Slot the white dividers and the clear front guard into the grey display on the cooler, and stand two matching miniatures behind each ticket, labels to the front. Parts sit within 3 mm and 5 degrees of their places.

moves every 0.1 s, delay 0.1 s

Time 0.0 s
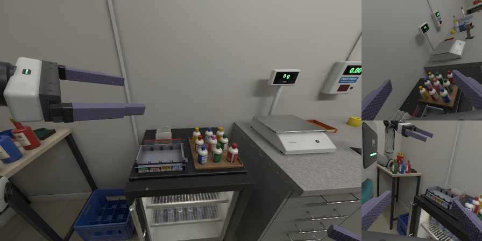C527 R559563263419511558558501581128e587608176 L474516328573524564557531424128e391567292 E518527

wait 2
R499499501
R498498502501498500500
R497496503501497500500
R497495504502497501500
R496494505502496501500e507502514
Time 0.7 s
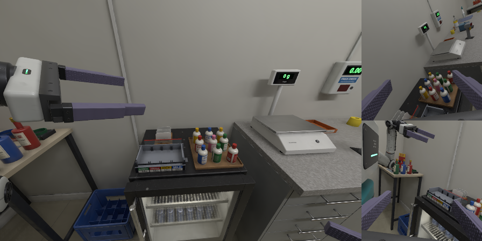C527 R558562263418510556556500583128e589607178 L474516328573524564557531424128e391567292 E518527

R494492506502495500500e511502519
R493491507502494500500e514500520
R492490508503493500500e515498521
R491490509503492500500e516497523
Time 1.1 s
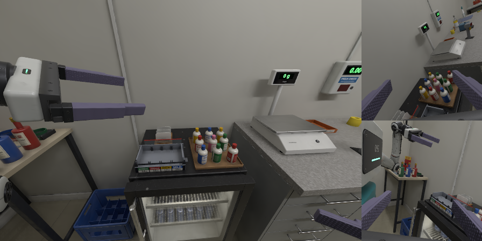C527 R556558266413508549549498587128e593608185 L474516328573524564557531424128e391566292 E518527

R490490509502492499500e517495525
R489490509501492498500e518493527
R488490509501492497500e520491528
R488490510501492497500e521488529
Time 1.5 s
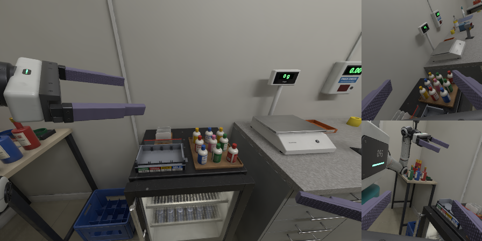C527 R551554270408508538538494592128e601606197 L474516328573524564557531424128e391567292 E518527

R488491510500492496500e521485529
R488492511500492495500e521481529
R488494511499493494500e521478528
R489495512498494493500e521475526
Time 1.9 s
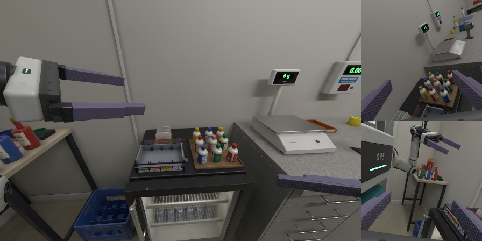C527 R546550275404514525524492597128e611599210 L474516328573524564557531424128e391566292 E518527

R491497513498495492500e521471524
R494498514497497491500e521469521
R496500515496499490500e519467519
R499501516496500489500e519464515
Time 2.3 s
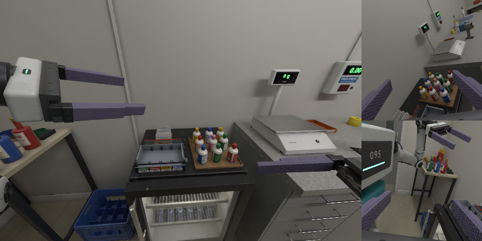C527 R541548280405527516515494599128e621586221 L474516328573524564557531424128e391566292 E518527

R503502518496502489500e518463511
R507503519496504490500e516463507
R511503520496506490500e515463502
R516502521496508490500e513463499
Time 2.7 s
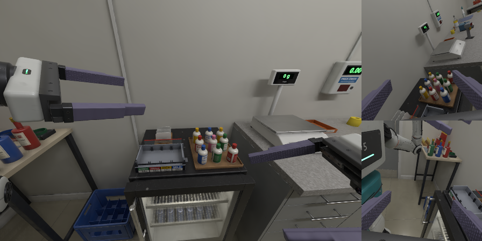C527 R542549288411543516516498599128e628570227 L474516328573524564557531424128e391566292 E518527

R520501521497509490500e511464497
R524500521497510491500e510465493
R529499521497512492500e509466489
R532497520498513493500e508468485
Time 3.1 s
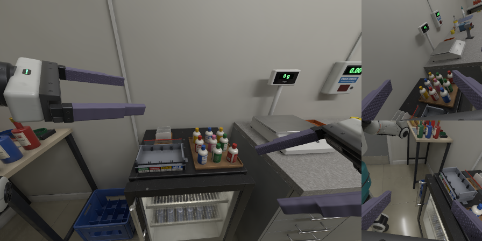C527 R551550298421557524529500596128e633554226 L474516328573524564557531424128e391567292 E518527

R535495518498513494500e506472485
R537493517498514495500e504475484 Le500500500
R539493515499514496500e503478482
R540491512500514497500e503483480
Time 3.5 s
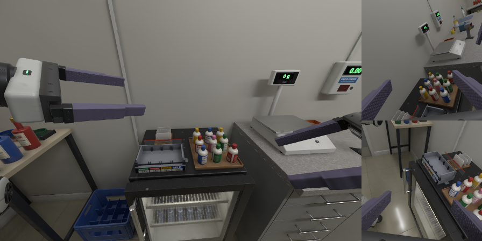C527 R567548306433565536548500588128e636541220 L474516328573524564557531424128e391567292 E518527

R540490510500514498500e502485480
R539491508500513499500e501486481
R538490506501512500500e501490481
R536490504501512500500e500491484
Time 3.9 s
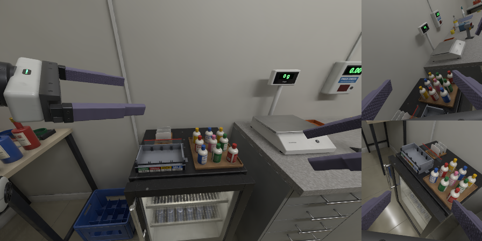C527 R584544310444567549565499576128e637533212 L474516328573524564557531424128e391566292 E518527

R533492502501511500500e500494483
R531492500501510501500e500497486
R528493500501509501500e500498487
R525494499501508501500e499496488
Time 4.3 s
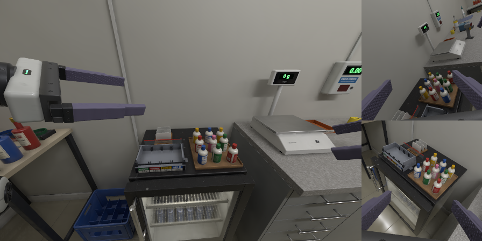C527 R600540311452565559577499564128e637531205 L474516328573524564557531424128e391567292 E518527

R521495499501507501500
R517495499501506501500
R514497499500504501500
R510498499500503501500
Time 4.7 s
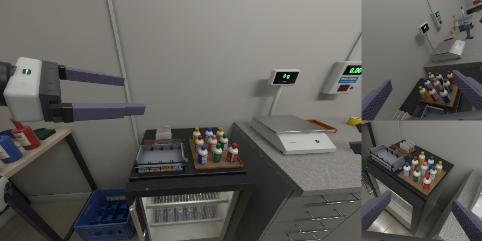C527 R609538311458563565583499555128e636530201 L474516328573524564557531424128e391566292 E518527

R506498499
hold
R501500500
hold
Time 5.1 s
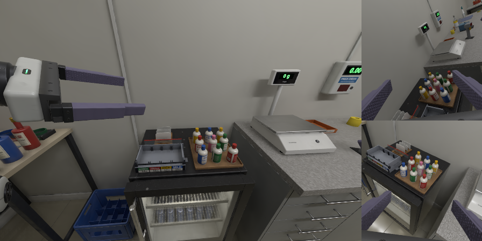C527 R612537310459563566585500553128e636530200 L474516328573524564557531424128e391566292 E518527

hold
hold
B500500495
B500500481
R500500499500501500500 L501500500 B500500463
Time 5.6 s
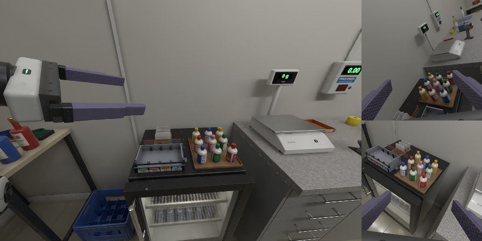C527 R612537310459563566585500553128e637530201 L474516328573524564557531424128e390566292 E518527

R501500499 B500500450
R502500499 B500500445
B500500449
L500500500 B500500461
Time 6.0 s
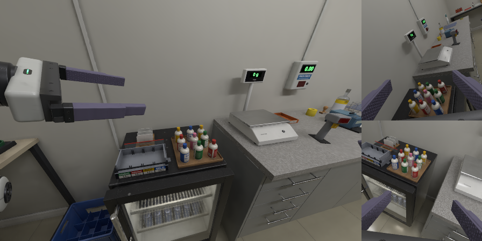C527 R613537310460563566585500552128e637531202 L475516328573524564557531424128e389566290 E518527

B500500479
R499500501 L499500500 B504500494
R498500502 L498500500 B514500501
B528500501
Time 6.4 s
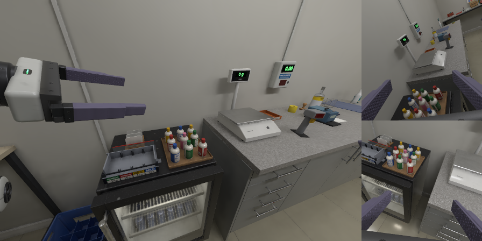C527 R613537310459563566585500552128e636531199 L475516328573523564557531424128e391566292 E518527

B541500500
B551500500
B557500500
B559500499
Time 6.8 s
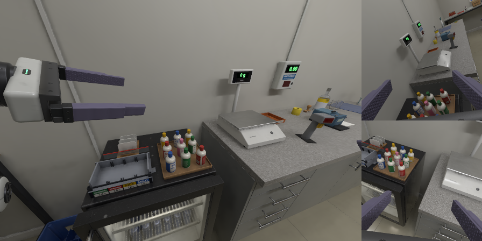C527 R612537310460563566585500552128e635531197 L474516328573524564557531424128e390566289 E518527

R500500500 B558500499
B553500499
B545500500
B533500500
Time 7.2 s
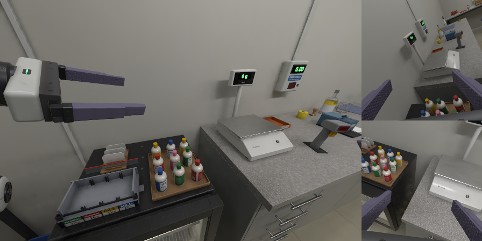C527 R612537310459563566585500552128e635530197 L474516328573524564557530424128e390566289 E518527

B520500500
hold
B500500504
B499500512
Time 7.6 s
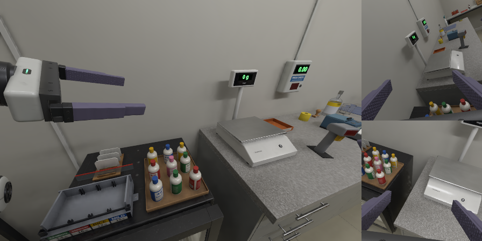C527 R612537310459563566585500552128e636530200 L474516328573524564557531424128e391566292 E518527

B500500520
B500500528
R499500501 L499500500 B500500535
B501500541
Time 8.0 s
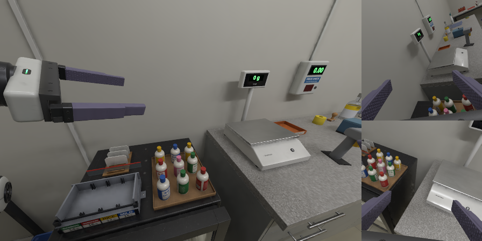C527 R612537310459563566585500552128e636530198 L474516328573524564557531424128e392566294 E518527

B501500548
R500500501500499500500 B500500554
L499500500 B500500560
R499500500 B500500565
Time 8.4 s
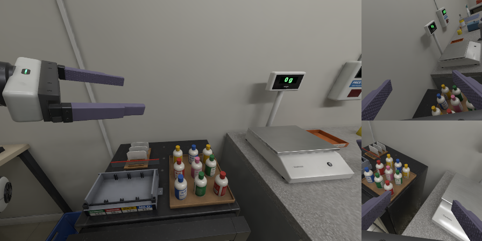C527 R612537311459563566585500553128e636530197 L474516328573524564557531424128e393567295 E518527

B500500570
B500500573
B500500576
B500500578
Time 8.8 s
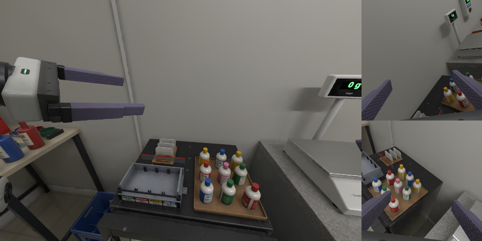C527 R612537311459563566585500553128e636530196 L474516328573524564557531424128e393567295 E518527

B500500580
B500500581
B500500581
B500500580
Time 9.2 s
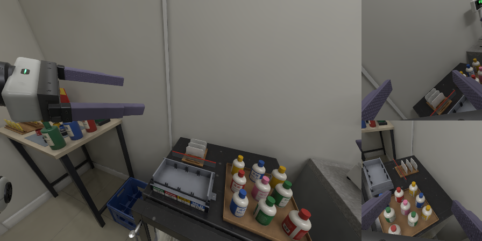C527 R612537311459563566585500553128e636530196 L474516328573524564557531424128e393567296 E518527

B500500579
B500500577
B500500574
B500500570
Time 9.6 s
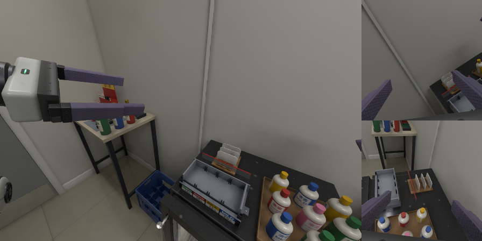C527 R612537311459563566585500553128e636530196 L474516328573524564557531424128e393567295 E518527

B500500566
B500500561
B500500555
B500500549
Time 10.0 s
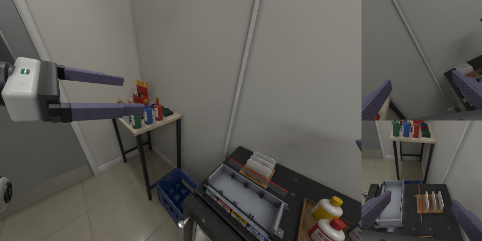C527 R612537311459563566585500553128e636530197 L474516328573524564557531424128e393567295 E518527

B500500543
B500500537
R501499499 L501500500 B500500529
B500500522
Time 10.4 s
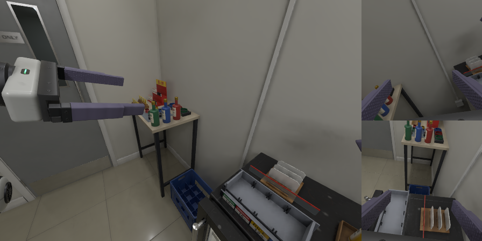C527 R612537311459563566585500553128e636530199 L474516328573524564557531424128e392567294 E518527

R501500499 B500500514
L501500500 B500500506
hold
hold
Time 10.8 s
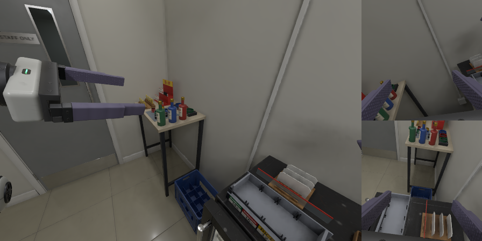C527 R612537310459563566585500553128e637530200 L474516328573524564557531424128e391566292 E518527

R501500500500501500500
hold
hold
R500501500 L500501500
R500506500e500506500 L500506500e500506500
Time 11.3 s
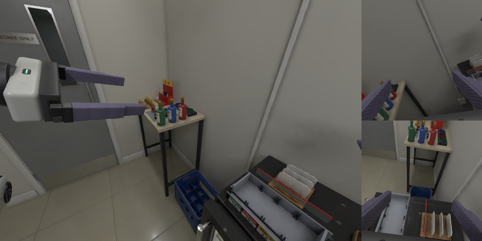C527 R612537310459563566585500552128e636530200 L474516328573524564557531424128e391566292 E518527

R500514500e500514500 L500513500e500513500
R500520500e500519500 L500520500e501520500
R500524500e500521499 L500525500e502526499
R500524500e500522499 L500524500e502525499
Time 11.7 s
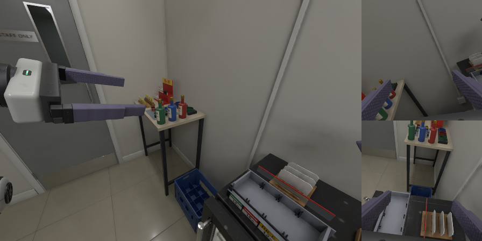C527 R612538310459563566585500552128e636531200 L474517328573524564557531424128e391567292 E518527

R500521500e500520500 L500520500e501521500
R500519500e500518500 L500519500e500518500
R500517500e500518500 L500518500e499517500
R500519500e500519500 L500519500e499518500
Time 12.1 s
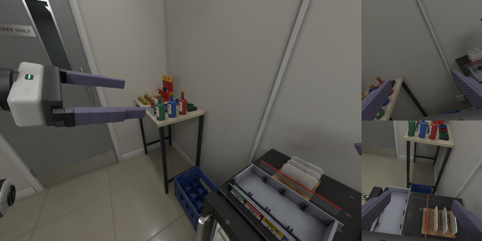C527 R612539310459563566585500552128e636531199 L474518328573524564557531424128e392569292 E518527

R500520500e500520501 L500520500e499519500
R500520500e500521501 L500520500e499519500
R500516500e500519502 L500516500e498515501
R500510500e500514502 L500510500e498509501
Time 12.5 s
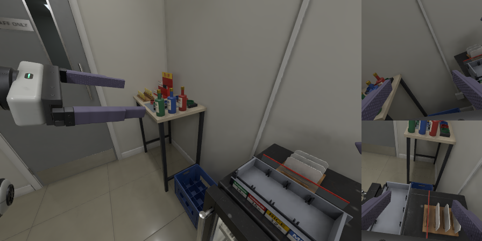C527 R612539310459563566585500552128e636531199 L474518328573524564557531424128e391568292 E518527

hold
hold
hold
hold
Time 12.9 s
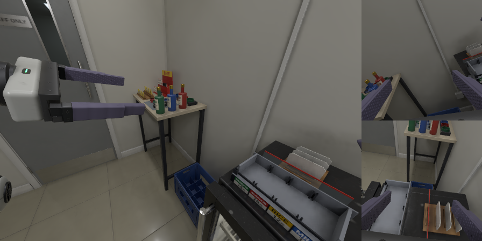C527 R612537310459563566585500552128e637531200 L474516328573524564557531424128e391566292 E518527

R500501500
E495502
E473509
E441519
E410530
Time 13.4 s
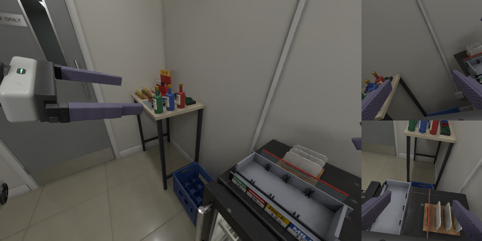C527 R610537314457563565584500555128e637530204 L471516327571524567560531426128e389566289 E516527

E392536
E392536
E411529
E444518
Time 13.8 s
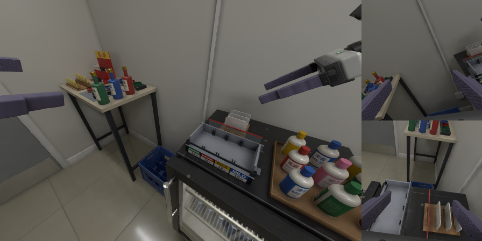C535 R566534351435563542554500584128e636528262 L434513306538524590585531456128e375564238 E492535

hold
hold
hold
hold
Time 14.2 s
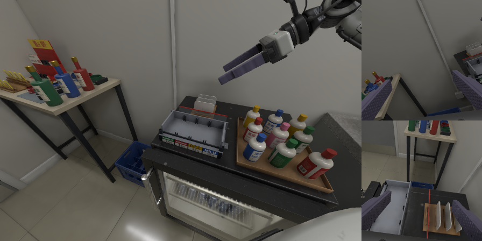C539 R542533361428563529537500593128e627526287 L421512292520524595591531473128e376562214 E481539

hold
hold
R499509507500500500460 L494495494
R498520515500500500460 L487490486
R496531523500500500460 L478484478
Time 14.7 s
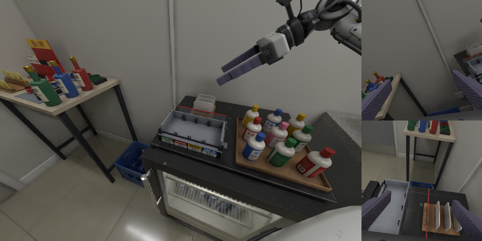C539 R541536364428563528537500593128e627527288 L419510290520524595591531474128e375562213 E481539

R495539529500500500460 L472479472
R495542533500500500460 L471477470
R495543533500500500460 L472478471
R496542529501500500460 L477483477
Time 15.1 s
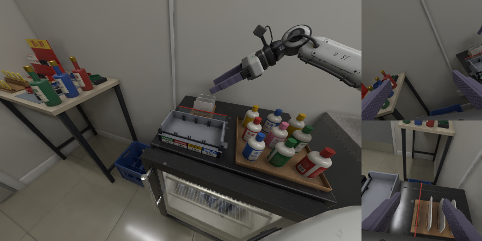C539 R539553377428563527536501593088e624529293 L407501278520524595591531473128e374559210 E481539

R497539524501501500460 L484488484
R498533515500501500461 L493494493
R499525507 L498498498
R501513502e500501500
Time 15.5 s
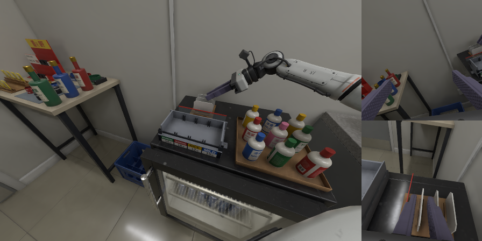C539 R538569385428563528536501593023e619532299 L401497272520524595591531473128e373555207 E481539

Re501498499
hold
R500500500
hold
hold
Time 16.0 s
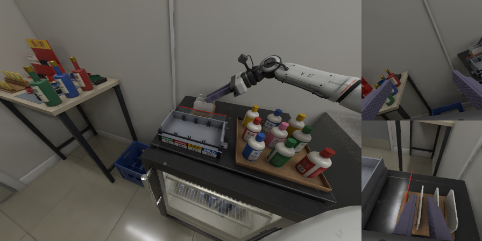C539 R538571386428563528537500593023e619533299 L401497272519524595591531474128e373555207 E481539

R495507502
R490515503
R488519504
R488519505
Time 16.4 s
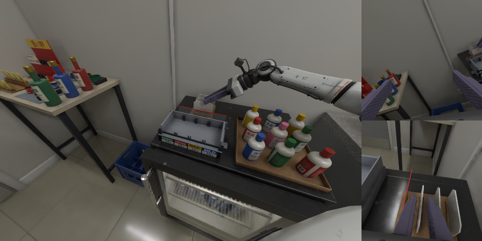C539 R535575387428563528536500593023e618534300 L401497272520524595591531474128e373555207 E481539

R489518505
R490516504
R495509502
hold
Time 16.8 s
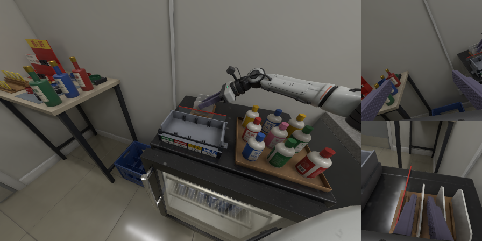C539 R531583389428563528536500593023e615536303 L401497272519524595591531474128e373555207 E481539

R500499500501500500500
R500499500501500500478
R500500500
hold
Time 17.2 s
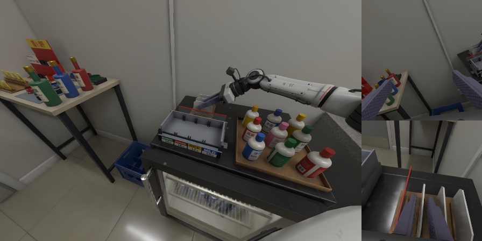C539 R531583389428563529536500593023e615536303 L401497272519524595591531474128e373555207 E481539

hold
hold
hold
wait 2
R500490500
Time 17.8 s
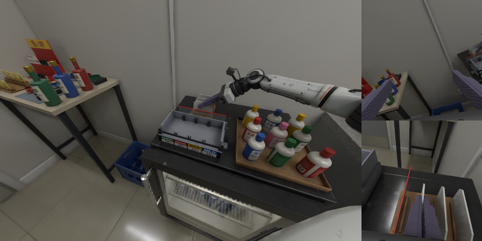C539 R531583389428563529536500593003e615536303 L401497272519524595591531474128e373555207 E481539

R500479500500502500500
R500472501500508500500
R501472502500513500500e508484491
R501474501500516500500
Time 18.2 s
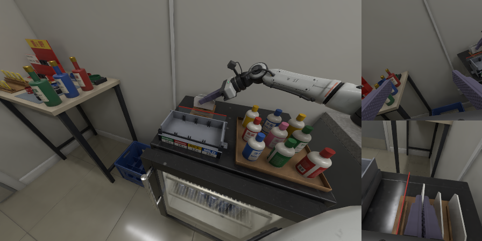C539 R531575389429563532541500591003e616534302 L401497272519524595591531474128e373555207 E481539

R499477499499518500500
R497482496499518500500
R495485494500518500500
R493489491500518500500
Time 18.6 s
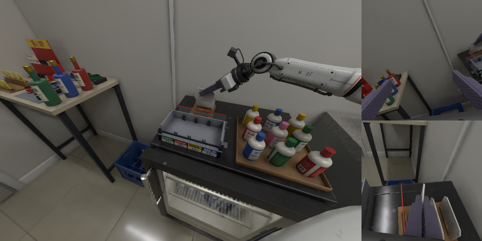C539 R530565388440563549564500577003e619527298 L401497272519524595591531474128e373554207 E481539

R491492488500518501500
R490496485500518501500
R489498483499518500500
R488500482499519500500
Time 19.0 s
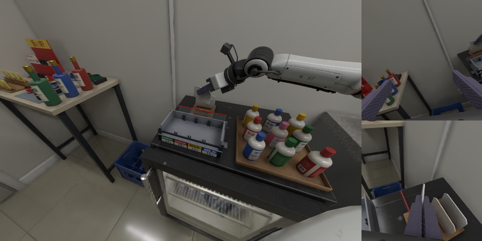C539 R526561383456563564582500557003e619523298 L401497272519524595591531474128e373554207 E481539

R487501482500519500500
R487501481500518501500e475483516
R487501481500518501500
R487501480499518500500
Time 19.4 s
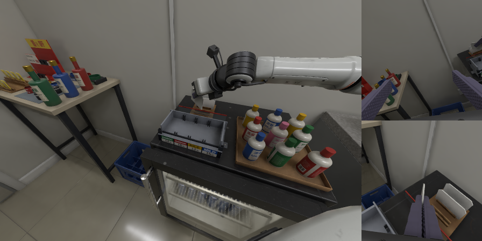C539 R521561375475563574595500532003e610517304 L401497272519524595591531474128e373554207 E481539

R486502480499518500500
R487502480500518500500
R488501479500519500500
R488501479500519500500
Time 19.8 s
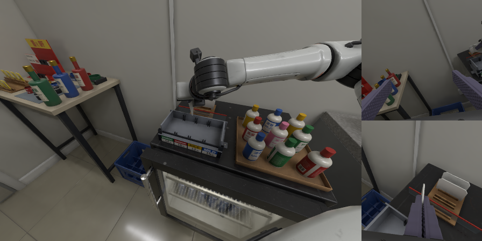C539 R515562366496563578600500505003e592510313 L401497272519524595591531474128e373554207 E481539

R487502479499518500500e450489508
R487502479499517500500e451486502
R488501480500516500500e454484497
R491501485500513500500e465487495
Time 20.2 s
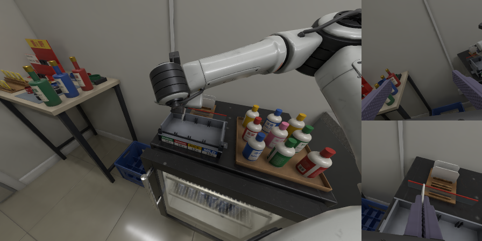C539 R509563356518563575597500477003e570505316 L401497272519524595591531474128e373554207 E481539

R494500490500509500500e477491495
R497500495e489495497
R499500498500501500500
hold
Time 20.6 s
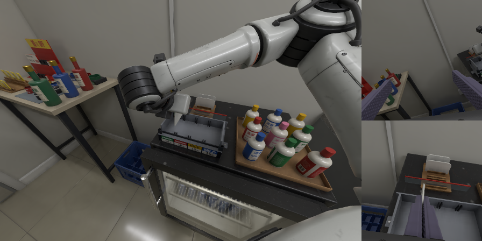C539 R506563351528563572593500464003e559501315 L401497272519524595591531474128e373554207 E481539

hold
R501507501e499497498
R501514501e497495497
R500516501e496499499
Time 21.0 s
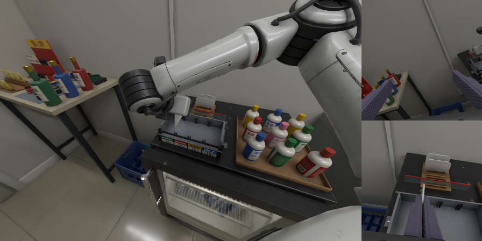C539 R506565352528563572593500463003e558500314 L401497272519524595591531474128e373555207 E481539

R500516501
R501516501
R501515501
R500514501
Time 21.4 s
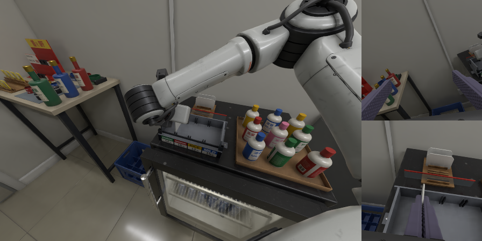C539 R506572352528563572593500464003e556501315 L401497272520524595591531474128e373554207 E481539

R500512500
R500507500
hold
hold
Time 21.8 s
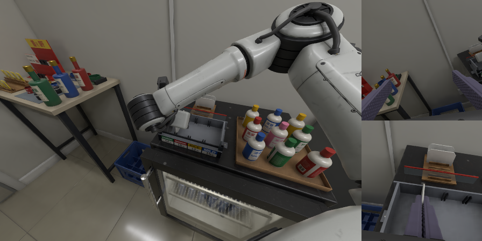C539 R506575352528563573593500464003e555504316 L401497272519524595591531474128e373554207 E481539

hold
R501501500500500500520
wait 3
R500500500
hold
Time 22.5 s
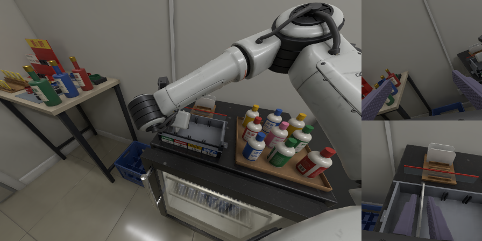C539 R507576352528563572593500464023e556504316 L401497272520524595591531474128e373554207 E481539

hold
hold
R500489500
R500477501
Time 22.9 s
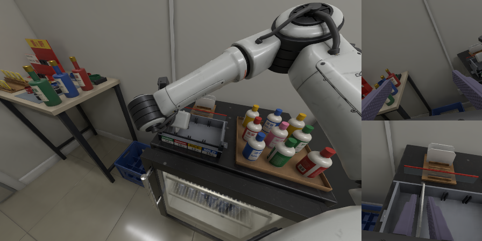C539 R507576352528563572593500464023e556504316 L401497272519524595591531474128e373554207 E481539

R504468505500496500500
R508466509500491500500
R512478514500486500500
R515493519500483500500e548499495
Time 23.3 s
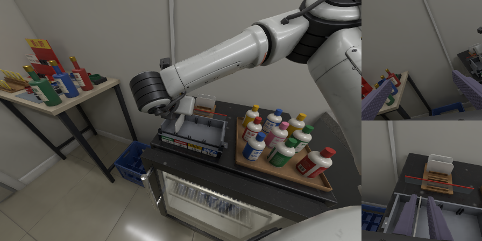C539 R508563354523563574595500470023e564498313 L401497272520524595591531474128e373554207 E481539

R516500521500482500500
R515501519501482500500
R515502519501481500500
R516502520500481500500
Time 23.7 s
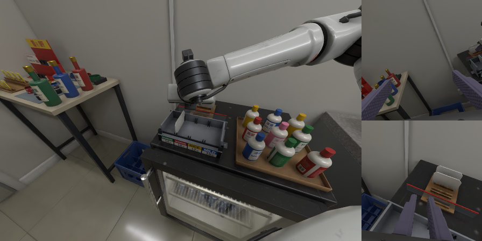C539 R515562363503563578600500497023e586501311 L401497272520524595591531474128e373555207 E481539

R516501520500482500500
R516501519500482500500
R516502520500481500500
R516503520500481500500e534520479
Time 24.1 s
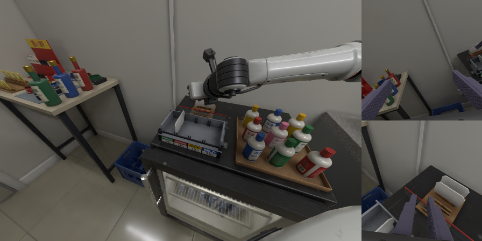C539 R522562371480563575597500525023e608510303 L401497272520524595591531474128e373555207 E481539

R516503519500481500500e527516480
R515501519501481500500
R515501520501481500500
R516502520500481500500
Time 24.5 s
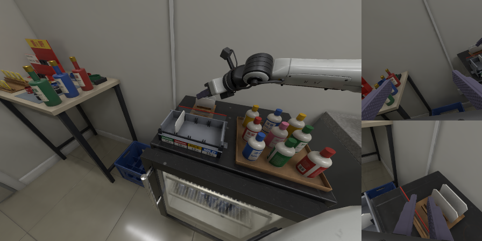C539 R529563380459562567586500552023e620518295 L401497272520524595591531474128e373555207 E481539

R516502520501481500500
R515502519501481500500e499514505
R514503518500481500500
R513505516500481500500
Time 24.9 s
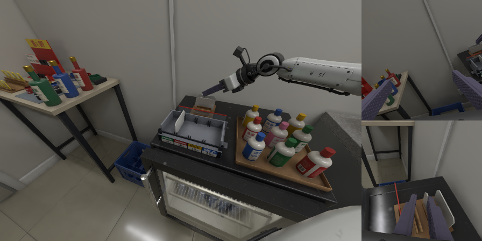C539 R537564389442562553568501574023e622523294 L401497272519524595591531474128e373554207 E481539

R509509512501481500500
R506513508501482500500
R503512505501486500500
R501509502501491500500
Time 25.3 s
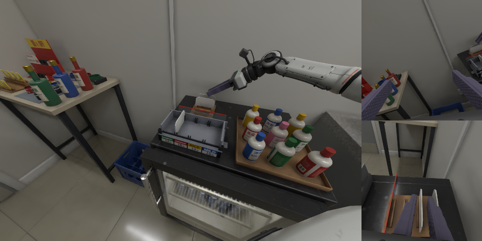C539 R541568395429562534544501590023e616527301 L401497272519524595591531474128e373554207 E481539

R500505500501496500500
L500500500
hold
hold
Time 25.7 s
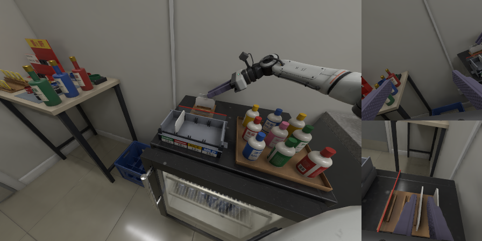C539 R542570395426561529536500593023e614529304 L401497272519524595591531474128e373554207 E481539

R496507502
R491515504
R488519505
R488519505
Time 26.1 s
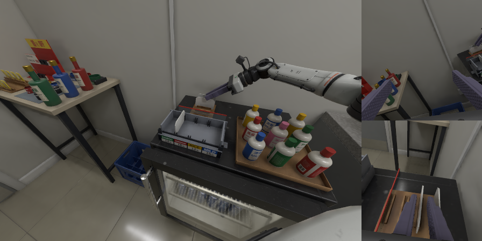C539 R539575396426561529536500593023e612530305 L401497272519524595591531474128e373554207 E481539

R488518504
R490515503
R495508502
R498502501
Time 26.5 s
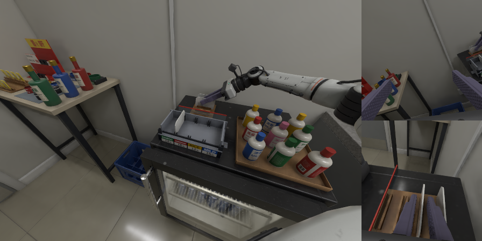C539 R534582398427561529536500593023e609533308 L401497272519524595591531474128e373554207 E481539

hold
R500500500500500500478
hold
hold
hold
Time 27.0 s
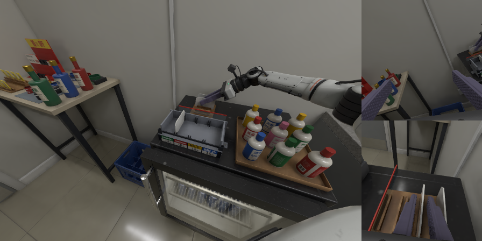C539 R534582398426561529536500593015e609533308 L401497272519524595591531474128e373554207 E481539

hold
hold
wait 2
R500490500
R500479500500501500500
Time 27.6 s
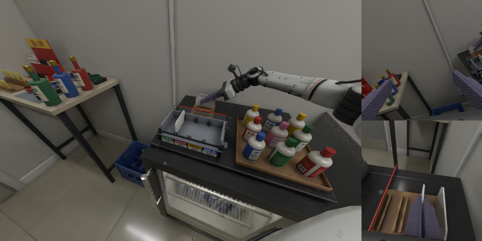C539 R534582398427561529537500593003e609533308 L401497272519524595591531474128e373554207 E481539

R501471501500507500500e508484492
R501470501500514500500e513480488
R500472500500517499500
R499477497500518500500
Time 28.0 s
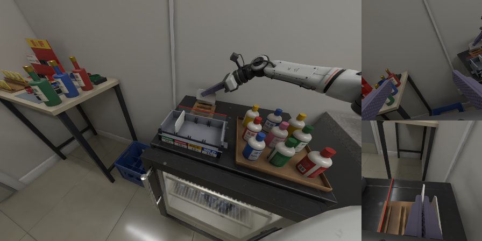C539 R534570398432562539550500587003e612527305 L401497272520524595591531474128e373554207 E481539

R499482493500518500500
R497485489499518500500
R495490485499518500500
R494494481499518500500e505490491
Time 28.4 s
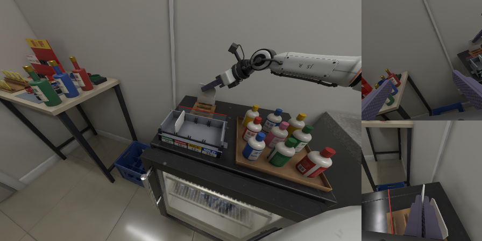C539 R533562395445562556571500570003e617519299 L401497272519524595591531474128e373554207 E481539

R493498477499518501500e504499495
R493500476500518501500e501500499
R493501476500518500500
R492500475500518500500
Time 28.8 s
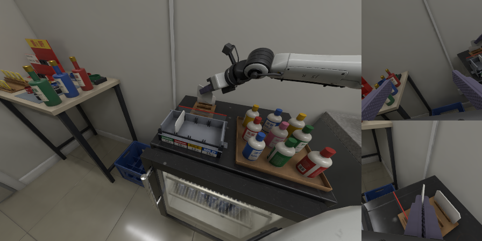C539 R530561384462562569587500548003e619517296 L401497272519524595591531474128e373554207 E481539

R492501475500519500500
R493501475500519500500
R493501474500518501500
R493501473500518501500e467479515
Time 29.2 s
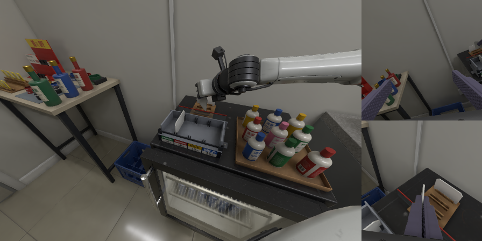C539 R527561373483561577597499522003e612511301 L401497272519524595591531474128e373554207 E481539

R492501473499518500500e460476515
R492502473499518500500
R493502473500518500500
R493502473500518500500e450480509
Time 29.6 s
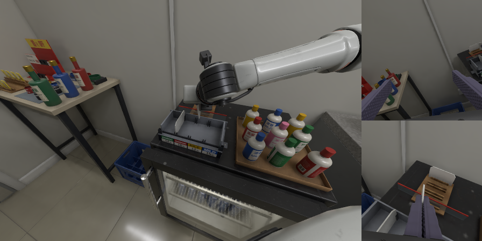C539 R523562361504561579600500495003e596502307 L401497272519524595592531474128e373554207 E481539

R493501473499518500500e450481505
R493500475499517500500e455487503
R495502480499513500500e465491500
R497501486500509500500e474492497
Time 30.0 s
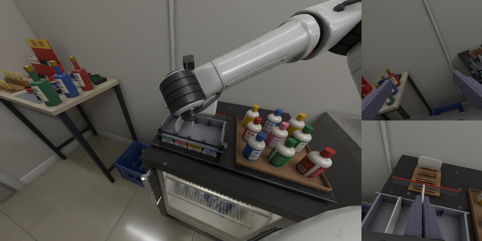C539 R520562349524562575595500469003e575495310 L401497272519524595592531474128e373555207 E481539

R499500493
R499500498500501500500
hold
hold
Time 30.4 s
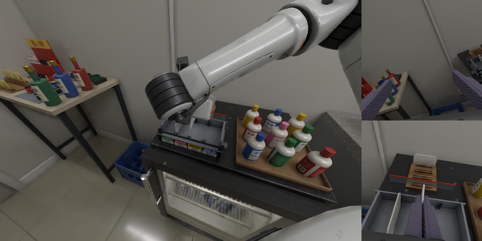C539 R519562346529561574593500464003e568493310 L401497272519524595591531474128e373554207 E481539

R501507501
R501514501
R501517501
R500516501
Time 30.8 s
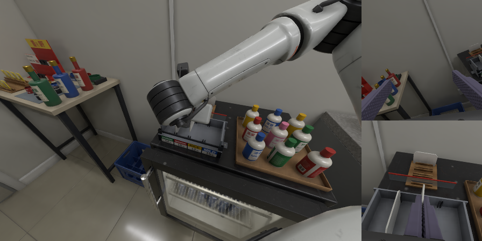C539 R519566347529561574593500464003e568494311 L401497272519524595591531474128e373554207 E481539

R500515502
R501515502
R500514501
R500512500
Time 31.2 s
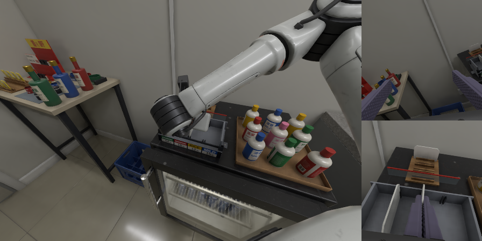C539 R520573347529561574593500464003e566498313 L401497272519524595591531474128e373554207 E481539

R500507500
hold
hold
R501502499500501500520
hold
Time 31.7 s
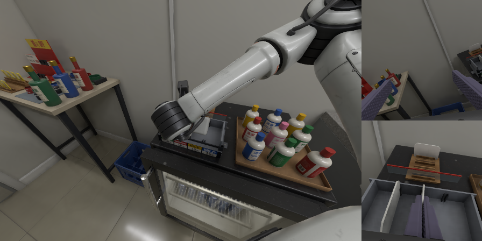C539 R520575348529561574593500464003e565500314 L401497272519524595591531474128e373554207 E481539

hold
R500502500
hold
hold
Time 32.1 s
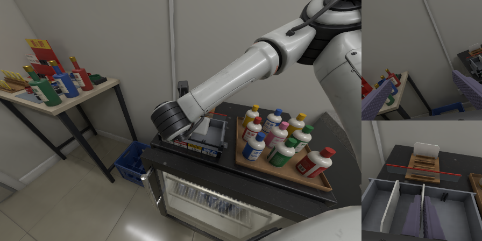C539 R520576347529561573593500463019e565500314 L401497272519524595591531474128e373554207 E481539

hold
hold
R500488500
R501476501500499500500e510486492
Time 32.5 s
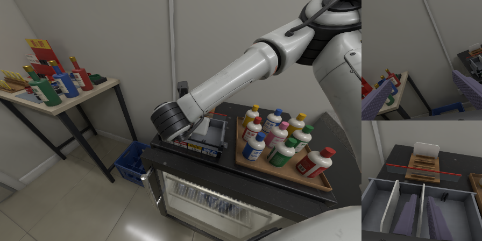C539 R520576347529561574593500463023e564500314 L401497272520524595591531474128e373554207 E481539

R503468506500496500500e522483489
R505467512500491500500e533487488
R508478519500486500500
R511493524500483500500
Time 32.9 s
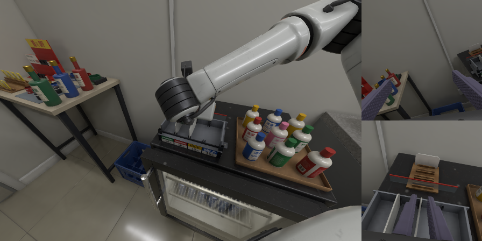C539 R521563350524561575595500470023e574494310 L401497272520524595591531474128e373555207 E481539

R512501526500482500500
R511501526501482500500
R511501525501481500500
R511502525500481500500
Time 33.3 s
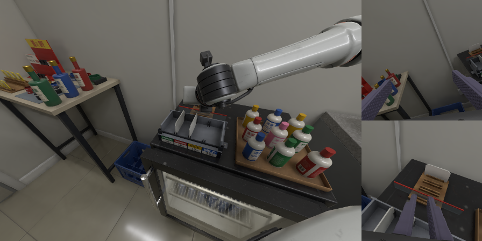C539 R526562361503561579600500496023e596500306 L401497272520524595591531474128e373555207 E481539

R511502526500481500500
R511502526500481500500e538532482
R512502526500481500500
R512502526501481500500
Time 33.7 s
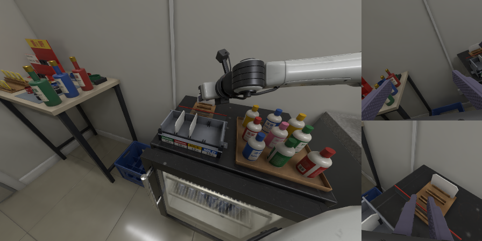C539 R531562373480561576597500525023e615513298 L401497272520524595591531474128e373555207 E481539

R511502525501481500500e517522488
R511502525500481500500
R511502526500481500500
R511501526501481500500
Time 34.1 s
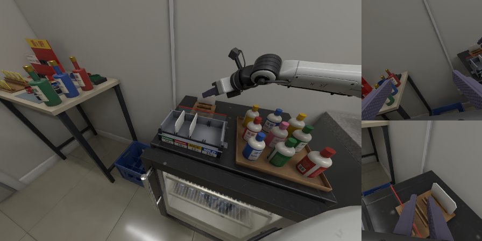C539 R536564384459562567586501552023e623522292 L401497272520524595591531474128e373554207 E481539

R511501526501481500500e494509510
R511502526501481500500e490509514
R511504524501481500500e485507518
R509504523501481500500e479507522
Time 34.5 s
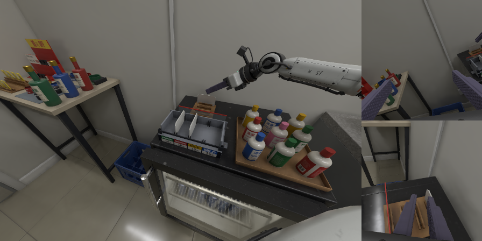C539 R542564396441561553568501574023e621525296 L401497272519524595591531474128e373554207 E481539

R507508518501482500500e475510526
R505512513501483500500
R504513508501487500500
R502511503501491500500
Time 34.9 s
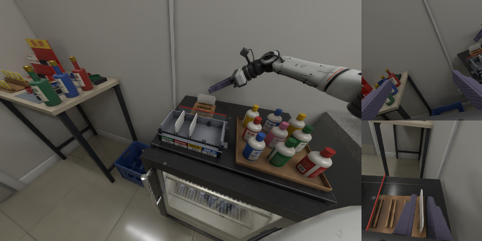C539 R545568404428560535544501590023e610529307 L401497272519524595591531474128e373554207 E481539

R501506501501495500500
hold
hold
hold
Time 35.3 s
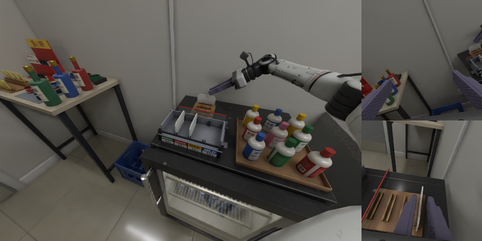C539 R545571404425560529536500593023e605531311 L401497272519524595591531474128e373554207 E481539

R496507502
R491514503
R488518505
R488519505500501500500
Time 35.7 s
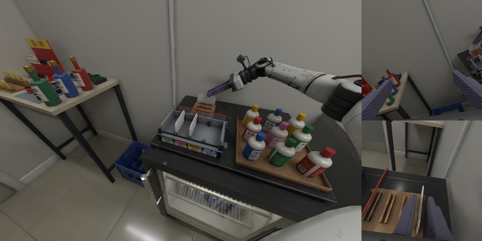C539 R543575405425560529536500593023e604532311 L401497272519524595591531474128e373554207 E481539

R488518504
R490515504
R495508503
R498503501
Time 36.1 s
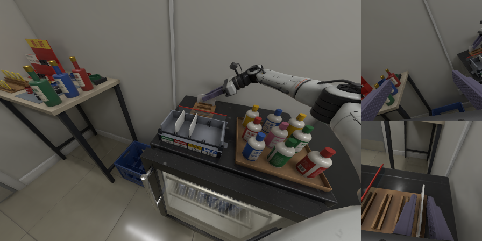C539 R538582407425560529536500593023e601536313 L401497272519524595591531474128e373554207 E481539

hold
R500500500500500499478
hold
hold
hold
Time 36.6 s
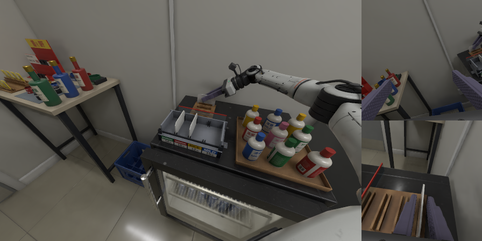C539 R538582407426561529537500593023e600536314 L401497272519524595591531474128e373554207 E481539

hold
hold
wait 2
R500489500
R501478500500501500500
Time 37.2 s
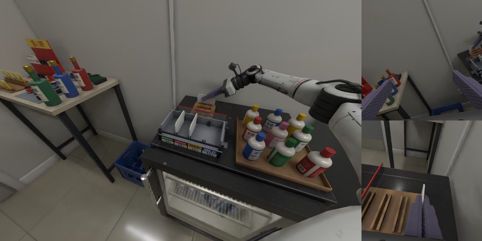C539 R538582407426561529537500593003e600536314 L401497272519524595591531474128e373554207 E481539

R501470501500507500500
R500468501500514500500
R501470497500517500500
R501474493500518500500e523477480
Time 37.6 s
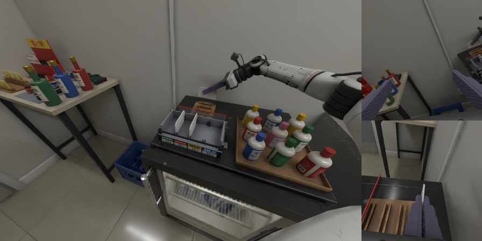C539 R538571408430561537547500588003e606530310 L401497272519524595591531474128e373554207 E481539

R499481488499518501500
R498487483499517501500
R498493477499517500500
R497497472499517500500
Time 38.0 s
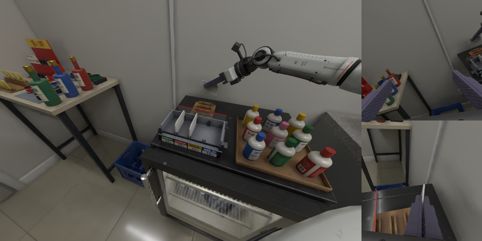C539 R538562403442561555569500572003e615521301 L401497272520524595591531474128e373554207 E481539

R496500470499517500500e512496486
R496502469499517500500e509506492
R497502469500518500500e505505496
R497501469500519500500
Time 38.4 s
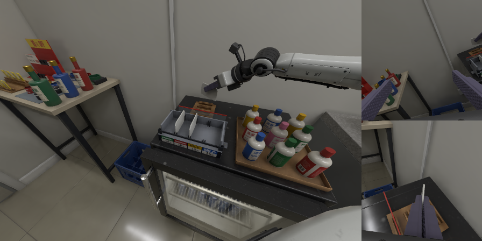C539 R536561390459561568585500552003e621519294 L401497272519524595591531474128e373554207 E481539

R497500469500519501500
R497500468500518501500
R497501468499518500500
R497502468499518500500
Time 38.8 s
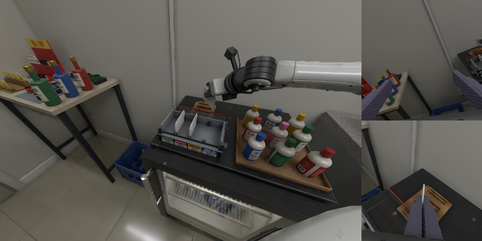C539 R535561375479560577596500526003e619517296 L401497272519524595591531474128e373555207 E481539

R497502467499518500500e470476516
R498502467499519500500
R499501467499519500500
R498502467500518500500e455474514
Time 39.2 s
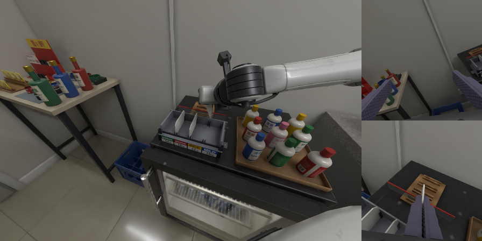C539 R534562361501561580600500499003e607508303 L401497272519524595591531474128e373554207 E481539

R498502467499518499500e452474512
R497501468499517499500e453480510
R498502474499514500500e462483504
R499502483499510500500e473483498
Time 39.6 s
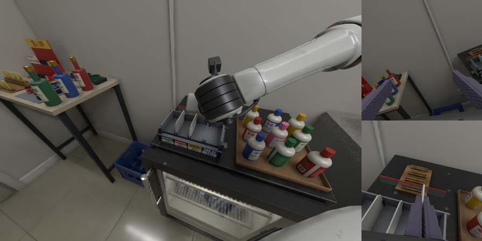C539 R533562346522560577596500473003e588498308 L401497272519524595592531474128e373554207 E481539

R499500491499505501500e486489496
R500500497
hold
R500501500500500500500
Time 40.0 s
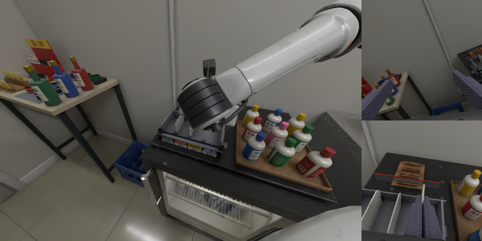C539 R532562341529561574593500464003e581493308 L401497272519524595591531474128e373554207 E481539

hold
hold
R500506501
R501513501
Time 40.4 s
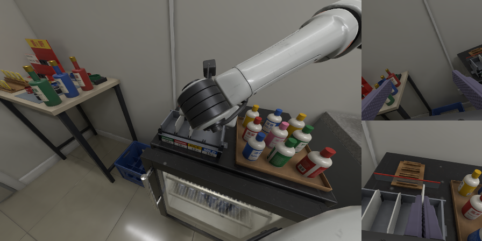C539 R532563341529561574593500464003e581493308 L401497272519524595591531474128e373554207 E481539

R501516501
R500517502
R500516502
R501515501
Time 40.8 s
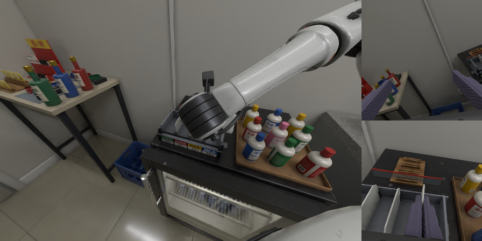C539 R532569342529561574593500464003e579496310 L401497272520524595591531474128e373554207 E481539

R500513500
R500512500
R500507500
hold
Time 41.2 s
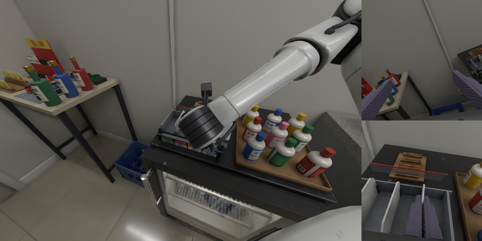C539 R533575342529561574593500464003e577499313 L401497272519524595591531474128e373554207 E481539

hold
hold
R501501500500501500520
hold
hold
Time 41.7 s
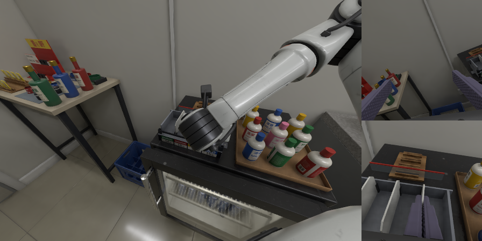C539 R533575342529560574593500463003e576500313 L401497272519524595591531474128e373554207 E481539

hold
hold
hold
hold
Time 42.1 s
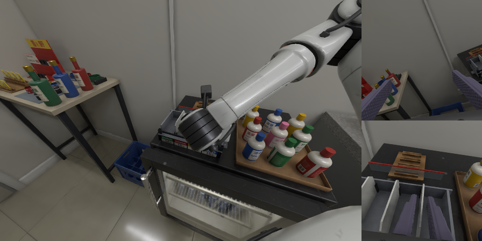C539 R533576342529561574593500463023e576500313 L401497272520524595591531474128e373554207 E481539

hold
R499489500e503492495
R499478501500499500500e509487490
R500470504498496500500e522487486
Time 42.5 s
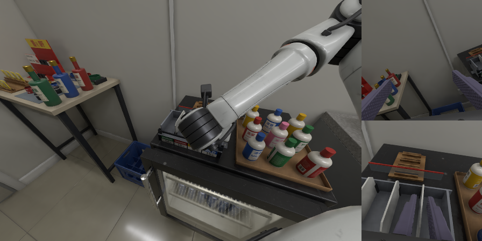C539 R533574342529561574593500463023e577498312 L401497272519524595591531474128e373554207 E481539

R501469507497492501500e534491484
R502480511496488501500e541500486
R502494514495484501500e544511488
R502502515494483501500
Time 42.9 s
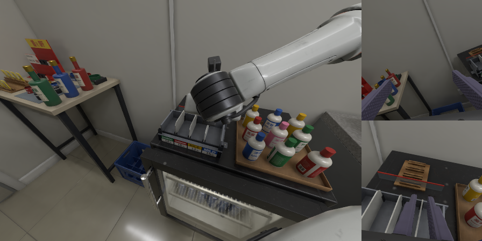C539 R533562345520564574597500474023e590495306 L401497272520524595591531474128e373554207 E481539

R501504515494483501500
R501504515494483500500
R501504515494483500500
R502504515494483500500
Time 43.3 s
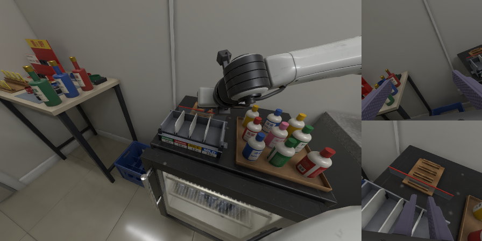C539 R534564352500571570600500500023e608504300 L401497272520524595591531474128e373555207 E481539

R502505514494483499500
R501505514494482498500
R501505515495482498500
R502505515495483498500
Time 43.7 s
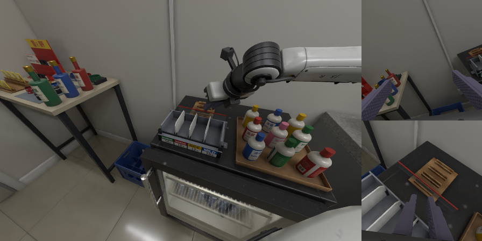C539 R534566358483578561596500526023e617512296 L401497272520524595591531474128e373555207 E481539

R501504514495483498500e502503498
R501504514495483497500
R501504515495483496500
R501505515495483496500
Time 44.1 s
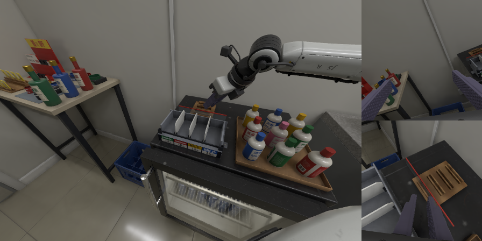C539 R535567365472583548586500550023e619514295 L401497272519524595591531474128e373554207 E481539

R501505514496482496500
R502506513496482496500
R502507512496483495500
R501508510496483495500
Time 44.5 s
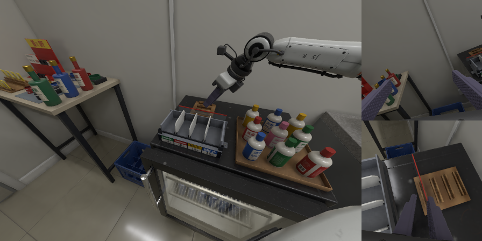C539 R536570371466588533570500571023e615515299 L401497272519524595591531474128e373554207 E481539

R500509508497483495500
R500510505498483495500
R501511503498484495500
R501510502498488496500
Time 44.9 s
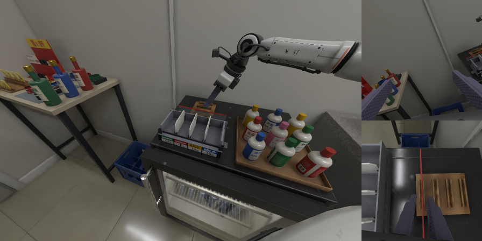C539 R536574375466592519549500587023e608515305 L401497272519524595591531474128e373554207 E481539

R500507501499492497500
R500504501500496498500
hold
R500500500
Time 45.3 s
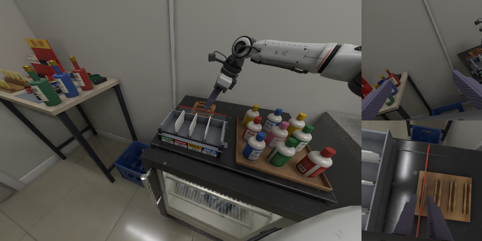C539 R536577376468594512537500593023e604516308 L401497272519524595591531474128e373554207 E481539

hold
R500501500
R500508500
R501516500
R501519500e501503501
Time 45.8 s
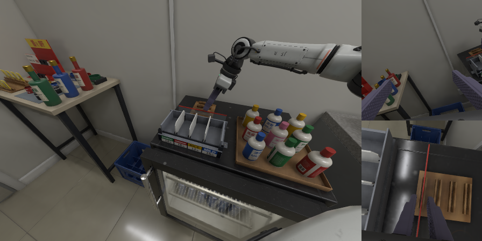C539 R536578376468594513537500593023e604516308 L401497272519524595591531474128e373554207 E481539

R500517500
R499509500
R500503500
hold
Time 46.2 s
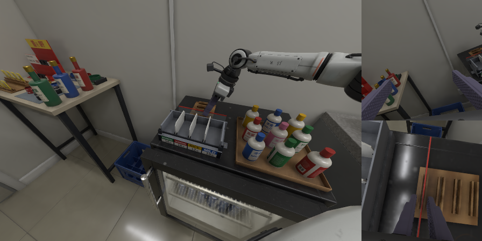C539 R536586376468594513537500593023e605518309 L401497272520524595591531474128e373555207 E481539

R500500500500500500478
hold
hold
hold
hold
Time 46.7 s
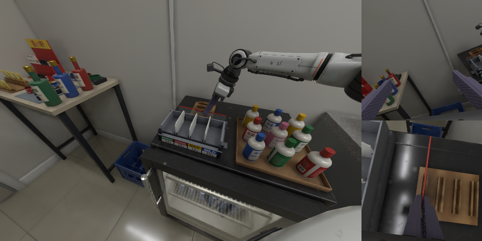C539 R536586376468594513537500593003e605518309 L401497272520524595591531474128e373555207 E481539

R500500500
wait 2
R500490500
R500478500
R500464500
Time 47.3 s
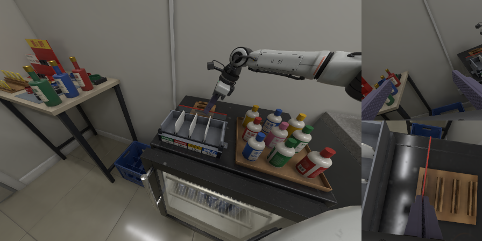C539 R536583376468594513537500593003e605518308 L401497272519524595591531474128e373555207 E481539

R499456498
R495455488
R491461477
R487475465e508486488
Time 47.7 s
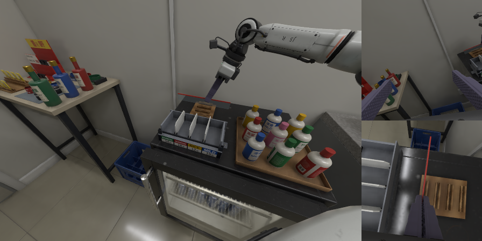C539 R535564372468594513537500593003e604512307 L401497272519524595591531474128e373555207 E481539

R484489456
R483497453
R482500452
R481500452
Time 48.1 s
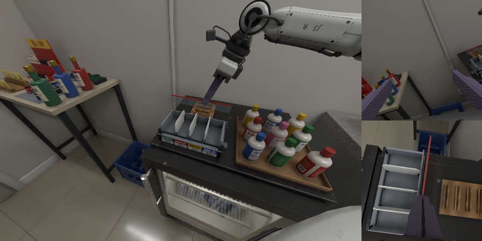C539 R528559353469594513537499593003e609508302 L401497272520524595591531474128e373554207 E481539

R481500452
R482501452e502492494
R484504456e500492495
R489513470e500498499
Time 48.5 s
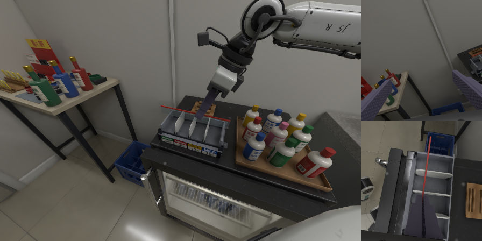C539 R519560332468594513537499593003e611506298 L401497272520524595591531474128e373554207 E481539

R494522485e501504502
R498524496
R501520502
R501512502
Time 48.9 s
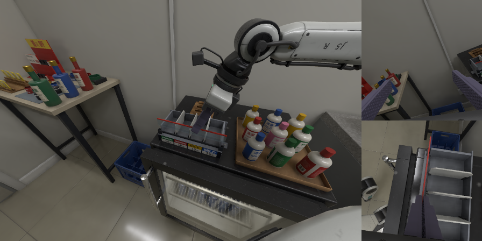C539 R517568326468594513537500593003e611506299 L401497272519524595591531474128e373555207 E481539

hold
hold
hold
R501500502499499498500
R501502503499499496500
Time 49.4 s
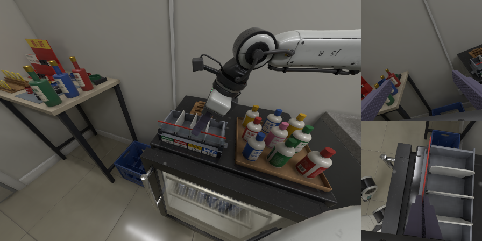C539 R517570326468594513537500593003e611508299 L401497272519524595591531474128e373555207 E481539

R501505501499500497500
R500507500499501498500
R500508500
R499507501
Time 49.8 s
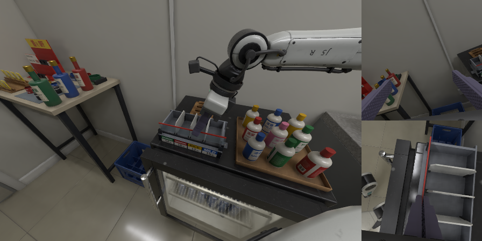C539 R517572327473596511537500593003e609507301 L401497272519524595591531474128e373555207 E481539

R498504501
R498502501
R499502501
R500503500501500502500
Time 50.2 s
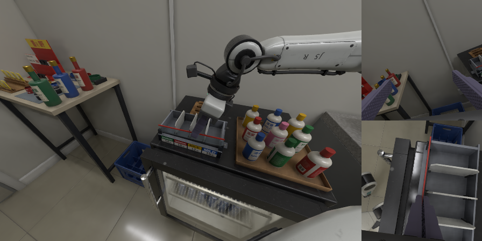C539 R517575327473596511537500593003e608507302 L401497272519524595591531474128e373555207 E481539

R500505500501500503500
R500506500501500503500
R500507500501500502500
R501508500
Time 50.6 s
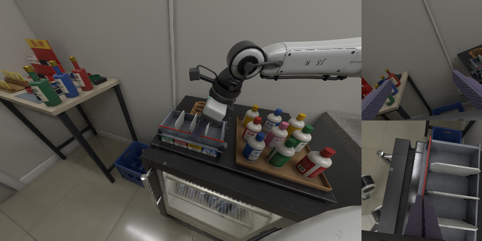C539 R517577327469594512537500593003e610510301 L401497272519524595591531474128e373555207 E481539

R501505500500500501500
hold
hold
R500501500
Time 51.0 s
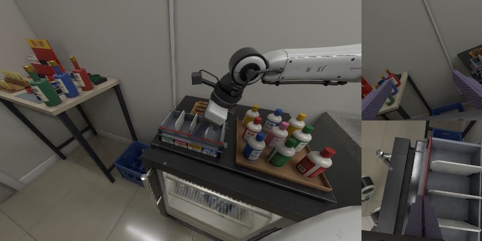C539 R517579327468594512537500593003e612511301 L401497272519524595591531474128e373555207 E481539

R500501500500500500520
hold
hold
hold
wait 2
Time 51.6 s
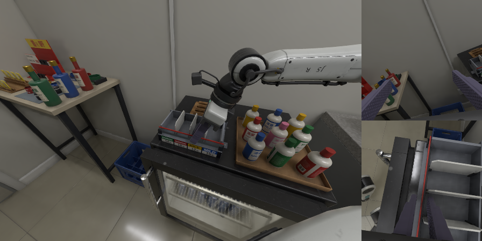C539 R517579327468594512537500593023e612511301 L401497272520524595591531474128e373555207 E481539

hold
hold
R500499500
R500495500e499493499 L500496500e500496502
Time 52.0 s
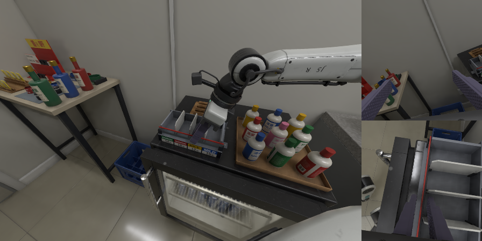C539 R517579327468594512537500593023e612511301 L401497272520524595591531474128e373555207 E481539

R500488500e499485499 L500488500e500488502
R500481500e500480500 L500481500e500481500
R500476500e500478500 L500476500e499476498
R500474500e500478499 L500474500e499473496
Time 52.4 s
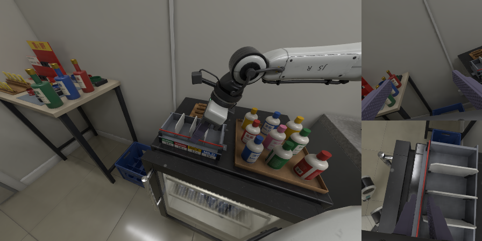C539 R517578327468594512537500593023e611510300 L401496272519524595591531474128e373554207 E481539

R500477500e500479500 L500477500e499477498
R500480500e500479500 L500480500e500480501
R500481500e500480500 L500481500e500481501
R500482500e500481500 L500481500e500482501
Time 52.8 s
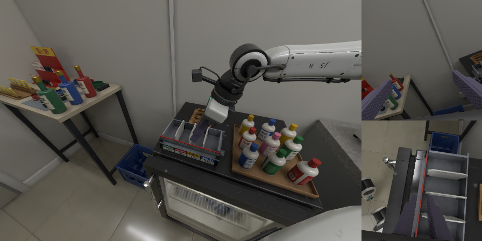C539 R517577327468594512537500593023e611510300 L401495272519524595591531474128e373553206 E481539

R500481500e500481500 L500481500e500481500
R500483500e500482501 L500484500e501484502
R500490500e500485501 L500490500e502490505
hold
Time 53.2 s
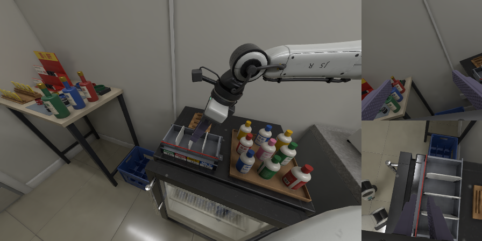C539 R517577327468594512537500593023e611510300 L401496272520524595591531474128e373553207 E481539

hold
hold
hold
hold
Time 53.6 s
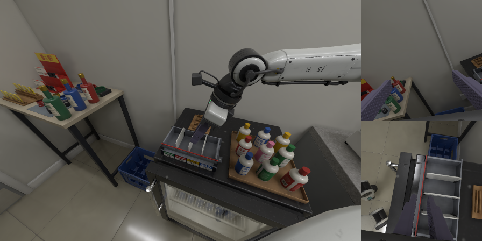C539 R517579327468594512537500593023e611510300 L401497272520524595591531474128e373555208 E481539

B496500496
B485500485
B469501471
R502498497 L503498497 B458501461
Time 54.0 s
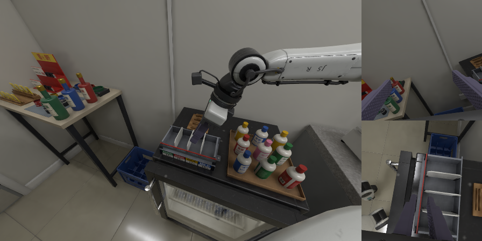C539 R517579327468594512537501593023e612510299 L401497272520524595592530474128e373554207 E481539

B456501460
B464501467
L498501502 B479501481
R498501502 L497501502
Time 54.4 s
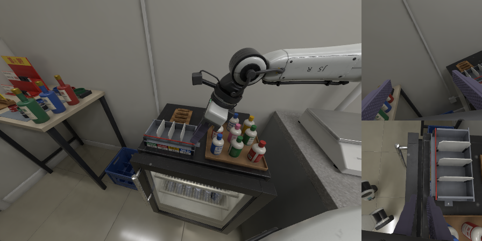C539 R517579327468594512537500593023e611511301 L401497272519523595591531474128e372555208 E481539

hold
R499501502 L499501502
hold
hold
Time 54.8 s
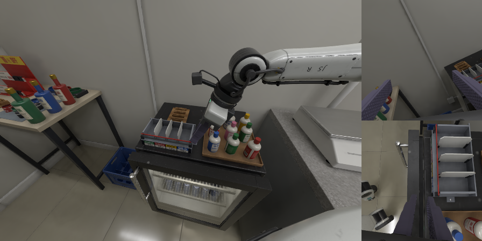C539 R517579327468594512537500593023e612510300 L401497272520524595591531474128e373554207 E481539

hold
hold
R510500503501499503524
R521499506502497505500
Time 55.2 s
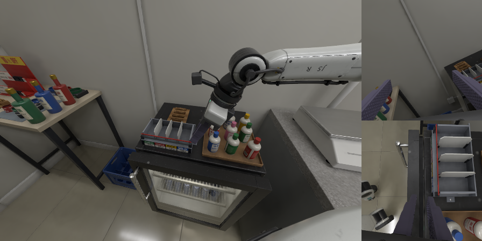C539 R518579327468594512536500593023e612510300 L401497272519524595591531474128e373554208 E481539

R534499510503495508500
R542499513504494511500
R546500513504493512500
R547499514503493512500
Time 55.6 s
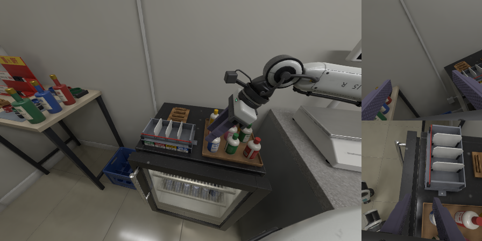C539 R533578332453587514529500596047e627525287 L401497272520524595591531474128e373555208 E481539

R548499515503493512500
R547500514503493512500
R545502514503493513500e507523474
R540505513502493512500e503517485
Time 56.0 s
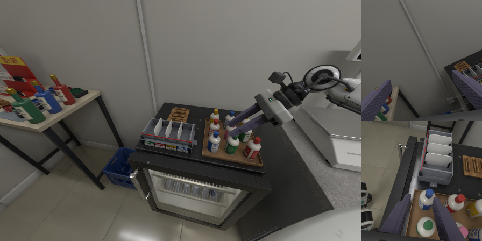C539 R555578338436576512519501598047e637541269 L401497272520524595591531474128e373555208 E481539

R526511508502495509500
R512515504502496506500
R504511501501498503500
hold
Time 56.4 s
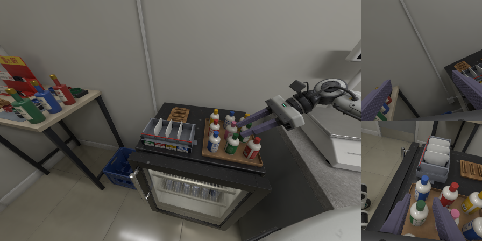C539 R565583341425566509511500599047e638546264 L401497272520524595591531474128e373554208 E481539

hold
hold
hold
hold
R499499501
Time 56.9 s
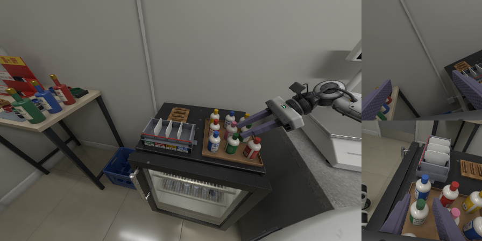C539 R565583341425566509511500599047e638546263 L401497272519524595591531474128e373554208 E481539

hold
R499500500
hold
hold
R496509500
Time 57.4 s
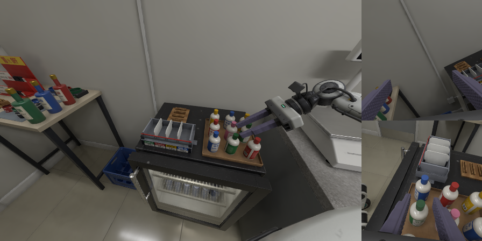C539 R564583341425566509511500599047e638546264 L401497272519524595591531474128e373554208 E481539

R493517501
R491519501e500492504
R492517501e500490504
R495511500e500495502
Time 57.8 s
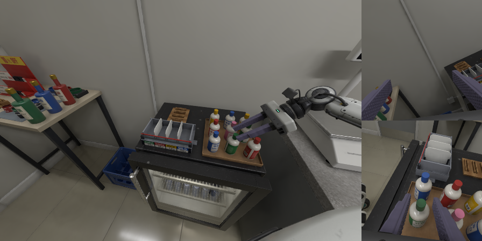C539 R562589341425566509511500599047e638544265 L401497272519524595591531474128e373554208 E481539

Re500500500
hold
R501500500500500500460
R500500500500499500460
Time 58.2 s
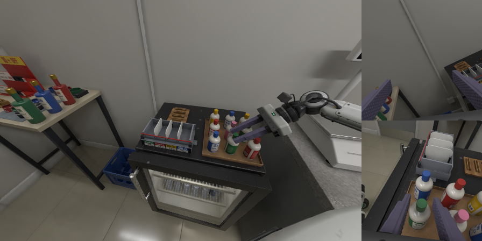C539 R560591341425566509511500599047e638543265 L401497272519524595591531474128e373554208 E481539

R500500500499500500460
hold
R500500500500500500500
R500500500501500500476
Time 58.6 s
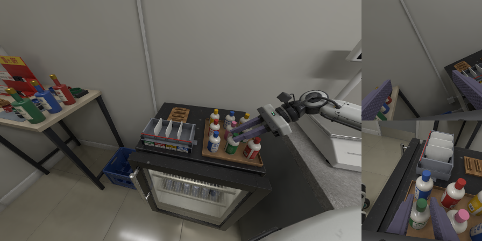C539 R560591341425566508511501599024e638543266 L401497272519524595591531474128e373554208 E481539

hold
R500500500500500500500
hold
hold
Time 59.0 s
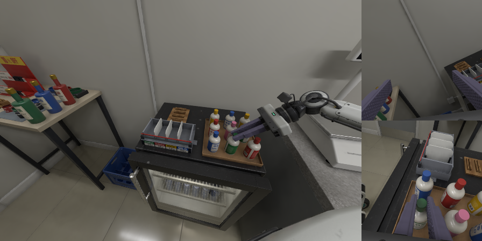C539 R560591341425566508511500599021e638543265 L401497272519524595591531474128e373554208 E481539

hold
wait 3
R500489500500501500500
R500478501500503500500
R500467501500508500500
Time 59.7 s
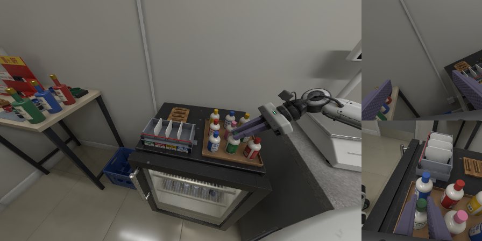C539 R560588341425566509512500599021e638543265 L401497272519524595591531474128e373554207 E481539

R500460501500514501500
R500457502501517501500e502511484
R498458502500518500500e501509490
R492464504500519501500
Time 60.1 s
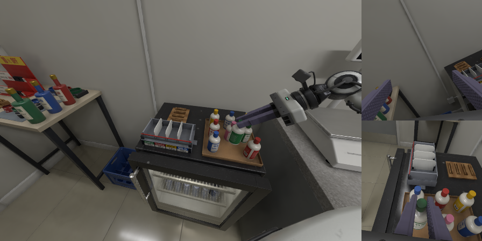C539 R560571342429566526534500594021e639546259 L401497272519524595591531474128e373554208 E481539

R486471507500519501500
R478480510500518501500
R471487512499518500500
R465494514499519500500
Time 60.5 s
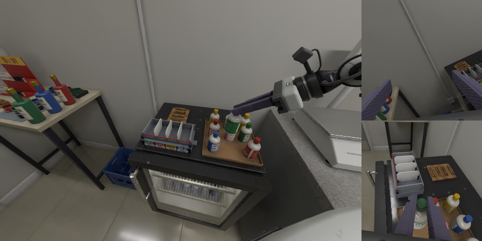C539 R553560346439566544559500581021e638545261 L401497272519524595591531474128e373554208 E481539

R461498515500519501500
R459499515501519502500
R459498515500519501500
R460499515499519501500e464463554
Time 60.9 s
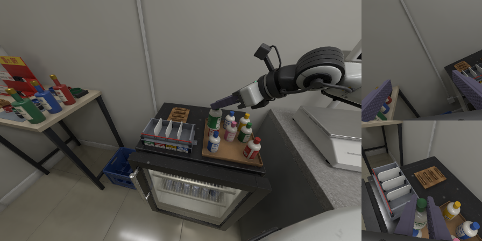C539 R536559352455566560580500560021e634534277 L401497272519524595591531474128e373554208 E481539

R460499515500519501500e454462553
R461499515500519500500e445464550
R461500515500519500500e438469545
R460499515500519501500e433473537
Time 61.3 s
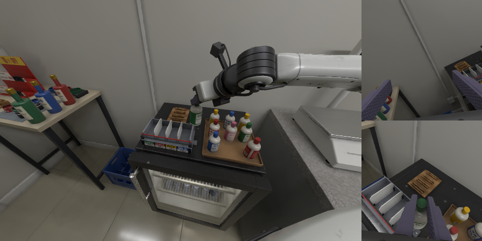C539 R518559359474566570594500535021e614517301 L401497272519524595592531474128e373554208 E481539

R460499515500518501500
R460499514500518500500
R460499514501518500500
R459499514501518501500
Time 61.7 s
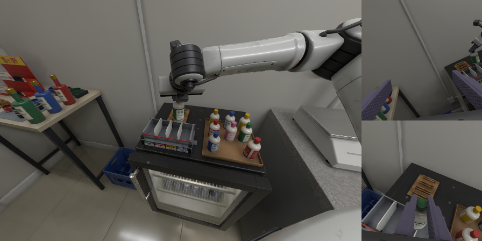C539 R500559366495566575600500507021e583508315 L401497272519524595592531474128e373554207 E481539

R460499513500518501500
R460499513500518500500
R461499513501518500500
R466505511501517500500
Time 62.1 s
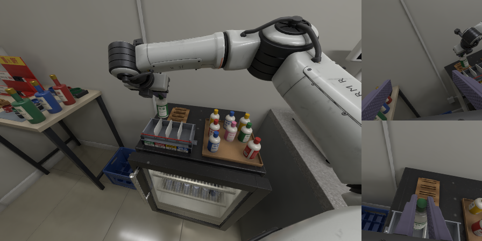C539 R483559373517566573597499478021e550508317 L401497272519524595592531474128e373554207 E481539

R474511509501516500500
R485514506501513500500
R495514502501508500500
R500509501501504501500
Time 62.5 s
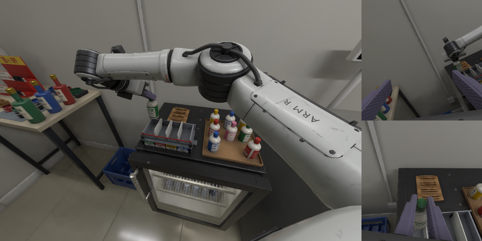C539 R473564376534566567590500456021e524516310 L401497272519524595592531474128e373554207 E481539

R501502501500501501500
hold
hold
R500505500500502499500
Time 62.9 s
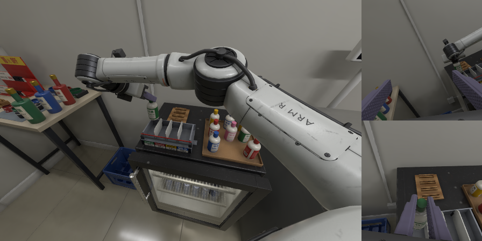C539 R473565376534566567589500454021e522518309 L401497272519524595591531474128e373554208 E481539

R500511501500503499500
R499516500501502500500
R500520500
R501524500500500500500
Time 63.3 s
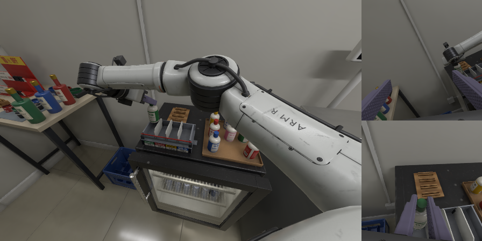C539 R473571376537565566587500452021e520521308 L401497272520524595591531474128e373554208 E481539

R501525500
R500520500
R500514499
R500510499
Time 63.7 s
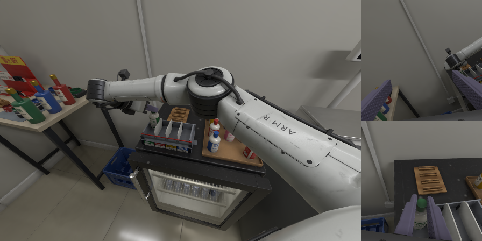C539 R473581376537565566587500451021e520526309 L401497272519524595591531474128e373554208 E481539

R500508500
R500504500
hold
hold
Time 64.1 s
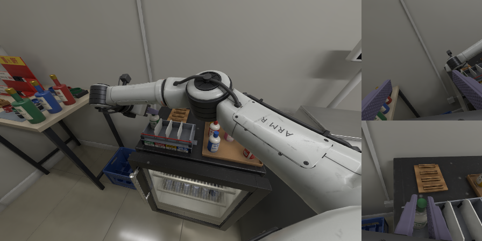C539 R473583376537565566587500451021e519528310 L401497272519524595591531474128e373554208 E481539

hold
R500501500499500500512
hold
R500501499500500500500
hold
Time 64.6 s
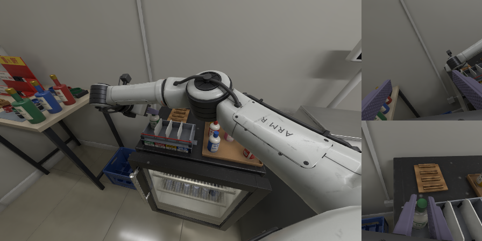C539 R473584376537566566587500451032e519528310 L401497272519524595591531474128e373554208 E481539

hold
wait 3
R499488500
R502477501500500500514
R513474502
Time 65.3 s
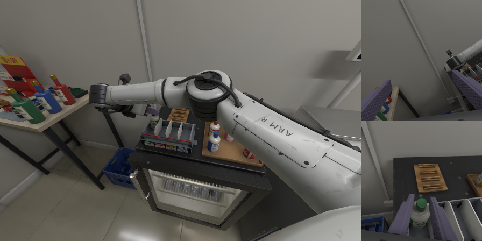C539 R473582376537566566587500451033e520527309 L401497272520524595591531474128e373554208 E481539

R527478503501501499500
R541489505502501499500
R550499507502501499500
R554503507502501499500
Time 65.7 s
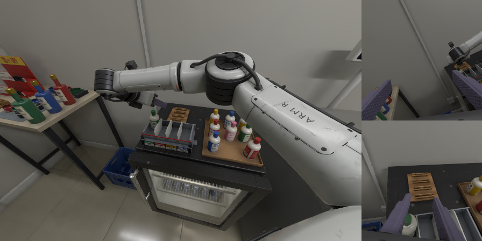C539 R484573377537564567587500451047e531519315 L401497272520524595591531474128e373554208 E481539

R554504507501502499500e547491511
R554504507501502498500
R554504506502501498500
R554504506502501499500
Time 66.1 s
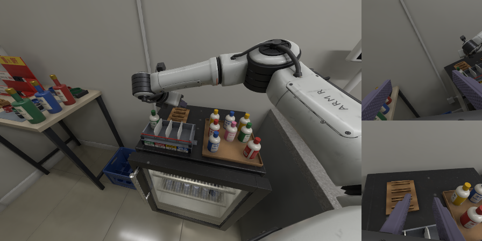C539 R508574380540562568586500450047e553516320 L401497272520524595591531474128e373555208 E481539

R554503507501502499500
R553503507501502498500
R553504506502501498500e542499493
R551505506502501498500e540500491
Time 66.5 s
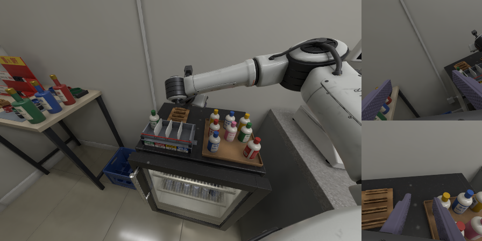C539 R532576383542559569586500448047e575515320 L401497272520524595591531474128e373555208 E481539

R546508506502501499500e535504491
R530513504501501499500
R514517502501501499500
R504512501
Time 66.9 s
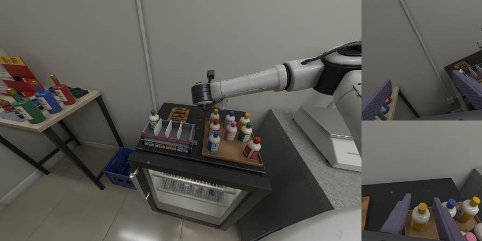C539 R551580385543556570585500448047e589517316 L401497272520524595591531474128e373554208 E481539

hold
hold
R503508503
R505517507
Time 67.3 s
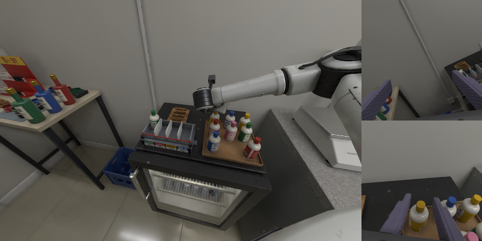C539 R553583385544556571585500447047e590518316 L401497272519524595591531474128e373554208 E481539

R506520508
R505517507
R503510505
hold
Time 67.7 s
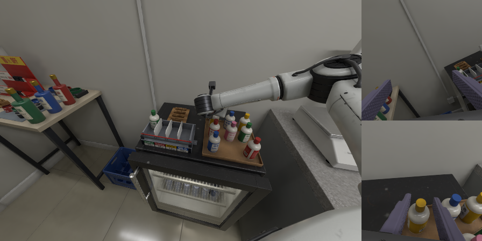C539 R555590388544556571585500447047e590522317 L401497272519524595591531474128e373554208 E481539

hold
R499499499500500500460
R500500500500500500460
R500500500500500500460
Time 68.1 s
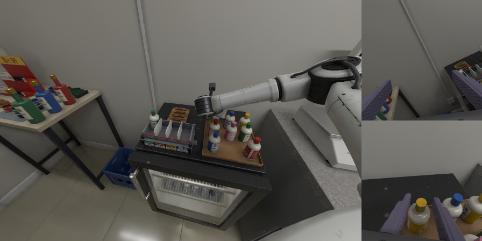C539 R555591389544556570585500447047e590523317 L401497272519524595591531474128e373554208 E481539

hold
R500500500500500500470
hold
hold
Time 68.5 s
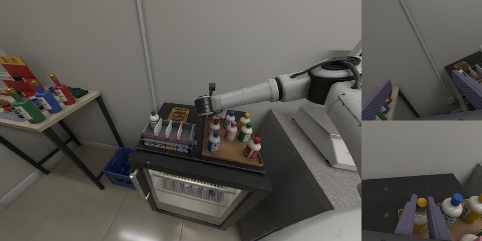C539 R555591389544556570585500447021e590523317 L401497272519524595591531474128e373554208 E481539

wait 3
R500490500500499500500
R500479500500497500500
R499472500500492500500
R498471500501486500500e527485484
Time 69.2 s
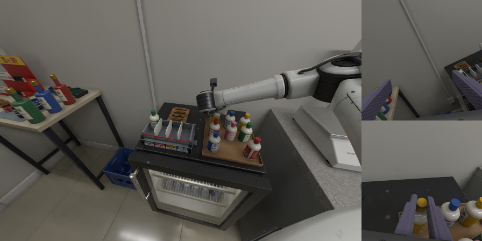C539 R555585389541556572587500450021e592521316 L401497272520524595591531474128e373554207 E481539

R499470501501483500500
R498470501500482500500
R496472500500482500500
R493475498500482500500
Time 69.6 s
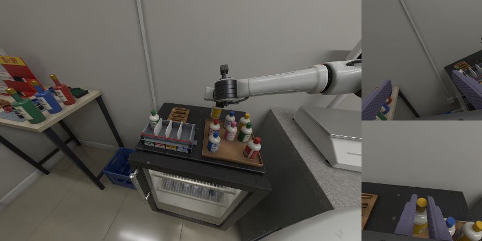C539 R554573389521556580597500475021e605516308 L401497272520524595591531474128e373554208 E481539

R489478497500482499500
R486481496501482500500
R482485495501482500500
R479489493500481500500e512502488
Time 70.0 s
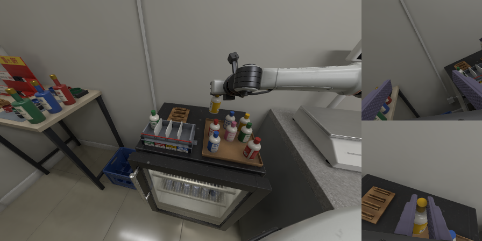C539 R549564388498556583600500502021e616518299 L401497272520524595591531474128e373554208 E481539

R475493491500481500500e508501491
R473496490500482500500e506502494
R471497490500482500500e503502497
R471497490500482500500e502501498
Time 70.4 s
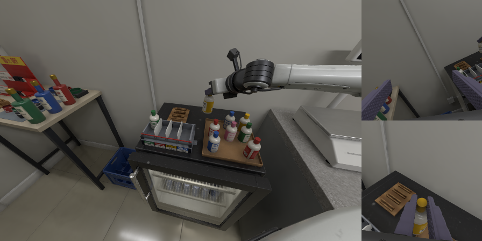C539 R537561384475556579595500531021e620519295 L401497272520524595591531474128e373555208 E481539

R471497489500482500500e501500499
R471497489501482500500e499497500
R470498489501481500500
R470498488500481500500
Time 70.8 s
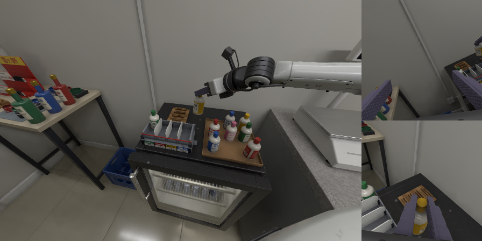C539 R524560379454556569583500556021e620518295 L401497272519524595591531474128e373554208 E481539

R471498488500482500500
R471498488500482500500
R472498489500482500500
R472497489500481500500
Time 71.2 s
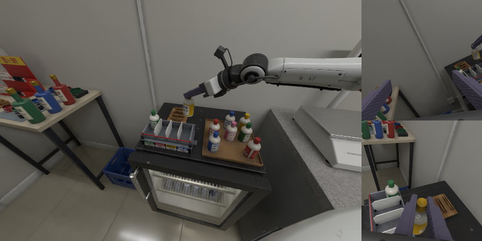C539 R511559374436556553564500577021e617517297 L401497272519524595591531474128e373554208 E481539

R473499489500481500500
R474501489501482500500
R480507491501482500500
R486512493500483500500
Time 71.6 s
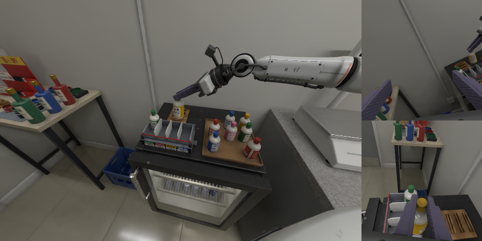C539 R499560370424556533540500592021e612519303 L401497272519524595591531474128e373554208 E481539

R493513496500487500500
R497510497501491501500
R500505498501495501500
hold
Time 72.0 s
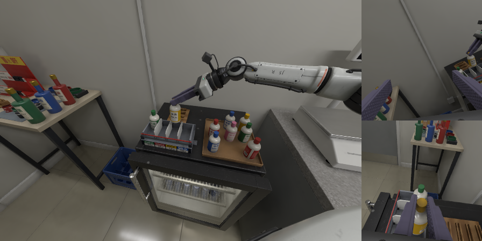C539 R496565368419555519523500597021e609525307 L401497272519524595591531474128e373554208 E481539

hold
hold
R499505500
R499511500
R500517499
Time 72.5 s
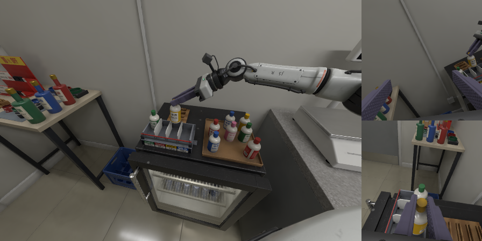C539 R496566368419555519522500598021e609526308 L401497272519524595591531474128e373554208 E481539

R501520499
R500523500
R500524500e498505502
R500520500e498505502
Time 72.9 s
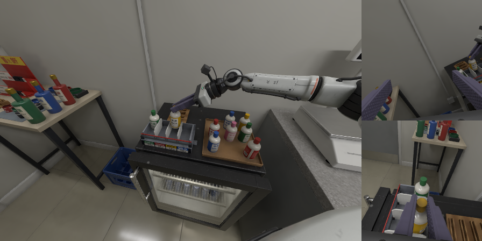C539 R496575368419555518522500598021e609530308 L401497272520524595591531474128e373554208 E481539

R500515500e498505502
R501511499e499504501
R501508500
R500504500
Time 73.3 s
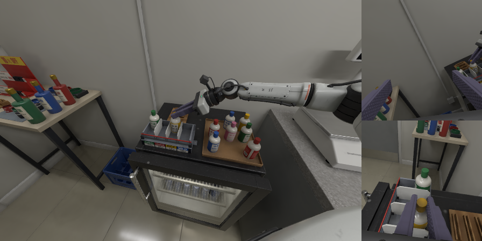C539 R496582368419555518522500598021e608532308 L401497272519524595591531474128e373554208 E481539

hold
hold
R500501500500499499512
hold
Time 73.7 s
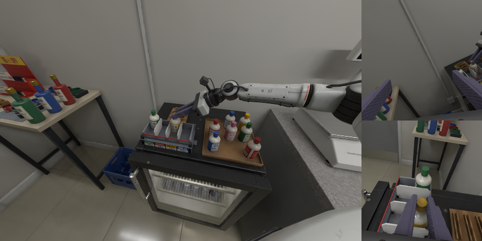C539 R496583368419555519522500597021e608532309 L401497272519524595591531474128e373554207 E481539

hold
hold
hold
hold
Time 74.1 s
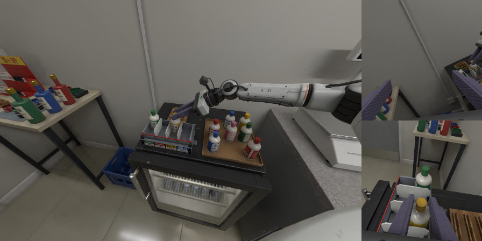C539 R496583368419556518521500598033e608532309 L401497272519524595591531474128e373554208 E481539

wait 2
R500489499
R502478499500501500514
R511475495500502500500
R523478489500503500500
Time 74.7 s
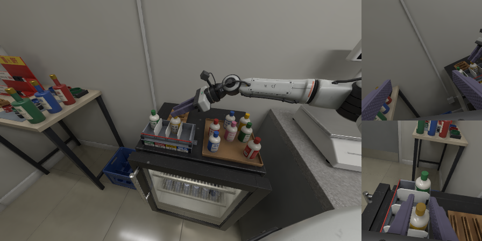C539 R497577367419556519522500597033e609530308 L401497272519524595591531474128e373554207 E481539

R535489482499504499500
R544500478499506498500
R547505477499506499500
R547505476500506499500
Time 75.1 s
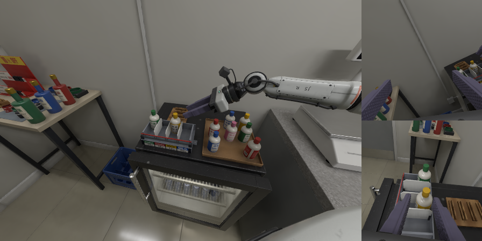C539 R513574359422557525530500595047e621529296 L401497272520524595591531474128e373554208 E481539

R547506476499506498500
R547506477499506498500
R545508478499506498500
R540510480499505498500
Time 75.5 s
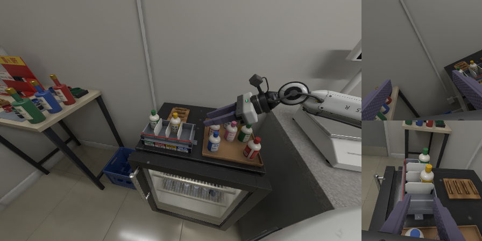C539 R534576349426559532540500592047e635537275 L401497272520524595591531474128e373554208 E481539

R527514486499504499500
R513518494499503499500
R504512498
R501504500
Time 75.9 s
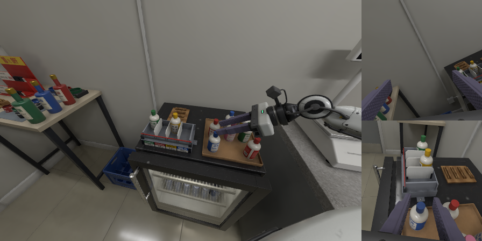C539 R544582343429560536545500589047e639542261 L401497272520524595591531474128e373554208 E481539

hold
R500500500
R499501500
R496509502500501500500
R493516504
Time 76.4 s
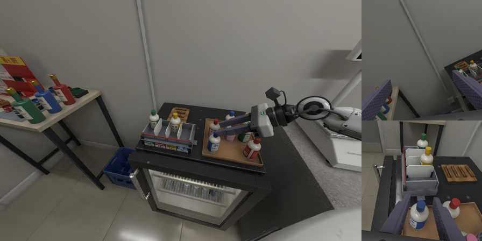C539 R544583344429561536545500589047e639542261 L401497272519524595591531474128e373554208 E481539

R492519504
R493518504
R496511502
hold
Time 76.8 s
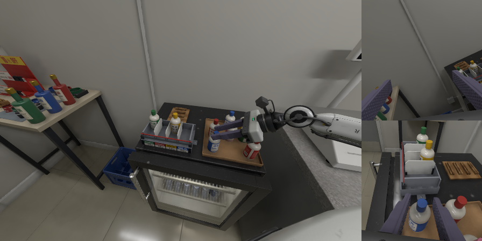C539 R541591345429561536545500589047e638540265 L401497272519524595591531474128e373554207 E481539

hold
R501500500500500500460
R500500500500500500460
R500500500500500500460
hold
R500500500500500500470
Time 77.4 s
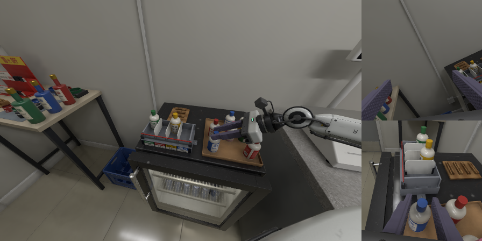C539 R541591345429561536546500589031e638540265 L401497272519524595591531474128e373554207 E481539

hold
hold
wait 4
R500490500
R500478500500501500500
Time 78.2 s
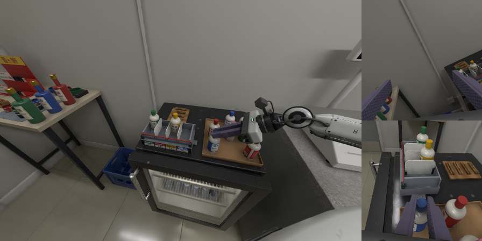C539 R541591345429561536545500589021e638540265 L401497272519524595591531474128e373554207 E481539

R500464501500504500500e501503495
R499455501500507500500e501505496
R495451505501509500500
R488454509501511501500
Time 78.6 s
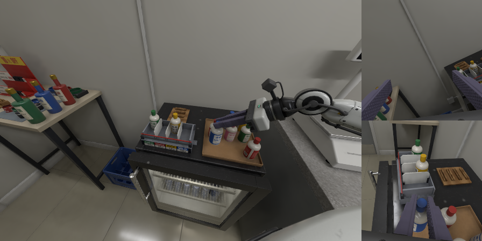C539 R540574346433561541552500585021e638541264 L401497272520524595591531474128e373555208 E481539

R475465516500511501500
R465476524500511501500
R460486528500510501500
R458493529500510501500
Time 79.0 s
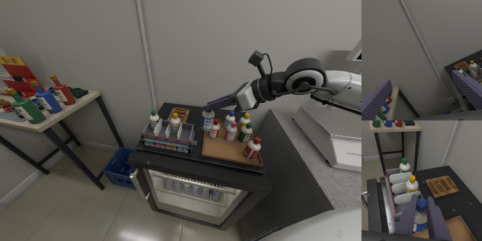C539 R529561354440561552566500575021e633534278 L401497272519524595591531474128e373555208 E481539

R460499527500510500500
R464503524501510500500
R477511515501508501500
R491517507500505501500e490498510
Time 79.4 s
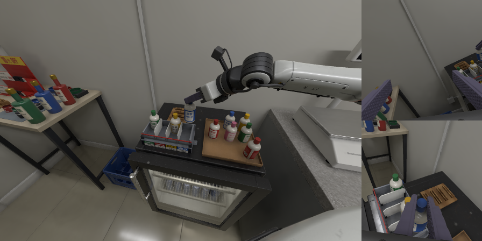C539 R512561365449561561576499565021e619525298 L401497272519524595592531474128e373555208 E481539

R499513502
R501504500500501500500
hold
hold
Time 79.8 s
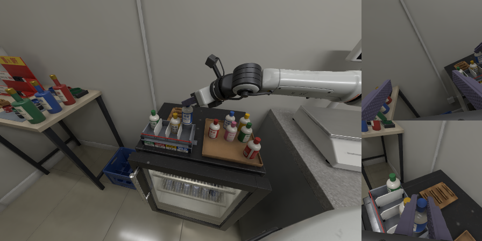C539 R511565367450560562578500562021e616524301 L401497272519524595591531474128e373554208 E481539

hold
hold
hold
R501500500
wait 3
R500506499
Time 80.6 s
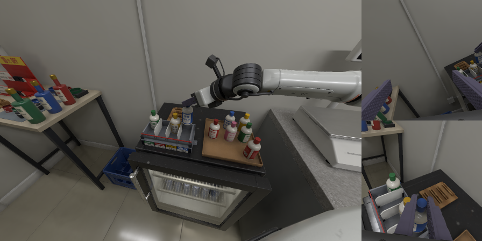C539 R511565367450561562578500562021e616524301 L401497272519524595591531474128e373554208 E481539

R499514499
R499523499
R500528499
R501528500
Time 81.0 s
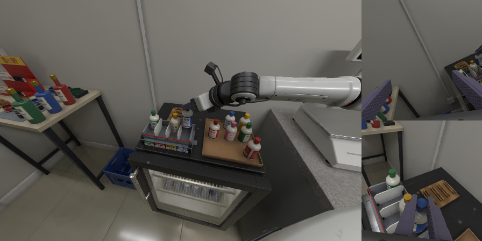C539 R511571366450560562578500562021e616527302 L401497272520524595591531474128e373554208 E481539

R500523500
R500517500
R500512499
hold
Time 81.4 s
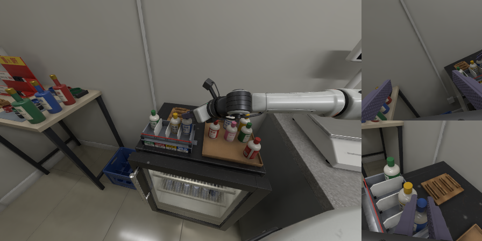C539 R511582366450560562578500562021e616531302 L401497272520524595591531474128e373554208 E481539

hold
R500501500
hold
R500501500499500500512
hold
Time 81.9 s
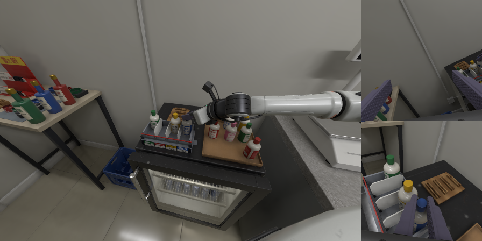C539 R511583366450560562578500562021e616532303 L401497272519524595591531474128e373555208 E481539

hold
hold
hold
hold
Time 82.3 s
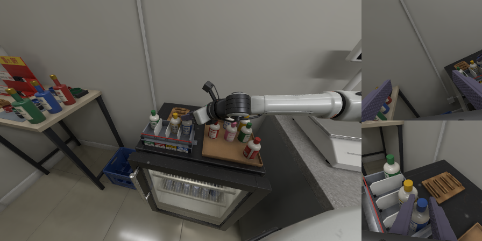C539 R511584366450561562578500562033e616532302 L401497272520524595591531474128e373555208 E481539

hold
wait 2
R500490500e500492499
R502479500501501500514
R511475501500504500500
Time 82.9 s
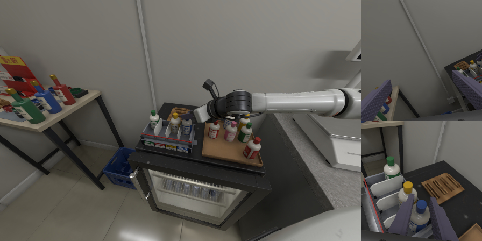C539 R511580366450561562578500562033e616530302 L401497272519524595591531474128e373554208 E481539

R523476503500509500500
R536487504500513500500
R544498505501516500500
R548503506501518500500
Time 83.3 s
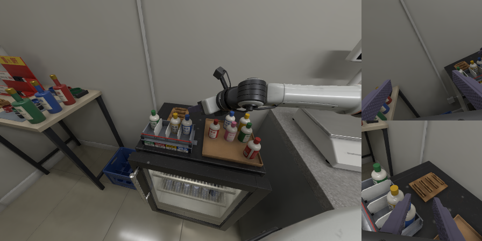C539 R523573368461560569587500549047e620529298 L401497272520524595591531474128e373554208 E481539

R548504506501518501500
R548503506501518500500
R548503506500518500500
R548504506500518500500
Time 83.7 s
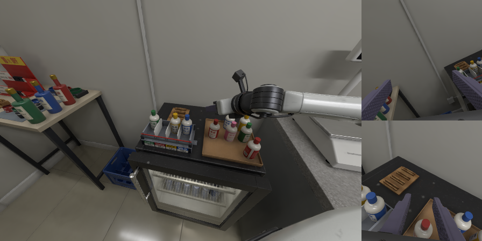C539 R545574370481559578597500524047e627532289 L401497272520524595591531474128e373555208 E481539

R548504506501519500500
R548503506501519500500
R548503506500518499500
R548503506500518499500
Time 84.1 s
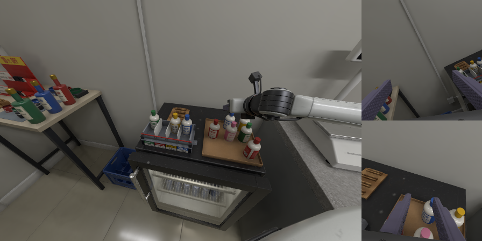C539 R566576372503558581600500496047e631535284 L401497272520524595591531474128e373554208 E481539

R547504506501518500500
R543506505501517500500
R537510504500516499500
R523513503500513499500e495497509
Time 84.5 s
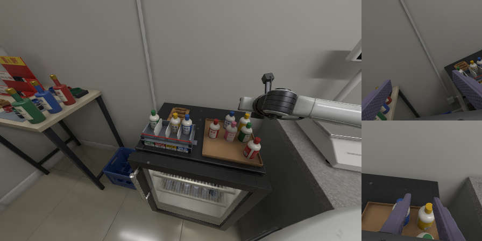C539 R586578374525558578595500470047e632536280 L401497272520524595591531474128e373555208 E481539

R509514501501509500500e494496512 Le500500503
R502510500501505500500
hold
hold
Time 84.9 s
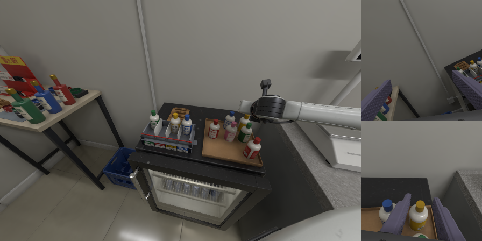C539 R591583375534557575591500459047e631535284 L401497272520524595591531474128e373555208 E481539

R500500500
R500501501
R502508504
R503516507
R503519508
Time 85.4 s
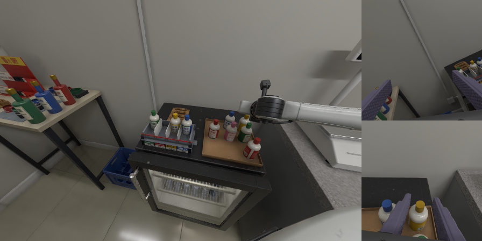C539 R591584376534557575591500459047e630535284 L401497272519524595591531474128e373555209 E481539

R503518508
R502511504
R501503501
hold
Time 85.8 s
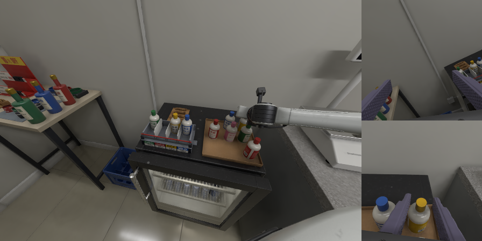C539 R592591379534557575591500459047e629536286 L401497272519524595591531474128e373555208 E481539

R500500500499500500460
R500500500499500500460
R500499500500500500460
hold
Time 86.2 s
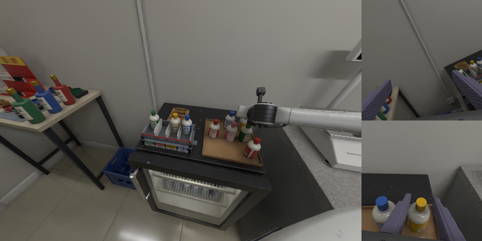C539 R592592379534558574591500459047e629536286 L401497272519524595591531474128e373555208 E481539

R500500500500500500460
hold
hold
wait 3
R500490500500499500500
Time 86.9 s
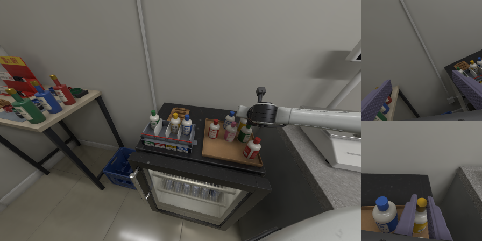C539 R592591379534558575591500459021e629536286 L401497272519524595591531474128e373555209 E481539

R500478500500497500500
R499463501501492500500
R498455501501486500500
R499451501501483500500
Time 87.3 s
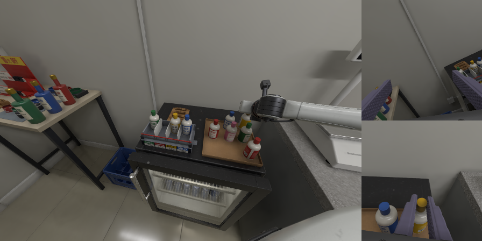C539 R592583379529558576594500465021e632536281 L401497272520524595591531474128e373555208 E481539

R498451500501481500500
R494454499500481499500
R490459499500481499500
R480468497501481500500
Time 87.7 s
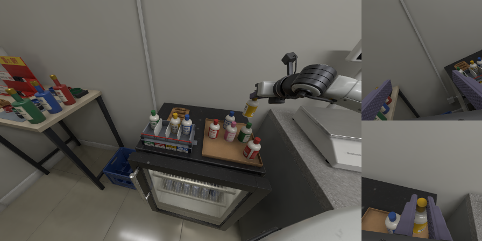C539 R591562379507558581600500492021e636537270 L401497272520524595591531474128e373555209 E481539

R471478494501482500500
R461488491501482500500
R454495489501481500500
R451499488500481500500
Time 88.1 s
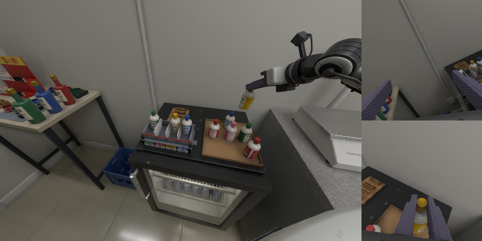C539 R578551376483557580598500520021e637537269 L401497272520524595591531474128e373555208 E481539

R450500488500481500500
R450500488500481500500
R451499488500481500500
R451499488500482500500
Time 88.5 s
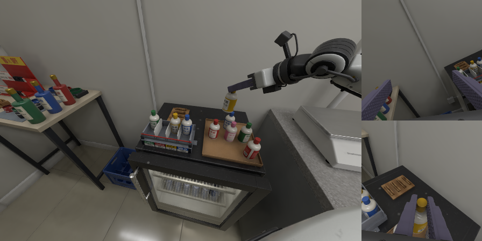C539 R556551371461558572588500548021e635535274 L401497272519524595591531474128e373555208 E481539

R451500488500482500500
R451500487500481500500e489489520 Le500499500
R451499487500481500500e487486521
R452498488501482501500e485487522
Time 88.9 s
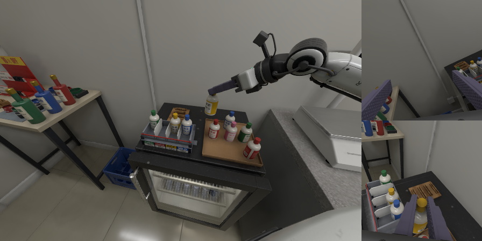C539 R534552366442558557571500571021e631532283 L401497272519524595591531474128e373555208 E481539

R451500487500482501500
R451500487500481500500
R452500487500481500500
R455502488501482500500
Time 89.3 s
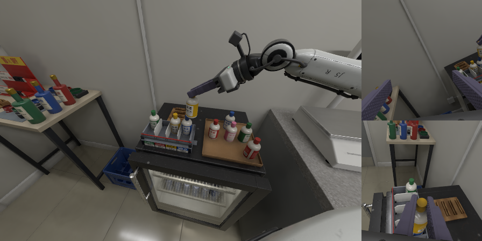C539 R512551360428558539548500588021e623526294 L401497272519524595591531474128e373555209 E481539

R460507489501482500500
R473518491500482501500
R486528495500484501500
R496528498500487501500
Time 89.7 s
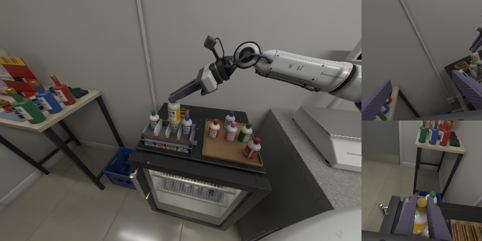C539 R495556356420558517521500598021e612527305 L401497272519524595592531474128e373555209 E481539

R499522498500491500500
R500512499501496499500
hold
hold
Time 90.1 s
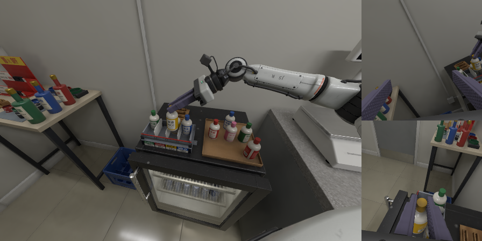C539 R493565355418557506507500600021e610532307 L401497272519524595591531474128e373555208 E481539

hold
R500505500e501499499
R500510500500499500500e500501500
R500515499e499505501
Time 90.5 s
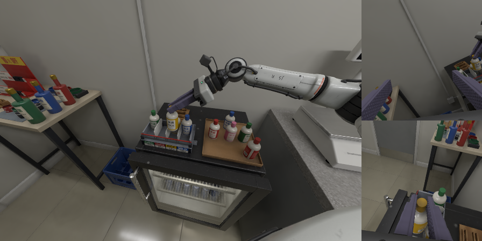C539 R493566355418558506507500600021e610532308 L401497272519524595591531474128e373554208 E481539

R500520500e501508500
R501525500e500507500
R501524500e501508500
R500519500e500508500
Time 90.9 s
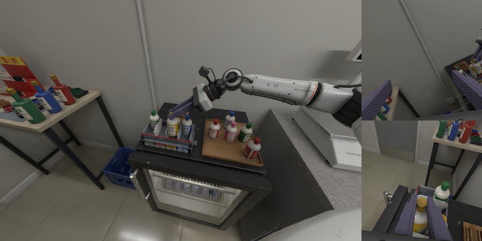C539 R493575355418558505506500600021e609535308 L401497272519524595591531474128e373554208 E481539

R500515500
R500511499
R500508499
R500504500
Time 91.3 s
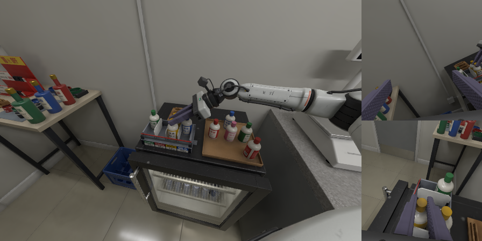C539 R493582355418558505506500600021e609537308 L401497272520524595591531474128e373554208 E481539

hold
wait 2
R501501500500500500512
hold
hold
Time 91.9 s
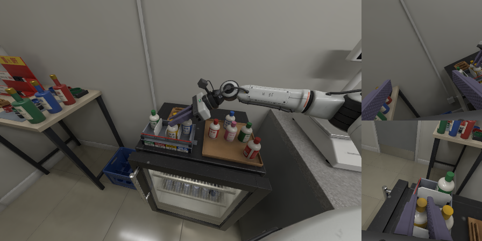C539 R493583355418557505506500600021e609538308 L401497272519524595591531474128e373554208 E481539

hold
hold
hold
R499500500
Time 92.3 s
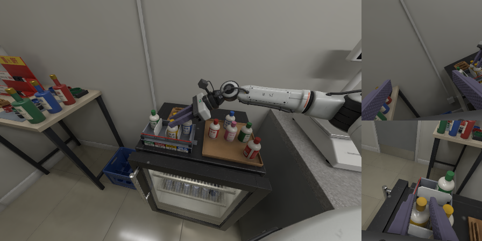C539 R494583355418557505506500600033e610538308 L401497272520524595591531474128e373554208 E481539

hold
hold
hold
R500488500
R502477501500501500514
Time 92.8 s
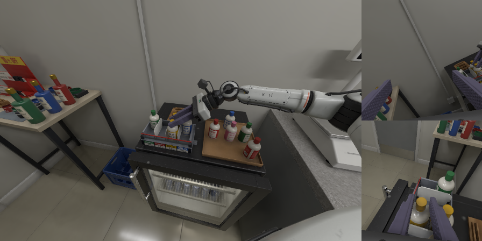C539 R493583355418557505506500600033e609538308 L401497272520524595591531474128e373554208 E481539

R514474504500505500500
R527478508500509500500
R541488514500513500500
R550499517500515500500
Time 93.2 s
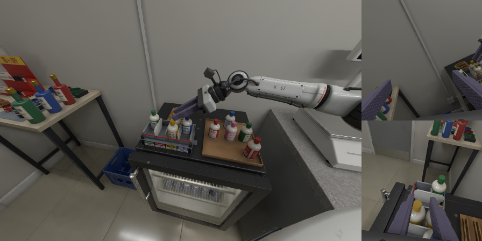C539 R500573357419557511514500599042e614534304 L401497272520524595591531474128e373554208 E481539

R553504518500516500500
R554504517499517500500
R554504518499518500500
R554504518500518500500
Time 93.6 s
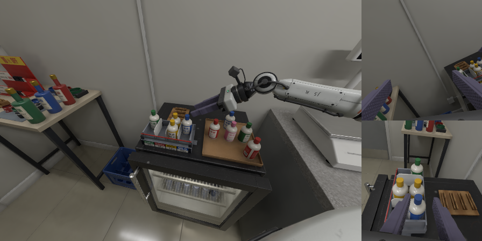C539 R523574364424557531538500593047e627535290 L401497272520524595591531474128e373554208 E481539

R554504518500517499500
R555504518500517499500
R555504519500518500500
R554504519500518500500
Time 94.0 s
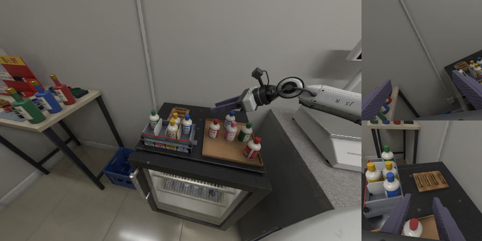C539 R547576372435558550561500579047e634536277 L401497272520524595591531474128e373554208 E481539

R552506518500518499500
R547509515500517499500
R531513510500513500500
R515516505500509500500
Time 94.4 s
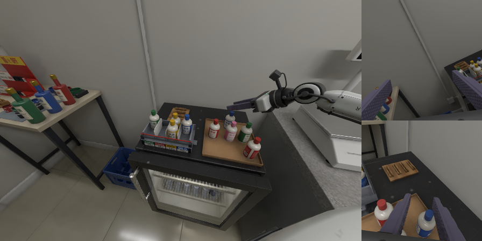C539 R570578379451558565580500560047e637537268 L401497272520524595591531474128e373554208 E481539

R504511502500505500500
R500504500
hold
hold
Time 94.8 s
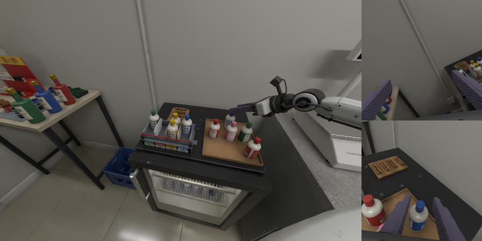C539 R574583381457558569585500553047e637537267 L401497272520524595591531474128e373554208 E481539

R500500500
hold
R499504502
R497512505
R495518508
R495520508
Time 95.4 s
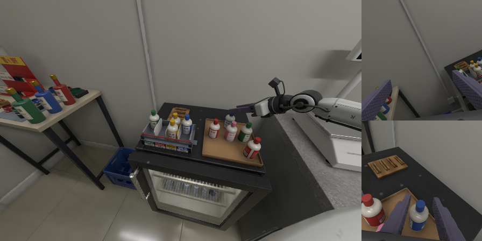C539 R573585382457558569585500553047e637537269 L401497272519524595591531474128e373554208 E481539

R497515506
hold
hold
R500500500500500500460
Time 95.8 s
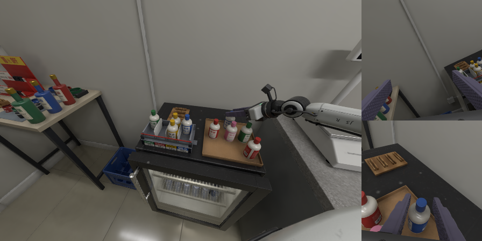C539 R572591384457558569585500553047e636537273 L401497272519524595591531474128e373554208 E481539

R499500500500500500460
R500500500500500500460
R500500500500500500461
hold
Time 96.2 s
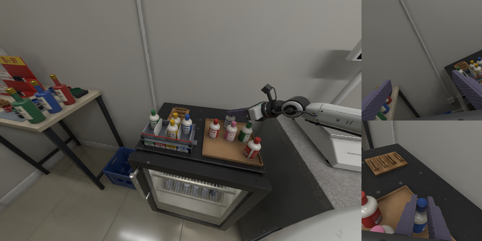C539 R572591384457558569585500553020e636537273 L401497272519524595591531474128e373554208 E481539

R500500500
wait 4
R500489500
R500476500500499500500
R500461500501497500500
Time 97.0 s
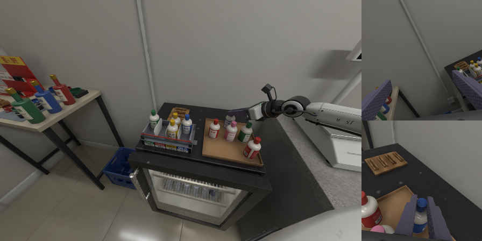C539 R572590384457558569585501553020e636537272 L401497272520524595591531474128e373554208 E481539

R500452499500495500500
R499447500500493500500
R496446499501492500500
R488449495501492500500
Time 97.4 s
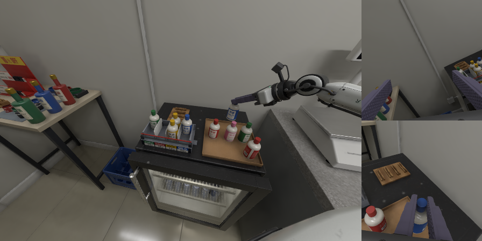C539 R572570384452559565581500559020e636536272 L401497272519524595591531474128e373554208 E481539

R477456489501492500500
R464472483501492500500
R454488478500492501500
R450497476500492501500
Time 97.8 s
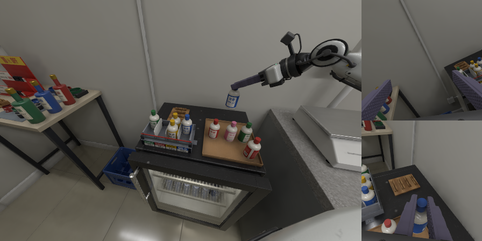C539 R562552379445558559573499568020e634535276 L401497272519524595591531474128e373554208 E481539

R449499475500492500500
R449499475500492500500
R449500475500492501500e491495516 Le500499500
R450500475500493501500
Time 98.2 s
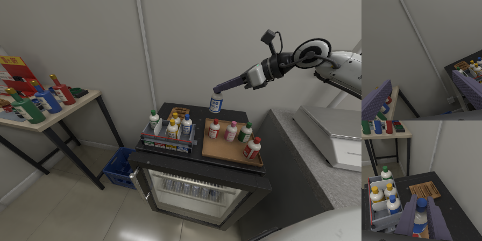C539 R539551369438558552564500577020e631534282 L401497272519524595591531474128e373554208 E481539

R451499475500493500500
R451502476500492500500
R454505478500492500500
R467516483500493500500
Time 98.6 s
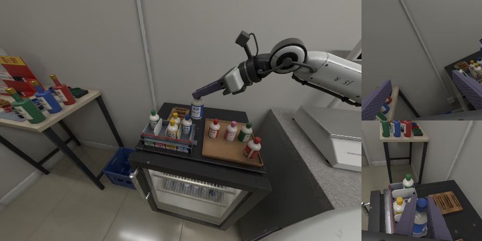C539 R517552358432558545555500583020e625532291 L401497272519524595591531474128e373554208 E481539

R483527490500494501500
R494529496500495501500
R500524499500496500500
R501514500
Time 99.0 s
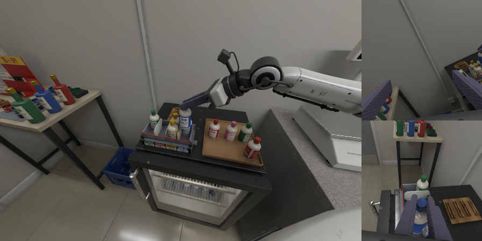C539 R507562353428558539547500588020e623534295 L401497272519524595591531474128e373554208 E481539

hold
hold
R500499500
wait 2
R500499500
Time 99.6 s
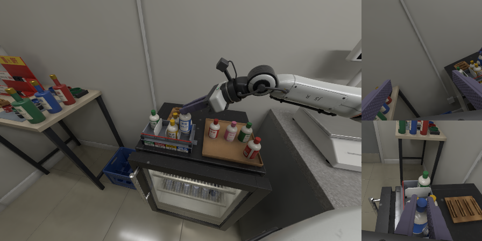C539 R507565353428558537546500589020e623535295 L401497272520524595591531474128e373554208 E481539

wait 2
R500504499
R500510499
R500516499e501501497
R500521499e501502499
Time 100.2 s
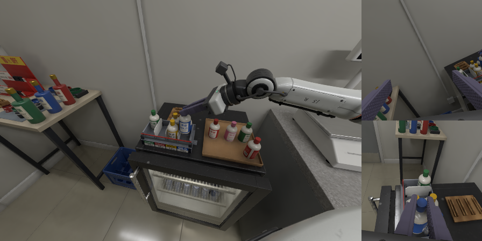C539 R507568353427558537546500589020e623536295 L401497272520524595591531474128e373554208 E481539

R500523500e501504499
R500524500e500505500
R500520500
R500515499
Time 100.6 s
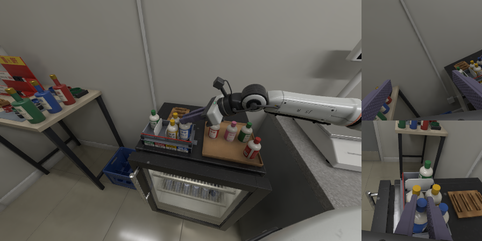C539 R507579353428558537546500589020e623537294 L401497272519524595591531474128e373554208 E481539

R500511499
R500508500
R500504500
hold
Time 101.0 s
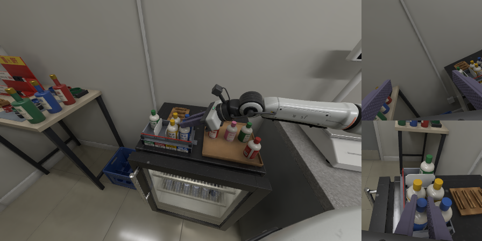C539 R507583353427558537546500589020e623539295 L401497272519524595591531474128e373554208 E481539

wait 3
R501501500
hold
hold
R501501500500500500512
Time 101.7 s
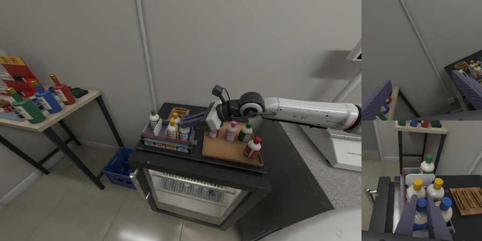C539 R507583353427558537546500589020e623539294 L401497272519524595591531474128e373554208 E481539

hold
hold
R500501500
hold
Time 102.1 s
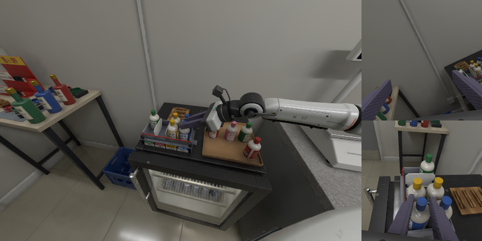C539 R507584353427558537546500589032e623539294 L401497272520524595591531474128e373554208 E481539

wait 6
R499499500
hold
R500500500
hold
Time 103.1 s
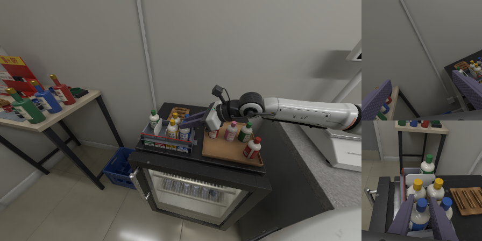C539 R507583353427558537546500589032e623539294 L401497272519524595591531474128e373554208 E481539

R501499500
R500489500
R502479500500500500514
R513475501500501500500
R525477502500503500500
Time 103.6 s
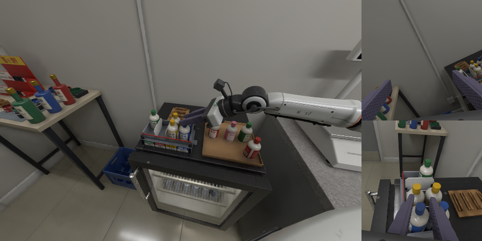C539 R508577353427558538546500589032e624538294 L401497272519524595591531474128e373554208 E481539

R539487502500505500500
R549499503500507500500
R554504504500507500500
R554504504500507500500
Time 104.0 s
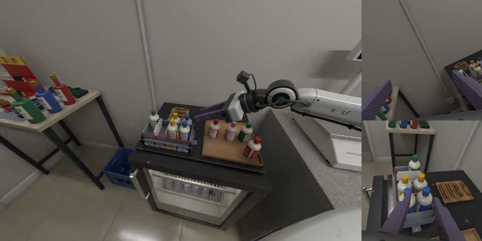C539 R527573354431558544553500584046e632537281 L401497272520524595591531474128e373554208 E481539

R553503504500507500500
R553504503500507500500
R554504503500507500500e509501464
R554504504500507500500e507503466
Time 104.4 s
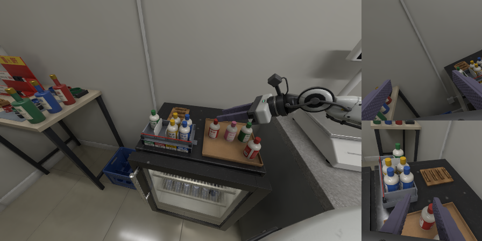C539 R551575355436557551562500578046e639535263 L401497272520524595591531474128e373554208 E481539

R554503504500507500500e505503470
R554504504500508500500e501502473
R551506504500508500500e500504477
R546509503500507499500e500504482
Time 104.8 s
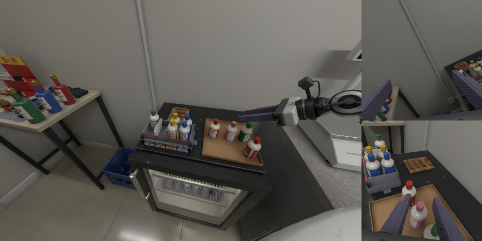C539 R575576357442557558571500571046e640537248 L401497272520524595591531474128e373554208 E481539

R531513502500505499500
R514517501500504500500
R505512501
R501504500
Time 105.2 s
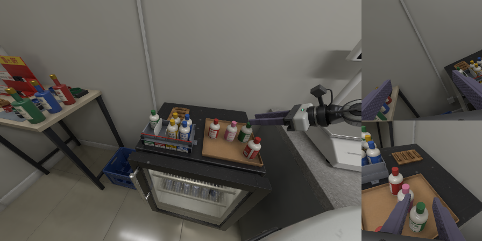C539 R586582357446557562576500565046e640538243 L401496272520524595591531474128e373554208 E481539

hold
hold
R497508503
R494517506
R494520508
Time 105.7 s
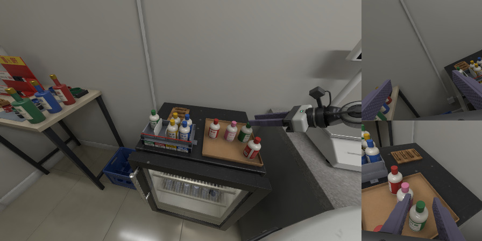C539 R586584358446557563576500565046e640538243 L401496272519524595591531474128e373554208 E481539

R495517507
R497510504
hold
hold
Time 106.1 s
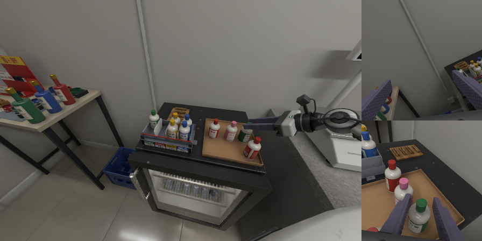C539 R583591361446557562576500565046e640538248 L401496272519524595591531474128e373554208 E481539

R500500499499501500460
R500500500499500500460
R500500500500500500460
hold
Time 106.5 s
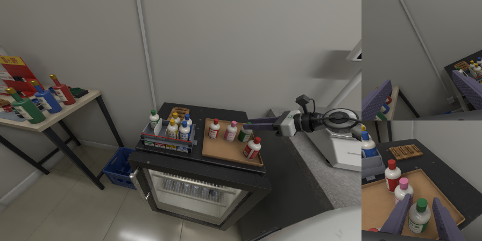C539 R583591361447557562576500565046e640538248 L401496272519524595591531474128e373554208 E481539

hold
R500500500500500499474
hold
R500500500500500500500
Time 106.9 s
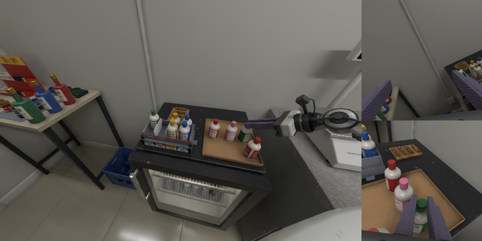C539 R583591361447557562576500565021e640537248 L401496272519524595591531474128e373554208 E481539

hold
hold
hold
R500489500
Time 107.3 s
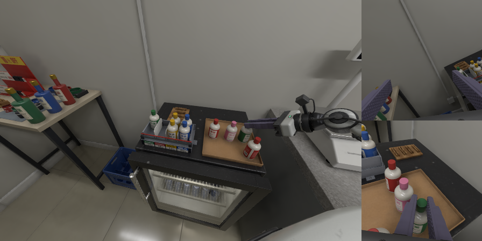C539 R583591361447557562576500565021e640537248 L401496272519524595591531474128e373554208 E481539

R500477500
R500463500500502500500e500499494
R500452501501504500500e501499494
R500446501501505500500e501498496
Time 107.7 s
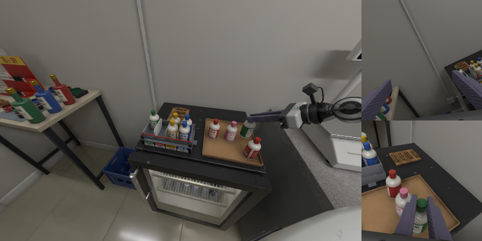C539 R583579360448558563578500563021e640537246 L401497272519524595591531474128e373554208 E481539

R498446500500506501500
R488449501501506501500
R476456501501506500500
R462472501500506500500
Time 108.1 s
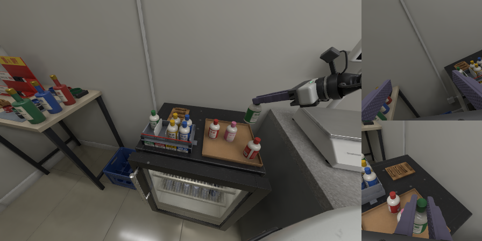C539 R580557361455558568583500556021e640536247 L401497272519524595591531474128e373555209 E481539

R452487502500506501500
R446496502501505501500
R446499501501505501500
R446499501500505501500
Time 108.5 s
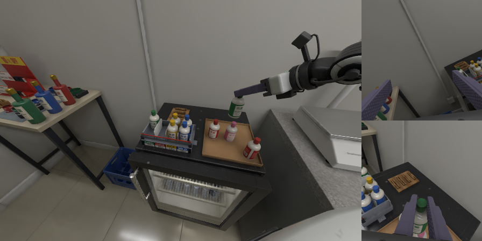C539 R559551362461558572587499548021e639534262 L401497272519524595591531474128e373555209 E481539

R446499501500505501500
R447500501500505501500
R447499501500505501500e460502560 Le500499500
R446499501500505501500e453499556
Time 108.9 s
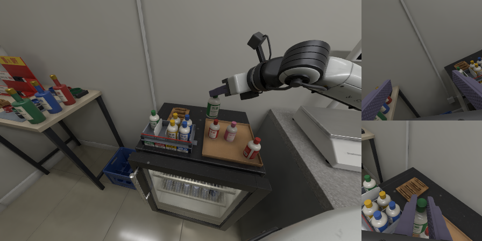C539 R535551362466557575591500541021e628536287 L401497272519524595591531474128e373555209 E481539

R446499501500505501500e446496551
R446499500500505501500
R446499500501505500500
R446500500500505500500
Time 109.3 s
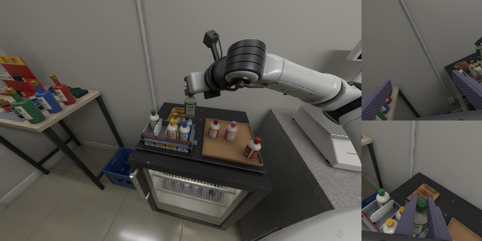C539 R511551363473557577594500533021e605534311 L401497272519524595591531474128e373554208 E481539

R445500500500504501500
R445499500501504501500
R447500500501505500500e438490509
R447502500500505500500e441492504
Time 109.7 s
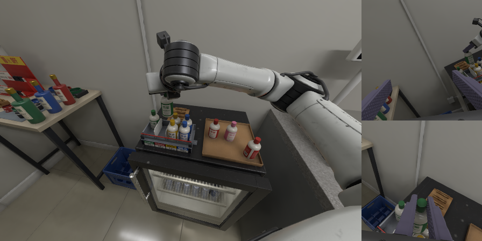C539 R487551364479557579597500525021e576532322 L401496272519524595591531474128e373554208 E481539

R451505500500504500500e447492499
R466517500500504501500e464493497
R482528500500504501500e480504498
R493529500e489509499
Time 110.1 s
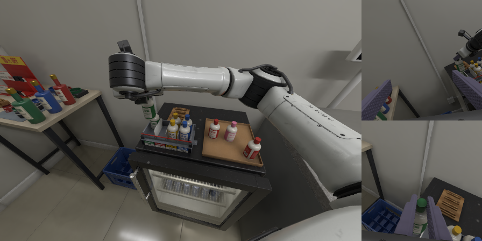C539 R469557364486557581598500517021e554529322 L401497272519524595592531474128e373555209 E481539

R499525500500502500500e496510500
R501513499e498506500
Re499503500
hold
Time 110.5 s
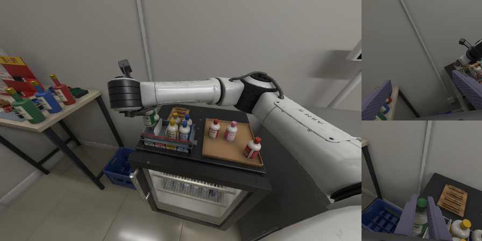C539 R468565364488557581599500515021e551532322 L401497272519524595591531474128e373554208 E481539

hold
R500505501
R500511501
R501517500
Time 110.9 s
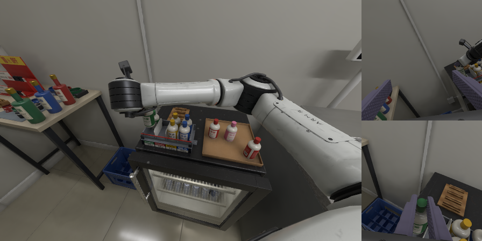C539 R468566364488557581599500515021e551533322 L401497272519524595591531474128e373554208 E481539

R500520500
R500523500
R500524499
R500520499
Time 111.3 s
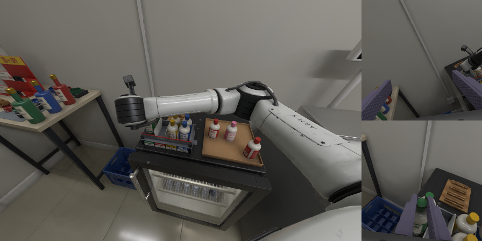C539 R468576364488557581599500515021e551538322 L401497272520524595591531474128e373554208 E481539

R500515500
R500511500
R500508500
R500504500
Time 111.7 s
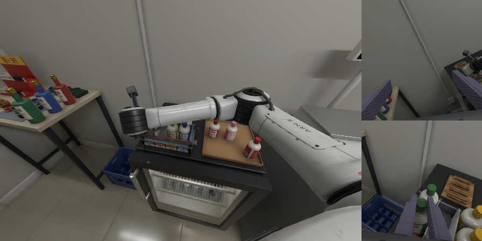C539 R468583364488557581599500515021e551542322 L401497272519524595591531474128e373554208 E481539

hold
hold
R500502499499500499512
hold
hold
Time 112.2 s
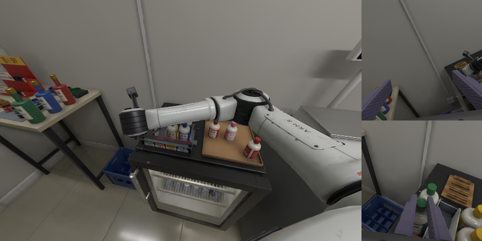C539 R468583365488557581599500515021e551542322 L401497272519524595591531474128e373554208 E481539

hold
hold
hold
R500499501
hold
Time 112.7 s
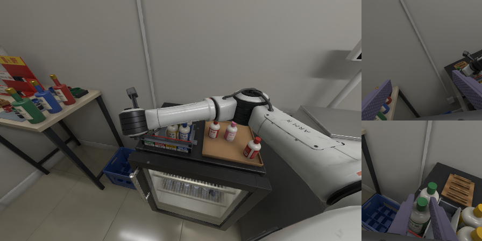C539 R468583364488557581599500515033e550542322 L401497272520524595591531474128e373554208 E481539

hold
hold
R500489500
R502478499500501500514e501485501
R512474497500505500500e502474500
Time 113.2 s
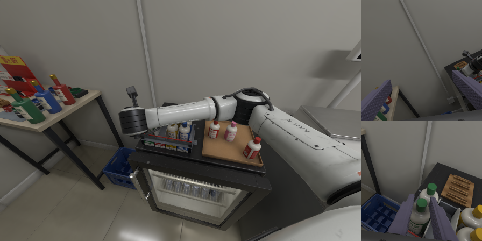C539 R468581364488557581599500515033e551541322 L401497272519524595591531474128e373554208 E481539

R523477494499510500500e503468500
R534487491498514500500e505470499
R541498490497517500500e506474498
R544502489497518500500e507478498
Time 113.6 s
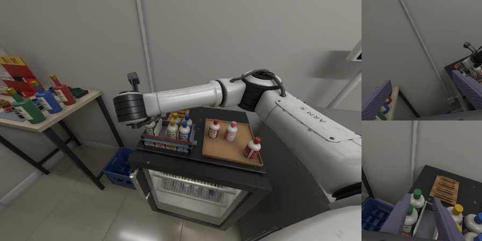C539 R478572362499558581600500502047e552529322 L401497272519524595591531474128e373554209 E481539

R545502489497519500500e509480498
R545503489497519500500e508480497
R545503489497519500500e509479496
R545503489497519500500e510474494
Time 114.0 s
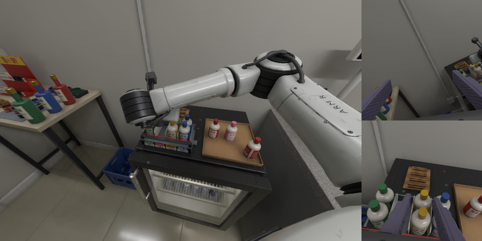C539 R497573357520562576597500474047e556520321 L401497272520524595591531474128e373554208 E481539

R545502488497519501500e510472492
R545502488498519501500e511472490
R545502489498519501500e512472489
R544502489497519501500e513474488
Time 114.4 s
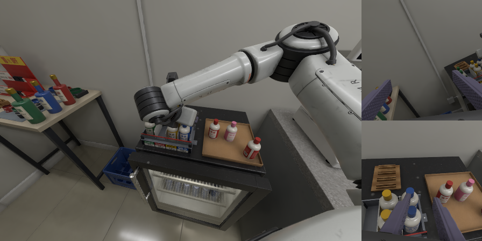C539 R518574352540564565585501448047e562508318 L401497272520524595591531474128e373554209 E481539

R544502489497519501500e517483491
R544503488498518501500e519487492
R545502489498518502500e523491493
R545502489498519502500e528498496
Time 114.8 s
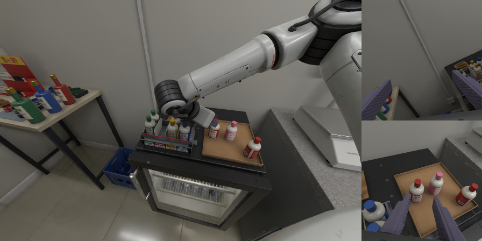C539 R537575346555567550567500426047e569499313 L401496272520524595591531474128e373554208 E481539

R544503489498519502500e530503496
R544502489498518501500
R545502488499518501500
R545502489499518502500
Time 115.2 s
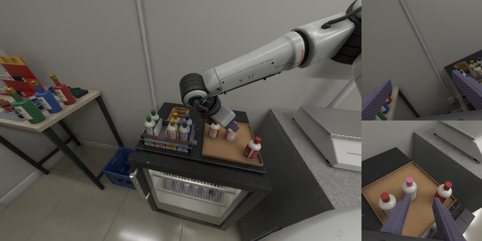C539 R557576341564570531544500410047e583499311 L401497272520524595591531474128e373554208 E481539

R544502489499519502500
R539506490499518502500
R533509492500517502500
R521512495500513501500
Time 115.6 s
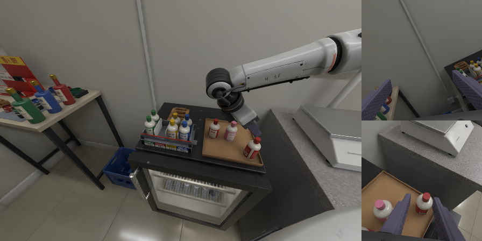C539 R576578336567573511517500401047e598503306 L401496272520524595591531474128e373554208 E481539

R509514498500509500500
R502509500500505500500
R500503500
hold
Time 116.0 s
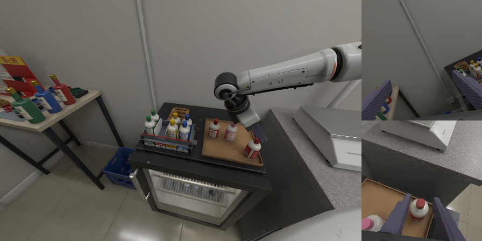C539 R582583335567574501501500400047e602507306 L401497272520524595591531474128e373554208 E481539

hold
R503508500
R507517500e502504501
R508520500
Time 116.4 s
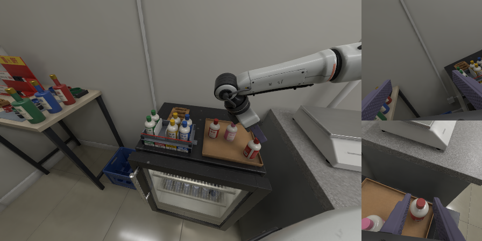C539 R583584335567574501502500400047e602508306 L401497272520524595591531474128e373554208 E481539

R507517500
R504510500
hold
hold
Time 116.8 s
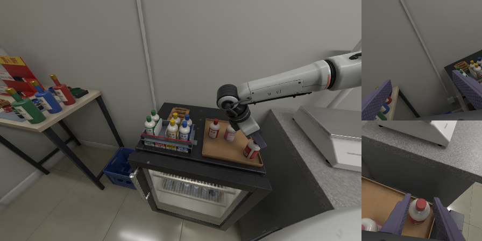C539 R586591335567574501502500400047e603510307 L401497272519524595591531474128e373554209 E481539

R500500500500500500460
R500500500500500500460
R500500500500500500460
R500500500500500500461
hold
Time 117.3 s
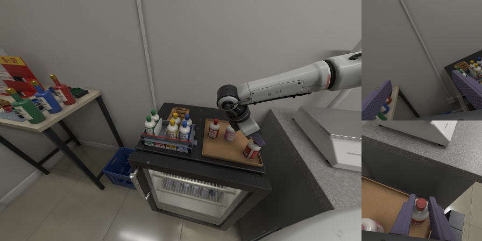C539 R586592335567574501502500400020e603510307 L401497272520524595591531474128e373554209 E481539

hold
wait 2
R500490500500499500500
R500479500500496500500
R500473501501491500500
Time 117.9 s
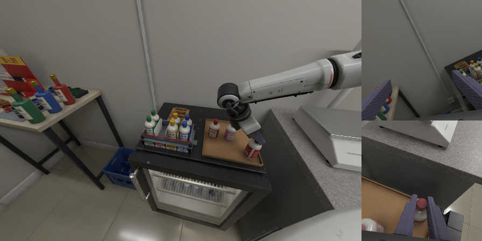C539 R586589334567574502503500400020e604510306 L401497272519524595591531474128e373554208 E481539

R499472501500486500500
R499472502500483500500
R500472501500482499500
R500471501500482499500
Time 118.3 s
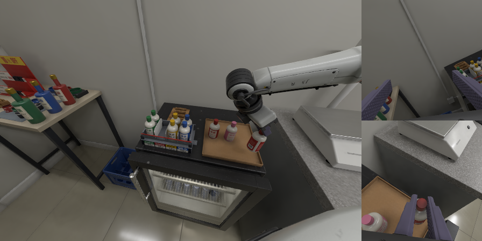C539 R585577335564575517525500403020e609506300 L401497272520524595591531474128e373554209 E481539

R499471502500482500500e516496481
R499472501500482500500e517498480
R499472501500482499500
R497474502500482499500
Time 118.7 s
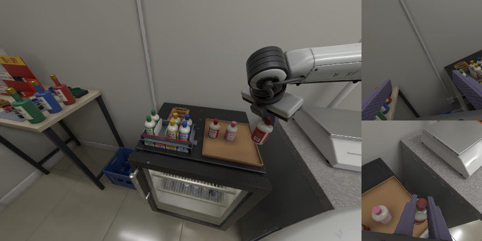C539 R585564336557575535552500414020e617505292 L401497272520524595591531474128e373554208 E481539

R493477503500482500500
R490481505500482500500
R487485506500482500500e508511495
R483488507500482500500
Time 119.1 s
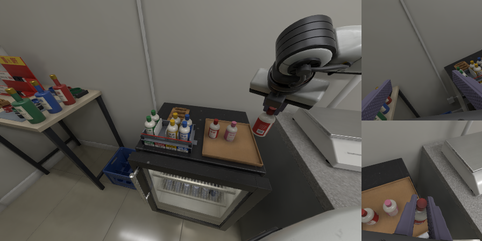C539 R582554338545574549574500432020e623508285 L401497272520524595591531474128e373554209 E481539

R480491507500481499500
R477495508501481500500
R474497509501482500500
R473499510500482500500
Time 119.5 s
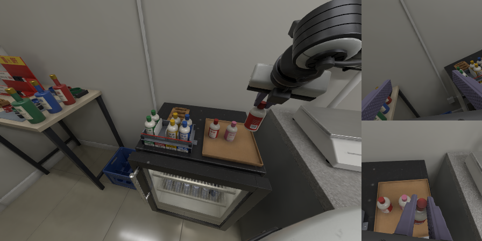C539 R572551341530574560590500456020e625511284 L401497272520524595591531474128e373554208 E481539

R472500510500481500500
R472500510500481500500
R472499510500482500500
R472499509500482500500
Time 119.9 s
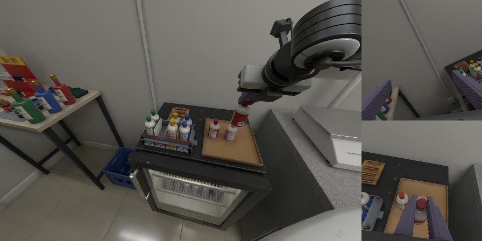C539 R560551346512574566599499483020e625512285 L401497272519524595591531474128e373554208 E481539

R471499509500481501500
R472499509500481501500
R473499509500482500500
R472500509500482500500
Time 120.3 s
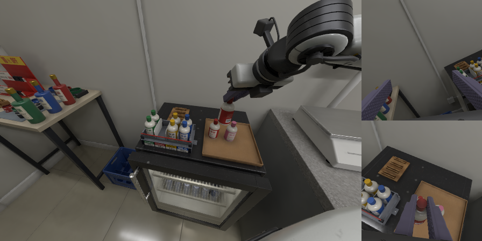C539 R547551350492575566599500512020e624513286 L401497272519524595591531474128e373554208 E481539

R471499509501482500500
R472499508501482500500
R473499508500481501500
R473500509500481501500
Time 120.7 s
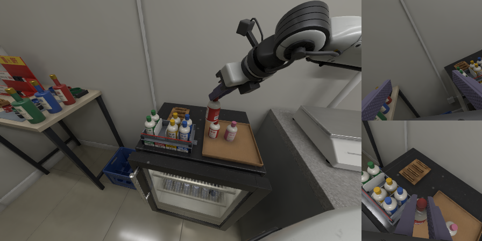C539 R535551354474574562592499539020e623513289 L401497272519524595591531474128e373554208 E481539

R473500509500482500500
R472499508500482500500
R472498508501482500500
R473499508501481500500
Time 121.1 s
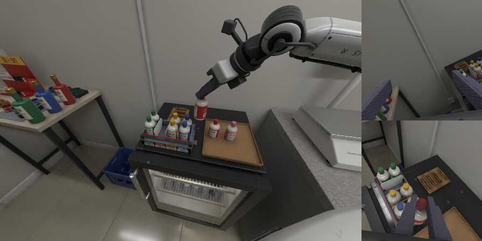C539 R522551358458575551577500563020e620513293 L401497272519524595591531474128e373554208 E481539

R473499508500481500500e486494512
R473499508500482500500
R473500508501482500500
R473500508501482500500
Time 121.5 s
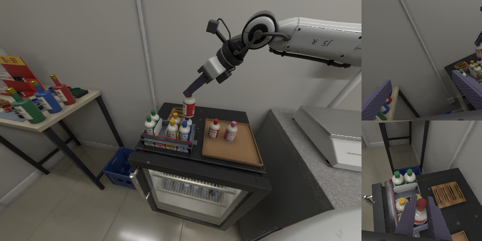C539 R510551362445575537556500583020e613511299 L401497272519524595591531474128e373554208 E481539

R473499508501482501500
R473499508500482501500
R473499508500481500500
R474499508501481500500
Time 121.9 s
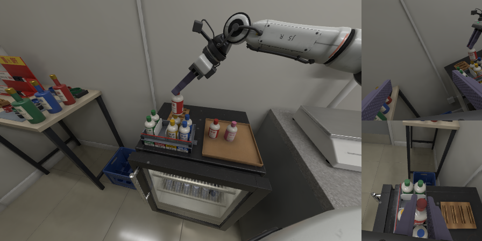C539 R498551366436575520531501595020e603512307 L401497272519524595591531474128e373554208 E481539

R474500508501482500500
R476502507501482500500
R479506506501482500500
R485511504501482500500
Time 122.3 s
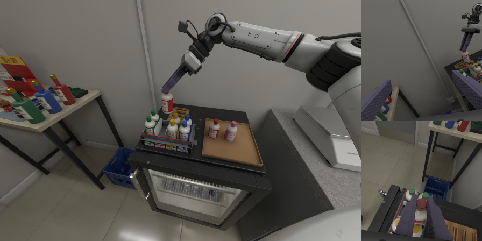C539 R487552369433575501502501600020e587515316 L401497272519524595591531474128e373554208 E481539

R490516503501482500500
R495521502501483500500
R499523500500484500500
R501519499500487500500
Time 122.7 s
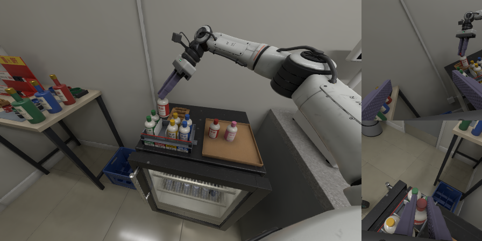C539 R483560370436575483475500597020e572521321 L401497272519524595591531474128e373554208 E481539

R500513499501491500500
R500506500501496500500
R501501500500499500500
hold
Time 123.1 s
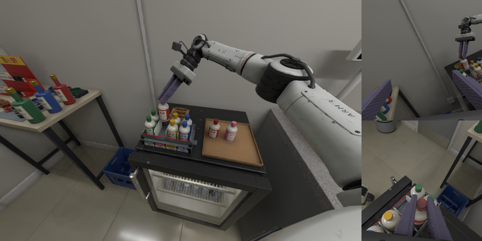C539 R483565370438575476464500593020e565525322 L401497272519524595591531474128e373554208 E481539

R500500500
hold
R499505499
R499510499500500501500
R500516500
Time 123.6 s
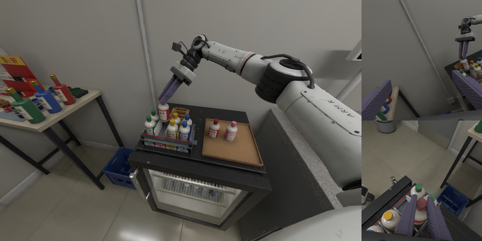C539 R483566370438575476464500593020e565525323 L401497272519524595591531474128e373554208 E481539

R501520500
R501523500
R500524500
R500520500
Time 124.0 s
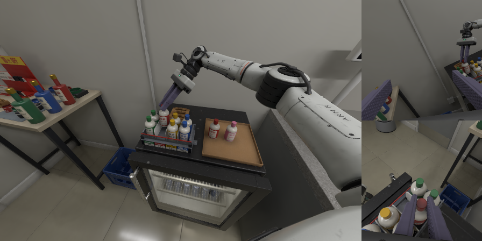C539 R483575369437574476464500593020e567530323 L401497272520524595591531474128e373554208 E481539

R500514500
R500510500
R500508500
R501504500
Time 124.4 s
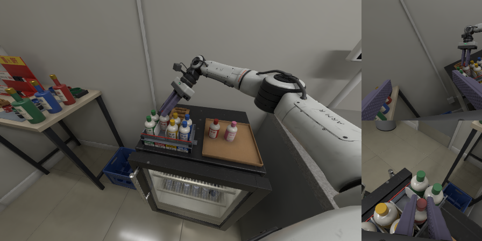C539 R483582369437574476464500593020e567533323 L401497272520524595591531474128e373554208 E481539

R501501500
hold
hold
R500501500500500500512
hold
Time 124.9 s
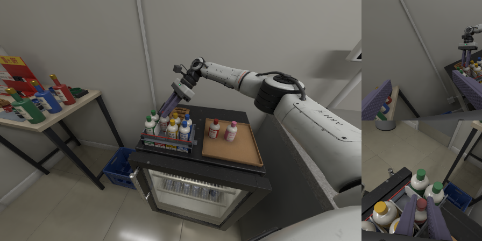C539 R483583370437574476464500593020e567534323 L401497272519524595591531474128e373554208 E481539

hold
hold
hold
hold
R500488500e500490499
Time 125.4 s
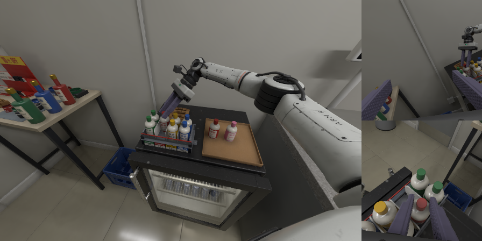C539 R483584370437574476464500593032e567534323 L401497272520524595591531474128e373554208 E481539

R502477500500501500514
R513474499500504501500
R527478498499508502500
R541488498499512503500
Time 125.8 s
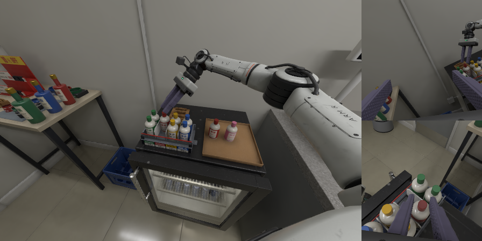C539 R487575369435573479468499595032e572529323 L401497272520524595592531474128e373554208 E481539

R550499497499515504500
R553504496498516505500
R552504496499515505500
R552504496499515505500
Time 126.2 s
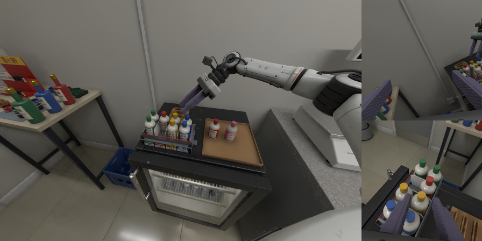C539 R509574368428569494491500600046e600530314 L401496272520524595591531474128e373554208 E481539

R553504496499516505500
R554504497500516505500
R553505497500516505500
R551507497500516504500
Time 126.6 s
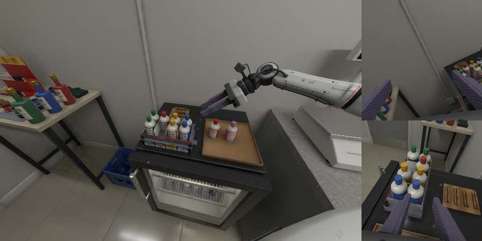C539 R532576366423563513516500599046e622534296 L401497272520524595591531474128e373554208 E481539

R546509497501515504500
R530513498501512504500
R513516499500509502500
R504512500500505501500
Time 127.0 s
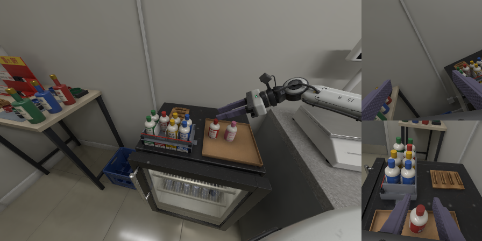C539 R549580365424558530537500593046e633537278 L401496272520524595591531474128e373554209 E481539

R501504500500501500500
hold
hold
R496509502
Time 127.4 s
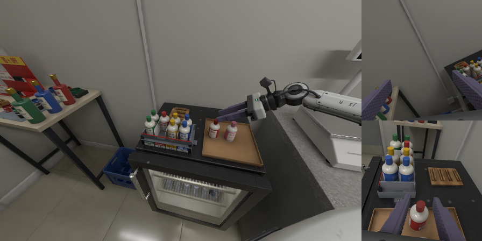C539 R549582365425558532539500592046e634537276 L401497272519524595591531474128e373554208 E481539

R492517503
R491520504
R492518504
R495510502
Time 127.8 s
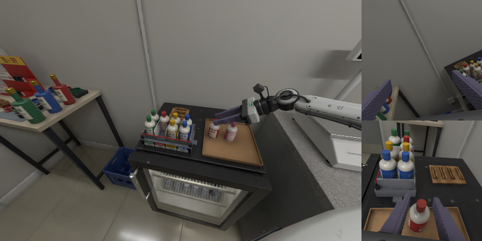C539 R546589366425558532539500592046e633538279 L401497272519524595591531474128e373554208 E481539

hold
R500500500
R500500500500500500460
R500500500500500500460
R500500500500500500460
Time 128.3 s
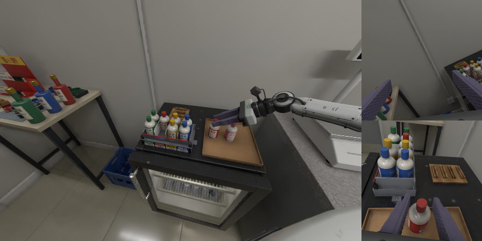C539 R545591366425558532539500592046e632538281 L401497272519524595591531474128e373554208 E481539

hold
R500500500500500500466
hold
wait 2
R500490500
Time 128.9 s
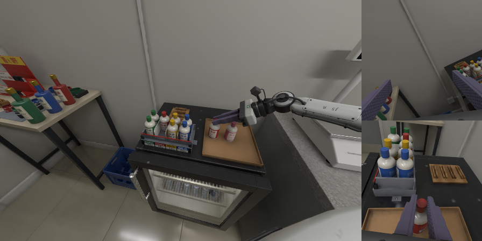C539 R545591367425558532539500592021e632538281 L401497272519524595591531474128e373554208 E481539

R500477500
R500462500501499500500
R500454499500497500500
R500449500500496501500
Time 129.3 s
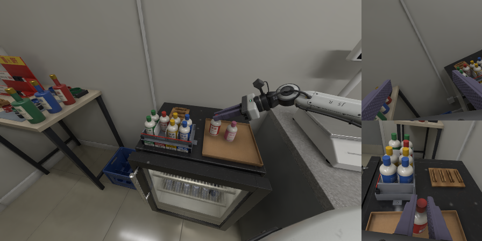C539 R545582366425558531538500592021e633537280 L401497272520524595591531474128e373554208 E481539

R498447500500496501500
R489449498501496500500e494489511 Le500499500
R479454497501496500500
R465469496500496501500
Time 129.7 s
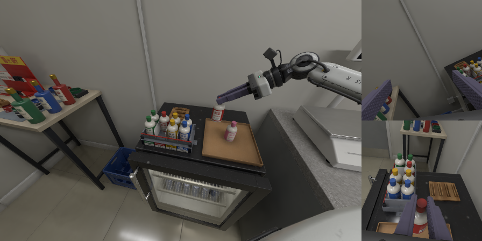C539 R544560366423558526533500595021e631534283 L401496272519524595591531474128e373554208 E481539

R453486495500496501500
R447495494501496501500
R447498493500497500500
R447499493500497500500
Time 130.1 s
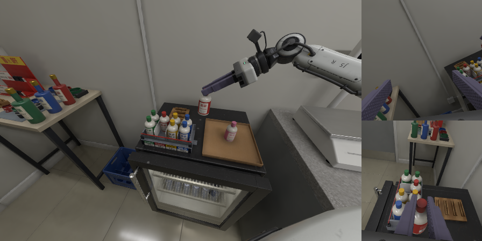C539 R525551364421558522527500596021e624530293 L401497272519524595591531474128e373554208 E481539

R447500493500496501500e476488523
R447500493500496501500e473488523
R448499493500497500500
R449502493500497500500
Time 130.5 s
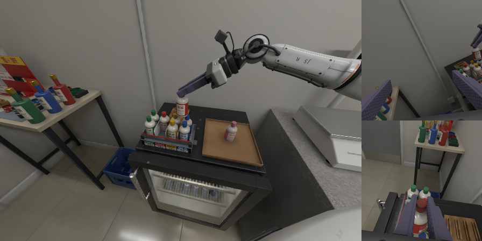C539 R501551361420558517521500598021e613525304 L401497272519524595591531474128e373554208 E481539

R453506494501497500500
R468517496501497501500
R484527498500497501500
R496529499
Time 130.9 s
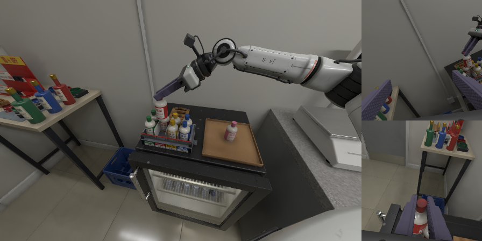C539 R481555359420558514516500599020e601524313 L401497272519524595592531474128e373554208 E481539

R500523500500498500500
R501513500
hold
R500499499
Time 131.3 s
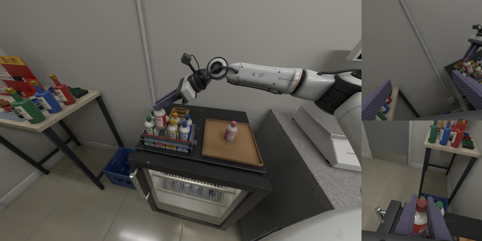C539 R480565359419557511513500599020e600529314 L401497272519524595591531474128e373554208 E481539

hold
R500500500
R500505500
R500510499
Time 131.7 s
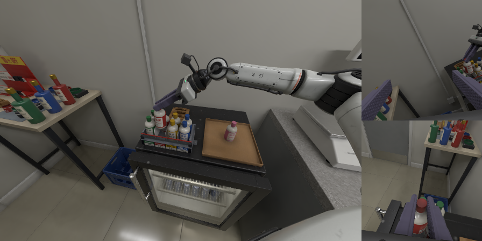C539 R480565358419558511513500599020e599529314 L401497272519524595591531474128e373554208 E481539

R500516499
R500520500
R500524500e499506501
R500524500
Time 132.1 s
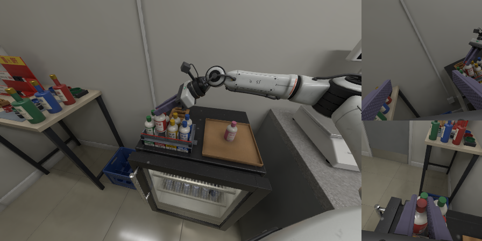C539 R479572358419557511513500599020e600532314 L401497272520524595591531474128e373554208 E481539

R500520500
R501515500
R501511500
R500508500
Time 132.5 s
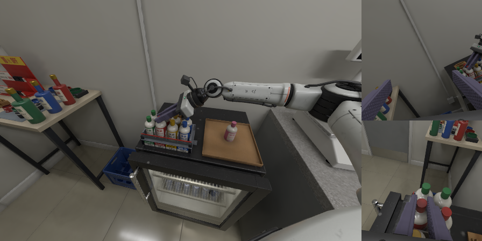C539 R479581358419557511513500599020e599535314 L401497272520524595591531474128e373554209 E481539

R500504500
hold
hold
R500501500500500500512
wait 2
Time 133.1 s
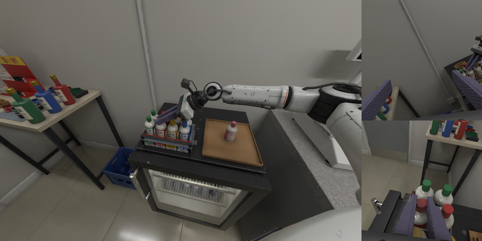C539 R479583358419557511513500599021e599536314 L401497272519524595591531474128e373554209 E481539

hold
hold
hold
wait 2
R500491500
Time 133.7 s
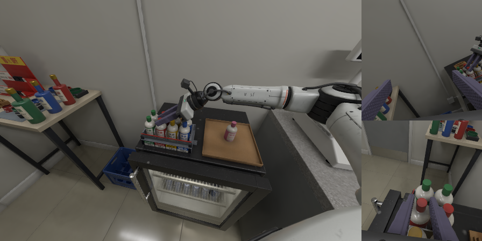C539 R479584358419557511513500599032e599536314 L401497272520524595591531474128e373554209 E481539

R501480499500500500540
R505470495500499500540
R512467489500498499540
R522475480500496500540
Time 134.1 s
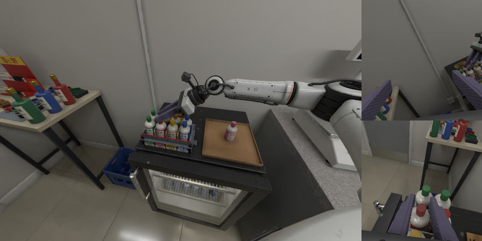C539 R480576357419557511513500599032e601533313 L401497272519524595591531474128e373554209 E481539

R531485472500493500540
R535490468500492500540
R536491467499492500540
R536491466499492500539
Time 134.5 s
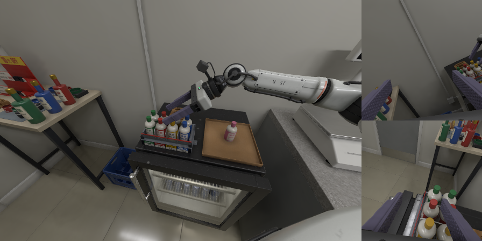C539 R492567346418557504505499600089e612532305 L401497272520524595591531474128e373554209 E481539

R535491466500492500500
R534492468500492500500
R532492471499493500500
R524494477499494500500
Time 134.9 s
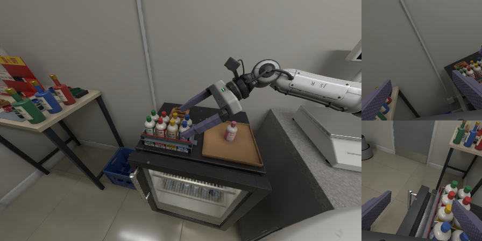C539 R508563332418557495494499600128e625534293 L401497272520524595591531474128e373554209 E481539

R516496484
R508498491499498499500
hold
R500500501500499500500
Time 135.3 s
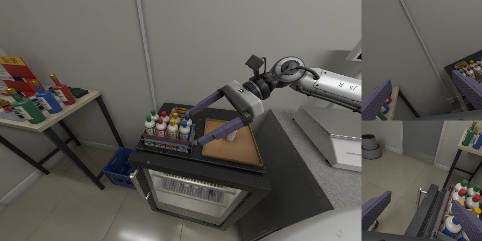C539 R516561324419558490488500599128e629535286 L401497272520524595591531474128e373554209 E481539

hold
hold
hold
hold
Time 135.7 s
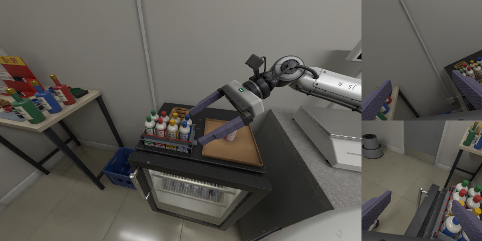C539 R516561324419558490487500599128e629535286 L401497272520524595591531474128e373554209 E481539

hold
hold
hold
hold
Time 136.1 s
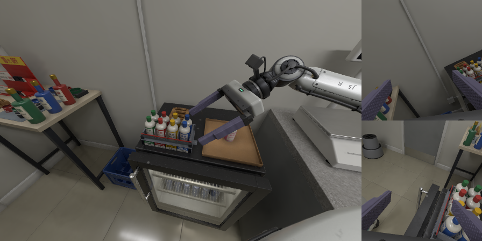C539 R516561324419558490487500599128e629535286 L401497272519524595591531474128e373554209 E481539

hold
hold
hold
hold
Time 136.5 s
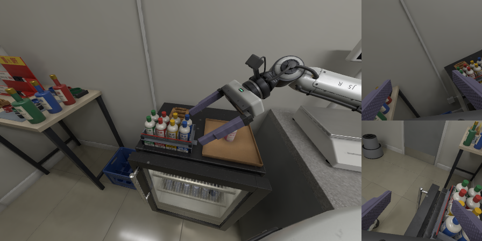C539 R516561324419558490487500599128e629535286 L401497272519524595591531474128e373554209 E481539

done
